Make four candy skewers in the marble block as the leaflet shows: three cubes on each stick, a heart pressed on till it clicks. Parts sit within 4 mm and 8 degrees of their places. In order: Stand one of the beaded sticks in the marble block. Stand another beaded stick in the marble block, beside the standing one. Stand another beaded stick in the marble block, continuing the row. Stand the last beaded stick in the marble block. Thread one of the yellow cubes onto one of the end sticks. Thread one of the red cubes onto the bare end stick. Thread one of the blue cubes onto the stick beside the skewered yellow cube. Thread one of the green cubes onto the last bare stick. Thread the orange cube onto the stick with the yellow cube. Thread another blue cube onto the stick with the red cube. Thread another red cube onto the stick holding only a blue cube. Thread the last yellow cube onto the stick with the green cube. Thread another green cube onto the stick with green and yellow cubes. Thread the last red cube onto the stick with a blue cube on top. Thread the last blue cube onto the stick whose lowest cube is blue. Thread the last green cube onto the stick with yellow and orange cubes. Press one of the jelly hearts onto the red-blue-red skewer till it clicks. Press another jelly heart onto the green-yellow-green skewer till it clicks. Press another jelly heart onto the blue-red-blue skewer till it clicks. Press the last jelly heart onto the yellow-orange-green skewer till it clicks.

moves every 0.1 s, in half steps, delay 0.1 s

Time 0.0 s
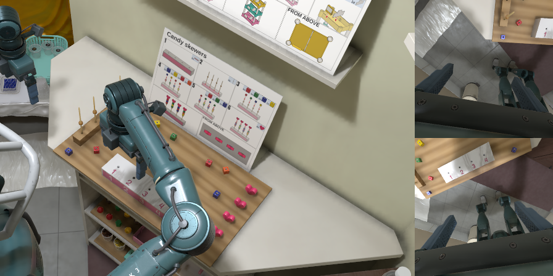C552 R475745422500600500570500428110e512701356 L404755482500600501570500428110e335700452

hold
B504500502
B515501507
B529503515
B542505521
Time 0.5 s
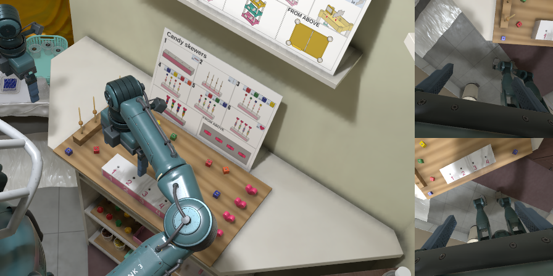C552 R477745425500600500571500430110e513701359 L405755484500600501571501429110e336700453

B552506526
B558506529
B560506530
B557506529
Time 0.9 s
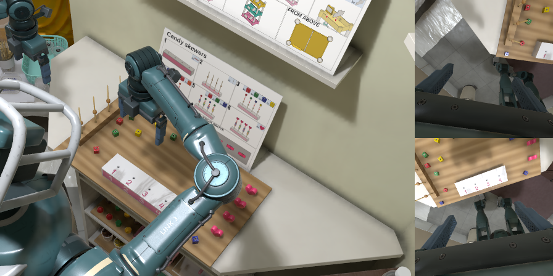C552 R485745449500600500576500435110e525701384 L408755502500600501576500435110e341700464

B551506526
B541505521
B528503514
B514501507
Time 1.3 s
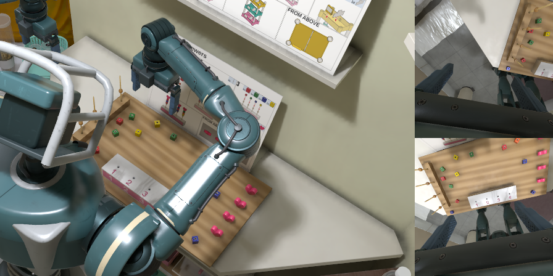C552 R490745471500600499581500441110e536701411 L410756519500600500581500441110e346700476

hold
hold
hold
hold
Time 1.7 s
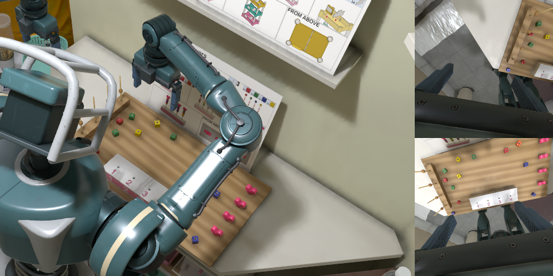C552 R491745472500600500581500442110e538701415 L410755519500600501581500441110e347700478

hold
hold
hold
E497499
E481492
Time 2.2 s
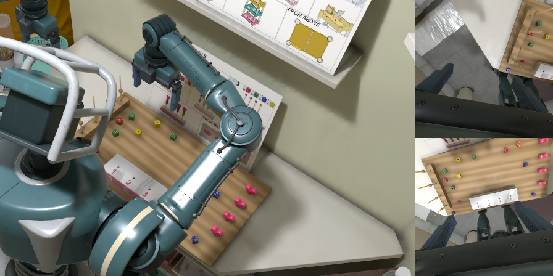C552 R491745473500600500581500442110e538701415 L410755519500600501581500441110e347700478

E459483
E444477
E450480
hold
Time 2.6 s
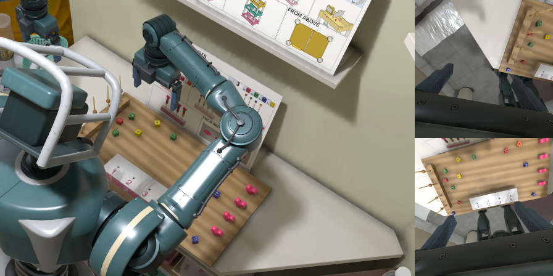C552 R491745473500600500581500442110e538701415 L410755519500600501581500441110e347700478

hold
hold
hold
hold
hold
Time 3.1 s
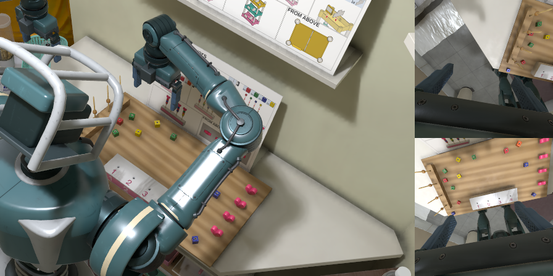C552 R491745473500600500581500442110e538701415 L410755519500600501581500441110e347700478

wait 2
L497500500
L494500499500498500500
L492502499499496498500
L489504498499494498500e490504493
L486504501500494497500e490504490
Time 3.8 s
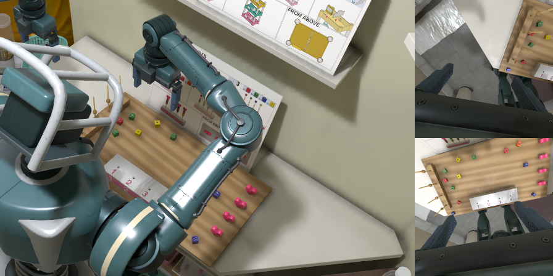C552 R491745473500600500581500442110e538701415 L409756519501600500582499443110e346701478

L484504499500492497500e486508488
L482508496498490497500e483516490
L481510494498490497500e482516489
L481512494498490497500e482518489
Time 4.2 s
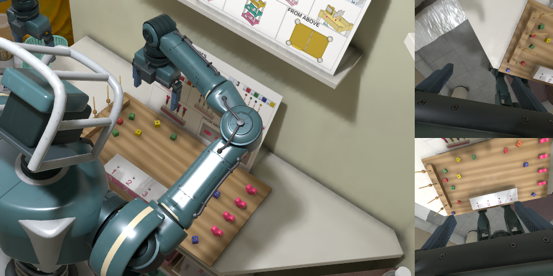C552 R491745473500600500581500442110e538701415 L405757519503600499586497449110e343703475

L484512492496490495500e482522489
L486514491495490494500
L489518491495492494500
L495520489495492494500e481532491
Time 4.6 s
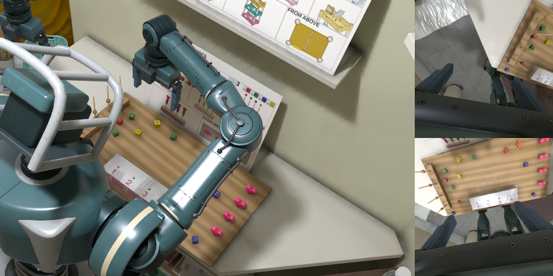C552 R491745473500600500581500442110e538701415 L401760517508600497589492455110e339708473

L499522486494492492500e485538496
L504524485494494492500e489538498
L509524486492496493500e491538501
L515522484492498493500e498538507
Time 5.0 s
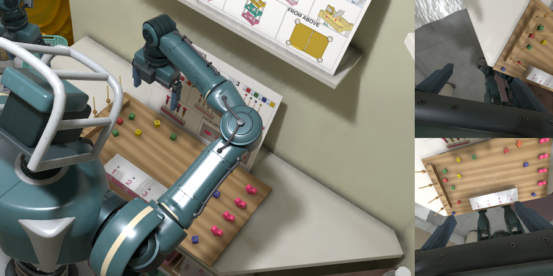C552 R491745473500600500581500442110e538701415 L401765514514599494591485461110e335716471

L521522482494498495500e499538508
L526522481495500494500e504536512
L531518482495502494500e503536515
L536516481494504495500e510532520
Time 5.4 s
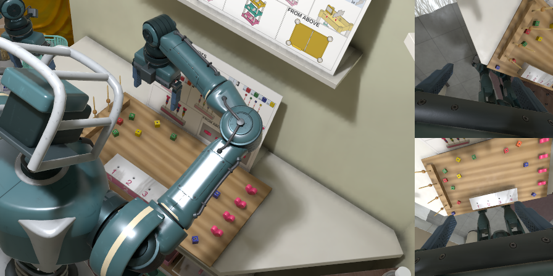C552 R491745473500600500581500442110e538701415 L406770510519598489590478462110e335724473

L539514482495506496500e517526523
L539510482499508498500
L539506482500510500500
Re500502500 L537504483500510500500e522512526
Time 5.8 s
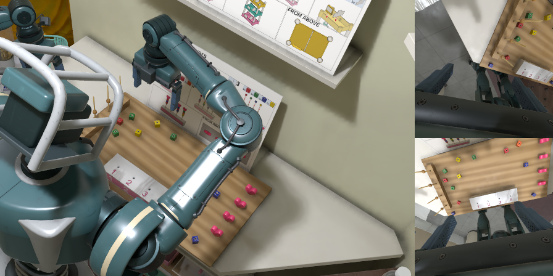C552 R491745473500600500581500442110e538701415 L415773506520597486587476458110e338730478

L535504484501510502500e522502526
Re500498500 L537500483502510503500e526496528
L533498484504510505500e526494528
Re499498498 L526496488505508506500e524490522
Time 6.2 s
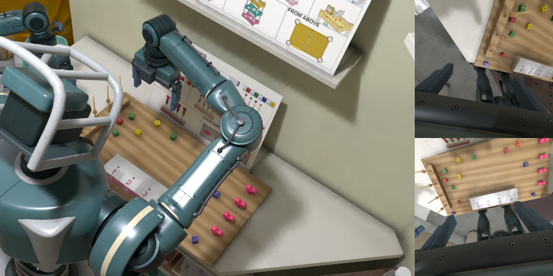C552 R491745473500600500581500442110e538701415 L422773503517597485585478452110e343732483

L522496489505508506500e524488519
Re499500498 L518494491508508507500e521484519
L515494494508506507500e518482514
L512492496508506507500e517482513
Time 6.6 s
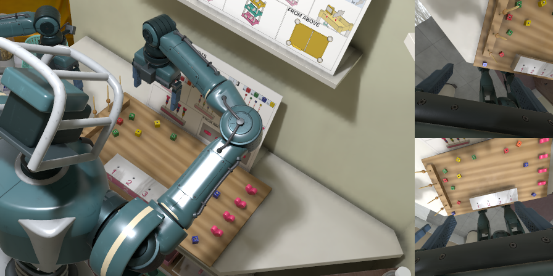C552 R491745473500600500581500442110e538700415 L427772501511599489583485446110e349729488

L508494497508506507500e518480511
L506494498509504509500e514478509
L503494498508502507500
L502494499506502505500e511482505
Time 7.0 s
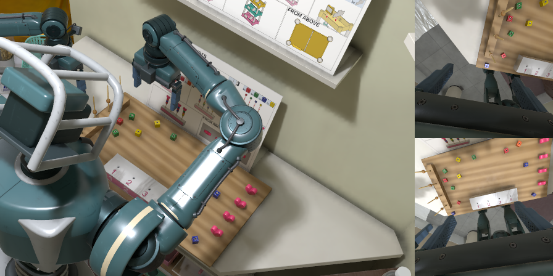C552 R491745473500600500581500442110e538700415 L429771500505600495581493442110e352724491

L500494500505502506500
L500494500505502506500e508482504
L501496502505500504500e506484501
L500496503504500502500
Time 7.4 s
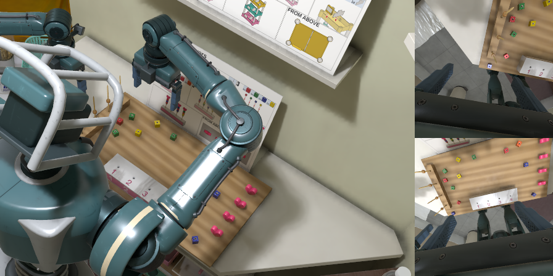C552 R491745473500600500581500442110e538700415 L429769500501600499581499441110e354721492

hold
hold
hold
R507504500502496499460 L505508496500500500460
R514510499503492498460 L510520493500500500460
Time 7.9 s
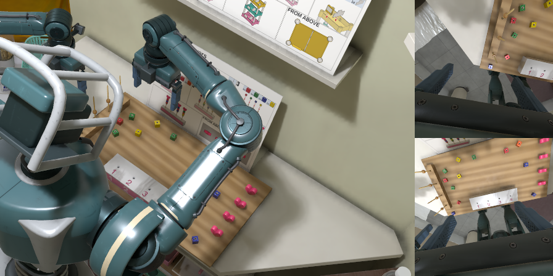C552 R491745473500600500581500442110e538700414 L429769500500600500581500441110e355720492

R529520499505486496460 L518538487500500500460
R542530499508478494460 L525550484500500500460
R552538499511472495460 L527552483500500500460
R559542499514468495460 L523548483500498500460
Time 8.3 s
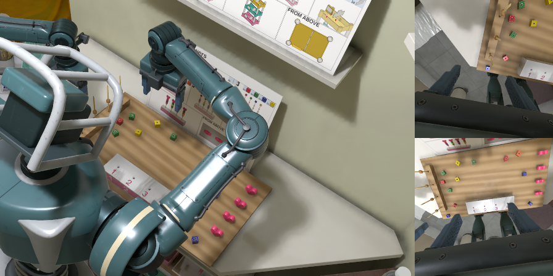C552 R497749473503600504587500451082e542703412 L433777498500600500581500441080e358720494

R562542500514466495460 L516534488500498500460
R562542500514466495468 L510520493e512496506
R562544500514468495500 L505508496
R560544498515468497500 L502502499
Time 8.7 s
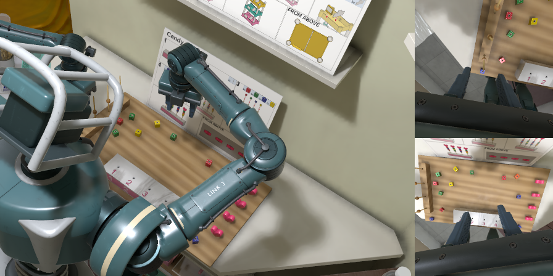C552 R510758473504599515597500474046e552710403 L436784495500600500581500442044e362721496

R560544498516466498500
R559542499516466498500
R556540499514468499500
R553540498513470501500
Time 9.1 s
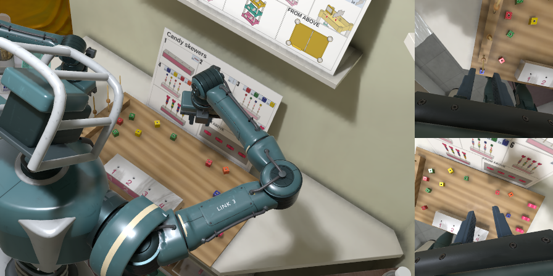C552 R523768472500596527600500500032e561718392 L437785495500600500581500442031e362721497

R546534499513474501500
R536526498510480500500
R523516498506486501500
R514510499503492500500
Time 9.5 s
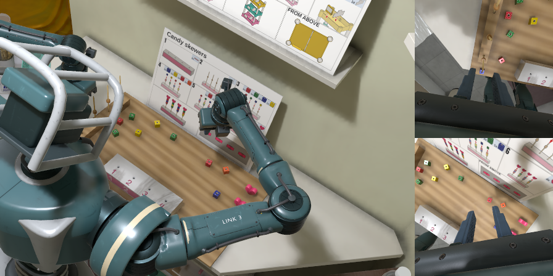C552 R533775472493593535598500519032e565726383 L437785495500600500581500442031e362721496

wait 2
R500500500500500500500
hold
L500502500
L500512500
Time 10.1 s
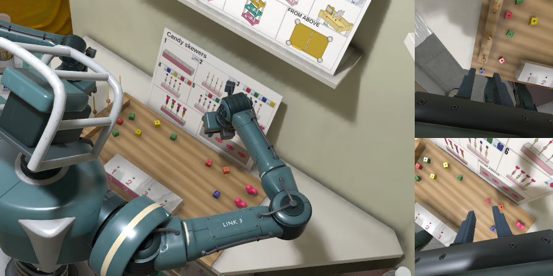C552 R534777472491593536597500523032e565727381 L437785495500600500581500442031e362721497

L500524503
L500536503
L500544503502500499500
L498546501
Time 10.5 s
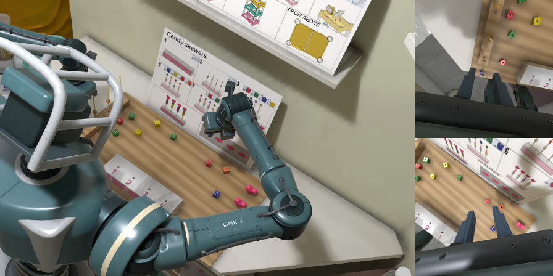C552 R534777472491593536597500523032e565727381 L437790496500600500581500442031e363722497

L500546500
L500538500
L500528500
L500518500
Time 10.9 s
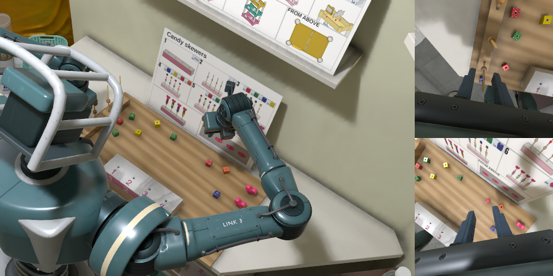C552 R534777472491593536597500523032e565727381 L436799496500600501581500442031e364726498

L499512498
hold
hold
L501500502500500500469
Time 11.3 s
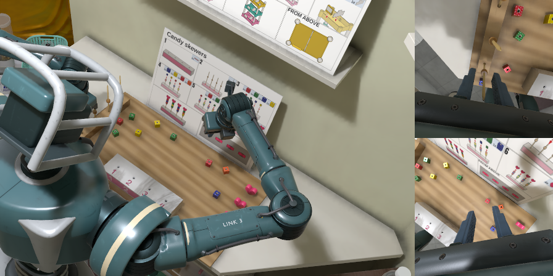C552 R534777472491593536597500523032e565727381 L436802496500600501581500442031e364727498

hold
L500500500
hold
hold
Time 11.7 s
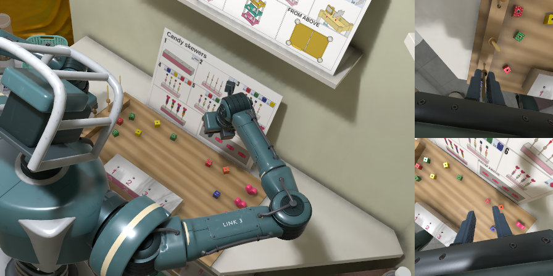C552 R534777472491593536597500523032e565727381 L436802496500600501581500442007e364727498

hold
hold
L498500501500500500500
hold
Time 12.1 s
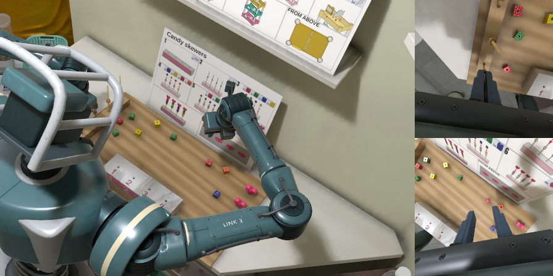C552 R534777472491593536597500523032e565727381 L436802496500600501581500442003e364727498

hold
L500488500
L500474500
L500452500e496478495
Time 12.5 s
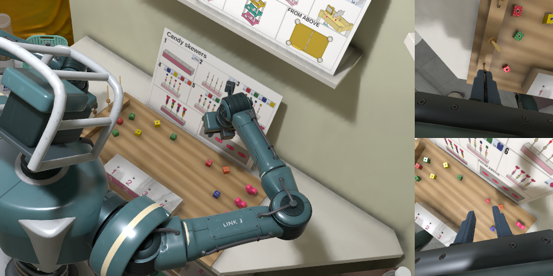C552 R534777472491593536597500523032e565727381 L436801496500600500581500442003e364726498

Re500492497 L505438496
L525444479
L548462460
L569484445
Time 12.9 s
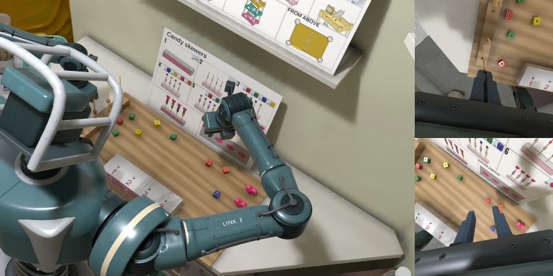C552 R534776472491593536597500523032e565726381 L439790494501600501581500442003e365721498

L579496435
L584502431
L585504430e619484514
L585504430
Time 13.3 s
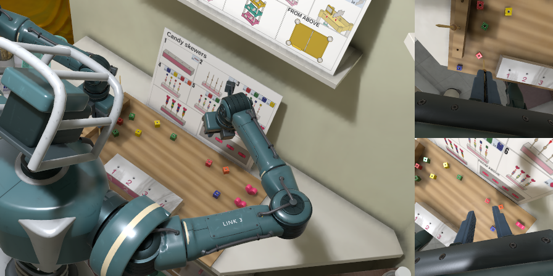C552 R534777472491593536597500523032e565726381 L455788481500600501581501442003e386718504

L584502431
L584502431500500497500
L584502431e614498476
L586502432e611498468
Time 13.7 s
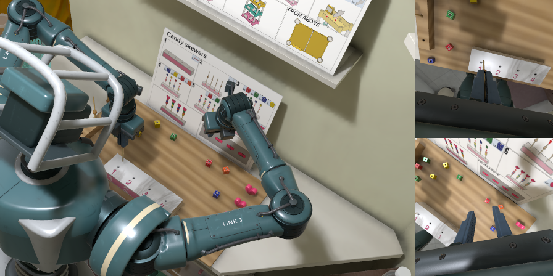C552 R534777472491593536597500523032e565726381 L474788465500600501581500442003e412716503

L585502433e605502460
L582504433e595508457
L577504436e588506451
L565502447502500499500e570508456
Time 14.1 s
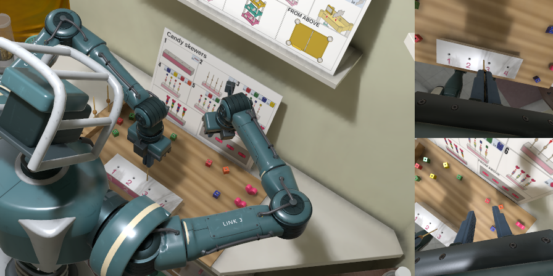C552 R534777472491593536597500523032e565726381 L492789450500600501581500442003e435716495

L552500459e551508465
L534500472e532506476
L520500483e520500483
L510500493
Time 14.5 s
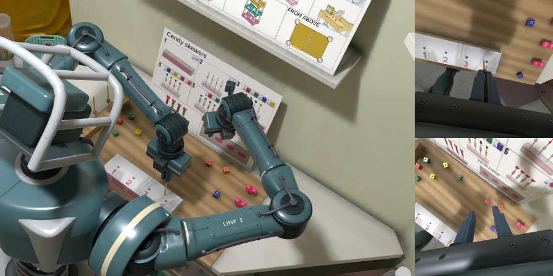C552 R534776472491593536597500523032e565726381 L504789441500600501581501442003e448718487

hold
hold
L500500500
hold
L498502497
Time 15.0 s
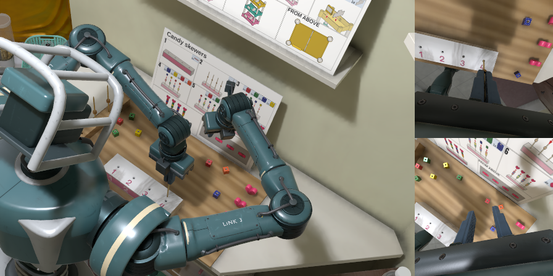C552 R534777472491593536597500523032e565726381 L505789440501600501581500442003e449718486

L495504494
L495508494499502498500
L496510495
L498514497
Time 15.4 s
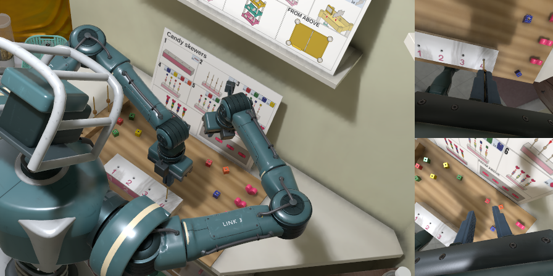C552 R534777472491593536597500523032e565726381 L504790439501600501581499441003e449718486

L499518498
L500518500
L501514502
L500508500
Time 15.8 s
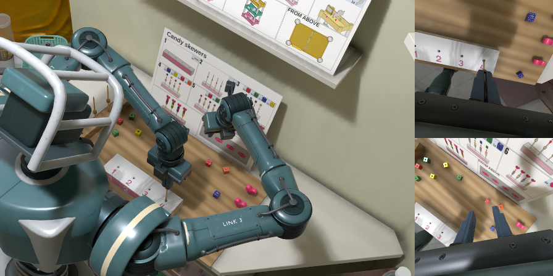C552 R534777472491593536597500523032e565726381 L504794438501600501581499441003e449720486

hold
hold
hold
L500508500
L500516500
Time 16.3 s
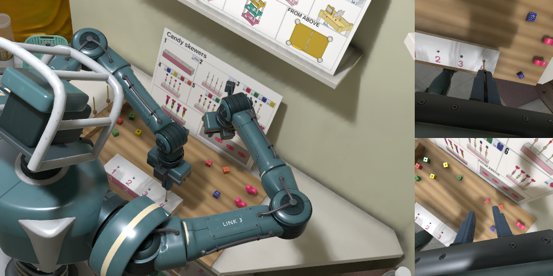C552 R534777472491593536597500523032e565726381 L504795438501600501581499441003e449721486

L500522500
L500522500
L500516500
L500508500500500500529
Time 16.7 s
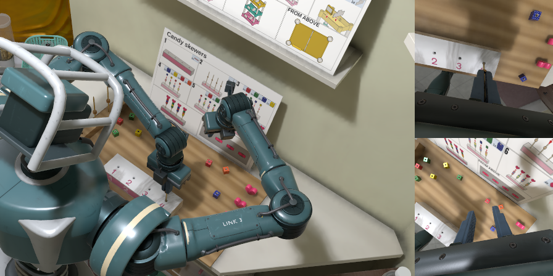C552 R534777472491593536597500523032e565726381 L504799438501600501581499441003e450723486

hold
hold
hold
hold
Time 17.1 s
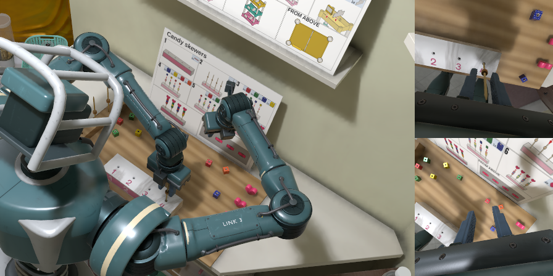C552 R534777472491593536597500523032e565726381 L504800438501600501581499441030e450724486

hold
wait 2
L501490502
L501478502
L500456500
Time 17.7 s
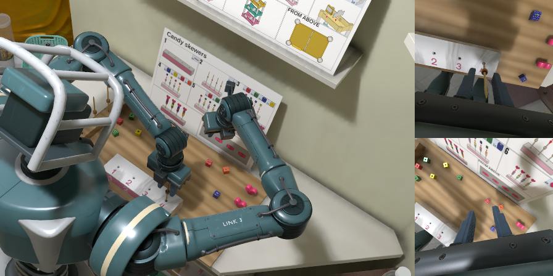C552 R534777472491593536597500523032e565726381 L505798439501600501581499441032e450723486

L499434498
L497416502e486448501
L493406510
L479412525
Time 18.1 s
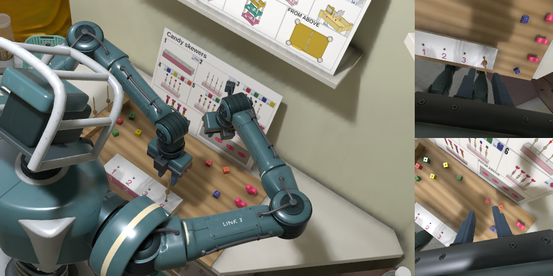C552 R534777472491593536597500523032e565726381 L504783439502600501581499441032e448716486

L465426543
L450448561
R500500500 L439470572500498503500
L432488577
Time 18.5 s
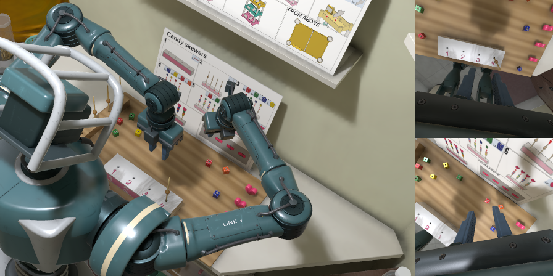C552 R534777472491593536597500523032e565726381 L495769449502600501581499441032e436708492

L433500578e405502540
L433510578
L433514578
L433518578
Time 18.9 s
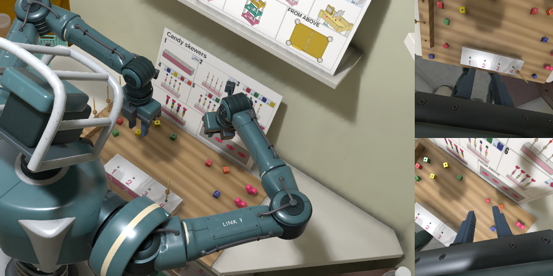C552 R534777472491593536597500523032e565726381 L480769467501600501581499442032e416709501

L433518578
L432518580
L433518578498500501500e411520501
L433518578e414514494
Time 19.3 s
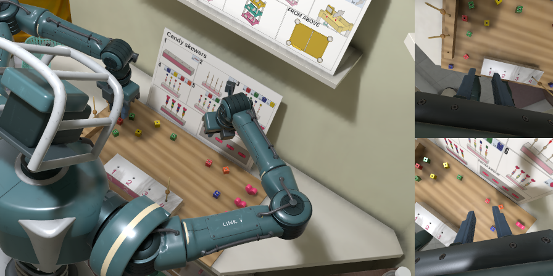C552 R534777472491593536597500523032e565726381 L465773484501600500581500442032e395715504

L435516577e423516490
L438518575
L442522570
L455530553
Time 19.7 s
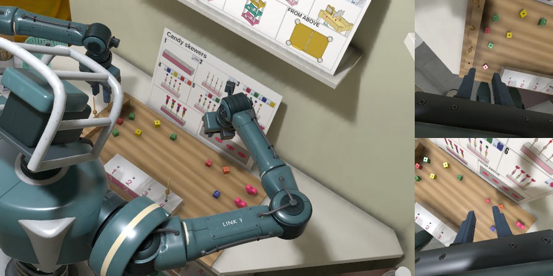C552 R534777472491593536597500523032e565726381 L451777501501600500581499442032e378719502

L469534535
L484530519
L493522508
L500512503
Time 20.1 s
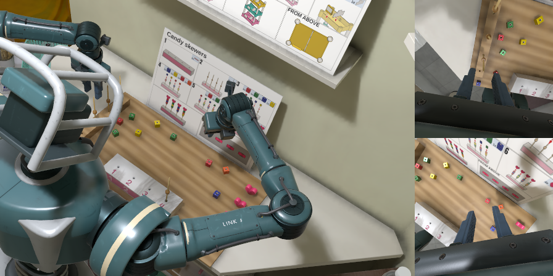C552 R534777472491593536597500523032e565726381 L445784507501600500581499442032e371723501

hold
hold
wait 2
L499512498
L499524498
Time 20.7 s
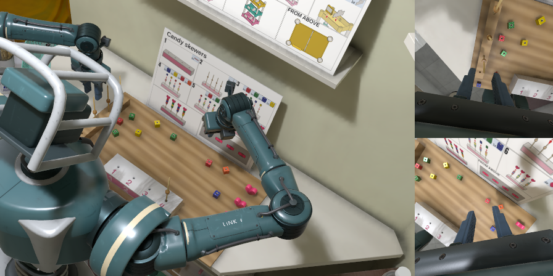C552 R534777472491593536597500523032e565726381 L445785508501600500581500442032e371724501

L500538500
L500544500
L500548500
L500546500
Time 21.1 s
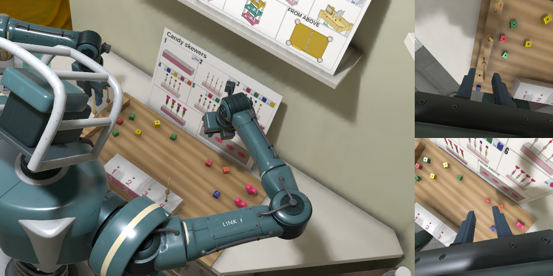C552 R534777472491593536597500523032e565726381 L445792508500600500581500442032e371726501

L500538500e507506502
L500530500
L500518500
L500512500
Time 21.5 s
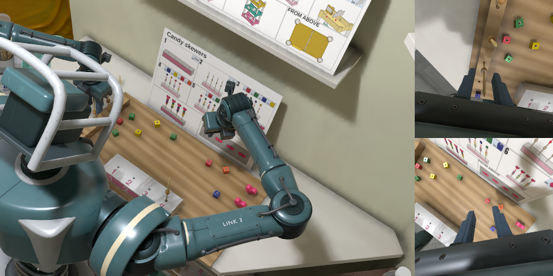C552 R534776472491593536597500523032e565726381 L445800508500600500581500442032e372728502

hold
hold
L500500500500500500468
hold
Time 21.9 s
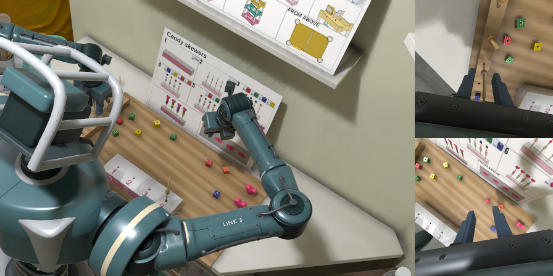C552 R534777472491593536597500523032e565726381 L445802508500600500581500442032e373729502

hold
hold
hold
hold
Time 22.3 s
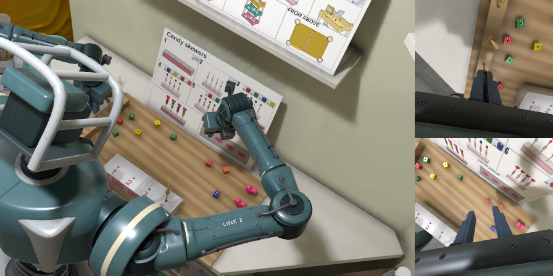C552 R534777472491593536597500523032e565726381 L445802508500600500581500442003e373729502

hold
hold
L500488500
L500474500
L502454499
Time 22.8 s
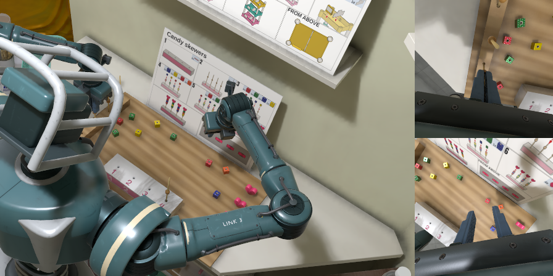C552 R534777472491593536597500523032e565726381 L445801508500600500581500442003e373729502

L505440494
L519444476
L537460453
L553482434e558482515
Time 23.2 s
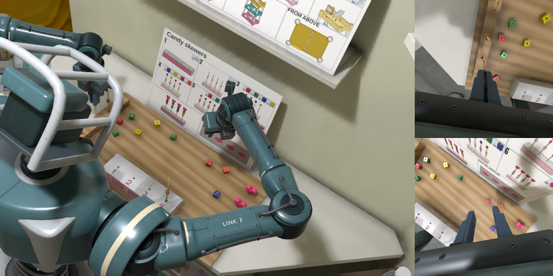C552 R534777472491593536597500523032e565726381 L447790505501600500581500442003e373725502

L564496421e576482516
L567502416
L567504416
L567504416
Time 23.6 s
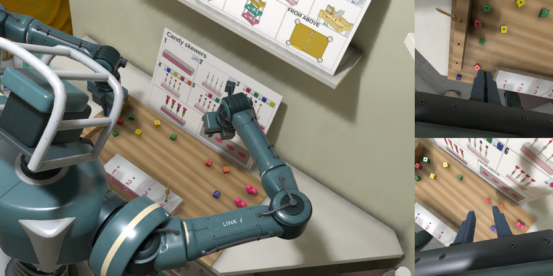C552 R534777472491593536597500523032e565726381 L460788489500600501581500442003e388722505

L569504415
L569504415e606496489
L567502416e601492483
L564502418
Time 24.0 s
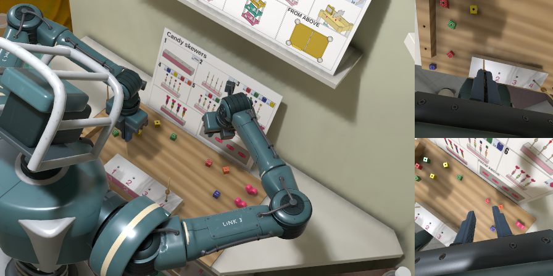C552 R534776472491593536597500523032e565726381 L476789470500600500581500442003e410722505

L562502422
L553502434
L541502448
L527502466
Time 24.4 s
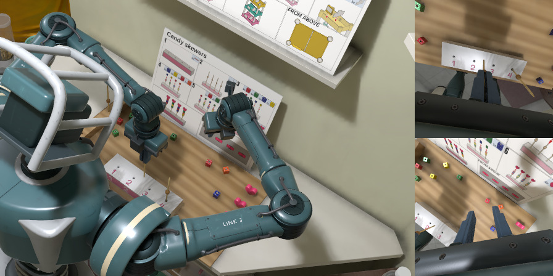C552 R535777472491593536597500523032e565726381 L489789454500600500581500442003e430722499

L517502480
hold
L502500499
hold
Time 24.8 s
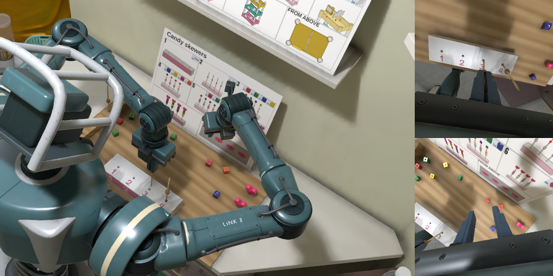C552 R534777472491593536597500523032e565726381 L493789448500600500581500442003e436723496

hold
L498502497
L496504495
L495508494
L496510495
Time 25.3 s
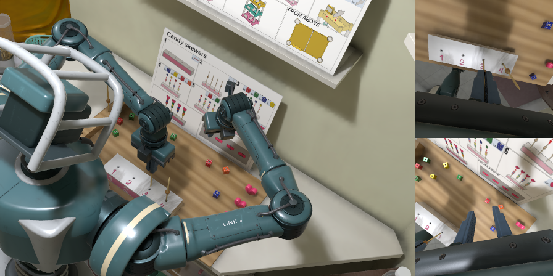C552 R534777472491593536597500523032e565726381 L493790448501600500581500442003e436723496

L498514497
L499516498
L500518500
L500516500
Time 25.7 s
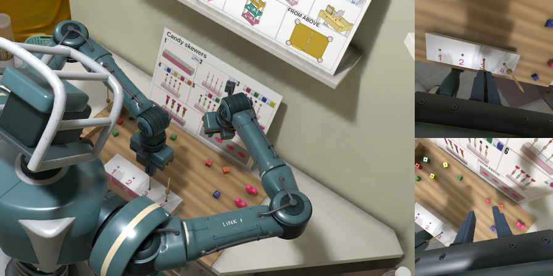C552 R534777472491593536597500523032e565726381 L492793447501600500581500442003e436724496

hold
L500502500
hold
hold
L500508500
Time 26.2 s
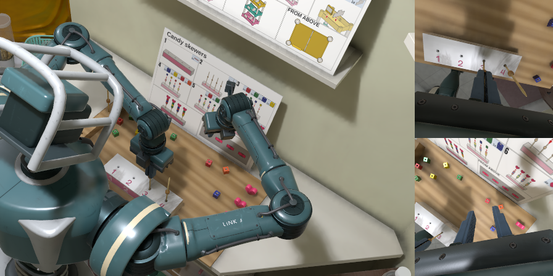C552 R534777472491593536597500523032e565726381 L492795447501600500581500442003e437726496

L500516500e506498495
L500522500e506500495
L500520500e505510496
L500514500502500499500e503512500
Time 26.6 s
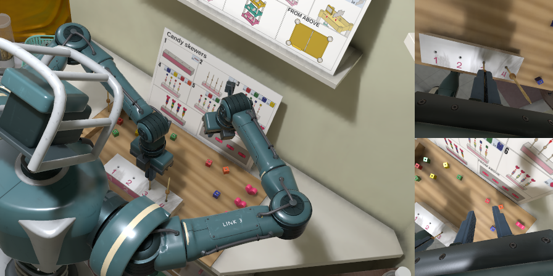C552 R534777472491593536597500523032e565726381 L492799447500600500581500442003e437726495

L500508500502500499529
L500506500
hold
hold
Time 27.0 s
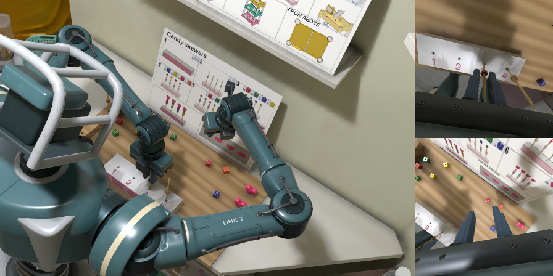C552 R534777472491593536597500523032e565725381 L492800447501600501581500442020e438728495

hold
hold
hold
hold
L500488500
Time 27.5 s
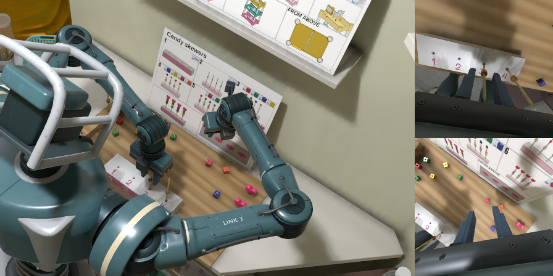C552 R534777472491593536597500523032e565725381 L492800447501600501581500442032e438728495

L500474500
L500452500
L500430500
L498414501
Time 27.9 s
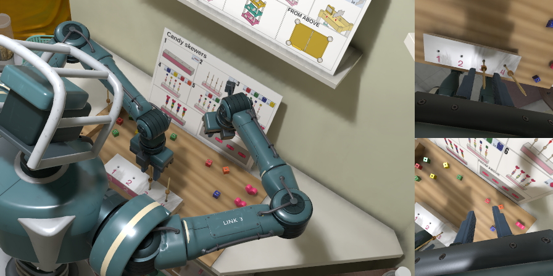C552 R534777472491593536597500523032e565725381 L492792447501600501581500442032e437725496

L498410507
L489422523
L477444544e456468515
L465470568
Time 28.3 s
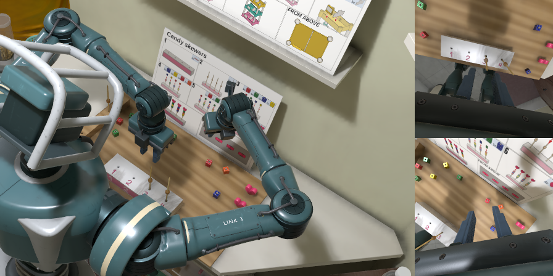C552 R535777472491593536597500523032e565725381 L491774451501600501581499442032e433716496

L455490585500500503500
L450504594
L451508595
L451510595500500500500
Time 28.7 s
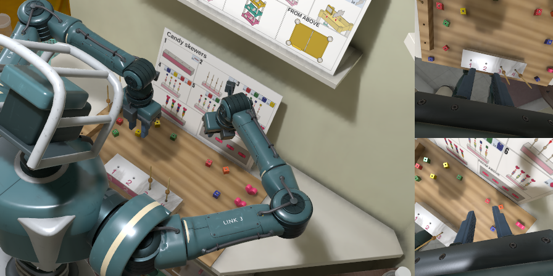C552 R534777472491593536597500523032e565725381 L481773469500600500581500442032e416715503

L451512595
L449512597e422510505
L451510595e428506500
L451510595e436510497
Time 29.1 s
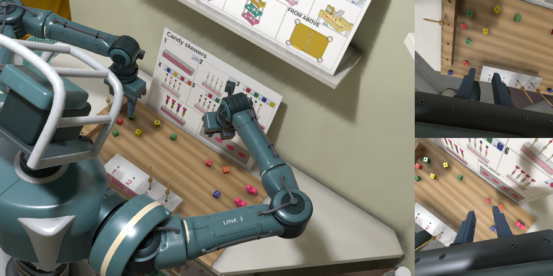C552 R534777472491593536597500523032e565725381 L469775490501600500581500442032e398719505

L451510595e445512496
L453512594
L455514587
L465524568
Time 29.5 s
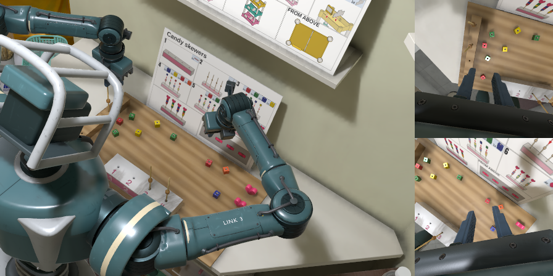C552 R534776472491593536597500523032e565725381 L459777511500600500581500442032e385721504

L475532548
L486530525
L494522509
L501512502
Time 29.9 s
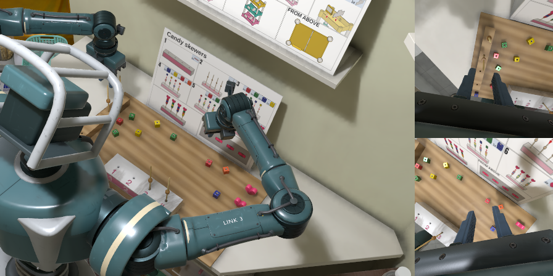C552 R534777472491593536597500523032e565725381 L454783520500600500581500442032e381724504

hold
L500500500
hold
L500500500
L500512500
L500524500
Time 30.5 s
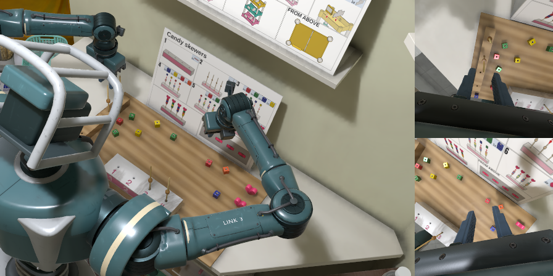C552 R534777472491593536597500523032e565725381 L454784520500600500581500442032e381725504

L500536500
L500544500e503508500
L500548500
L500544500
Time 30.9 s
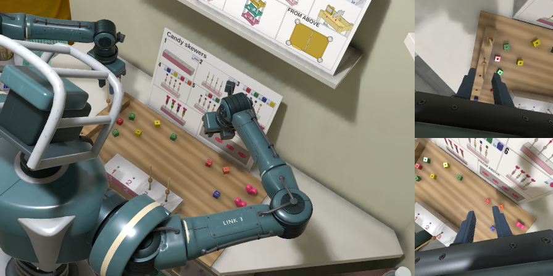C552 R534777472491593536597500523032e565725381 L454792520500600500581500442032e381727504

L500538500
L500530500
L500520500
L500512500
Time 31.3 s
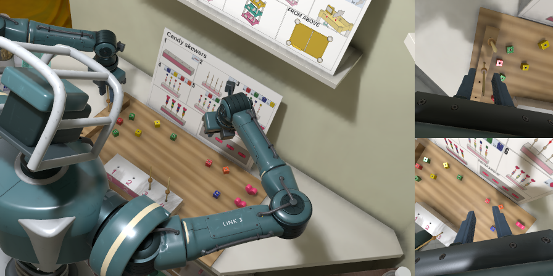C552 R534776472491593536597500523032e565726381 L454800520500600500581500442032e382730504

hold
hold
L500500500500500500468
hold
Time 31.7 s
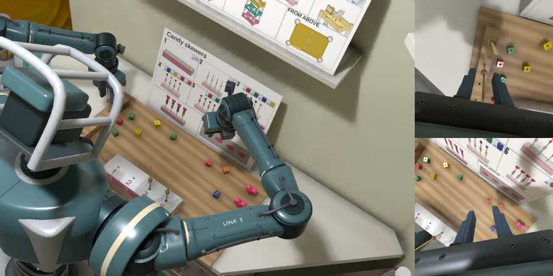C552 R534777472491593536597500523032e565726381 L454802520500600500581500442032e382731504

hold
hold
hold
hold
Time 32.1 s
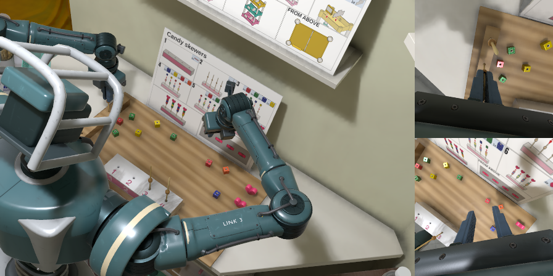C552 R534777472491593536597500523032e565726381 L454802520500600500581500442004e382731504

hold
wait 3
L499490498
L499476498
L500454500
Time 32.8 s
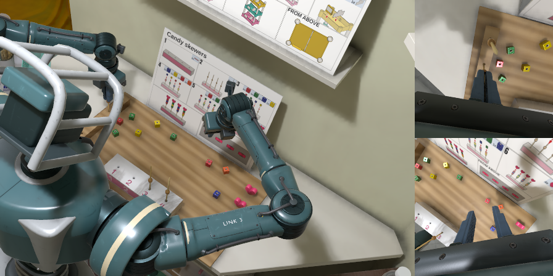C552 R535777472491593536597500523032e565726381 L454801520501600500581500442003e382731504

L500438497
L507434482
L517438463
L528456437e520476503
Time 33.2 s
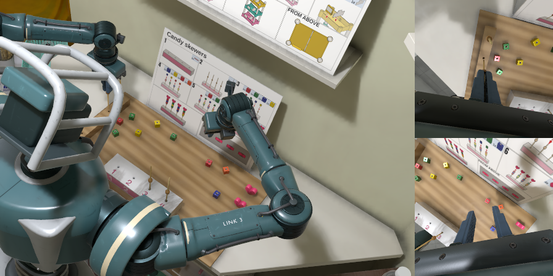C552 R534777472491593536597500523032e565726381 L454789518500600501581500442003e381727504

L535478420500500500500e531482505
L538498410e536490506
L539508404
L539510404
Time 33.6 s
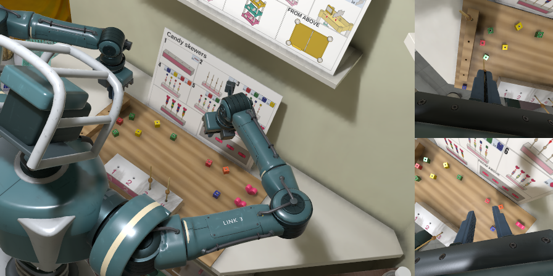C552 R534777472491593536597500523032e565725381 L462783502500600501581500442003e387723505

L540512406
L540514406500500497500
L540512406
L537512408e578500492
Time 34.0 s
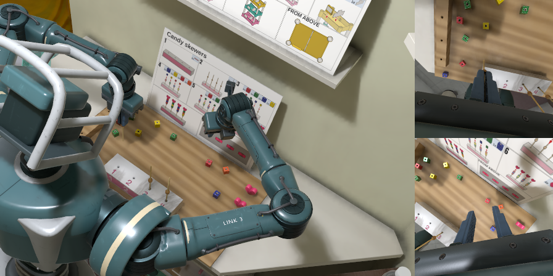C552 R534777472491593536597500523032e565725381 L471786481501600502581500442003e400724506

L536512414e576496489
L530510429
L521506445
L516504464
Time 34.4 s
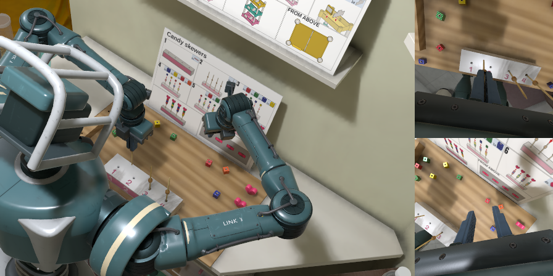C552 R535777472491593536597500523032e565726381 L478789463501600502582500442003e416724504

L511504477
hold
hold
hold
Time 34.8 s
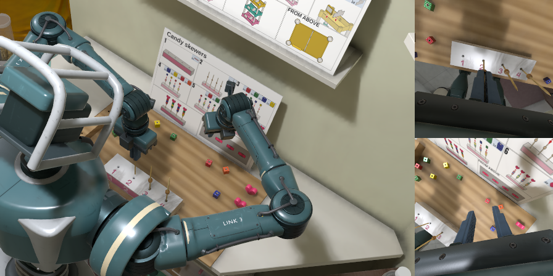C552 R534777472491593536597500523032e565725381 L481789457501600501581500442003e422724502

hold
L498502497
L496504495
L495506494
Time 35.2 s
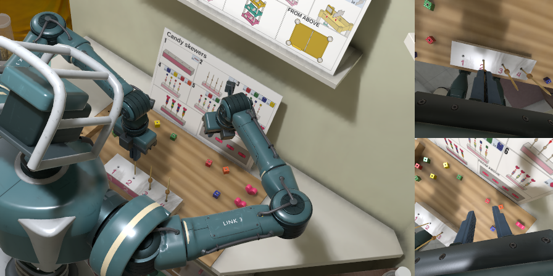C552 R534777472491593536597500523032e565725381 L481789457501600501581500442003e422724502

L496510495
L498514497
L500518500
L502518499
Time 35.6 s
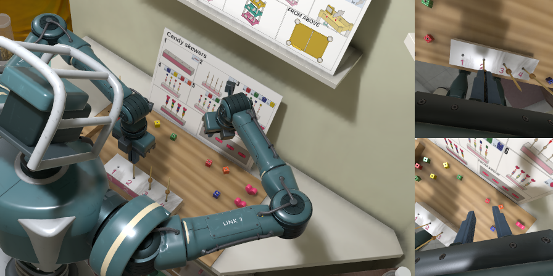C552 R534777472491593536597500523032e565726381 L480792456501600502581500442003e422726502

L502514499
L500508500502500499500
hold
hold
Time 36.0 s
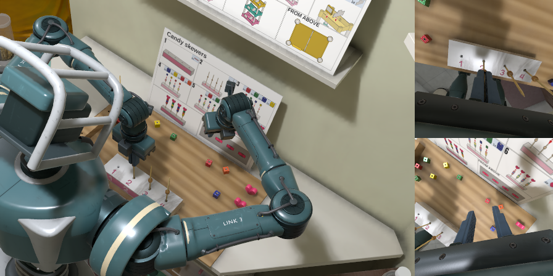C552 R534777472491593536597500523032e565725381 L480795456502600502581500442003e422727502

hold
L500508500
L500516500
L500522500
L500522500
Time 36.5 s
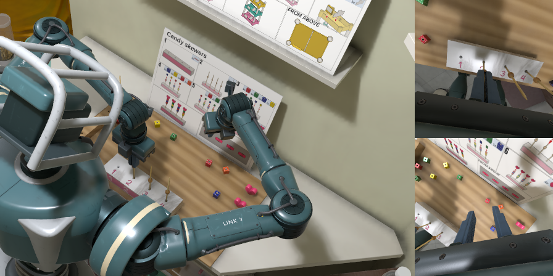C552 R534777472491593536597500523032e565725381 L480797456502600502581500442003e423728502

L500516500
L501508502500500500529
hold
L500502500
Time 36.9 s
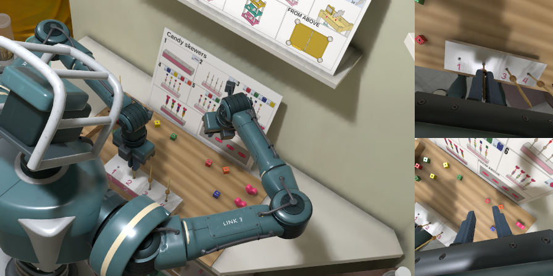C552 R534777472491593536597500523032e565725381 L480800456501600502582500442011e423730502

hold
hold
hold
hold
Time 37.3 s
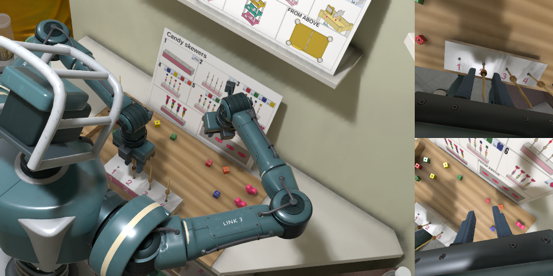C552 R534777472491593536597500523032e565725381 L480800456501600502581500442032e423731502

hold
L500490500
L500476500
L500454500
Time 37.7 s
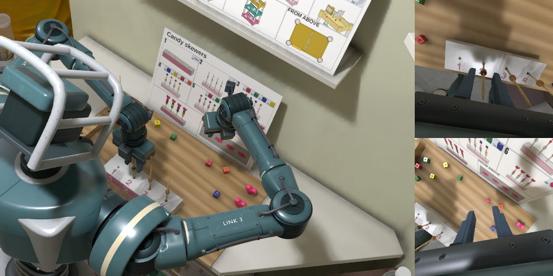C552 R534777472491593536597500523032e565726381 L480798456501600502582500442032e423730502

L500434500
L498418504e492450499
L498408511e484444499
L494414529
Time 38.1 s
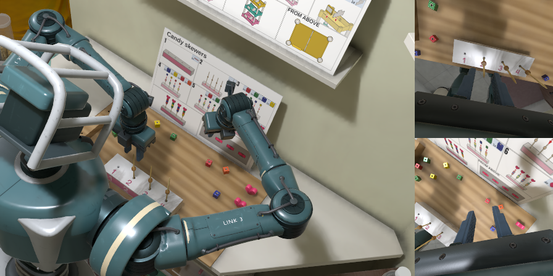C552 R534776472491593536597500523032e565725381 L480783457502600502581500442032e421723502

L488430551
L484450573
L481468589500500503500
L476488597
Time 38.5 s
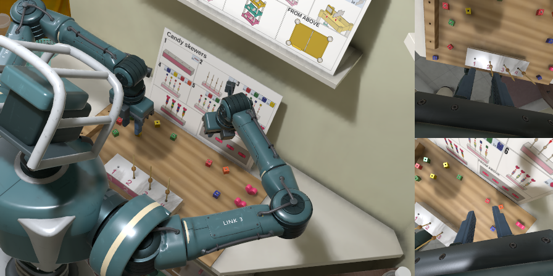C552 R534777472491593536597500523032e565725381 L477769469502600502581500442032e412715503

L477502601
L477512601500500500500
L478518598
L478520598e461512501
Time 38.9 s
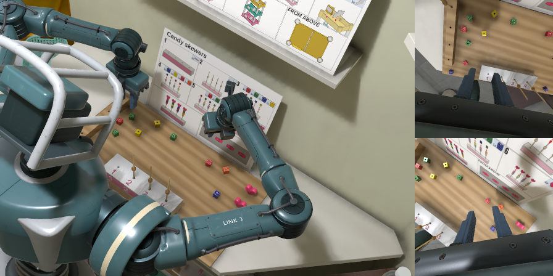C552 R534777472491593536597500523032e565725381 L472770491501600501581500442032e399718505

L477520601500500500500e470508500
L478520598
L478522598
L478524595501500502500
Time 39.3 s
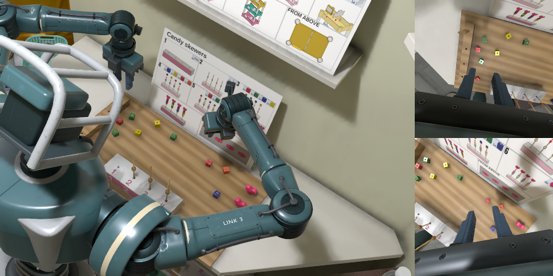C552 R534777472491593536597500523032e565725381 L467774513501600500581499442032e392721505

L479526587
L486530565
L492534543
L497530522
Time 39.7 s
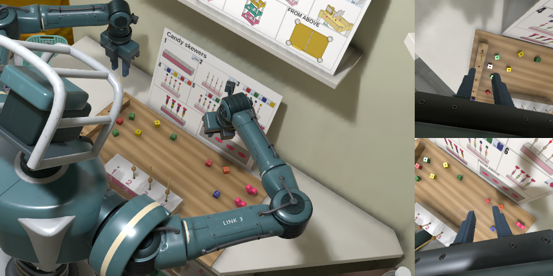C552 R534777472491593536597500523032e565725381 L463780530500600500581500442032e391725506

L499522508
hold
hold
L500500500
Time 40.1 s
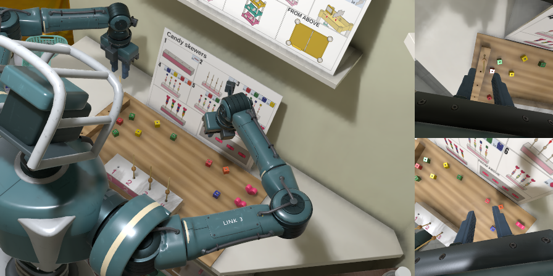C552 R534777472491593536597500523032e565725381 L462784531500600500581500442032e392727506

hold
L500502500
L500512500
L500524500
L499536498e500508500
L499546498e503510500
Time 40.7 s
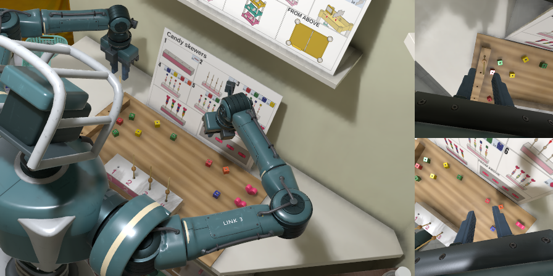C552 R534777472491593536597500523032e565725381 L462787532500600500581500442032e392728506

L500548500
L500546500
L500538500
L500530500
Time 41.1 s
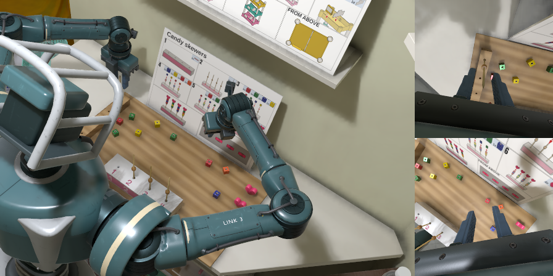C552 R534777472491593536597500523032e565725381 L462797531500600500581500442032e392731506

L500520500
L500510500
L500504500
hold
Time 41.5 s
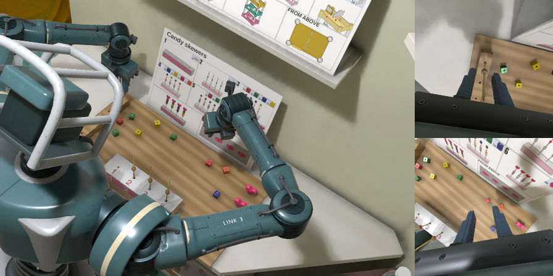C552 R534777472491593536597500523032e565725381 L462802532500600500581500442032e393734506

L500500500497500500468
hold
L500500500500500500500
hold
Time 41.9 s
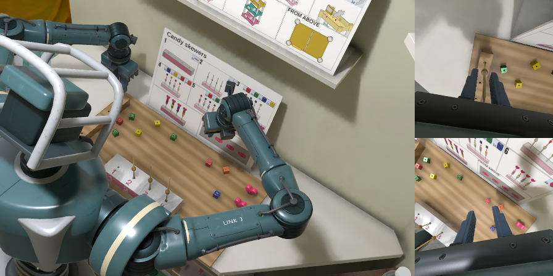C552 R534777472491593536597500523032e565725381 L462802532500600499581499442018e393734506

hold
hold
hold
hold
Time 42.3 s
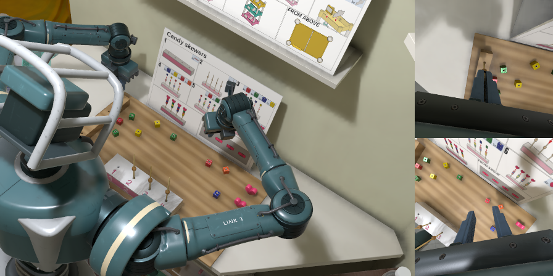C552 R535777472491593536597500523032e565725381 L462802531500600500581499442003e393734506

L500490500
L501476502
L500454500
L500436497
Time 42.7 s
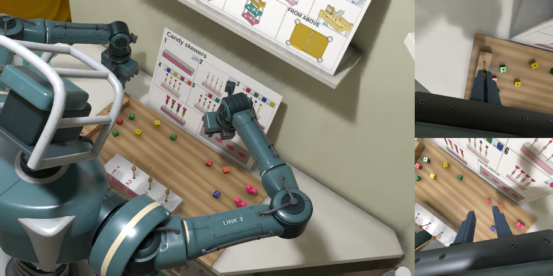C552 R534777472491593536597500523032e565725381 L462800531500600500581499442003e393733506

L501426484
L504424468e494462499
L505440442
L507460418498500501500
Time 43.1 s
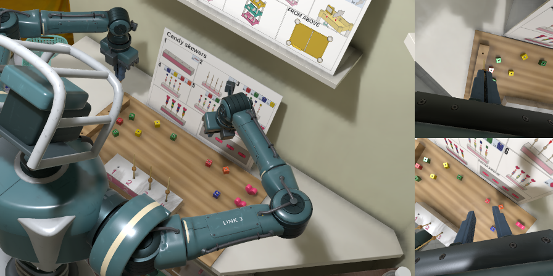C552 R534776472491593536597500523032e565725381 L463784528501600500581500442003e391726506

L509484404
L510500399
L509514397
L509522397e518504501
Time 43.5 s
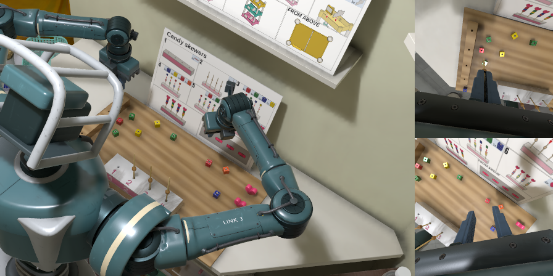C552 R534777472491593536597500523032e565725381 L464779508500600500581500442003e390724505

L510524399497500502500e527502503
L510522399e534502502
L508524402
L508522410
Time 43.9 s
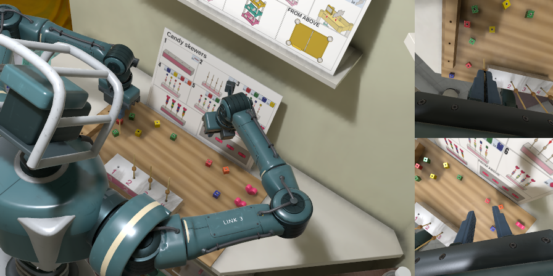C552 R534777472491593536597500523032e565725381 L467784486499600499581501442003e395725506

L506518424
L505514439
L503510460
L502506476
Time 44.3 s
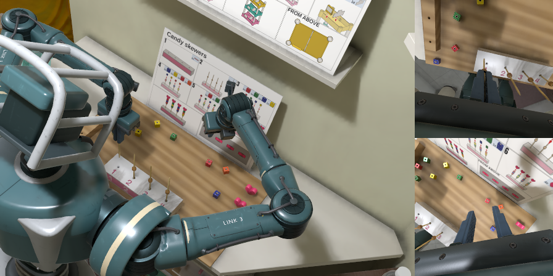C552 R534777472491593536597500523032e565725381 L468788469499600499581501442003e404727506

hold
L500500497
hold
hold
L499502498
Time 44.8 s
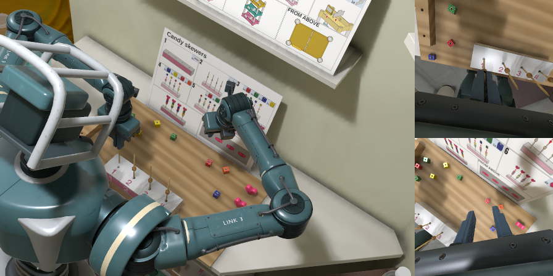C552 R534777472491593536597500523032e565725381 L469789466499600499581500442003e406727506

L496504495
L495508494
L496510495
L499514498
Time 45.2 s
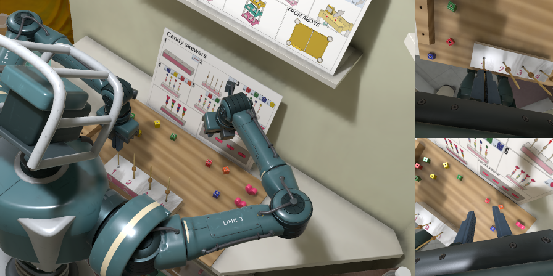C552 R534777472491593536597500523032e565725381 L468790465499600499581500442003e406728506

L500518500
L500518500
L500514500
hold
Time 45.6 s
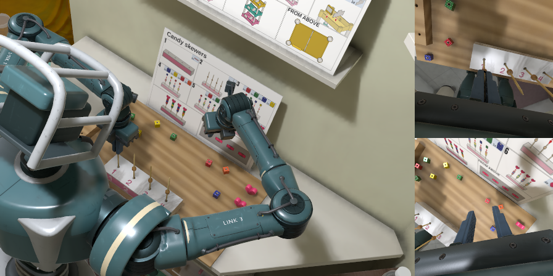C552 R534777472491593536597500523032e565725381 L468794465499600499581500442003e406730506

L500502500
hold
hold
L500508500
L500518500
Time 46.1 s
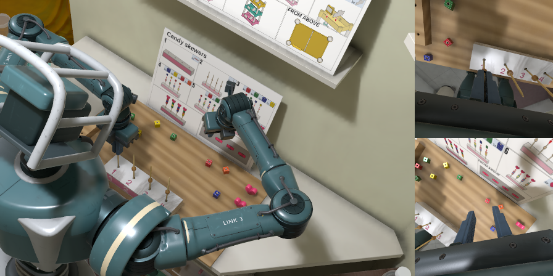C552 R534777472491593536597500523032e565725381 L468795465499600499581500442003e406730506

L500522500
L500520500499500498500
L500514500e502500499
L500510500500500500529e504498499
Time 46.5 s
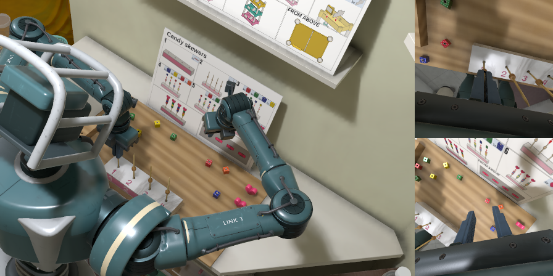C552 R534777472491593536597500523032e565725381 L468799465499600499581500442003e406733506

hold
hold
hold
hold
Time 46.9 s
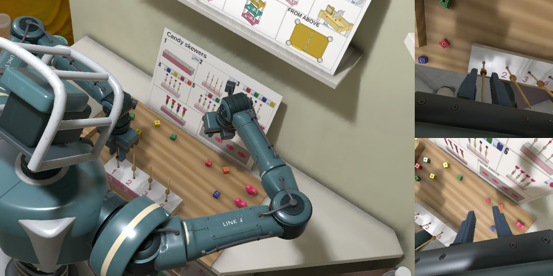C552 R535776472491593536597500523032e565726381 L468800465499600499581500442029e406732506

hold
hold
hold
R494506505 L500490500
R487512512 L500478500500502500500
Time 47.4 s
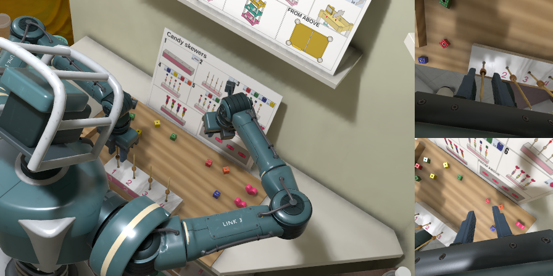C552 R534777472491593536597500523032e565726381 L468800465499600499581500442032e406732506

R476520525 L500460500500508500500
R464528536 L500444500500514500500
R453538547 L498428501500520500500
R444546556 L498422501500524500500
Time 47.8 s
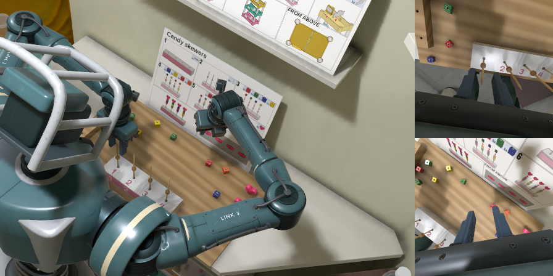C552 R528782478491593536597500523032e563728388 L468790465499600499577500436032e406728506

R439548559e466518572 L495430506500524500500
R439550559e461516568 L488450514500522500500
R439550559 L474484526500520500500e463492500
R438550558 L464520536500520500500
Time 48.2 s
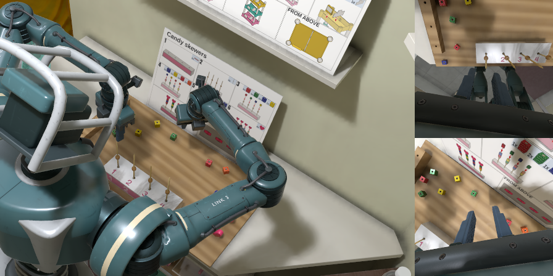C552 R515793491491593536597500523032e556732403 L466776467500600499564500423032e402722505

R439548559 L459548542500524500500
R441550558 L456564545500528500500
R444546556 L456574545500530500500
R448542551 L461578541500532500500
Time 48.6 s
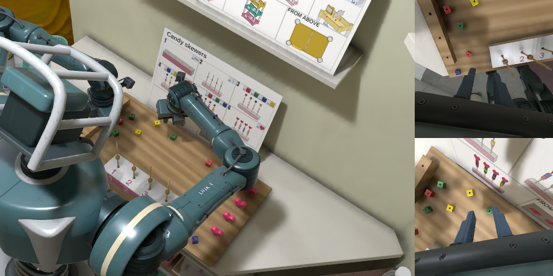C552 R502803504491593536597500523032e544738417 L457787476499600499549500413032e390727505

R456534542 L466578535502530499500
R466528532 L473576527502528499500
R479518523 L483566517500522500500e485518496
R488510514 L491552509500518500500
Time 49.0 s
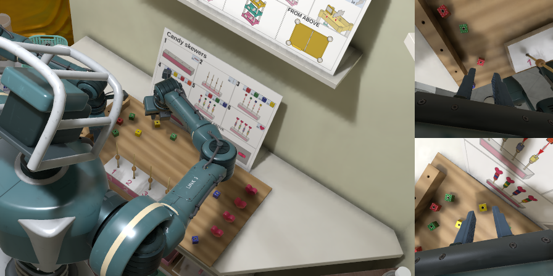C552 R493810512491593536597500523032e531744426 L450805483499600500528500404032e380735504

R495504506 L497534502502512499500
R498500501501500502500 L498522501502506499500
R500500500 L498510501500502500500
hold
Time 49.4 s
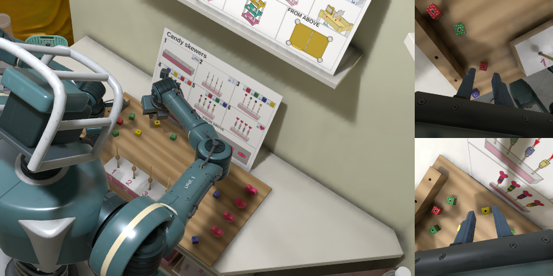C552 R492811514491593536597501523032e529745427 L449812484500600500521500402032e379737503

hold
hold
R500512500
R500524500
R500534500
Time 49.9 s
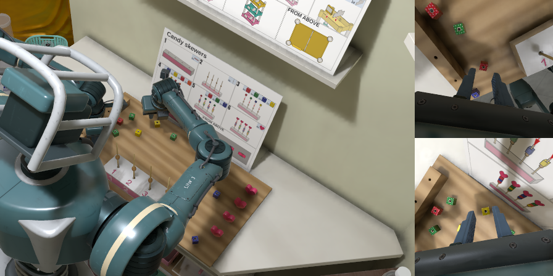C552 R492812514491593537597501523032e529746427 L449812484500600500521500402032e379737503

R503536500e491512501
R503532500
R500526500
R497518500
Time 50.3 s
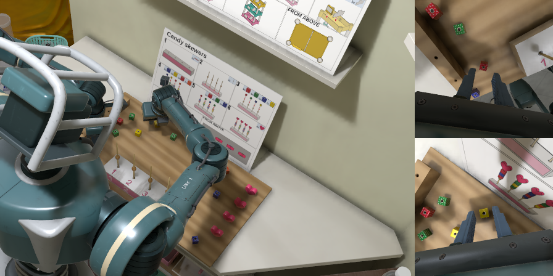C552 R492819514491593536597501523032e527749427 L449812484500600500521500402032e379737503

R500510500
hold
R500502500
R500502500500502500477
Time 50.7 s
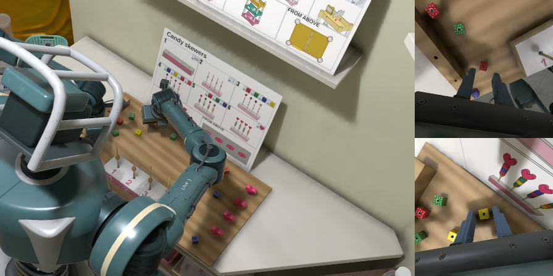C552 R492822514490593537597501523032e526751427 L449812484500600500521500402032e379737503

hold
R500500500
hold
hold
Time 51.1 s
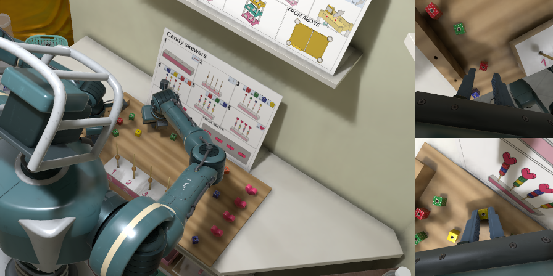C552 R492822514491593537598501522016e526751427 L449812484500600500521500402032e379737503

hold
R500500500500500500493
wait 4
R500488500
R500474497
R504456482500508500500
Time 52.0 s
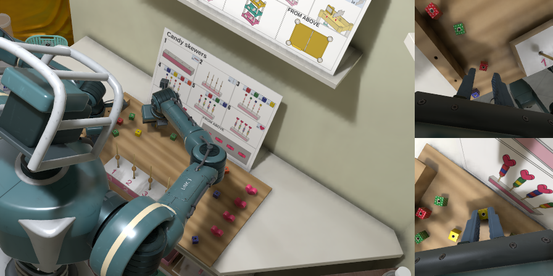C552 R492821514491593537598501522016e526751427 L449812484500600500521500402032e379737503

R507444465500516500500
R511442437499524498500
R513446416500528500500e564452463
R515450405500530500500
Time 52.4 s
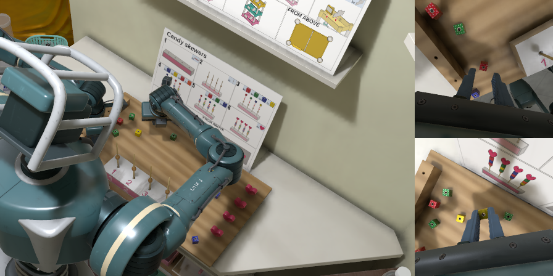C552 R493809503497593538600500508016e535743423 L449812484500600500521500402032e379737503

R515452402498530501500
R512454402498530501500
R512454402497532500500
R514454401497532500500e536466458
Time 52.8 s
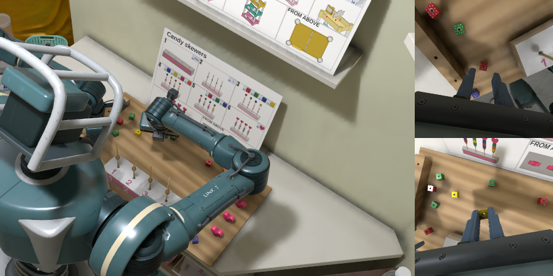C552 R497799482505592538599501486016e548735413 L449812484500600500521500402032e379737503

R514454401498530501500e533464456
R514454401500530500500
R514454401499530498500
R514456403497530500500
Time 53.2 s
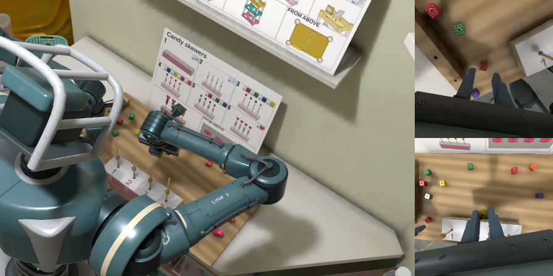C552 R500788460513592536593501464016e556728403 L449812484500600500521500402032e379737503

R513456409497528500500
R512464422497524500500
R510472439498520501500
R506480458498514501500
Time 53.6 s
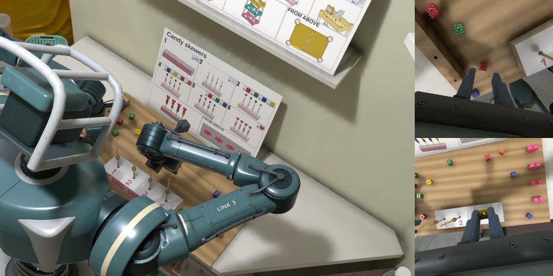C552 R503779442520593532585500447016e560723395 L449812484500600500521500402032e379737503

R504488475497508500500e501486492
R502496489e498486497
Re500498500
R500500500500500500500
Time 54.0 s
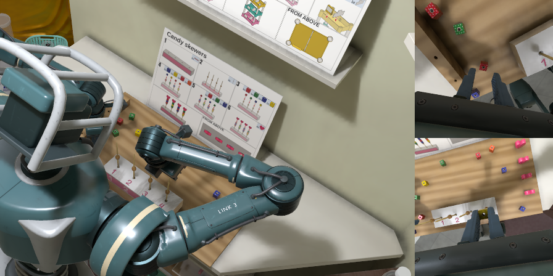C552 R504777437522593530582499442016e561720392 L449812484500600500521500402032e379737503

R500500500
R500502500
R501512502
R501524502
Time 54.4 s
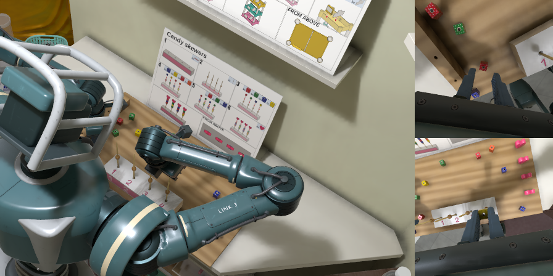C552 R504778437522593530582500442016e561721392 L449812484500600500521500402032e379737503

R503528500
R502528499
R500522500
R500516500
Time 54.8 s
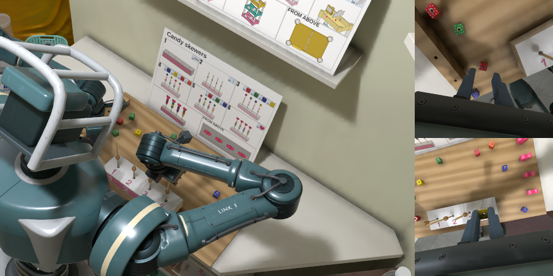C552 R504784437522593530582500442016e561724392 L449812484500600500521500402032e379737503

R500508500
R500504500
hold
hold
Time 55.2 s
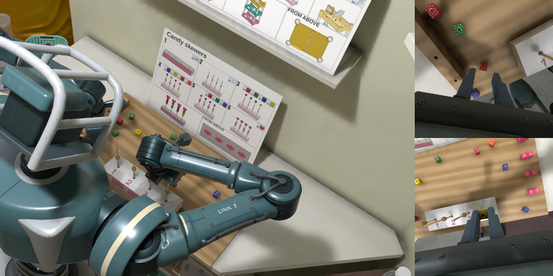C552 R504785437522593530582500442016e561726392 L449812484500600500521500402032e379737503

R500510500 L500512500
R500520500 L500524500
R500532500 L500534500
R497538500e499518506 L500536500
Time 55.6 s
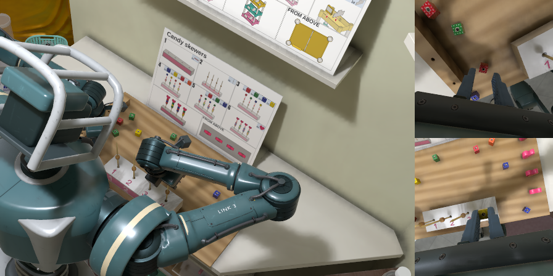C552 R504788437522593530582500442016e561727393 L449815484500600500521500402032e380738503

R497540500e498520507 L501532502
R497538500e498522504 L500526500e503510500
R500532500e500520503 L500518500e500506500
R500526500e497516502 L502510499
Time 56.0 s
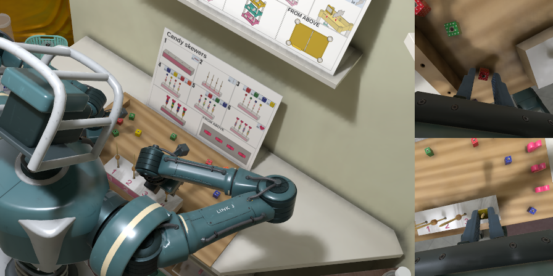C552 R503797437522593530582500442016e561732394 L449822485500600500521500402032e381742503

R499518498e497512502 L500506500
R497508500 L500502500
R500504500
L500500500
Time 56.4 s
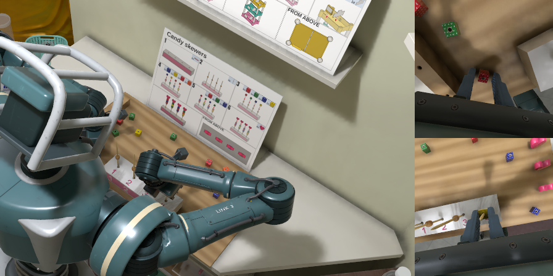C552 R503800437522593530582500442016e561735394 L449823484500600500521500402032e382742503

hold
R500500500500500500516 L500500500500500500477
hold
hold
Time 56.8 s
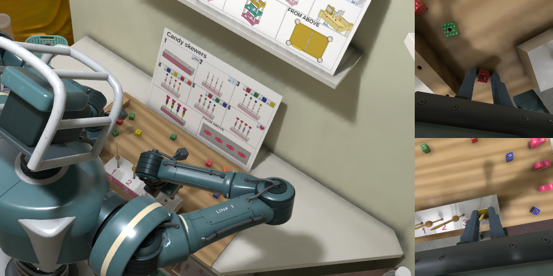C552 R503800437522593530582500442022e561735394 L449823484500600500521500402025e382742503

hold
hold
hold
hold
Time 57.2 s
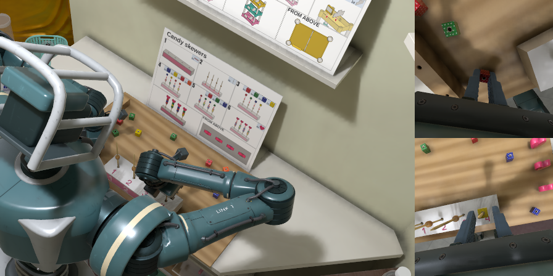C552 R503800437522593530582500442032e561735394 L449823484500600500521500402016e381742503

hold
R500490500 L500490500
R501480502 L500476500
R505466506 L502456499500490500500
R511462515497500502500 L503440498500480500500
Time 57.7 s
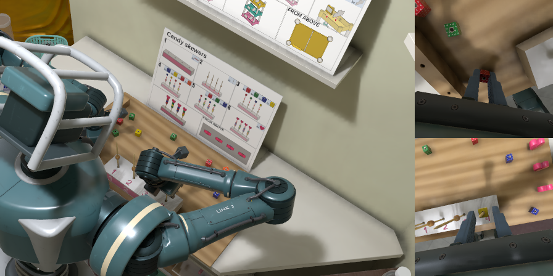C552 R503798438522593530582500442032e561734394 L449820484500600500521500402016e381741503

R525482531492500506500 L506422495500472500500
R539508546489498508500 L509412491500466500500
R554530550485498511500 L514410485498462501500
R565542544482498513500e509510479 L522412479498462501500e523462508
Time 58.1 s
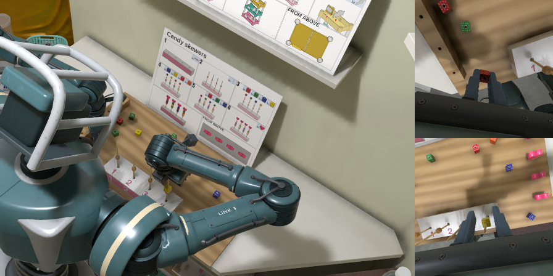C552 R508794444518595525582500443032e562731391 L450804483500600500540500408016e379735504

R574548530479496515500 L530418470501464502500
R579546519479496515500 L537424463501464502500
R579542507481498514500 L544436455498464501500
R575538497484498512500 L549450452497466500500e570470504
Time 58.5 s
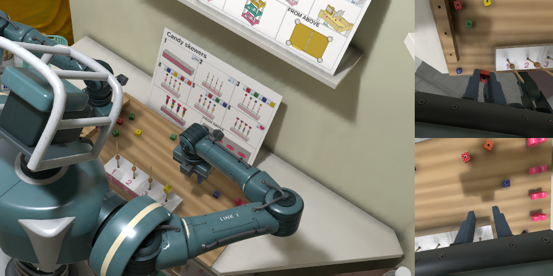C552 R524804451507599511583500444032e564734386 L456786477500600501564501423016e387727505

R561532492489498508500 L546468454500472500500e566472502
R548524492492498506500 L538482460500478500500
R532514494 L526490474499486498500
R519508496497500500500 L514496485499492498500
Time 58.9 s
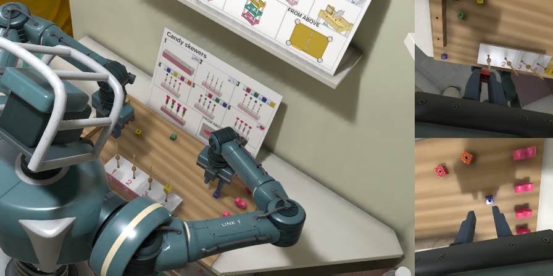C552 R538811451499600501584501446032e565737382 L466778467499600500579500439016e402722505

R509504499 L507498492500496500500
hold
hold
hold
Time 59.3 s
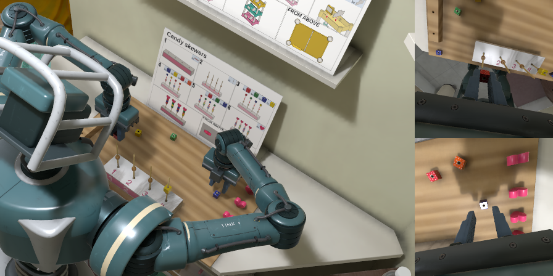C552 R540812450499600500584501446032e565737382 L468777465500600500581500442016e405721505

R500500500
hold
L498504501
L497512502
L496518501
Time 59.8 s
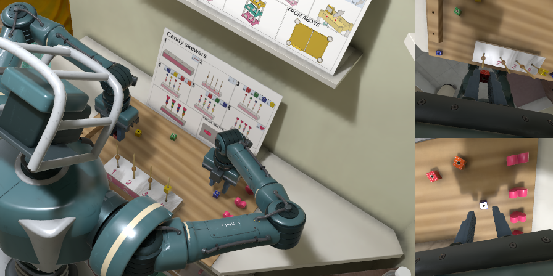C552 R540812450500600500584500446032e565737382 L468778465500600500581500442016e405721505

L497522500
L498522501
L498520501
L498518501
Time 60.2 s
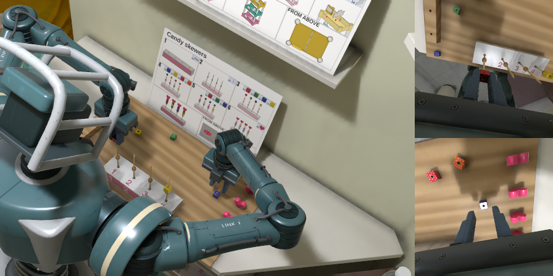C552 R540812450500600500584500446032e565737382 L467782465500600500581500442016e404724505

L500516500
L500510500
hold
hold
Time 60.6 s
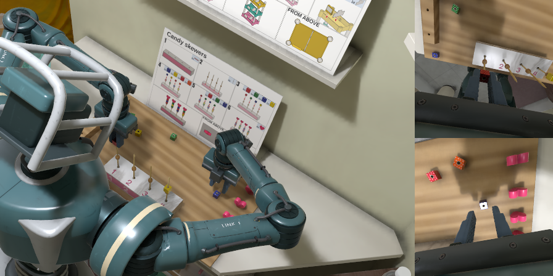C552 R540812450500600500584500446032e565737382 L467785465500600500581500442016e404726506

hold
R500512500 L502510499
R500526500 L502522499
R500536500 L502532499
R500536500500502500500 L502538499
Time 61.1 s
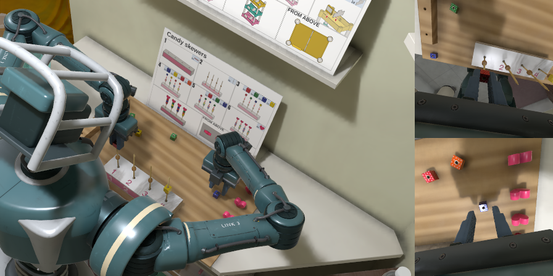C552 R540816450500600500584500445032e565739382 L467788465500600500581500442016e405727506

R500532500e498508504 L502540499
R500526500 L502540499
R500516500 L502534499
R500510500 L502526499
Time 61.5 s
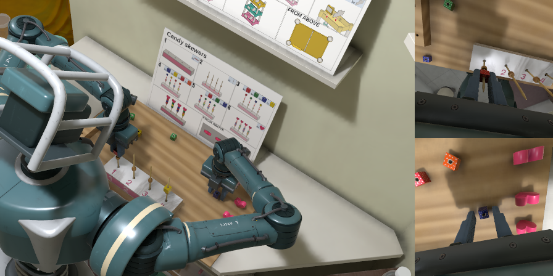C552 R540822450499600500583500445032e564741383 L468797465500600500581500442016e406732506

R500506500 L500516500
L500508500e498500501
R500502500 Le498496501
hold
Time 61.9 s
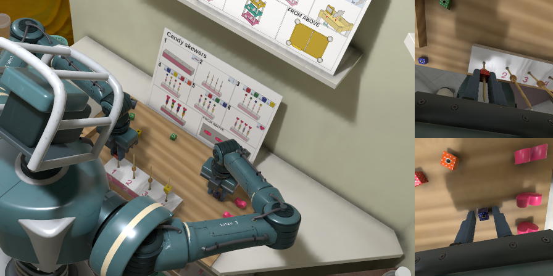C552 R540823450499600500583500445032e564742383 L468800465500600500581500442016e406734506

L500502500
R500500500500500500477 L500502500500500500516
L500500500
hold
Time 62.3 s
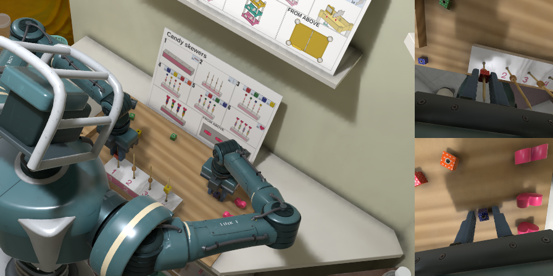C552 R540824450499600500583500445027e564742384 L468800465500600500581500442025e406734506

hold
hold
hold
hold
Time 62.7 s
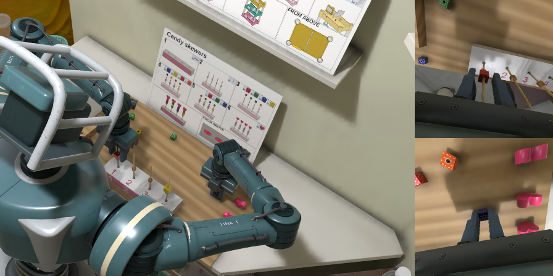C552 R540823450499600500583500445016e564742384 L468800465500600500581500442032e406734506

hold
R500490500 L500490500
R499478498 L501480502
R494458499 L504468509
R489440498 L507462520
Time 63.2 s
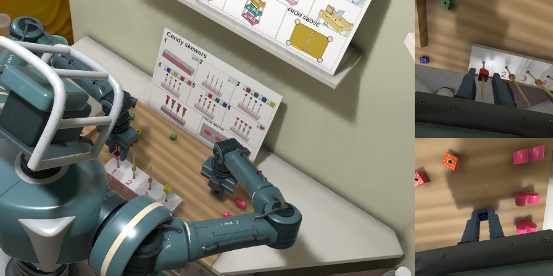C552 R540821450500600500583500445016e564741383 L468798465500600500581500442032e406732506

R474424499 L516482538
R459418498 L523508555
R443422497498502501500 L520530567500510500500
R430430496e495464521 L509540573500522500500e494510499
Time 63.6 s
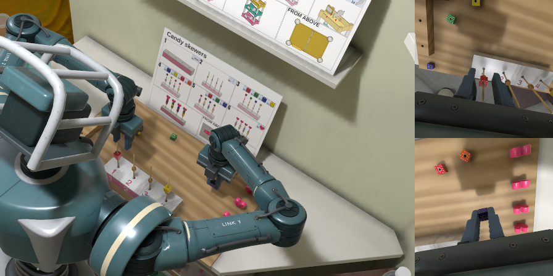C552 R535806449500600500583500445016e565735382 L471794473500600500581500442032e404731506

R420438496500502500500 L494542574502528499500e476510501
R416444494 L482540573500530497500
R414450494 L470540567500528497500
R411456493500502500500 L464540559500520500500
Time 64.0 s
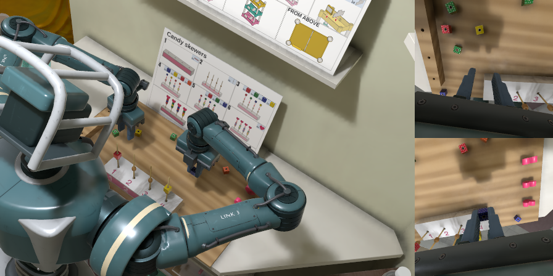C552 R518791448500600500582500443016e563727388 L471803489500600500569500427032e399734506

R414458494 L465532550501510502500
R419462495 L470524540
R432470495 L479516525
R448476496500502503500 L486510515
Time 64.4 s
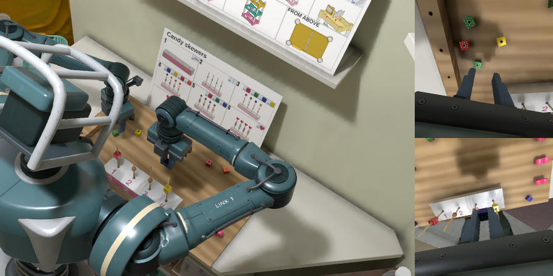C552 R500782447501600500582499443016e558723399 L463810500500600500561500421032e391737505

R466484498
R479490498 L498502501
R490496500 L500500500
R497498500
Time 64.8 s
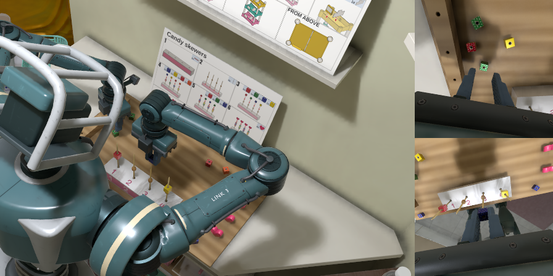C552 R491778446500600500581500442016e554721404 L461812502500600500562500421032e389737505

hold
hold
R500514500
R500526500
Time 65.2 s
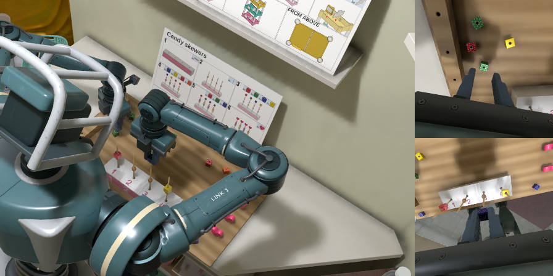C552 R491778446499600500581500442016e554720404 L461811502500600500562500421032e389737505

R500530500
R499526498
R499522498
R500518500
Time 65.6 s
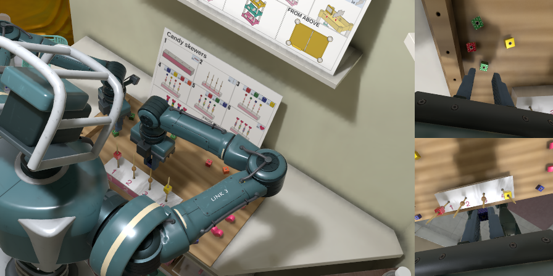C552 R491784446499600500581500442016e554724405 L461811502500600500562500421032e389737505

hold
hold
hold
R500510500e497498502 L500512500499502498500
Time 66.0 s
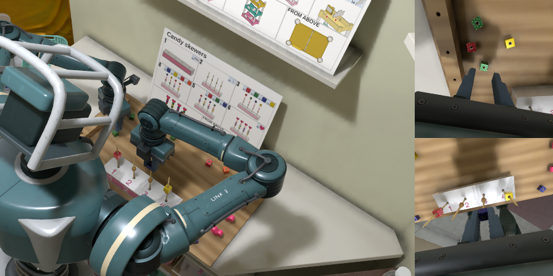C552 R491786446499600500581500442016e554725405 L461811502500600500562500421032e389737505

R500522500 L500526500
R500532500 L500534500
R500538500 L502536499502502499500e510508500
R500540500 L500532500
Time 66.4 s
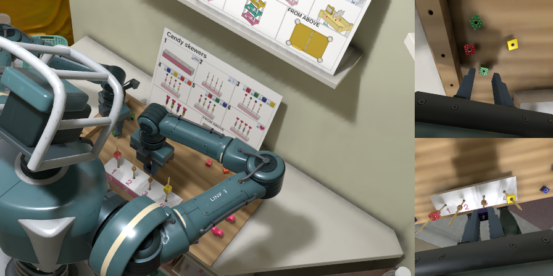C552 R491791446499600500581500442016e554726405 L461817502500600499561499421032e390739505

R500538500 L500524500
R500532500 L500518500
R500526500 L500512500
R500516500 L500506500
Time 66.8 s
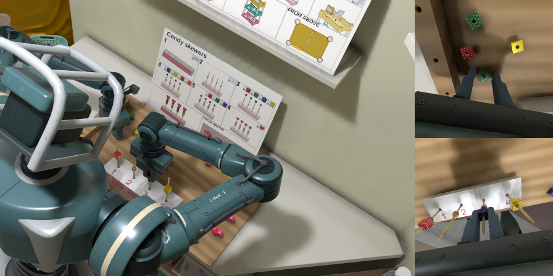C552 R491799446499600500581500442016e554731406 L461822502501600500560500420032e391741505

R500510500
hold
L500500500
R500500500500500500516 L500500500500500500477
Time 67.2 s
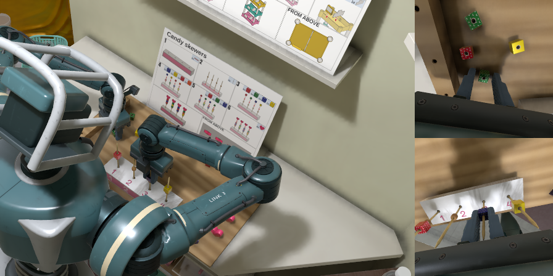C552 R491801446499600500581500442016e554732406 L461823502501600500560500420032e391741505

hold
hold
hold
hold
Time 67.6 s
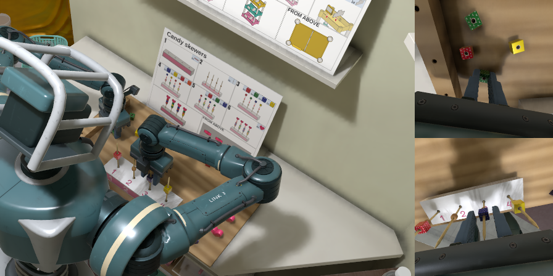C552 R491801446499600500581500442032e554732406 L461823502501600500560500420016e391742505

hold
L500500500500500500493
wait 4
R500490500 L500492500
R501478502 L500478500
R509464509502504499500 L502458496500498500500
R520460520502510499500 L506440488500496500500
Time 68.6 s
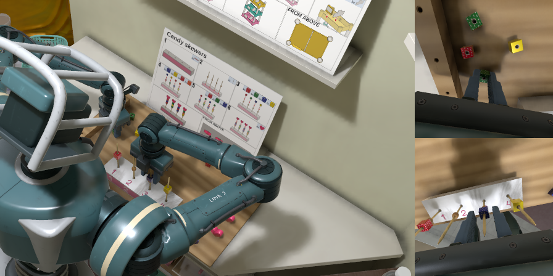C552 R491799446499600500581500442032e554731406 L461821502501600500560500420016e390741505

R538478539503518498500 L509426476498492501500
R555506554502522496500e504498495 L514418462498488501500
R569524561504526495500e502504496 L521420447500486500500e524462502
R579530561504530495500e504510495 L527428436500486500500
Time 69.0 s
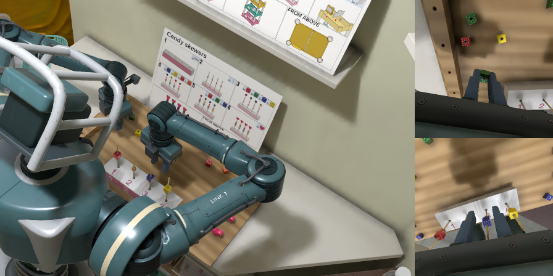C552 R499795454501600501574500433032e555729404 L463805497501600500565499424016e390735506

R586534553504530495500e507516492 L530438429498486501500
R590536545504530495500e507516490 L530446423498484501500
R594534537505532494500 L533450419500484500500
R597534531505530494500 L534452418500486500500
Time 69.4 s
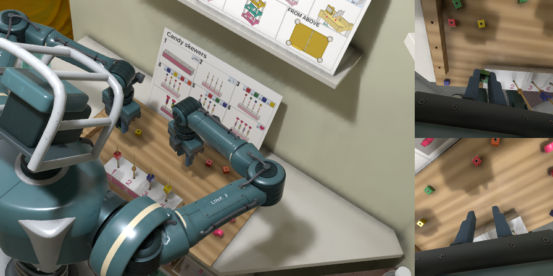C552 R517802466505600503557499418032e556732403 L470791482501600500573500432016e399728506

R595532522504528495500 L533458419500488500500
R592530517504528495500 L530462426500488500500
R579526509504524495500 L524468438500490500500
R561520505501518494500 L519476451
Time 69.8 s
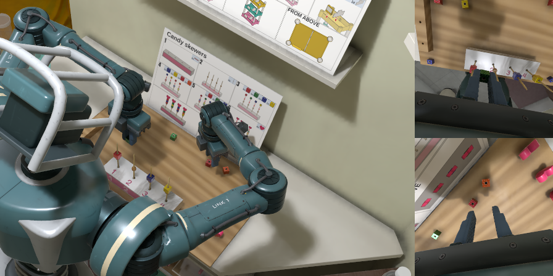C552 R537809472510599504537500407032e557736401 L477781464501600501580500439016e413723504

R542512504502512496500 L514484468497498500500
R524508502502508499500 L509490481
R511504502 L504496492500498500500
hold
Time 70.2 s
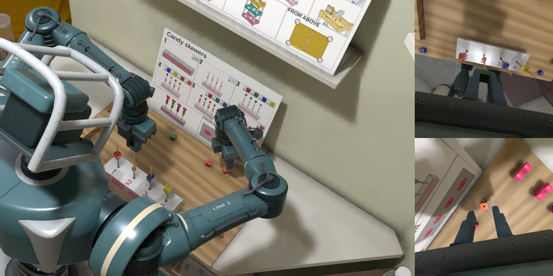C552 R548812473512599504527500404032e558738400 L480777456501600500581499442016e420721502

L500500500500500500500
hold
hold
hold
L498512501
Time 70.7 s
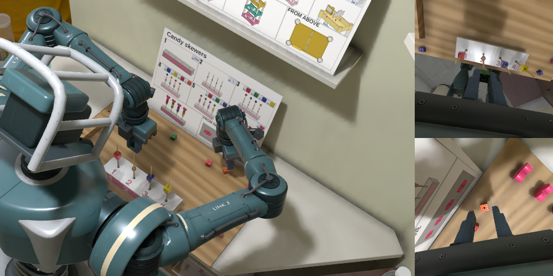C552 R548812473512599504527500404032e558738400 L480777456501600500581500442016e421721502

L498524501e497504502
Re500492500 L498528501
L500526500
L499524498
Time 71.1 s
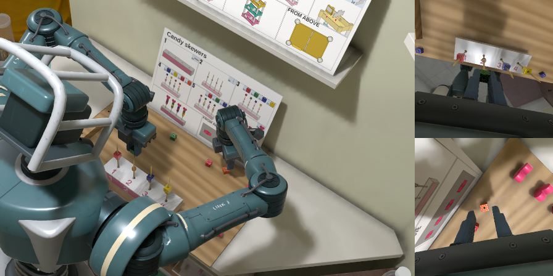C552 R548812473513599504527500404032e558737400 L480782456501600500581500442016e421722502

L500518500
hold
L500502500
hold
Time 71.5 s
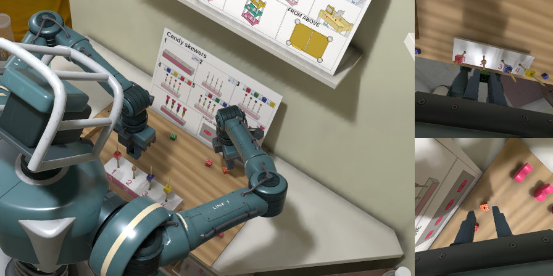C552 R548812473513599504527500404032e558737400 L480785456501600500581500442016e421724502

hold
R500512500499498498500 L500510500
R500524500 L500522500
R499534498500498500500 L500532500
R502536499 L502538499
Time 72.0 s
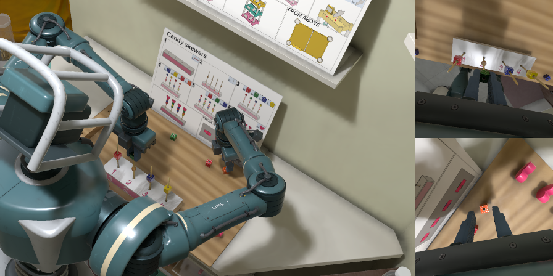C552 R548815473513599503528500404032e557738401 L480788456501600500581500442016e421725502

R502534499500498500500 L502540499
R500526500 L500540500
R500518500 L500532500
R500510500 L500526500
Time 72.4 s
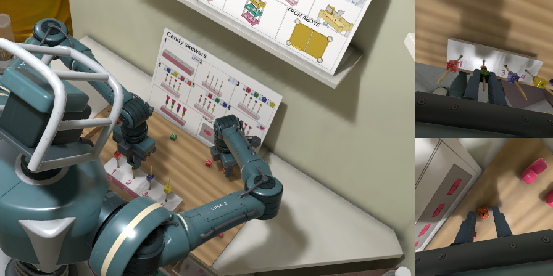C552 R548822473513599504529500404032e556742401 L480797456500600500581500442016e422730502

R500506500 L500516500
L500510500
hold
hold
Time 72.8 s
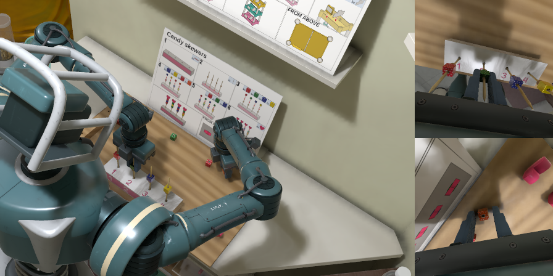C552 R548823473513599504529500404032e556743401 L480800456501600500581500442016e422732502

R500500500500500500477 L500500500500500500516
hold
hold
hold
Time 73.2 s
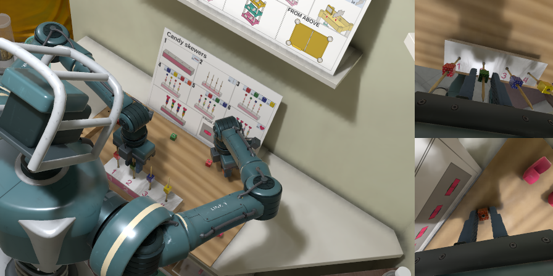C552 R548823473513599504529500404018e556743401 L480800456501600500581500442032e422732502

hold
hold
hold
hold
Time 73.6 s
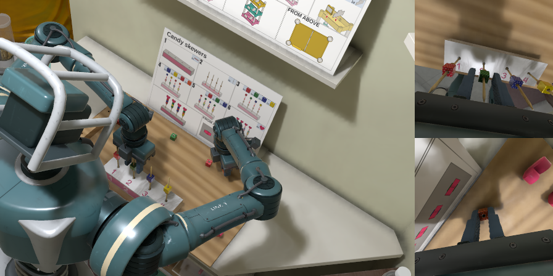C552 R548823473513599504529500404016e556743401 L480800456501600500581500442032e422732502

hold
hold
R500490500 L500490500
R499476498 L500478500
R494454495500492500500 L500458500
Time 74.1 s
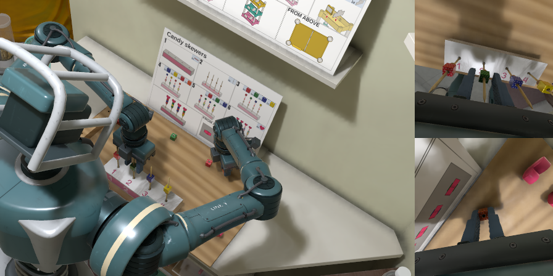C552 R548822473513599504529500404016e556743401 L480799456501600500581500442032e422732502

R485436489500484500500e514460485 L500440500
R468426476500478500500e518452474 L500422500
R453426463500476500500e519456469 L498414501
R440432452498474501500e519464469 L489422505
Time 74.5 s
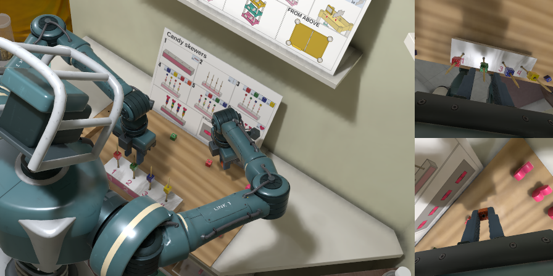C552 R544810470513599506539500408016e559735397 L480787456501600500581499442032e421725502

R432440448498472501500 L478440511
R427448444498472501500 L460470520500498500500
R426450443498474501500e506468481 L442500530
R424448444500472500500 L427526536
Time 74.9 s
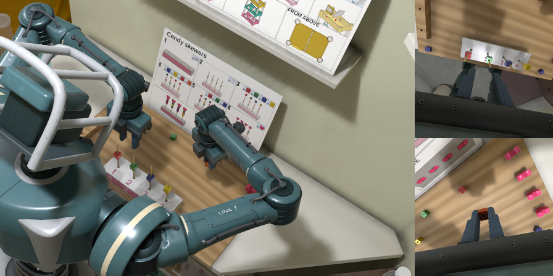C552 R530796458511599508557500418016e562728390 L475774459501600500582499442032e415719503

R425450446499472498500 L421540538e404522511
R428452446498474501500 L420546539
R432456448498476501500 L420548539500498503500
R443462455498480501500 L420548536
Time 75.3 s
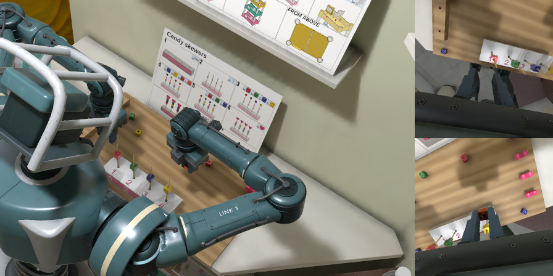C552 R514785446510599510572500431016e563721388 L458781467501600500582499443032e394724506

R454470467498484501500 L421548538
R469480478498488501500 L423552537
R481488487500492500500 L426556534
R492494493 L438560530500498500500
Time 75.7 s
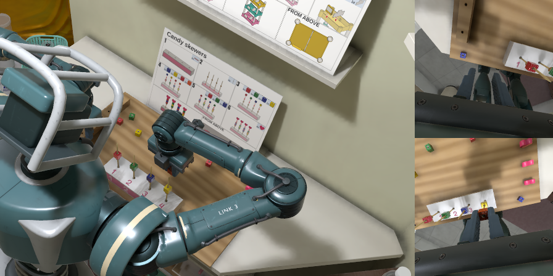C552 R504778438508599511581500441016e562718389 L441792475500600500583500444032e371730501

L449564525
R500500500 L465560516
L479552508e486510491
L491536504e502504499
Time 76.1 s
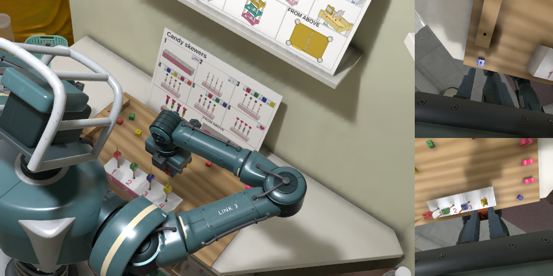C552 R503778437508599511582500442016e562717389 L429806480500600500583500444032e357735494

L498522504
L501510502
hold
hold
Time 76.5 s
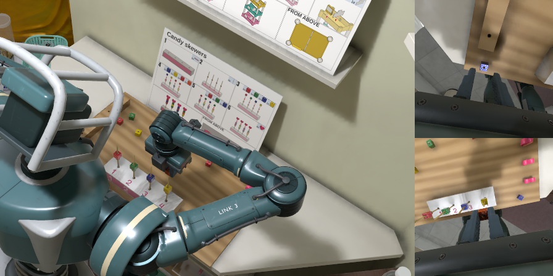C552 R503778437508599511582500442016e562717389 L428812481500600500583500444032e357736494

R501508502
R502516503
R501520502
R501520502
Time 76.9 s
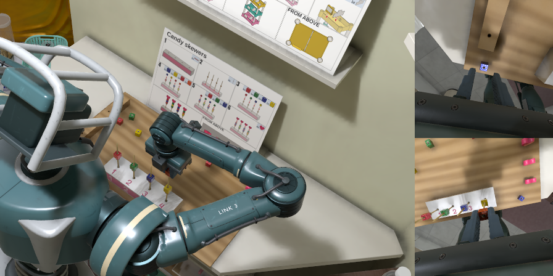C552 R504780438508599511581500442016e562718390 L428812481500600500583500444032e357736494

R498522501
R498520501
R500516500
R500514500
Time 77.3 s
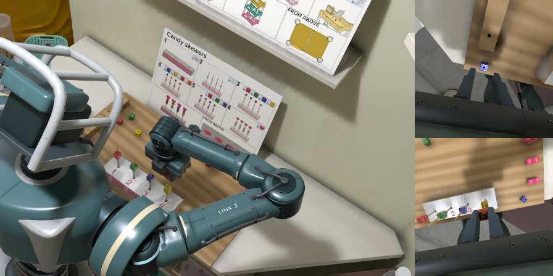C552 R504784438508599511581500442016e562721390 L428812481500600500583500444032e357736494

hold
hold
hold
R500510500 L500512500
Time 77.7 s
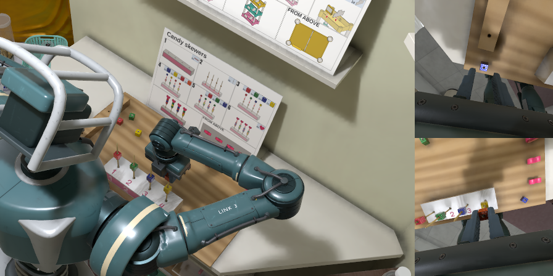C552 R503786438508599511581500442016e562722391 L428812481500600500583500444032e357736494

R500522497e498508504 L500526500
R500532497e501510502 L500534500
R499536498 L502536499
R499532498 L500532497
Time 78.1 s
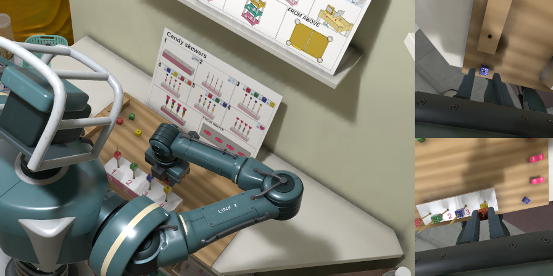C552 R504791438508599511581500442016e562723391 L428817481500600500583500444032e359737495

R499526498 L500526500
R499518498 L500518500
R500510500500500500516 L500510500
R500504500 L500506500
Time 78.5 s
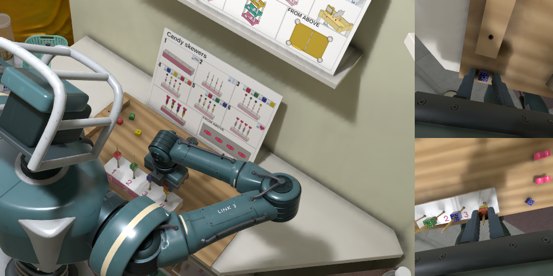C552 R503796437508599511581500442016e562727392 L428822481500600500583500444032e360740496

R500502500
hold
L500500500500500500477
hold
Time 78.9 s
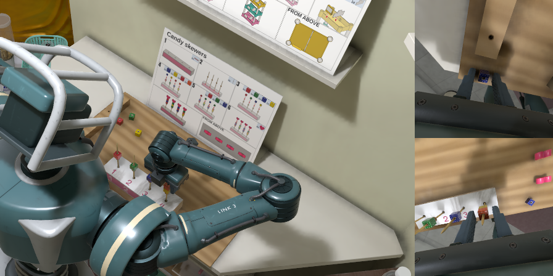C552 R503796437508599511581500442032e562727392 L428823481500600500583500444032e361740496

hold
hold
hold
hold
L500500500500500500493
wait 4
R500488500 L500490500
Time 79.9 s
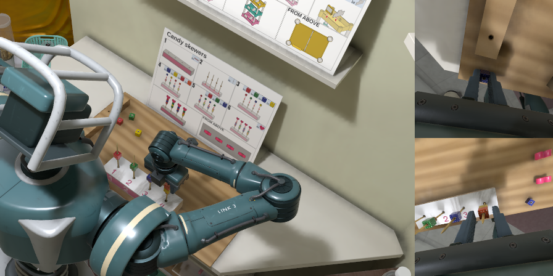C552 R503796437508599511581500442032e562727392 L428823481500600500583500444016e361740496

R501476502 L500474500
R508466511498498501500 L506452498
R518466524 L514434495
R534490542497496502500 L527420490500502500500
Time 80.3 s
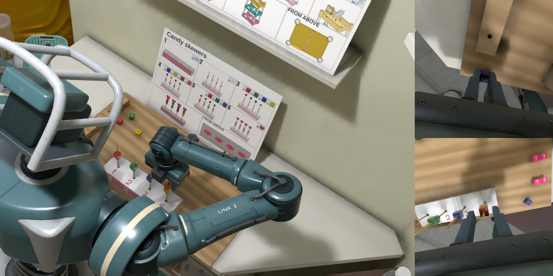C552 R504792438508599511582500443032e562725391 L429817481500600500583500444016e359738495

R544520557495494504500 L543414484e541470522
R554540567494492505500 L558416477
R559548573494490505500 L567424473
R560550575492488503500 L575434470498502501500
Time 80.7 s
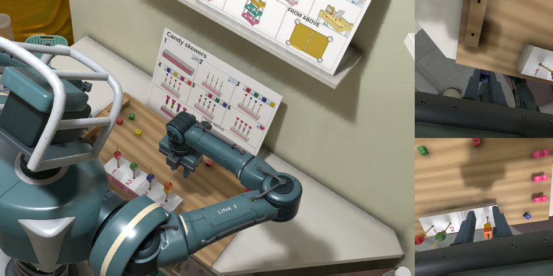C552 R513794450505600508584500446032e562727392 L438799477500600501583500444016e367732499

R557550575492488503500e483522537 L581440468
R556548573495490504500e478522541 L582446467500502500500e607468518
R555544569495490504500e475526541 L578450468e600464508
R547538557497492502500 L567458473
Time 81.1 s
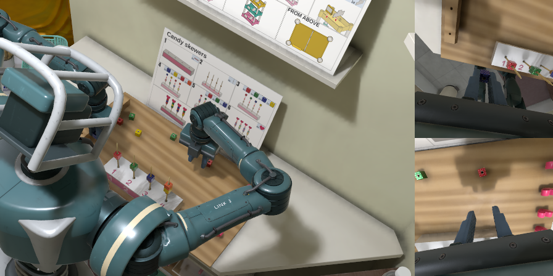C552 R525805467501600502588500453032e558733400 L455785470500600500582500442016e389726505

R535530548498494501500 L552470479
R525520534 L534480485
R514514519 L521488492
R504506509 L511494495
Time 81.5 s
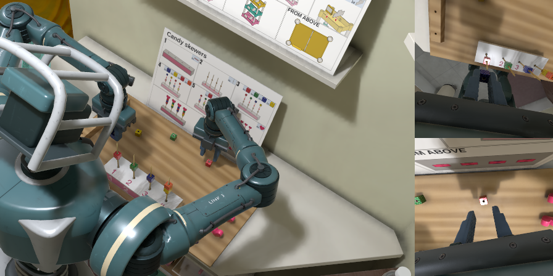C552 R534811477499600500590501457032e553738407 L467778466500600500582500442016e403722505

hold
hold
hold
L498508501
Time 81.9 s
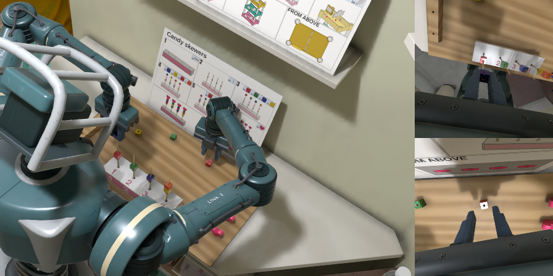C552 R534812478499600500590501457032e553738407 L468777465500600500582500442016e405721505

L497516500
L496520498500502500500
L497522500
L499522498
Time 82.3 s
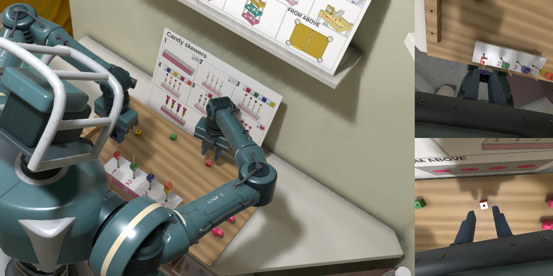C552 R534812478499600500590501457032e553738407 L468780465500600500581500442016e405723505

L500520500
L500518500
L500514500
hold
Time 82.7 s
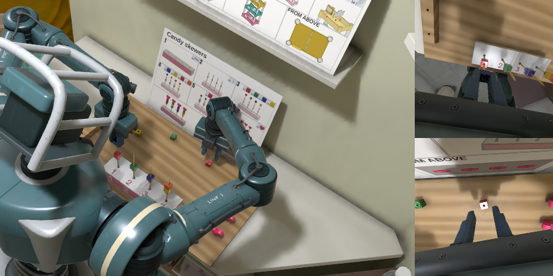C552 R534812478499600500590501457032e553738407 L467784465500600500581500442016e405725506

hold
L500500500
hold
R500502500 L500502500
R500512500 L500512500
R501524502 L500522500
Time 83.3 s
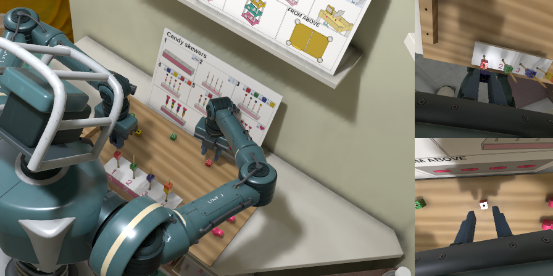C552 R534812478499600500590501457032e553738407 L467786465500600500581500442016e405726506

R503534500 L501530502
R502538499 L503534500
R499534498 L503532500
R500526500 L501528502
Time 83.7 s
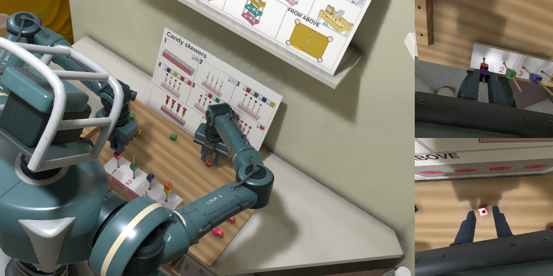C552 R534820478499600500590501457032e552742408 L468792465500600500581500442016e405729506

R500516500499500498500 L501518502
R500512500 L500510500500500500516
R500506500 L500504500
R500502500
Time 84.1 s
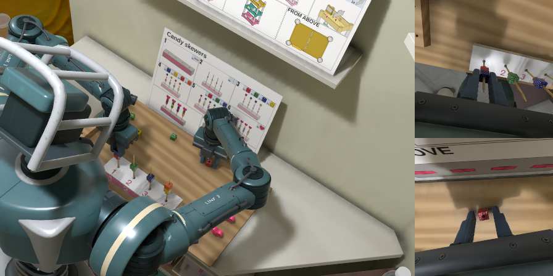C552 R534823478500600500590500457032e550744409 L468796465500600500581500442022e406732506

hold
R500500500500500500477 L500500500
hold
hold
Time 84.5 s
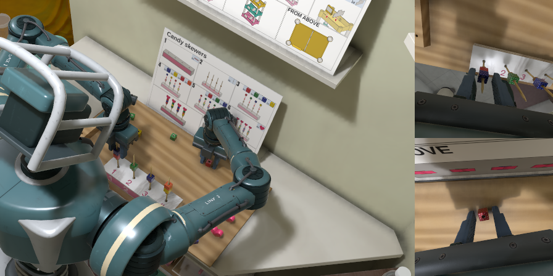C552 R534823478500600500590500457027e550745409 L468796465500600500581500442032e406732506

hold
hold
hold
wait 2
R500490500 L500490500
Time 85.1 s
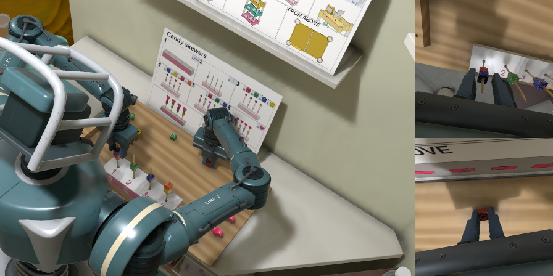C552 R534823478500600500590500457016e550745409 L468796465500600500581500442032e406732506

R499478498 L501480502
R491460494500502500500e510472493 L508468507500498500500
R479446485e515462487 L516464515500496500500
R462438471500504500500e519462481 L530484528500494500500
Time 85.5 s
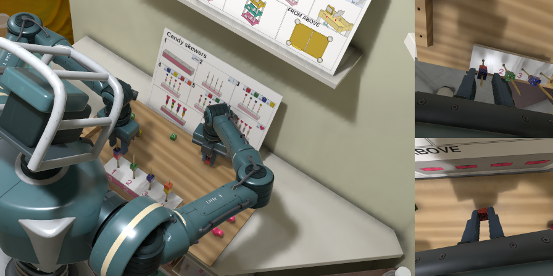C552 R533817477500600500590500456016e552742408 L469791466500600500582500443032e406730506

R443438460498506501500e519464476 L542512541500492500500
R436440453498508501500e516462481 L549536556500488500500
R433442452498508501500 L545548569500486500500e514518499
R432442451498508501500 L531552576502484499500
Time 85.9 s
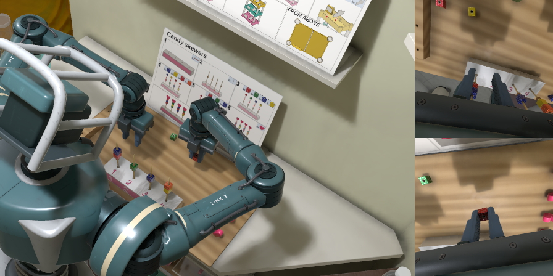C552 R521804468500600500588500452016e556733404 L478795476500600499586500449032e409730505

R429442450498510501500 L517552581502482499500
R429442450498510501500 L505552581502484499500
R432442451500508500500 L496546575502486499500
R434446454500508500500 L490538564502490499500
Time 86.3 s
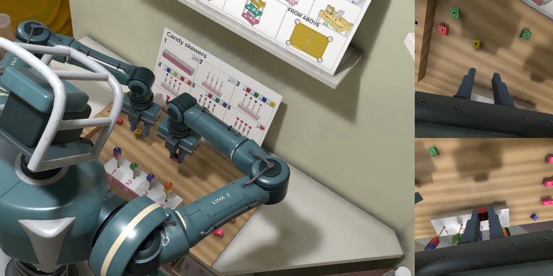C552 R506791457500600500584500446016e556726402 L481806494500600500591500460032e409735505

R438450456498506501500 L489528550500494500500
R448456463498504501500 L492518533500496500500
R460466472 L495512521
R473478480498502501500
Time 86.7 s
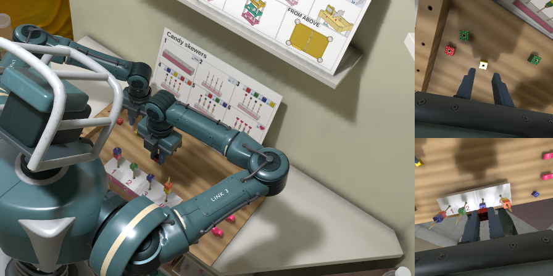C552 R494781448500600500582500443016e555720403 L479811503500600500593500464032e407739505

R483488487e495486504
R492494496
hold
hold
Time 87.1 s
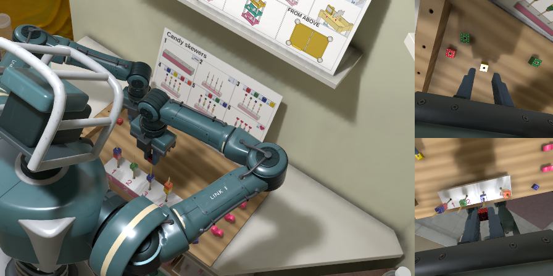C552 R491778446500600499582499442016e554717404 L479812504500600500593500464032e406739505

hold
R502512499
R502524499
R502530499
R500528500503500500500
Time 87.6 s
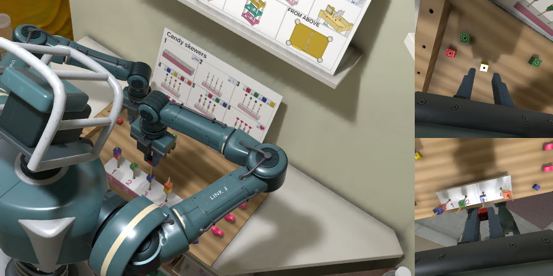C552 R491781446500600499582499442016e554719404 L479812504500600500593500464032e406739505

R499522498
R500516500
hold
R500504500
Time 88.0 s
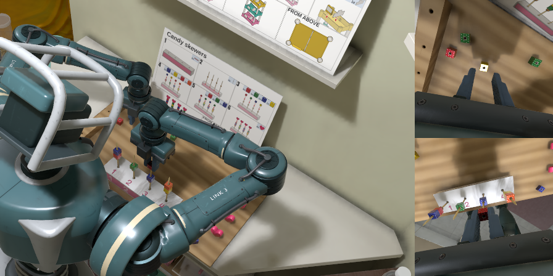C552 R491786446500600500582500442016e554722405 L479811504500600500593500464032e406739505

hold
hold
R500510500 L500512500
R500522500 L500526500
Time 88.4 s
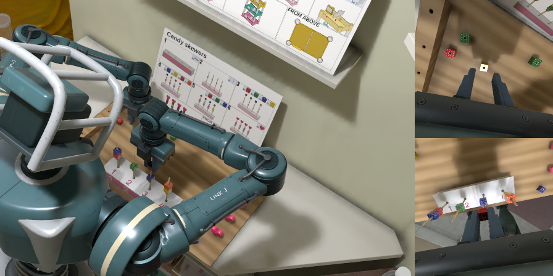C552 R491786446500600500582500442016e554722405 L479812504500600500593500464032e406739505

R498532501 L500534500
R500534503 L500536500
R500532500 L500532500
R500526500 L502526499e506506498
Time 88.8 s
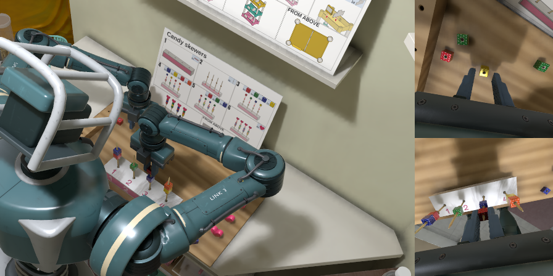C552 R491792446500600500582500442016e554725405 L479818504500600500593500464032e407742505

R500518500 L502518499
R500512500500502500516 L500510500
L498506501
R500500500500500500500
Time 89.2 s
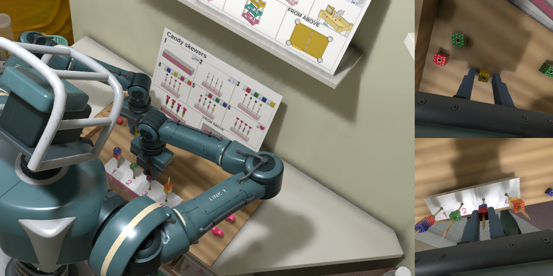C552 R491797446499600500581500442021e554728406 L479822504500600500593500464032e408744504

L500500500500498500500
L500500500
hold
L500500500500500500477
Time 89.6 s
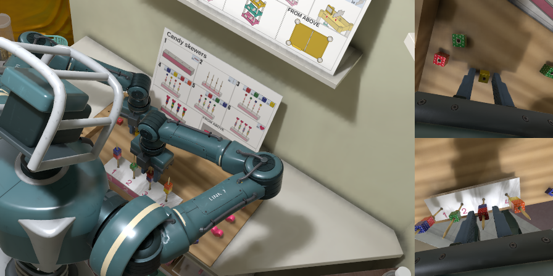C552 R491797446499600500581500442032e554728406 L479823504500600500594500465032e408744504

hold
hold
hold
hold
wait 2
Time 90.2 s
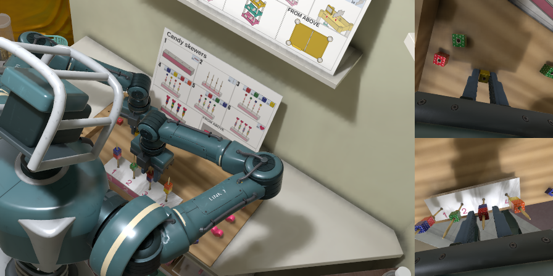C552 R491797446499600500581500442032e554728406 L479823504500600500594500465017e408744504

hold
hold
L500500500500500500493
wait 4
R498492501
R501480502
R506466505
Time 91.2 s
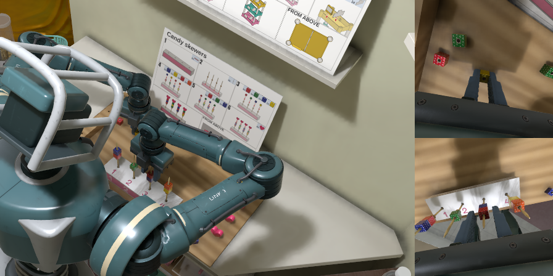C552 R491795446499600500581500442032e554728406 L479823504500600500594500465016e408744504

R512460513
R528474529e502482493
R545498544e502496496
R557518555e502512499 L500492500
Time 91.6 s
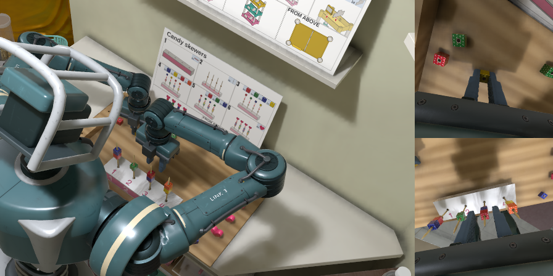C552 R496789451500600500581500442032e554724405 L479823504500600500594500465016e408744504

R562528561e500520503 L502480499
R566532563e498520504 L501462494500502500500
R564532564e494516509 L501444487500504500500
R561530560 L499432471500506500500
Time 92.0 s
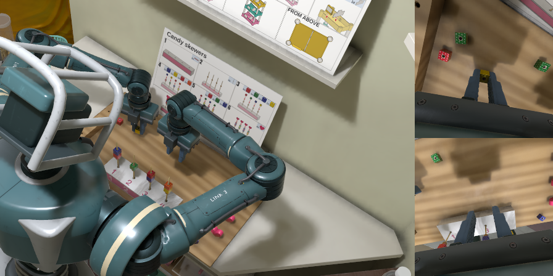C552 R509795464499600500581500442032e555727405 L479817503500600500593500464016e408742505

R557526555 L501424454500510500500
R549524546 L501428437498512501500
R537518537 L501436427498512501500
R523512525 L500442423500512500500e516468501
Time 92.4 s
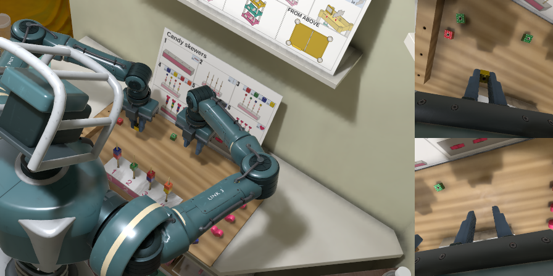C552 R521801475499600500581501442032e552731408 L480801492500600500590500457016e406735506

R513506515 L500444418500512500500e520466497
R506502508 L501446417498514501500e526468496
L501448417498514501500
R500500500 L500452423498512501500
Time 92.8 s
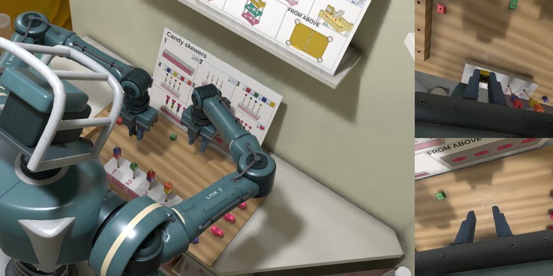C552 R523802478499600500581501442032e551733410 L480789474500600500585500448016e411728505

L501454430500508500500
L502462442500506500500
L501470454
L500480470498502501500
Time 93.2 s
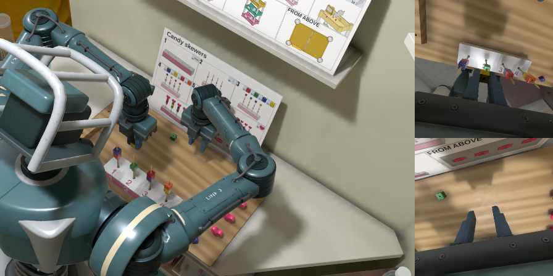C552 R523802478499600500581501442032e551733409 L480779460500600501582500443016e418722503

L500488483498502501500
L501496492
hold
L500500500
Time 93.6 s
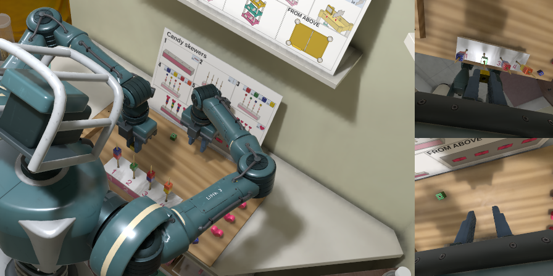C552 R523802478499600500581501442032e551733409 L480777456500600500582500442016e421721502

hold
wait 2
L503512500
L503524500
L502530499502500499500
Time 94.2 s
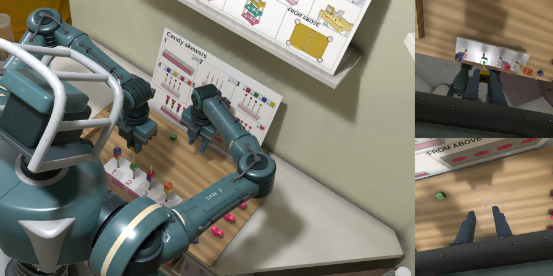C552 R523802478499600500581501442032e551733409 L480779456500600500582500442016e421721502

L500528497
L499522498
L500516500
hold
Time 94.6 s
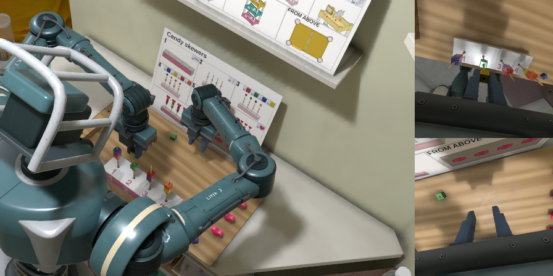C552 R523802478499600500581501442032e551733409 L480784456500600501582500442016e422724502

L500502500
hold
hold
L500512500
L500524500
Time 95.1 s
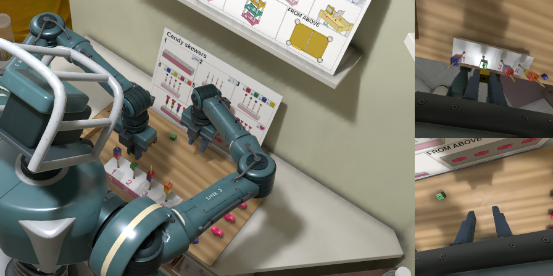C552 R523802478499600500581501442032e551733409 L480785456501600501582500442016e422725502

L498532501
L498534501
L500532500
L500526500
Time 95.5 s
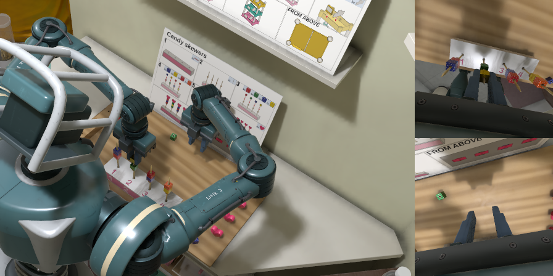C552 R523802479499600500581501442032e551733409 L480792456500600501582500442016e422729502

L499518498
L500510500499500498516
hold
hold
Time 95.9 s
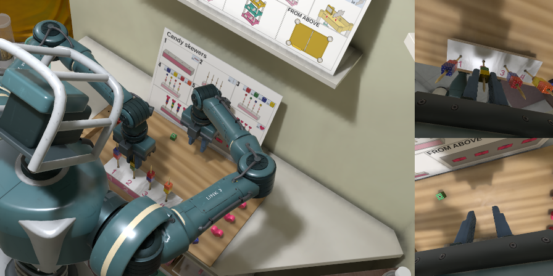C552 R523802478499600500581501442032e551733409 L480796456501600500582499442023e422731502

hold
hold
hold
L500490500
L500478500
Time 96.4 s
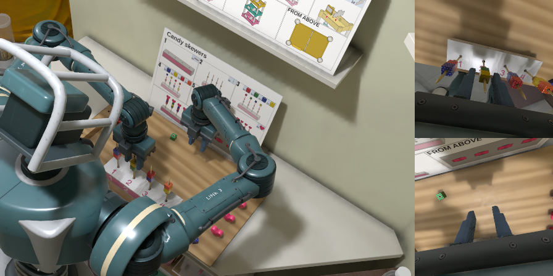C552 R523802478499600500581501442032e551733409 L480796456501600500582499442032e422731502

L500456500e497470500
L500438500e499460498
L498422501e498456497
L500416503501498502500e493452498
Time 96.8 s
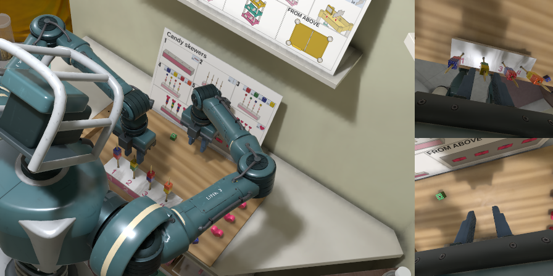C552 R523802478499600500581501442032e551733409 L480787456501600500582499442032e421726502

L497426512
L495444524500498500493
L489480543
R498500501 L484514559500498500500
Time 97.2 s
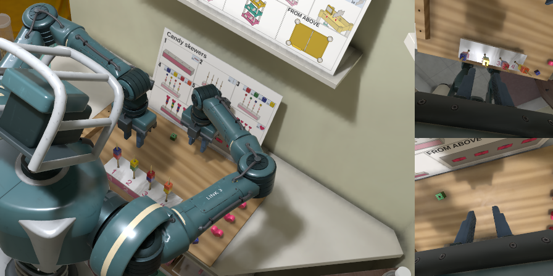C552 R523802478499600500581501442032e551733409 L479771459501600500582500443029e418718502

R494504509 L479542570498496501500
R486508518502498499500 L478558575500496500500
R473516534505494496500 L478564578500496500500
R463522552508490494500 L478564578
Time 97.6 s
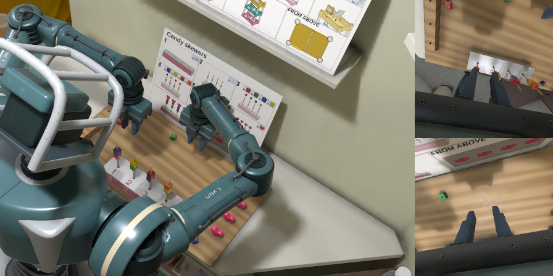C552 R522803480500600501582501442032e550734411 L475778473501600500584499445025e407723505

R453528564510486493500e446510552 L478564578500496500500
R449530569511486492500 L478562578
R453526561511488495500 L478562578503496500500
R464522549509490496500 L478562575
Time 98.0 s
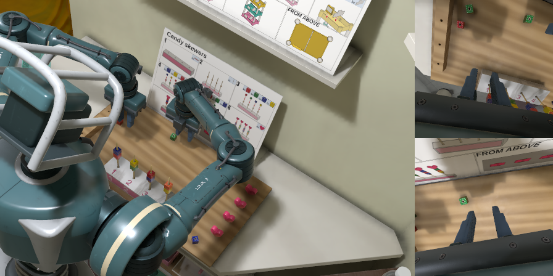C552 R512808493504600507587500450032e539736422 L470792491500600499585499447025e397731506

R476514535 L480560574500498500500
R485508521503498498500 L479556570500498500500e479516498
R491504509 L483546557502498499500
L489534545502498499500
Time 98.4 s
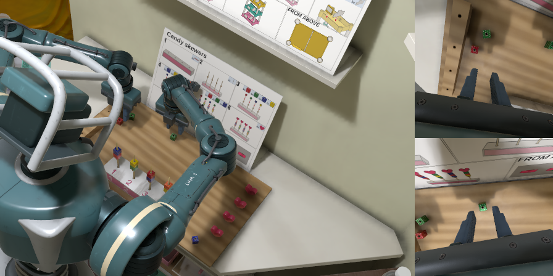C552 R506812501506599512589500454032e531740427 L465806507500600499586500449025e392736506

R500498500 L492524530
L496516518
L499508508
hold
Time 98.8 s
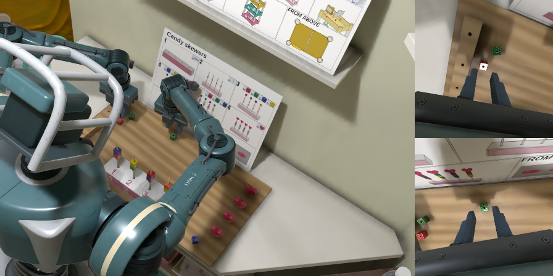C552 R506812502506599512589500454032e530740427 L463811514500600500587500450025e391738505

hold
hold
hold
R500512500
R500526500
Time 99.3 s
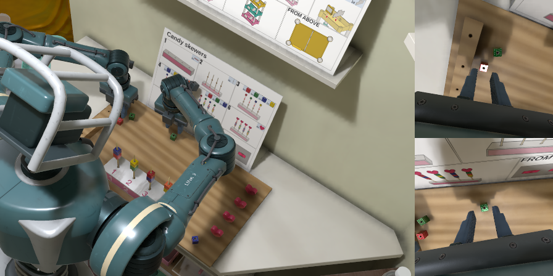C552 R506812502506599512589500454032e531740427 L463812514501600500587500450025e391738505

R500536500
R500536500
R500532500
R500526500
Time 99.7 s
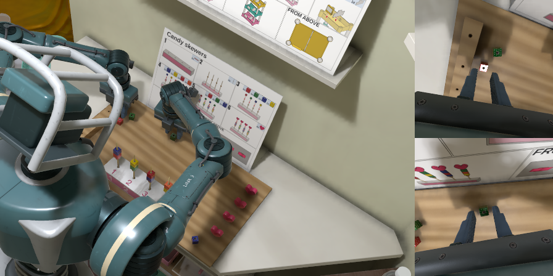C552 R506819502506599512589500454032e529744427 L463812514501600500586500450025e391738505

R500518500
R500510500
R500506500
hold
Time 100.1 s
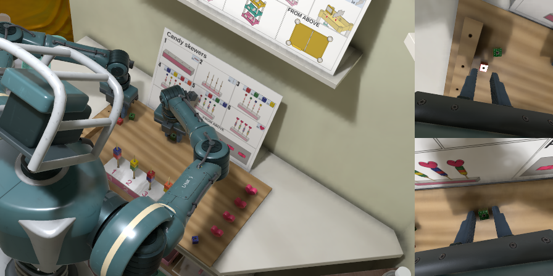C552 R506823502506599512589500454032e528747427 L463812514501600500586500450025e391738505

hold
R500500500500500500477
hold
hold
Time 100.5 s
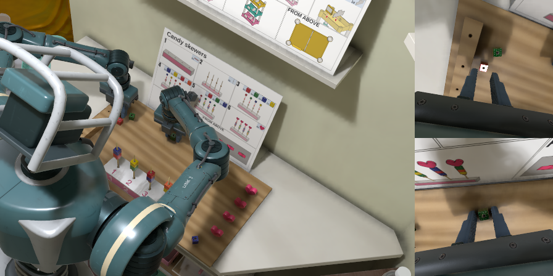C552 R506823502506599512589500454024e528747427 L463812514501600500586500450025e391738505

hold
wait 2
R500500500500500500493
Re498494501
hold
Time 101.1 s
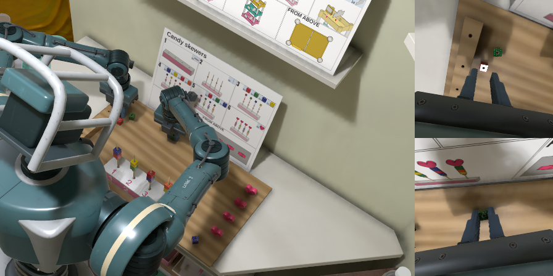C552 R506823502506599512589500454016e528747427 L463812514501600500587500450025e391738505

hold
hold
hold
hold
R500490500
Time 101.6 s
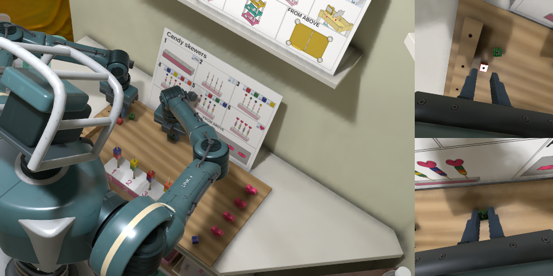C552 R506823502506599512589500454016e528746427 L463812514501600500587500450025e391738505

R500478497
R496460491
R487446479500502500500
R475438459498504501500e535454484
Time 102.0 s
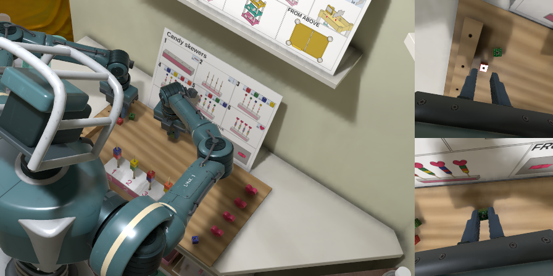C552 R505817500506599512589500454016e530743427 L463812514501600500586500450025e391738505

R465436442498506501500
R459438431500506500500
R458442429500506500500
R457444427498508501500
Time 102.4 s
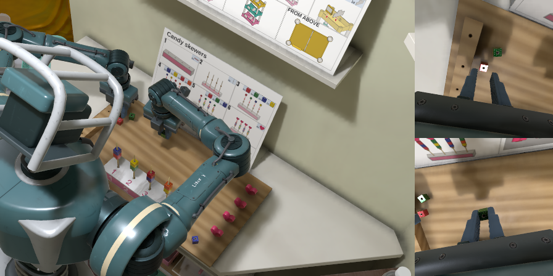C552 R498803487507599513587500450016e538734422 L463812514501600500587500450025e391738505

R457442427498508501500e517460485
R457442427498508501500e512456486
R457444427498506501500e508456487
R459446431497506500500e504468492
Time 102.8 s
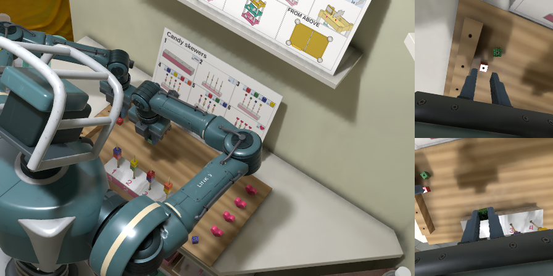C552 R489791471507599512584501445016e543725418 L463812514501600500586500450025e391738505

R461446437499506498500e501468494
R467458448500504500500e498474497
R474468457498502501500e498478497
R484476472
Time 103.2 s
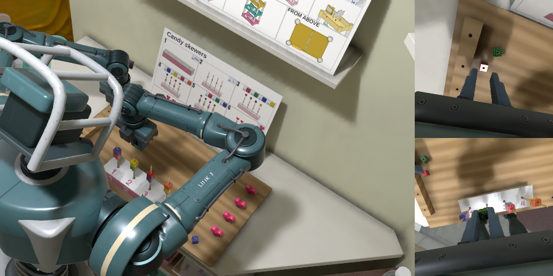C552 R481780458508599512582500443016e543718417 L463812514501600500586500450025e391738505

R490486483
R494494492
hold
hold
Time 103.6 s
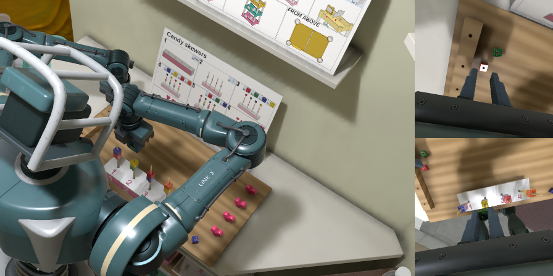C552 R479778455508599511582500442016e543715416 L463812514501600500587500450025e391738505

hold
R500512500
R502524499500502500500
R500530497
R500528497
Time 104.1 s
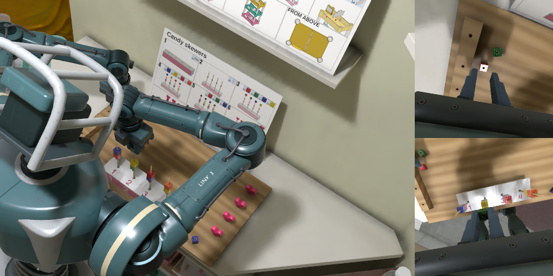C552 R479780455508599511581500442016e543717417 L463812514501600500587500450025e391738505

R502522499
R501516502
R500510500
hold
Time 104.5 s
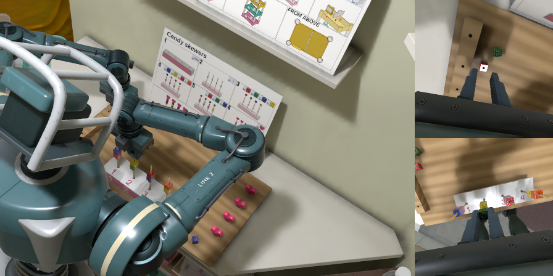C552 R480785454508599511581500442016e543719417 L463812514501600500587500450025e391738505

R500500500
hold
hold
R498510501 L500508500
R498520501 L500518500500498500500
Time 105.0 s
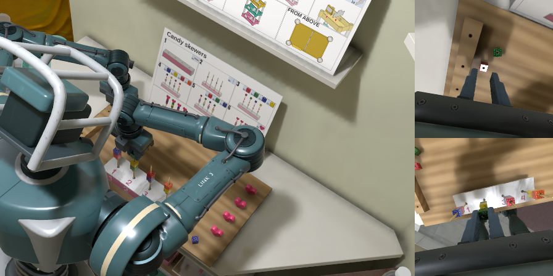C552 R479786454508599511581500442016e543720417 L463812514501600500587500450025e391738505

R498526501 L500528500
R500524503 L499534498
R500518503 L499534498
R500512500500500500516 L500530500
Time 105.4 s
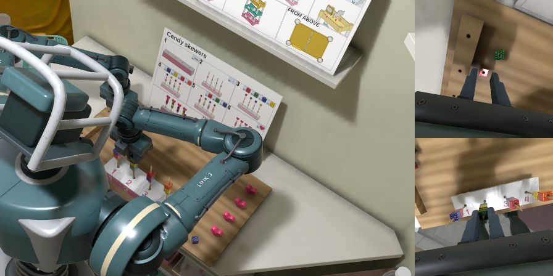C552 R479791455508599511581500442016e542723418 L463818514500600500587500451025e392741505

L501522502
L500514500
L500508500
L500504500
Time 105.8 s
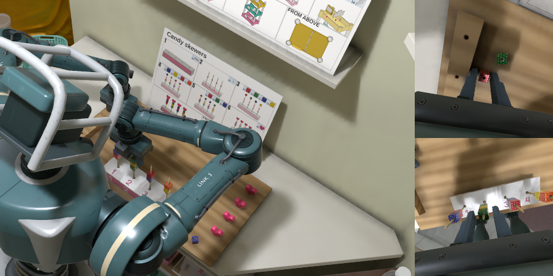C552 R479792455508599511581500442032e542724418 L463822514500600500587500451025e393743505

hold
L500500500500500500484
hold
hold
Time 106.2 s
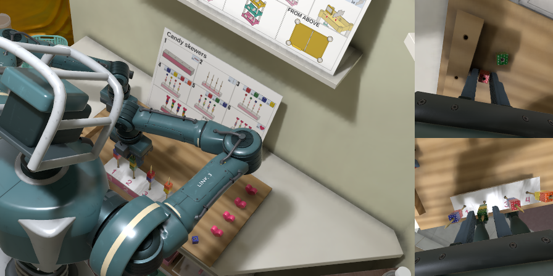C552 R479792455508599511581500442032e542724418 L463823514500600500587500451018e393743505

hold
hold
hold
R500490500 L500490500
R500478500 L499478498
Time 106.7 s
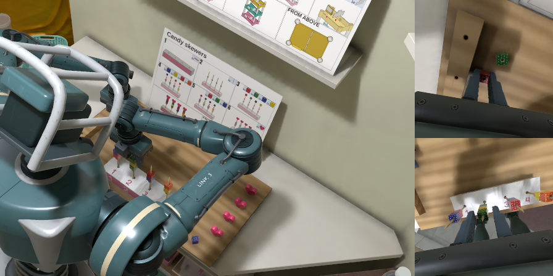C552 R479792455508599511581500442032e542723418 L463823514500600500587500451016e393743505

R500456497500504500500 L501458494
R502440493498510501500e505464489 L502442489
R507436482498514501500e509460481 L502426476500502500500e493462500
R514446468497516502500e517470475 L504418458498504501500
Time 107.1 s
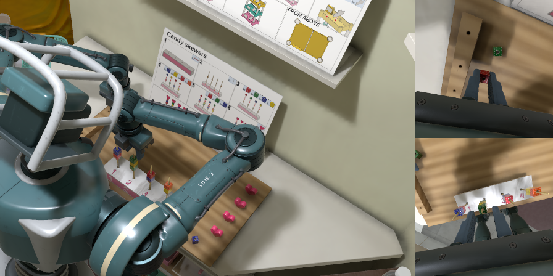C552 R480782454508599510578500438032e543719417 L463812513501600500587500450016e391740505

R523472451497518502500e530486466 L505420442498506501500
R531502438497520502500e536496458 L506428431500506500500
R535530430498524504500 L508436422500504500500
R540548426496526505500 L507444418498504501500
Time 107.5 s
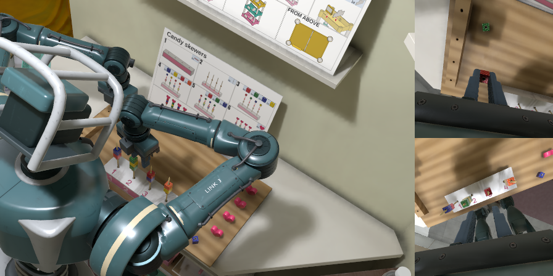C552 R485778442507599507569500427032e549715410 L465795499501600501585499447016e390732506

R550556429495526504500 L509450414498506501500
R556558437497524502500 L508454412
R563560444498524504500 L507458415500504500500
R567560449496526505500 L507462421500504500500
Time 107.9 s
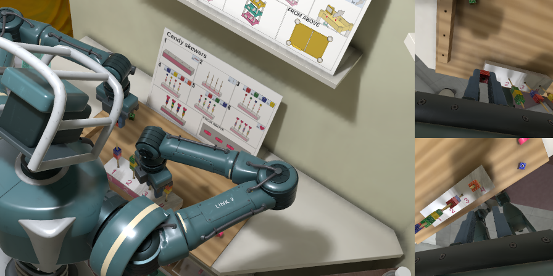C552 R496790428505600504553501415032e559722396 L466784481501600501583500444016e395727506

R570558454496526505500 L506468434498504501500
R573556457498526504500e524526398 L504476448
R570554461497524502500 L504484465
R567550466497522502500 L502490479
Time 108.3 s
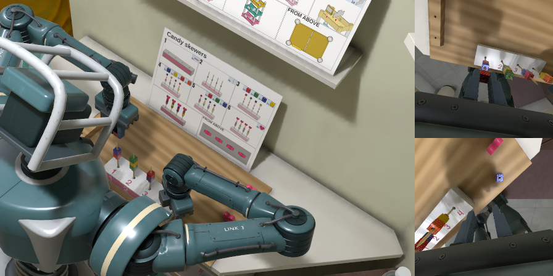C552 R512803418502600501535501406032e567730374 L468778467500600500582500442016e402723506

R559542472498518504500 L500496490
R547532480500516503500 L500500497
R531522488500510500500
R518512494500506500500
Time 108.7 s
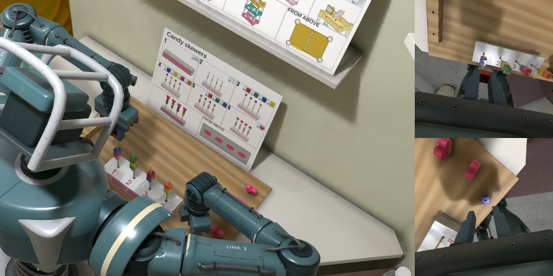C552 R523811413499600500523500403032e568733357 L468777465500600500582500442016e404722505

R509506496
R503502498
hold
hold
L498506501
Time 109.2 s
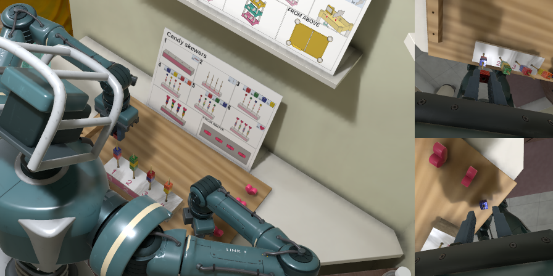C552 R525812412499600500521500402032e568734354 L468777465500600500582500442016e405722505

L498514501
L497520500
L497522500
L498522501
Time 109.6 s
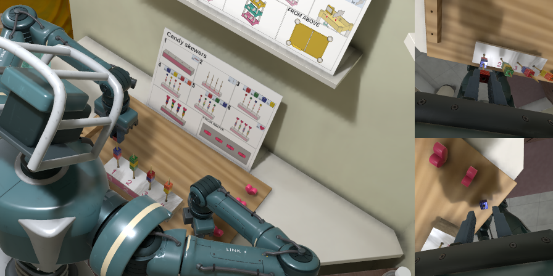C552 R525812412499600500521500402032e568734354 L467780465500600500582500442016e404724505

L498520501
L500516500
L500512500502500499500
hold
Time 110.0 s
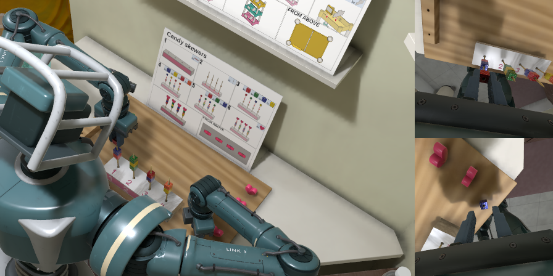C552 R525812412499600500521500402032e568734354 L467785465500600500582500442016e404726506

hold
L500500500
hold
R500502500 L500502500
R500512500 L502510499e506498498
R500524500 L502520499
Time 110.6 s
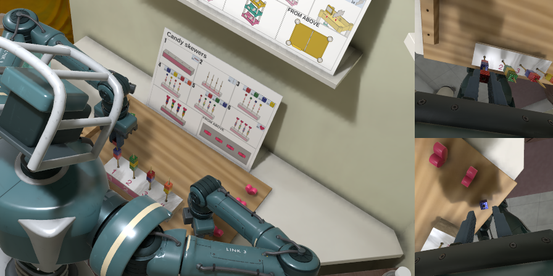C552 R525813412499600500521500402032e568734354 L467785465501600501582500442016e404727506

R500532500 L503524500
R498536501 L502526499
R498532501500498500500 L502520499
R500526500 L502510499500500500516
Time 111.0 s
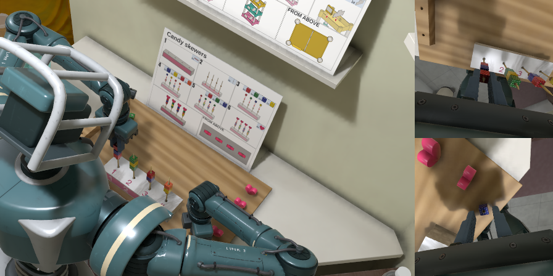C552 R524820412499600500521500402032e568737356 L468791465501600501582500442016e405728506

R502518499e501502504 L502504499
R499510498e500498507
R498504501
R500502500
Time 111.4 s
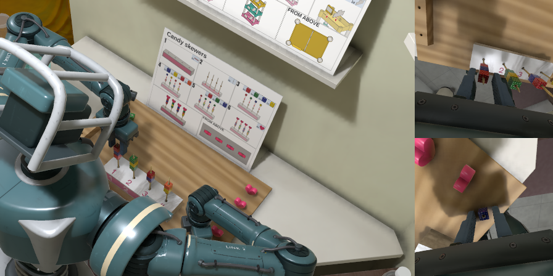C552 R524823412499600500522500402032e568738357 L468792465501600501582500442032e405729506

hold
hold
R500500500500500500477
hold
hold
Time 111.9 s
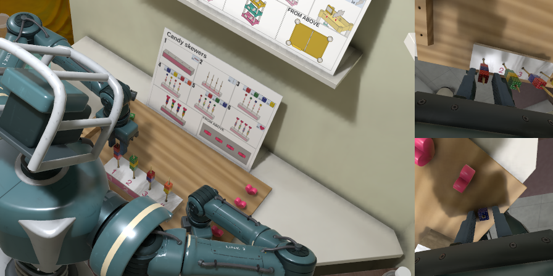C552 R525823412499600500522500402029e568738358 L468792465501600501582500442032e405729506

hold
hold
hold
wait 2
R500490500 L500490500
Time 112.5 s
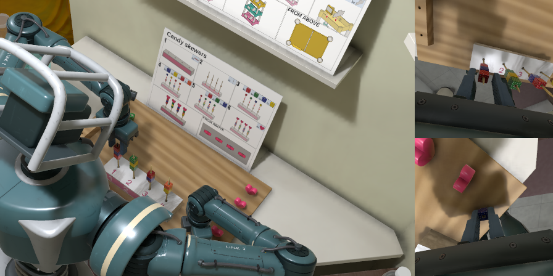C552 R525823412499600500522500402016e568738357 L468792465501600501582500442032e405729506

R500478500 L500478503
R498460501500494500500 L505466511
R497442502500486500500 L514464522500496500500
R494424509500480500500 L522486541500492500500
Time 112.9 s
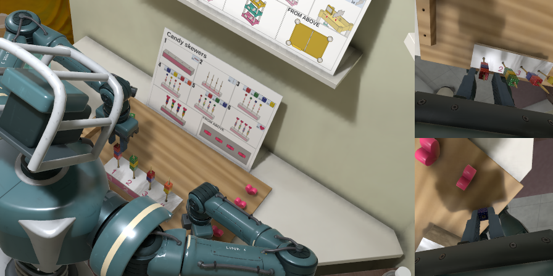C552 R524818412499600500524500403016e568736356 L468787466501600501582500442032e405727506

R486414515498476501500 L531514559500490500500
R477410522497474500500e501456529 L533536575500486500500e503514500
R468412531499472498500e498454548 L530546582500482500500e501516504
R461420541500472500500e496458562 L522550588500478500500
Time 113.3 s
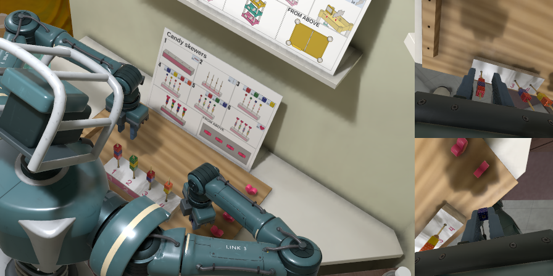C552 R522800415499600500540500408016e568729358 L474789478500600500586500449032e405728506

R454430549500474500500e493460575 L512550591500478500500
R447442556500474500500e485462588 L503550592502478499500
R440452561500472500500e476466597 L495550591502478499500
R437458563500472503500e470472594 L488546588502480499500
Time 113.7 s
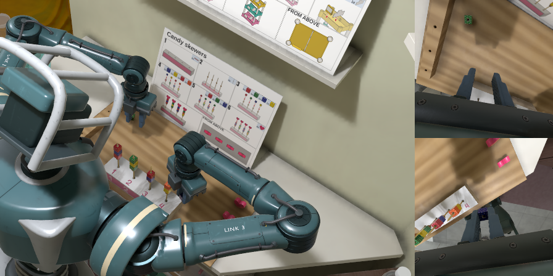C552 R512785425500600500558500419016e566719374 L477799497500600500593500464032e404733506

R437462563501474502500 L483542582500484500500
R440468561501476502500 L484536566500488500500
R446474555500476500500 L486528552502492499500
R457492544500480500500 L490518537502494499500
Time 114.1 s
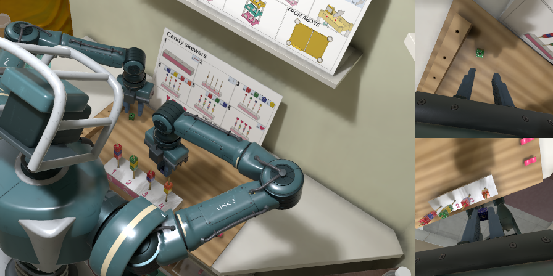C552 R498776438500600499573500432016e559714394 L474809515500600499597500476032e402738506

R468510534500486500500 L494510522
R481518519501490502500 L497504510
R495516506503494500500
R500510500
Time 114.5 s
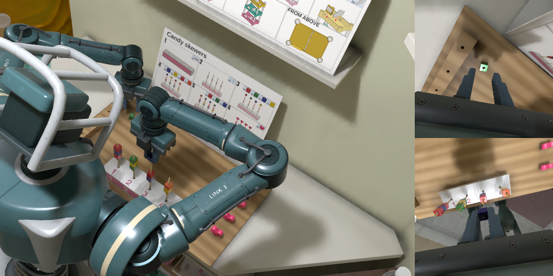C552 R491777446500600499581500441016e553715404 L472811521500600500598499478032e401739506

R500504500500500500500
R500500500
hold
R502502499
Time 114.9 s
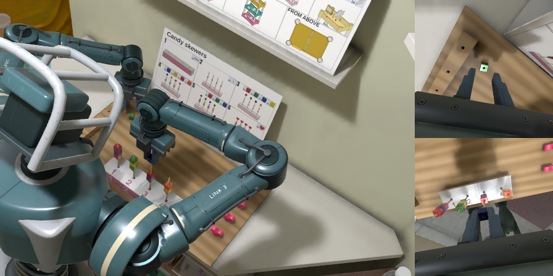C552 R491778446500600499581500442016e553715404 L472811521500600500598500478032e401739506

R502512499
R502524499
R500528500
R500526500
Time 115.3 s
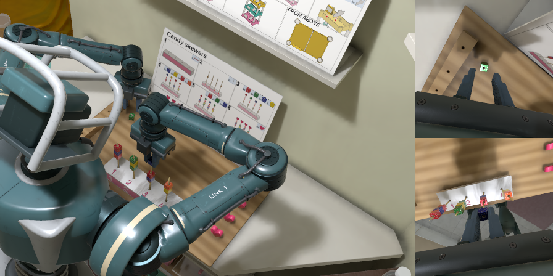C552 R491782446500600499581500442016e554717404 L472811520500600500598500478032e401739506

R500522500
R500518500
hold
hold
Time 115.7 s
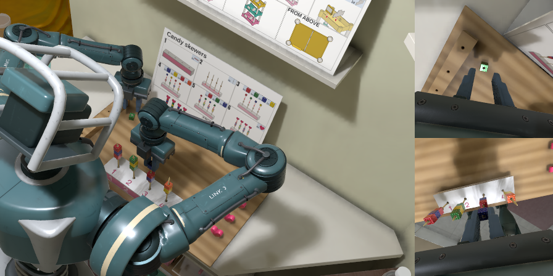C552 R491786446500600499581500442016e554719405 L472811520500600500598500478032e401739506

hold
R500510500e498496501 L502512499
R500520500 L502526499
R500526500 L500536500
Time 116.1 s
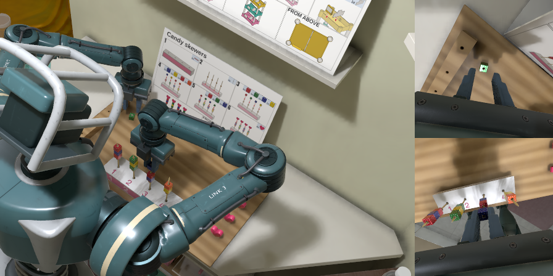C552 R491787446500600499581500442016e553719405 L473813520500600500598500478032e401739506

R500526500 L500536500
R499520498 L500532500
R500510500500500500516 L500526500
R500504500 L500518500
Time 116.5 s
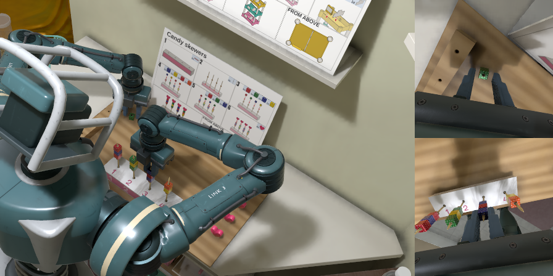C552 R491792446500600499581500442016e553722406 L473821520500600500598500479032e402743505

L500510500
L500506500
hold
hold
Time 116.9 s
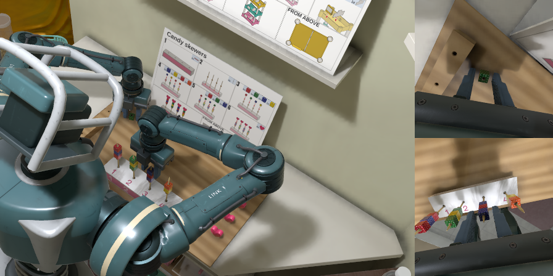C552 R491792446500600499581500442032e553722406 L473823520500600500598500479032e403745505

L500500500500500500477
hold
hold
hold
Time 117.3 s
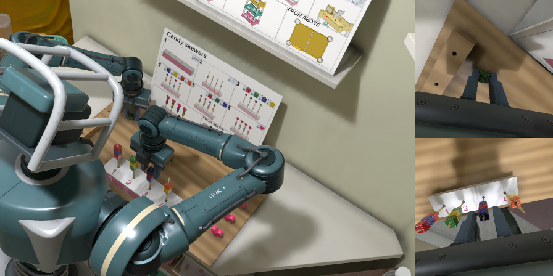C552 R491792446499600499581500442032e553722406 L473823520500600500598500479017e403745505

hold
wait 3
R500490500
R500476500500498500500 L500498500
R500460500500492500500 L500488500
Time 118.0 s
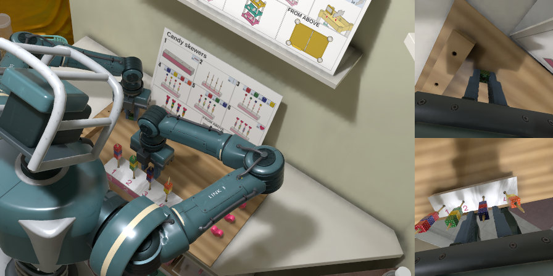C552 R491792446499600499581500442032e553722406 L473823520500600500598500479016e403745505

R502448499500484500500 L502476496e500482503
R508438497500474500500 L507460482500502500500
R514436492500468500500 L512446466501504502500
R528446484500464500500 L522446442501508502500
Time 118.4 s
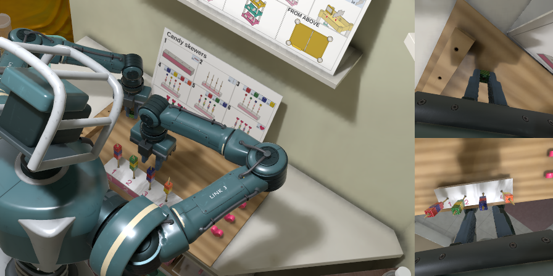C552 R492781445500600500588500452032e554716403 L473818519501600500598499478016e402742505

R541460478500464500500 L531450420498510501500
R550484471500464500500 L536456407498512501500
R555506467500464500500 L536456407500514500500e533478498
R555524470500464500500 L534458408498514501500e544478495
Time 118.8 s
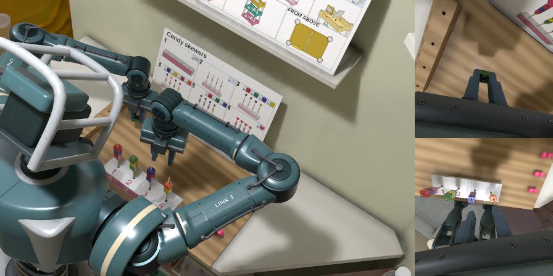C552 R500772441499600500597501478032e559714394 L479806503500600501596500471016e406737505

R553532471499464498500 L535458410498514501500e545476494
R550538471499464498500 L536460407499516498500
R549540472500464500500e517524445 L536458407499516498500
R547542473500464500500e514520448 L536458407498516501500
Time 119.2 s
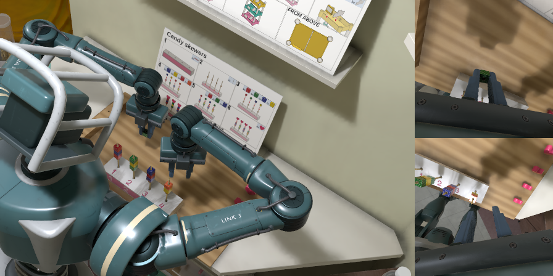C552 R511779434499600500600501505032e565721381 L487797483500600500592500460016e416733504

R547544473500464500500 L534460408498514501500
R546546474500464500500 L535458410500514500500
R546544474499462498500 L535458410500514500500
R546544474499462498500 L534460411500512500500
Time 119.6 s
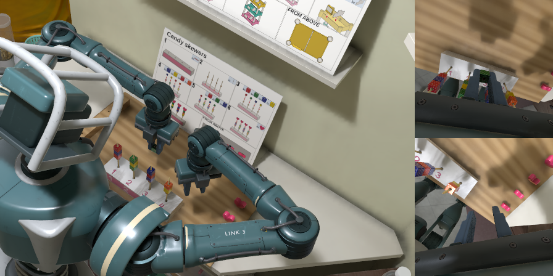C552 R522788429499600500595501532032e568726369 L495788462500600500587500450016e430728499

R546544474502464499500 L533462416500510500500
R546544474502464499500 L528468430499508498500
R544544473500464500500 L523476443499506498500
R539546476500466500500 L516482464
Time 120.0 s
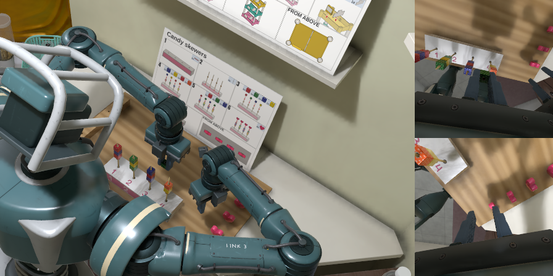C552 R532798423499600500582501557032e568730358 L502780444500600500582500443016e444725491

R535548480500468500500 L509490479
R525544487499472498500 L503496490
R514536492499478498500
R506526498500484500500 L500500500
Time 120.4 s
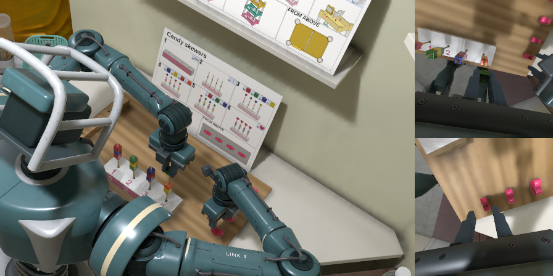C552 R539808419499600500566501575032e568734352 L504777438500600500582500442016e448723488

R503516500502490499500e501496502
R500508500e501494502
R500502500500500500500
R500500500
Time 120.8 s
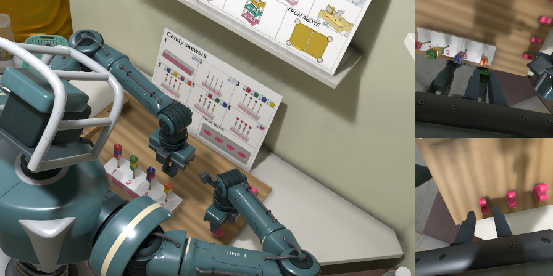C552 R540812419500600500560500580032e568734352 L505777438500600500582500442016e448723488

hold
L500502500
L501512502
L502522503
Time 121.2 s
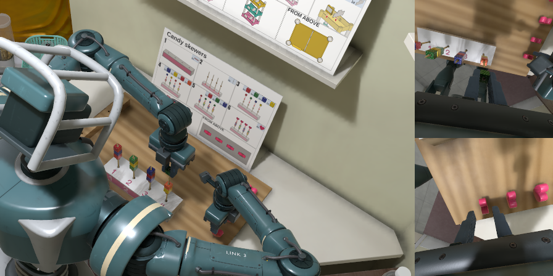C552 R540812419499600500560500580032e568734352 L505778438500600500582500442016e448723488

L504528502
L503528500e503504498
L500522500e502504499
L498516501
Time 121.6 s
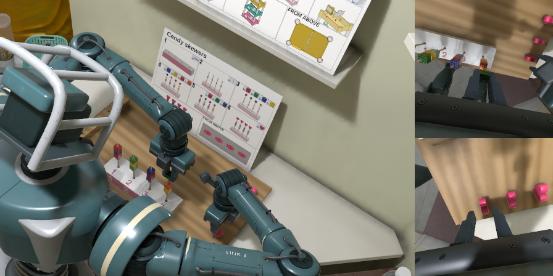C552 R540812419499600500560500580032e568734352 L505784439500600500582500442016e448725487

hold
L500502500
hold
hold
R500512500 L499510498
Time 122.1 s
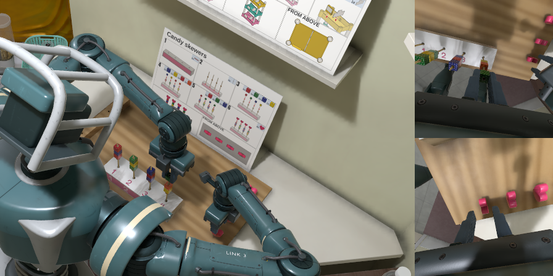C552 R540812419499600500560500580032e568734352 L505785439500600500582500442016e448726488

R500524500 L499520498
R500534500 L499526498
R500538500 L497526500
R500534500 L498520497
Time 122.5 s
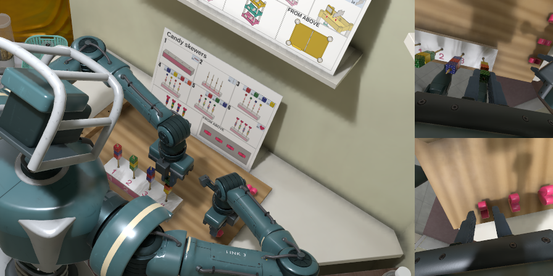C552 R540818419499600500560501580032e568736353 L505789439500600500582500442016e448728488

R499526498 L499510498500500500516
R499516498 L500504500
R500510500
R501506502
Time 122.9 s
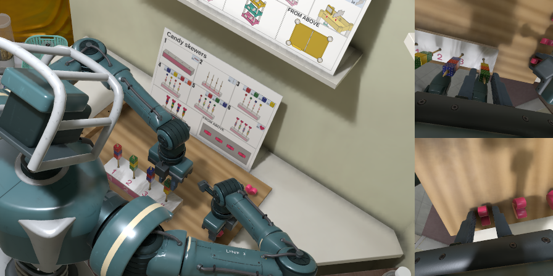C552 R540823418499600500560501580032e568738354 L505792438500600500582500442032e448730488

hold
hold
R500500500500500500475
hold
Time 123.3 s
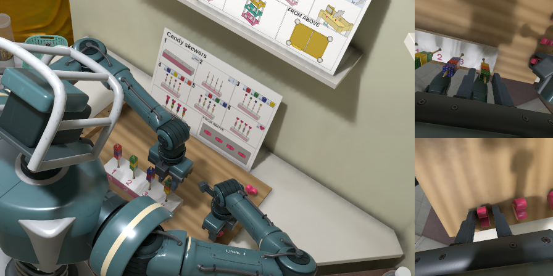C552 R540823419499600500560501580032e568739355 L505792438500600500582500442032e448730488

hold
hold
hold
hold
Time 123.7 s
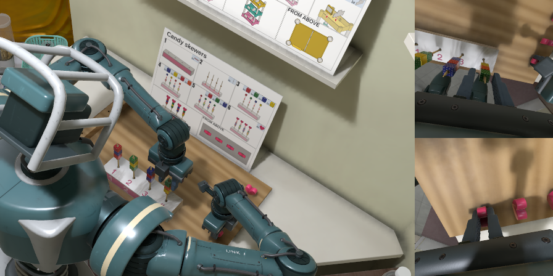C552 R540823419499600500560501580013e568739355 L505792438500600500582500442032e448730488

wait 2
R500488500 L500490500
R500474500 L500476500
R498452501 L500456500
R494432502 L498438501
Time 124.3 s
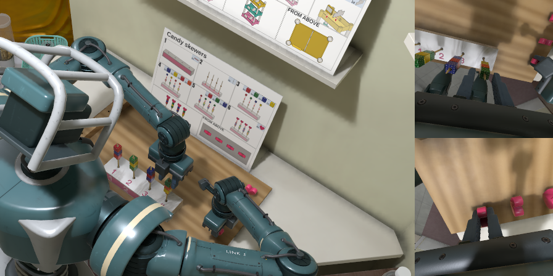C552 R540819419499600500560500580013e568738354 L505788438500600500582500442032e448729488

R484414509e502468499 L493430510
R473406517e504464512 L483432525
R460406527e504464532 L470450547e483480510
R446416535500498500500e501466552 L458470568498500501540e438488540
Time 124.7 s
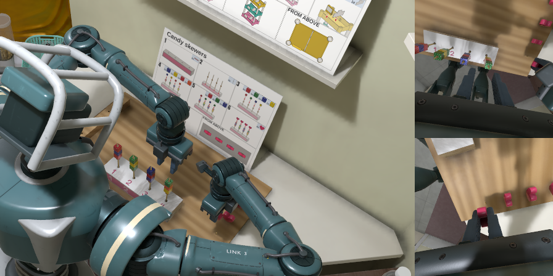C552 R536800421500600500560500580013e568731353 L502773442500600500582500442032e445721489

R434428541 L449488582498500501540e420490546
R425438547 L445498587500500500540
R419450552 L444504586500500500540
R416462554 L445506587500500500540
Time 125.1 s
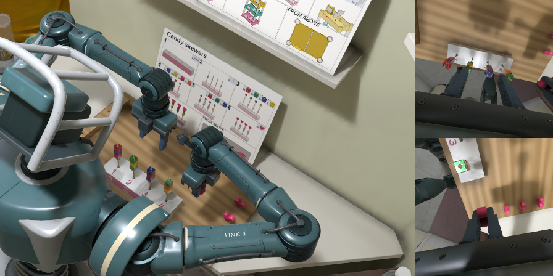C552 R521785430500600500559500581013e568724368 L491771460500600500582500442060e430720499

R413470557e471474603 L445504587501500502540
R410476556501498502500e460476604 L445504587501500502537
R410484556e453480599 L445504587
R410488556 L445504587
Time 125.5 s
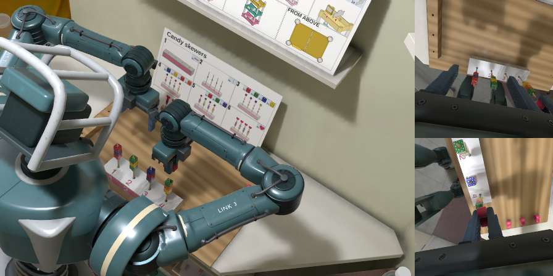C552 R502779442500600500559500581013e561719391 L478772479500600500582500442096e411723505

R411492558 L445504587
R410494556 L445504587
R411498555500498500500 L447504583
R416498551 L451504578
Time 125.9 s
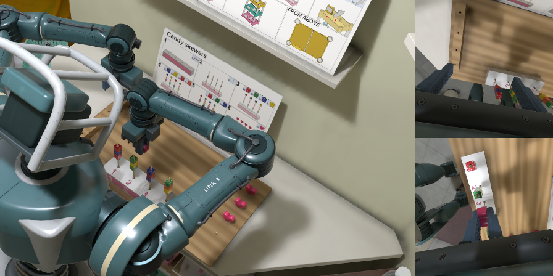C552 R482777454500600499558500581013e548717412 L466773498500600500582500442110e394725506

R430498544e438496550 L458502565e456498495
R446498535501500502500e450496537 L468502551
R465498523e465496523 L479500535
R479500515e479498513 L487502522
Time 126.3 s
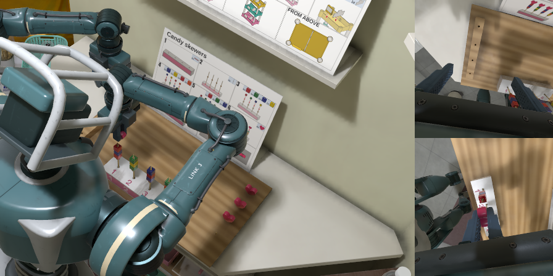C552 R468777463500600499558501581013e533717424 L458773511500600500582500442110e384725505

R490500507e494504505
Re498502501 L498500501500500500500
hold
hold
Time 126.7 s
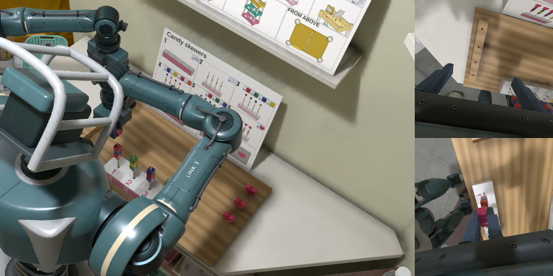C552 R466777464500600500558501581013e530717426 L456774513500600500581500442110e382726504

R503508498
R505518496
R506522495
R505522496
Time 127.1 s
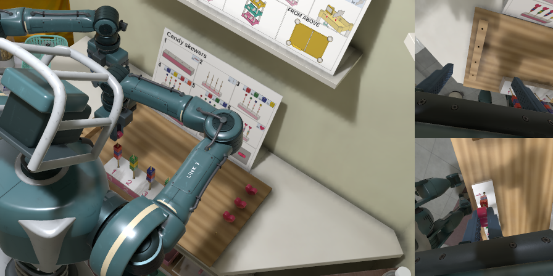C552 R466779464500600499558501581013e531718426 L456774513500600500582500442110e382726504

R503524498
R502522499
R500518500
R500514500
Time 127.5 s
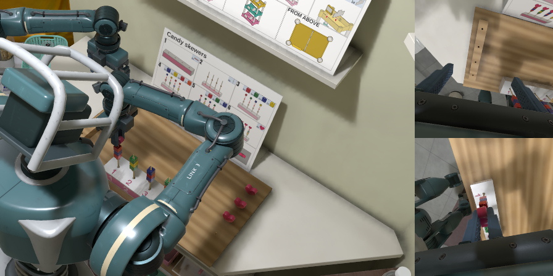C552 R467784463500600499558501581013e532720426 L456774513500600500582500442110e382726504

R500508500
hold
hold
R500504500
R501510502
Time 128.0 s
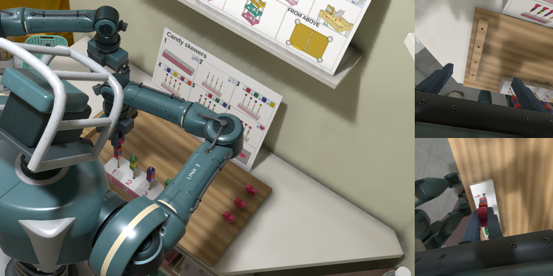C552 R467786463500600499558501581013e532721426 L456774513500600500582500442110e382726504

R501520502
R498528501
R499526498
R502518499
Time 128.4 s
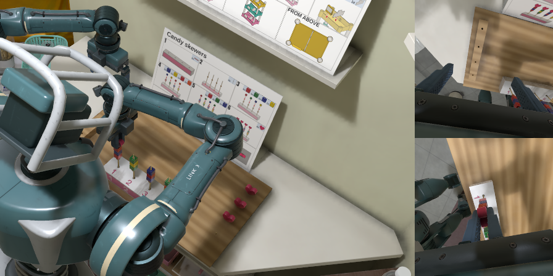C552 R467788464499600500558500581013e532723426 L456773513500600500582500442110e382726504

R502500499
R502484499
R500482500
hold
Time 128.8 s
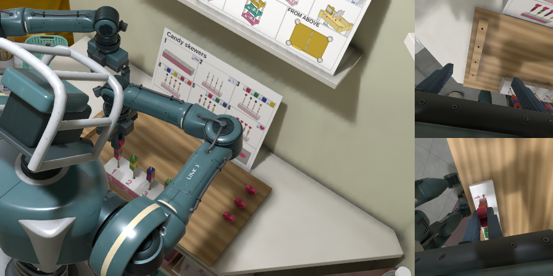C552 R467787464500600499558501581013e532722426 L456774513500600500581500442110e382726504

R500498500
hold
hold
R500506500
R500510500500500500519
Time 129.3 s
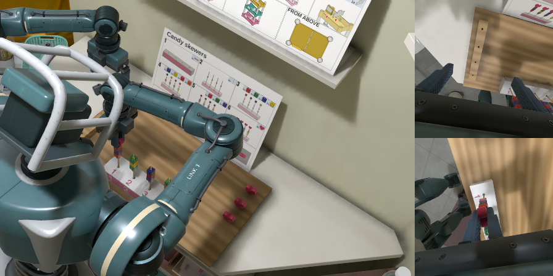C552 R467786464500600499558501581013e532722426 L456774513500600500582500442110e382726504

R500508500
hold
hold
R500498500
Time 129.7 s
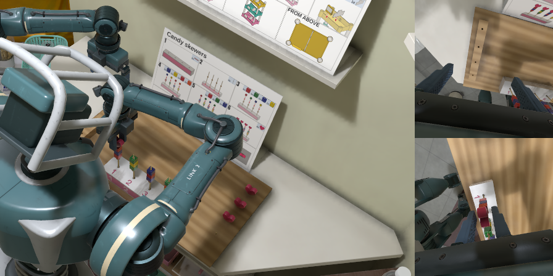C552 R467787464500600499558501581032e532723426 L456774513500600500582500442110e382726504

R500488500
R500476500
R506458498e502470493
R515446494
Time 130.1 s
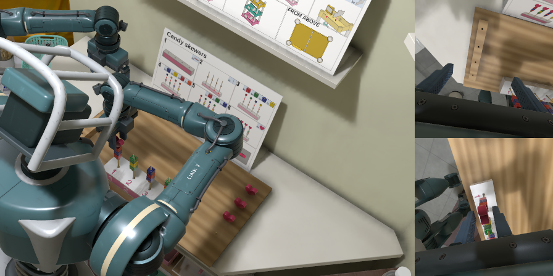C552 R467785464500600499558501581032e532721426 L456774513500600500582500442110e382726504

R540460483
R567486473
R588506465
R598518461
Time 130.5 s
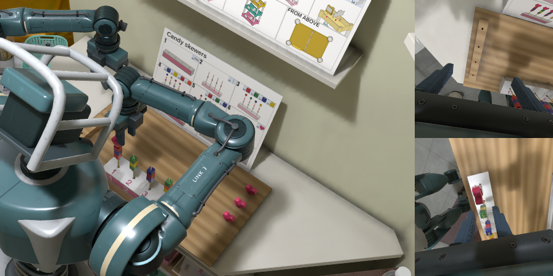C552 R475777460500600500558500582032e539717420 L456774513500600500582500442110e382726504

R598522458e569510425
R596522459e564506418
R598520461500502500500
R599522460
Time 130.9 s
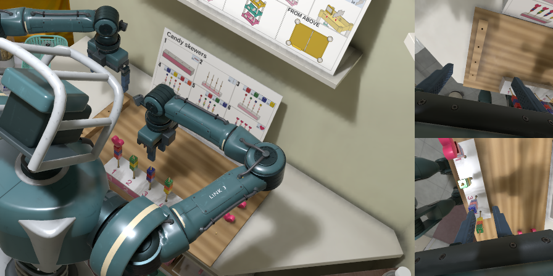C552 R497781452499600500558500582032e555719403 L456774513500600500582500442110e382726504

R599522460
R599522460
R598524458
R596530459e520512416
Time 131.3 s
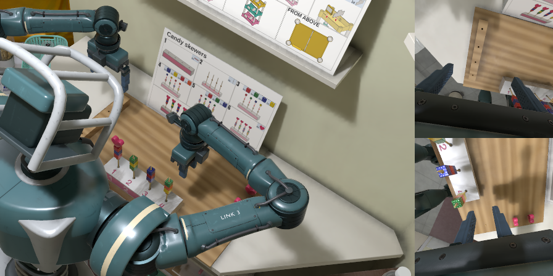C552 R518786443499600500559501581032e565724383 L456774513500600500582500442110e382726504

R593538461
R588548465
R576562469499502498500
R563570474
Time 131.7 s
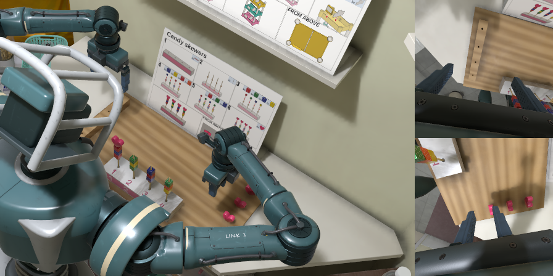C552 R539794435499600500559501581032e568728366 L456774513500600500582500442110e382726504

R540568483
R521560492
R509544496
R503528498
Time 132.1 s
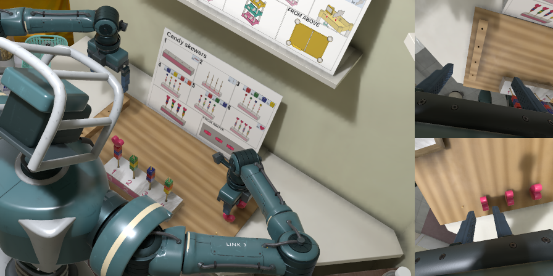C552 R548808431499600500559501580032e568734361 L456774513500600500582500442110e382726504

R501512502
hold
hold
hold
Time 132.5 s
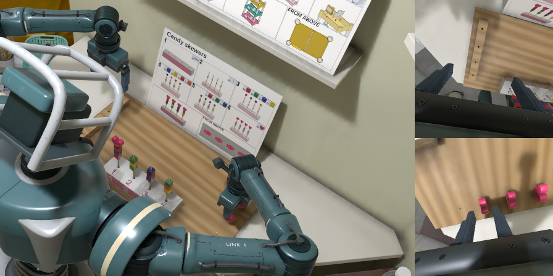C552 R549812431499600500559501580032e568735361 L456774513500600500582500442110e382726504

R499512498
R499524498e501500504
R500534500
R500534500
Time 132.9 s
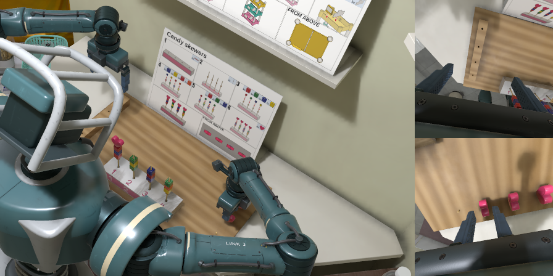C552 R549816431499600500559500580032e568735362 L456774513500600500581500442110e382726504

R499532498
R500526500
R500518500
R500512500
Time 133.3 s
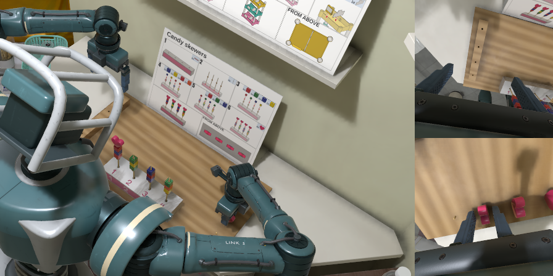C552 R548822431499600500559501580032e568738364 L456774513500600500582500442110e382726504

hold
R500502500
R500502500500500500475
hold
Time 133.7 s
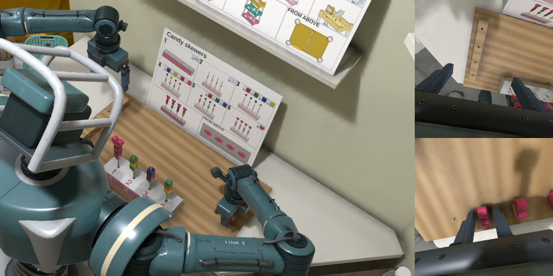C552 R548823431499600500559501580032e568739364 L456774513500600500582500442110e382726504

hold
hold
hold
hold
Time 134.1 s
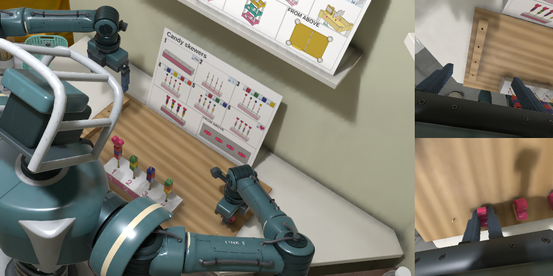C552 R548823431499600500559501580013e568739364 L456774513500600500582500442110e382726504

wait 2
R500488500
R500474500
R498454501
R492434503
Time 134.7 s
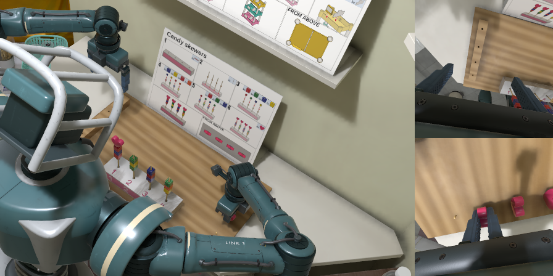C552 R549819431499600500560501580013e568738363 L456774513500600500582500442110e382726504

R480418507
R467410512
R450414517500498500500e500464520
R435424523e497464540
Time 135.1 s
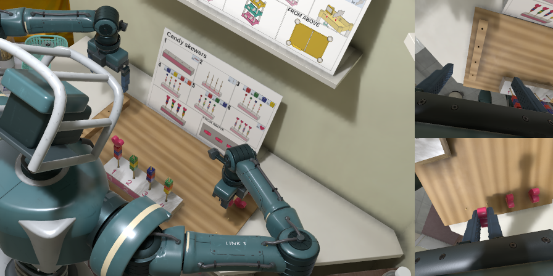C552 R543801433499600500559500581013e568732362 L456774513500600500582500442110e382726504

R424436528e495470554
R418446530e490474564
R410454533 L501498502
R406464534
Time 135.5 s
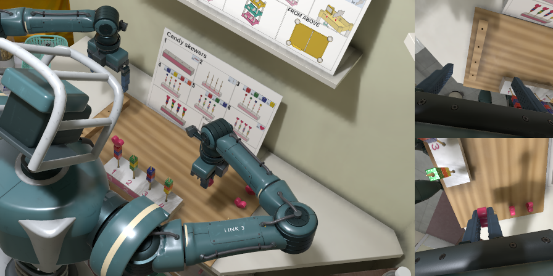C552 R526788438500600500559500581013e567725373 L456774513500600500582500442110e382726504

R404470535
R404476535
R403480536e459482587
R403482536501498502500e453480584
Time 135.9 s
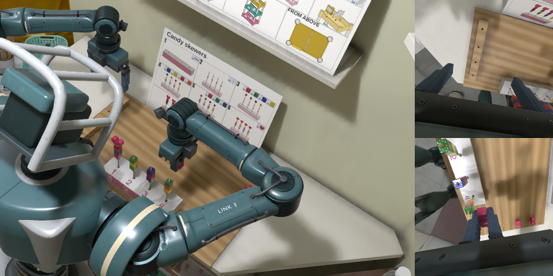C552 R505782446500600499559500581013e561721392 L456774513500600500582500442110e383726504

R406484534e448482578
R411486531
R426488527
R441490521
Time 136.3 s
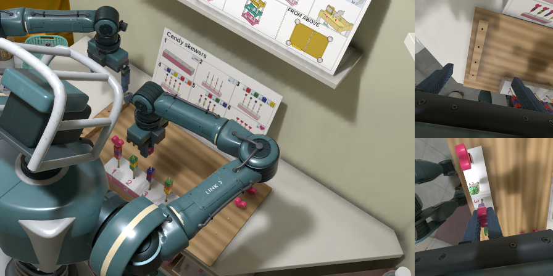C552 R486778453500600500558500582013e550717409 L456774513500600500582500442110e382726504

R461494514
R477496509
R491498504
hold
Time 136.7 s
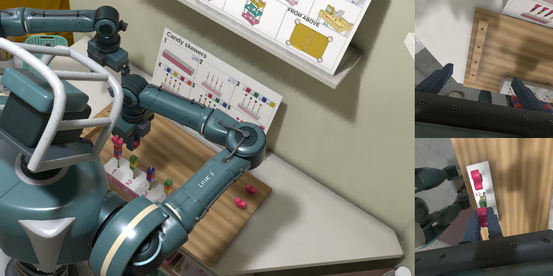C552 R478777455500600500558500582013e543717416 L456774513500600500582500442110e382726504

R500500500
hold
R500502500
R502508496
R504516495
R504522495
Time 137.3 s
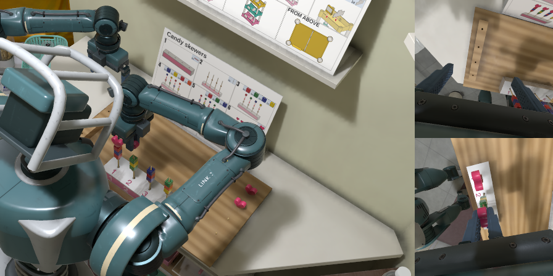C552 R478778455500600500558500582013e543717417 L456774513500600500582500442110e382726504

R502524493
R502522496499500498500
R500520500
R500518500
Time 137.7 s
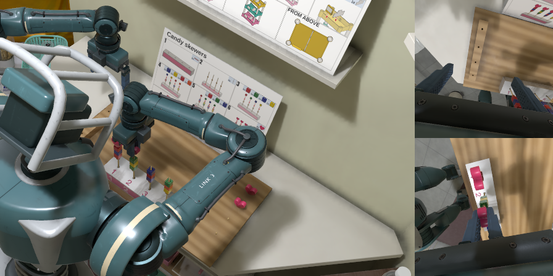C552 R479783454500600500558500582013e544719417 L456774513500600500582500442110e382726504

R500514500
R500508500
hold
hold
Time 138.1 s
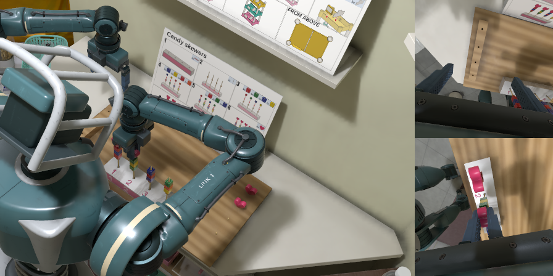C552 R479786454500600499558500582013e543721417 L456774513500600500582500442110e382726504

hold
R502504503
R504510505
R502520503
R500526500
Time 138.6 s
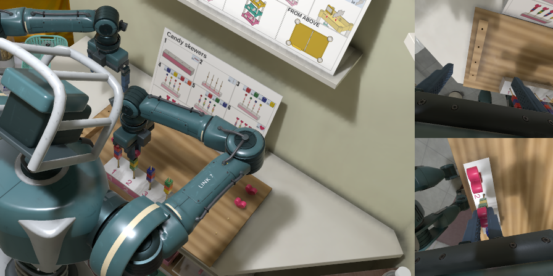C552 R479787455500600499558500582013e543722417 L456774513500600500582500442110e382726504

R500524497 L500500500
R502518496
R502500499
R502484499e500484497
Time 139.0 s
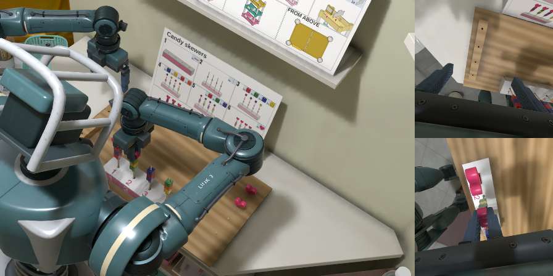C552 R479788455500600500558500582013e543723417 L456774513500600500581500442110e382726504

R500482500
hold
hold
R500498500
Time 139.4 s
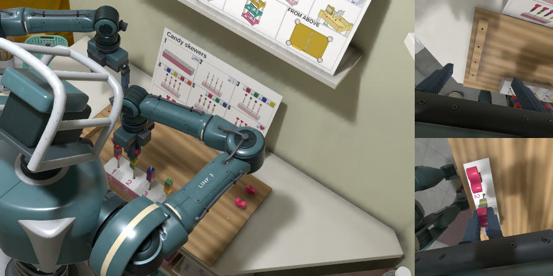C552 R479786455500600499558500582013e543721417 L456774513500600500582500442110e382726504

hold
hold
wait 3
R500506500
R500512500500500500519
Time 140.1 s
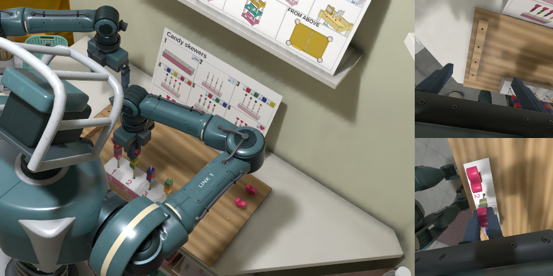C552 R479786455500600500558500582013e543721417 L456774513500600500582500442110e382726504

hold
hold
hold
hold
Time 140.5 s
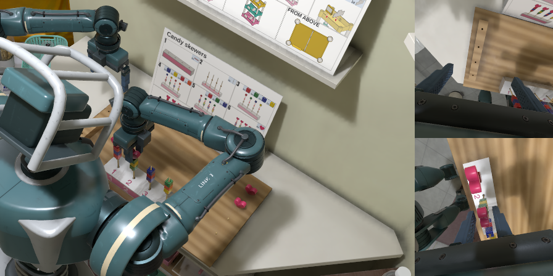C552 R479787455500600499558500582032e543721417 L456774513500600500582500442110e382726504

R500490500
R500478500
R502460499
R506444498
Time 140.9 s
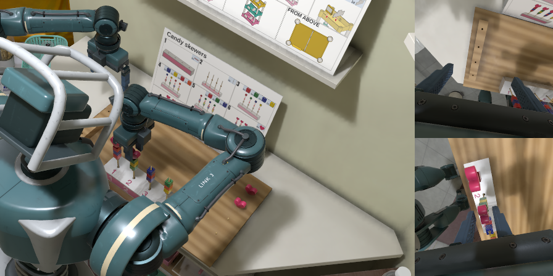C552 R479784455500600499558500582032e543720417 L456774513500600500582500442110e382726504

R522448496
R542462494
R565492490
R581518488
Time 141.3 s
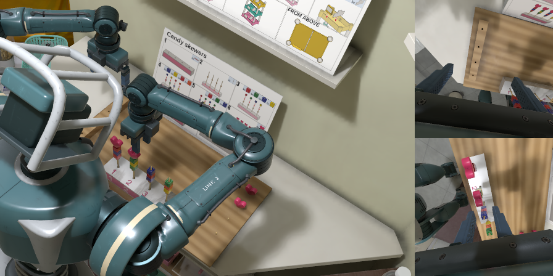C552 R485774454500600500558500582032e547716412 L456774513500600500582500442110e382726504

R588538485e550520439
R588546485500502500500e546522437
R587548486e541526438
R587548486
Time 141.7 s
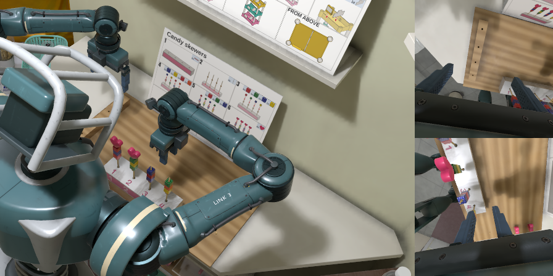C552 R504782451500600500559500581032e557720400 L456774513500600500582500442110e382726504

R589548487
R588550485
R588550485
R588548485
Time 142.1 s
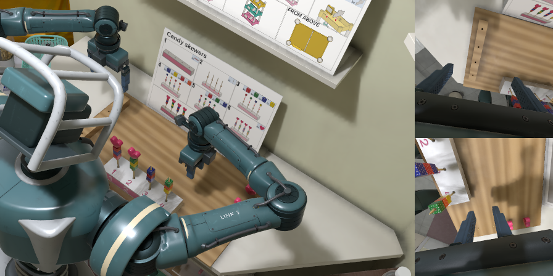C552 R523793448499600500559501581032e564726387 L456774513500600500582500442110e382726504

R587548486e513514453
R587548486
R582544487
R578542488500502500500
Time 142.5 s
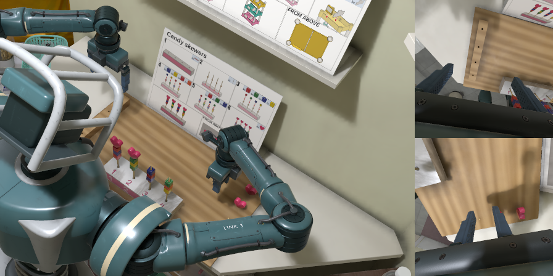C552 R542804445499600500559501581032e567731377 L456774513500600500582500442110e382726504

R566536489
R550528491
R532518494
R520510497
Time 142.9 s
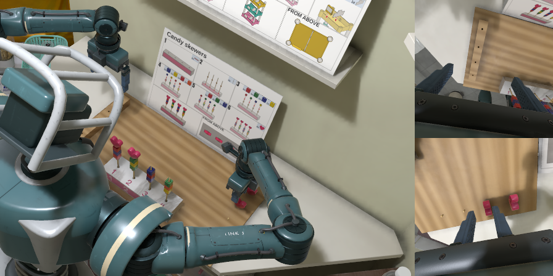C552 R555811443499600500559501581032e567735372 L456774513500600500582500442110e382726504

R510504500
R503502500
hold
hold
R500512500
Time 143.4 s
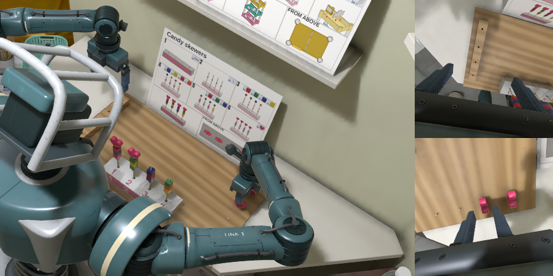C552 R557812443499600500559500580032e568735371 L456774513500600500582500442110e382726504

R500526500
R499534498
R500536500
R500532500
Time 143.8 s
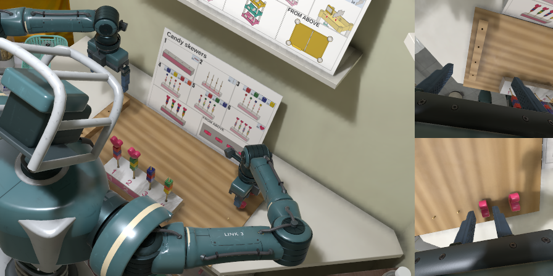C552 R557817443499600500559500581032e567737372 L456774513500600500582500442110e382726504

R498526501e498508507
R498518501e499498506
R500512500e500500503
hold
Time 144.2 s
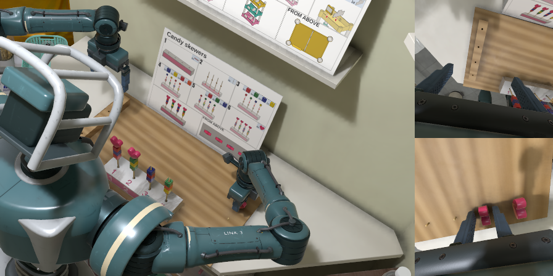C552 R557822443499600500559500581032e567739373 L456774513500600500581500442110e382726504

R502502499500498500500
hold
R500500500500500500475
hold
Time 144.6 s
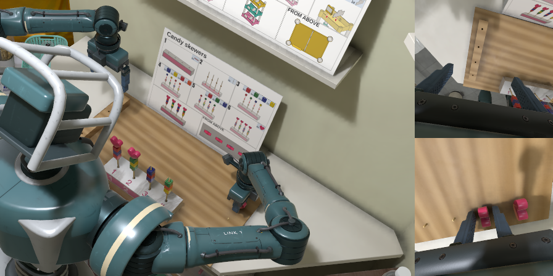C552 R557823443499600500559500581032e567739373 L456774513500600500582500442110e382726504

hold
hold
hold
hold
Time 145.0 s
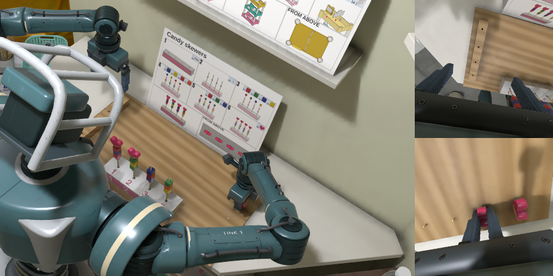C552 R557823443499600500559500581013e567739373 L456774513500600500582500442110e382726504

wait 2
R500490500
R497476500
R493456500
R481442501
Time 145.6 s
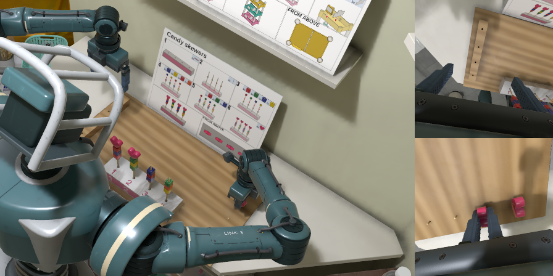C552 R557820443499600500559500581013e567739373 L456774513500600500582500442110e382726504

R455438503
R432440505
R416446507e498474521
R409450507e497476530
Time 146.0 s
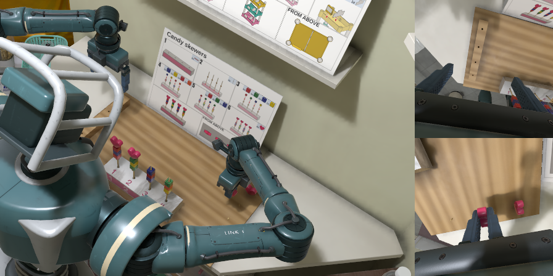C552 R546806443500600500559500581013e567734373 L456774513500600500582500442110e382726504

R408452506e494478532
R409452507e489476543
R409452507
R407450509
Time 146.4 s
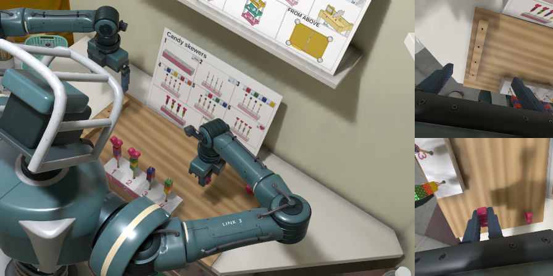C552 R526796445500600500559500581013e566728380 L456774513500600500582500442110e382726504

R408452506500498500500
R408452506
R412454508
R418456506
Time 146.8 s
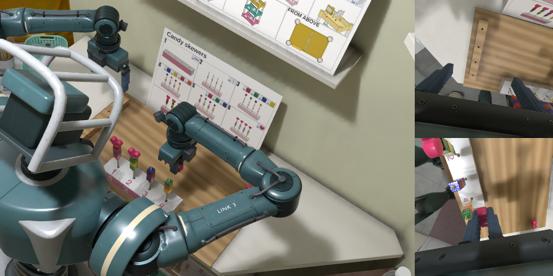C552 R506785446500600500558500581013e561723393 L456774513500600500582500442110e383726504

R431464504
R445472503
R464480504
R480488503e489484513
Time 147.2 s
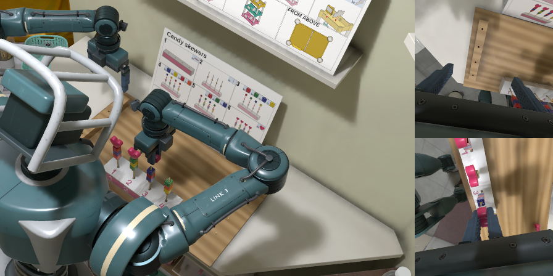C552 R492778446500600500558500581013e554719403 L456774513500600500582500442110e383726504

R490496500
hold
hold
hold
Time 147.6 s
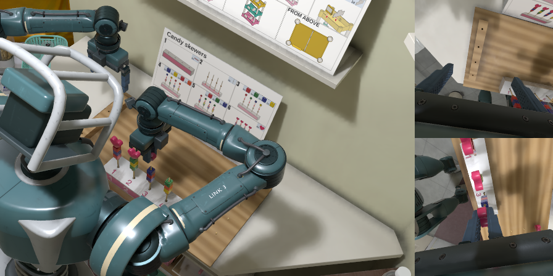C552 R490777447500600500558500581013e553717405 L456774513500600500582500442110e382726504

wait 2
R503508500
R506516498
R506522495
R504522495
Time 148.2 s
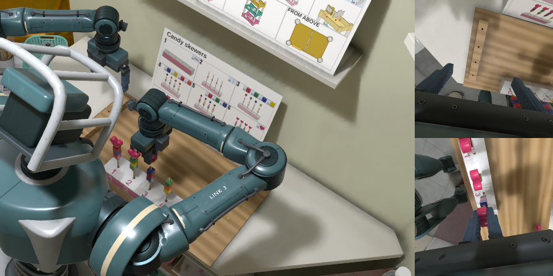C552 R491779446500600500558500581013e553718405 L456774513500600500582500442110e382726504

R503522498
R502522499
R500518500
R500514500
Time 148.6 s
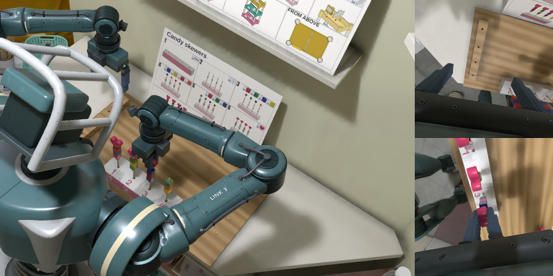C552 R491784446500600500558500581013e554720405 L456774513500600500582500442110e382726504

hold
R500502500
hold
hold
R498504501
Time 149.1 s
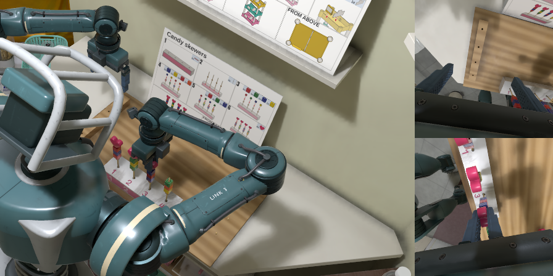C552 R491785446500600500558500581013e554721405 L456774513500600500582500442110e382726504

R498510501
R501520502
R500526500
R500524497498500501500
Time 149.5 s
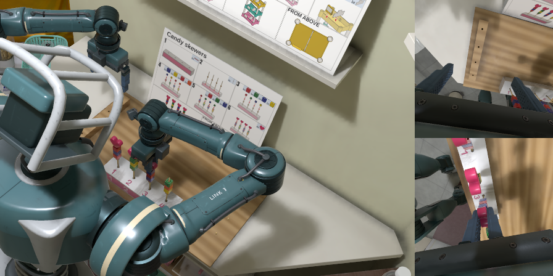C552 R491787446500600500558500581013e554723405 L456773513500600500582500442110e382726504

R502518499
R502500499
R500482497
R502480499
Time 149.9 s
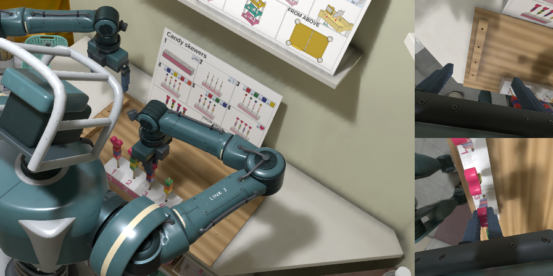C552 R491787446499600499558501581013e554723405 L456774513500600500582500442110e382726504

hold
hold
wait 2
R500506500
R500512500500500500519
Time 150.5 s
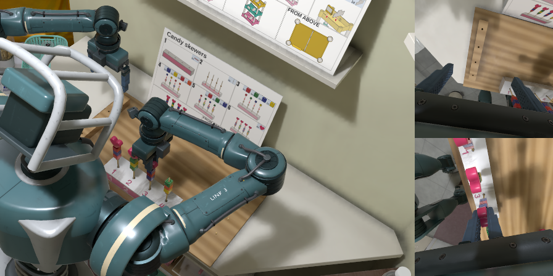C552 R491785446499600499558501581013e554722405 L456774513500600500582500442110e382726504

hold
hold
hold
hold
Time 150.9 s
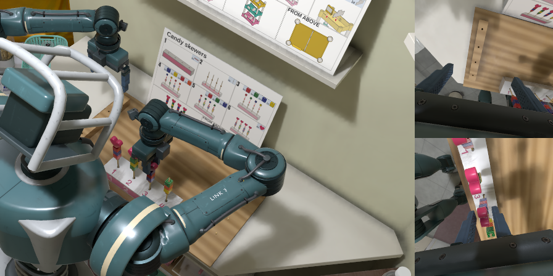C552 R491787446499600499558501581032e554723405 L456774513500600500582500442110e382726504

R500490500
R500476500
R501454502
R508442501
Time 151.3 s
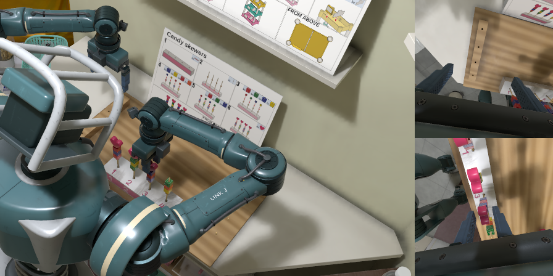C552 R491784446499600499558501581032e554722405 L456774513500600500582500442110e382726504

R530450503e513470473
R554472505
R576504509
R589530509
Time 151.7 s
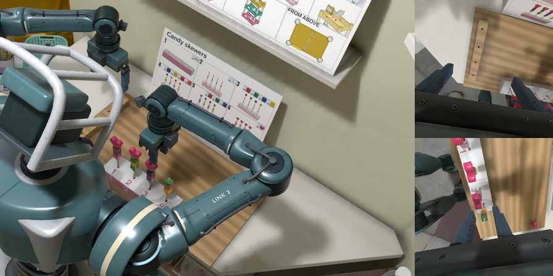C552 R497775447499600500558501581032e556717400 L456774513500600500582500442110e382726504

R594546510
R593552511
R593554511502502499500
R593556509
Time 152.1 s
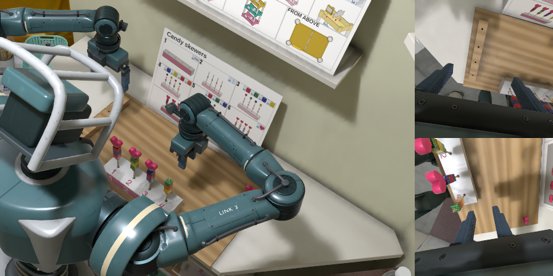C552 R517783449499600499558501581032e563723389 L456774513500600500582500442110e382726504

R593554509e512522466
R591554510e508518477
R593552511500502500500
R591554510
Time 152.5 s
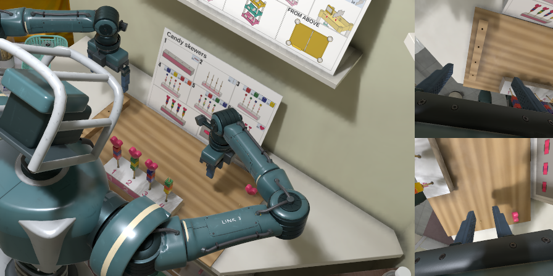C552 R537795452499600500559501581032e565729382 L456774513500600500582500442110e382726504

R589554509
R584548510
R570540508
R556532506
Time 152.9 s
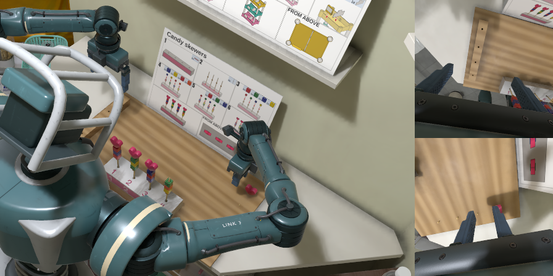C552 R557807454498600500559501580032e566735381 L456774513500600500582500442110e382726504

R538522504
R522512503
R508506501
hold
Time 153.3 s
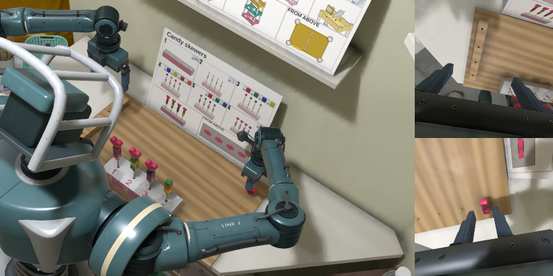C552 R566812455499600500559501580032e565738382 L456774513500600500582500442110e382726504

R500500500
hold
R500502500
R500512500
R500524500
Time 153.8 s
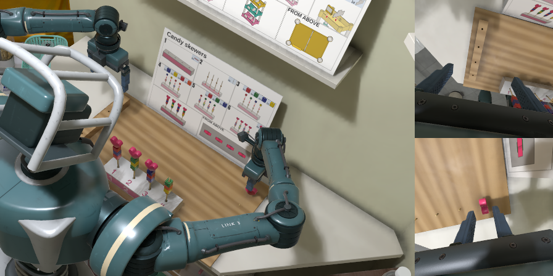C552 R566812455499600500559500580032e565738382 L456774513500600500582500442110e382726504

R500532500
R500536500e496510505
R500534500e496508505
R500526500
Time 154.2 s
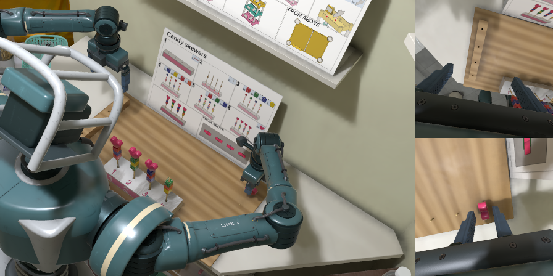C552 R566819455499600500559501580032e564740383 L456774513500600500582500442110e382726504

R498518501
R498510501
R500504500
R502502499
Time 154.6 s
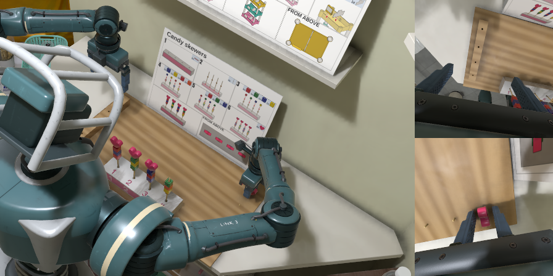C552 R566823455499600500559500580032e564742384 L456774513500600500582500442110e382726504

R500502500500500500475
hold
hold
hold
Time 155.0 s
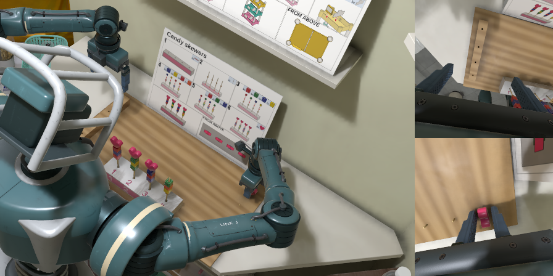C552 R566823455499600500559500580023e564742384 L456774513500600500582500442110e382726504

hold
hold
hold
hold
R500490500
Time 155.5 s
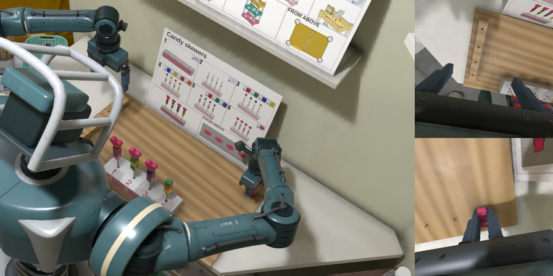C552 R566823455499600500559500580013e564742384 L456774513500600500582500442110e382726504

R500476500
R493456498
R482442496
R460438490
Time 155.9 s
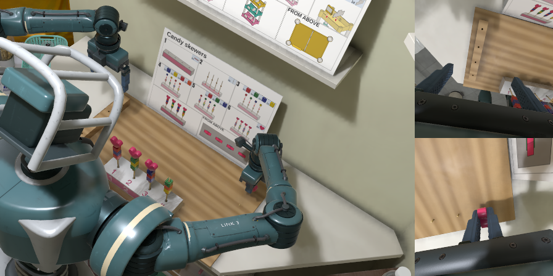C552 R565816455499600501559500581013e565740383 L456774513500600500582500442110e382726504

R435440483
R420446479e505470486
R413450479e504468492
R412452478
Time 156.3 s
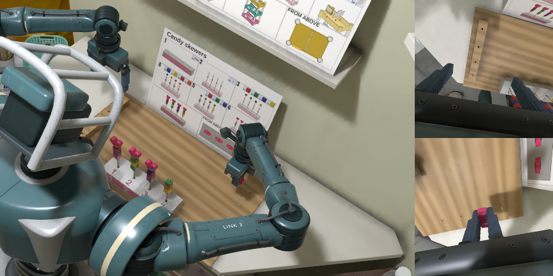C552 R551804451499600501559500581013e566734379 L456773513500600500582500442110e382725504

R412452478
R413450479500498500500
R412452478
R410452479
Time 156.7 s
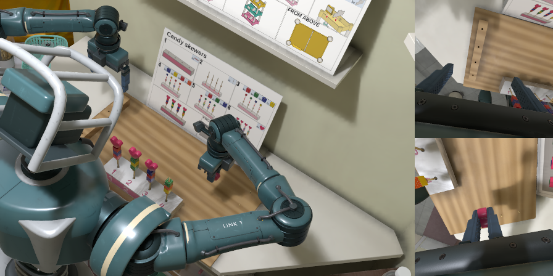C552 R532793446500600501559500581013e566729379 L456774513500600500582500442110e382726504

R410452479
R416454480e490470530
R421456481500498503500e486470532
R433464482e487476529
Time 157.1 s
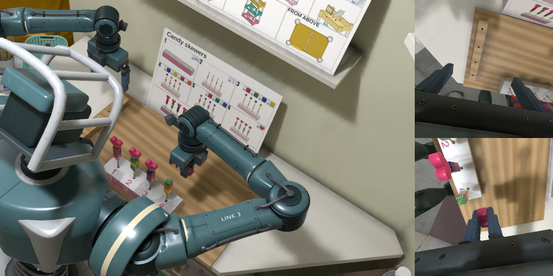C552 R513783441500600500558500581013e564723384 L456774513500600500582500442110e382726504

R448472486
R466480490
R479488495
R492496499
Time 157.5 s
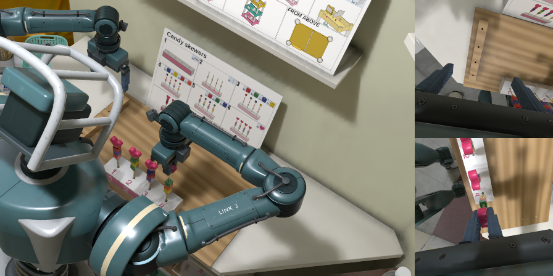C552 R503777438499600500558500582013e562719390 L456774513500600500582500442110e382726504

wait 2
R500500500
R500502500
R502508499
R506516498
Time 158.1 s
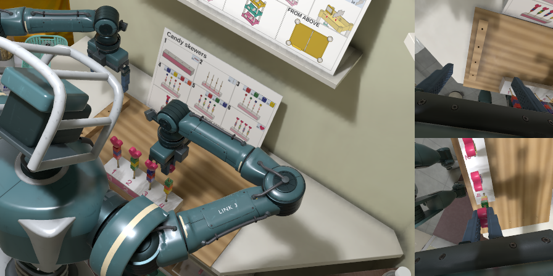C552 R502777438499600500558500582013e561719391 L456774513500600500582500442110e382726504

R509522499
R506522498
R503522498
R502522499
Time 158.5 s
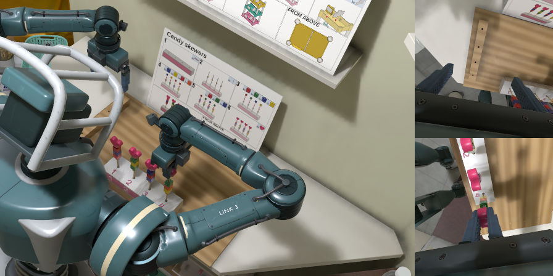C552 R503781438499600500558501582013e562721390 L456774513500600500582500442110e382726504

R500518500
R501514502
R500508500
hold
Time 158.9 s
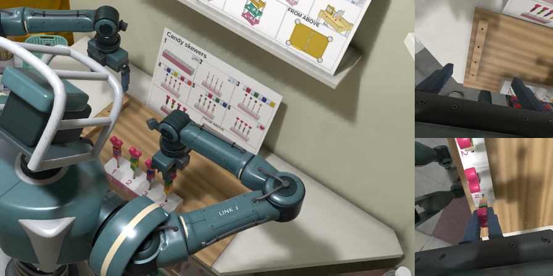C552 R504785438499600500558501582013e562723390 L456774513500600500582500442110e382726504

hold
R497504500
R496510498
R496520498
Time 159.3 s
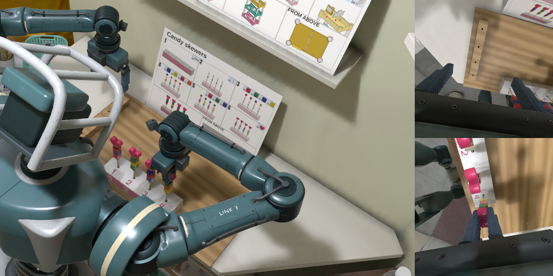C552 R503786438499600500558501581013e562724390 L456774513500600500582500442110e382726504

R499526498
R500524500
R502518499
R502500499
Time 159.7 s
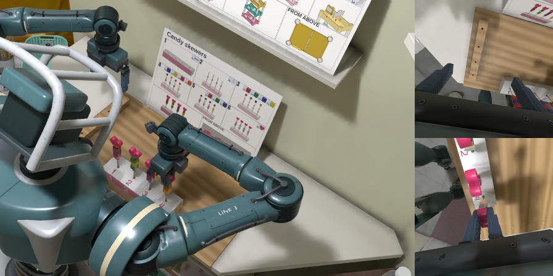C552 R503788438499600501558500582013e562725391 L456774513500600500582500442110e382726504

R500482497
R500480500
hold
hold
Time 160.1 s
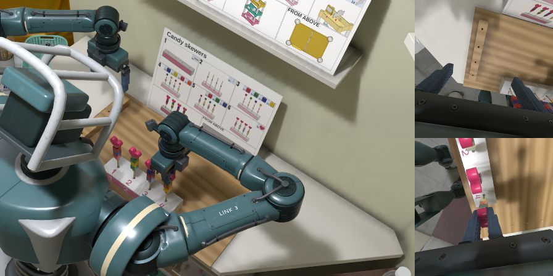C552 R503786437499600500558501581013e562724390 L456774513500600500582500442110e382726504

hold
hold
R500506500
R500512500500500500519
hold
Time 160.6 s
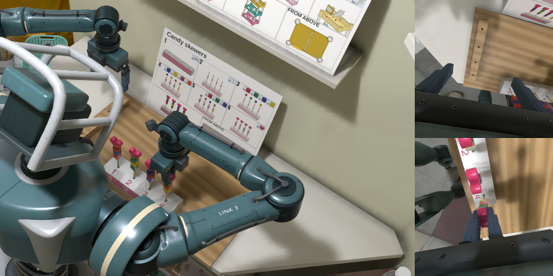C552 R503786437499600500558501582013e562724390 L456774513500600500582500442110e382726504

hold
hold
hold
R500490500e499488498
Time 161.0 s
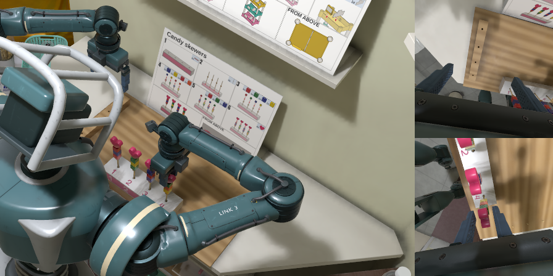C552 R503787437499600500558501582032e562725390 L456774513500600500582500442110e382726504

R500478500
R502460499
R508446494500500500540
R527452480500500500540
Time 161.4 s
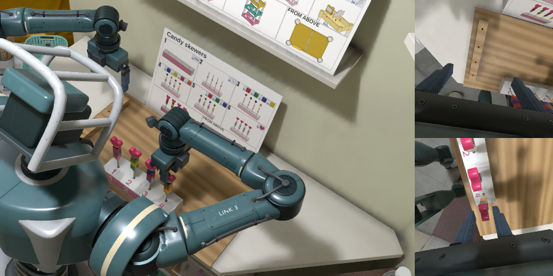C552 R503781437499600500558501582033e562721390 L456774513500600500582500442110e382726504

R548466465500500500540
R566484452500500500540
R577494446500500500540e522508395
R577500443500502500540e512510395
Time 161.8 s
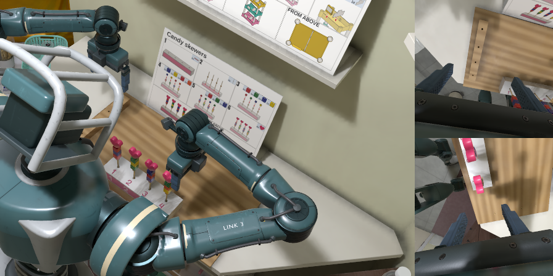C552 R515774429499600501558500582069e566720376 L456774513500600500582500442110e382726504

R574502446499500498536e506512399
R563502454
R548500465
R532500476
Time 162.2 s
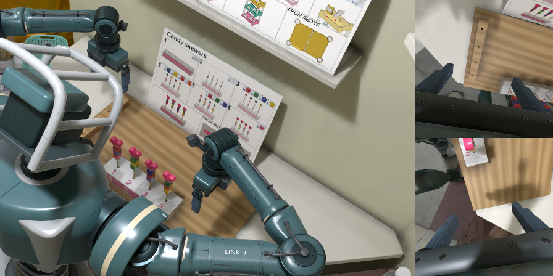C552 R530774418499600501558500582105e568722354 L456774513500600500582500442110e382726504

R519500486
R508500494
hold
hold
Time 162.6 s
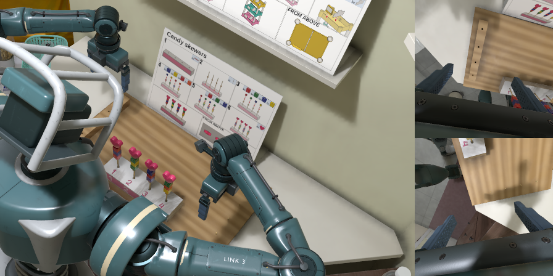C552 R533774416499600500558500582109e567724348 L456774513500600500582500442110e382726504

hold
hold
hold
hold
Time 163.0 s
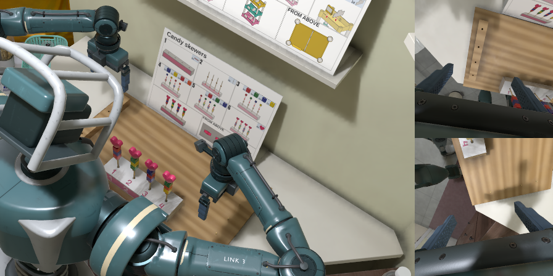C552 R533774416499600500558500582109e567724348 L456774513500600500582500442110e382726504

hold
hold
hold
hold
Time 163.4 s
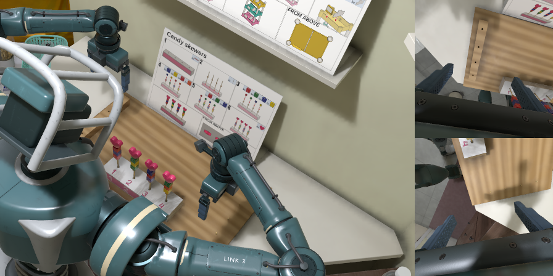C552 R533774416499600500558500582109e567724348 L456774513500600500582500442110e382726504

done
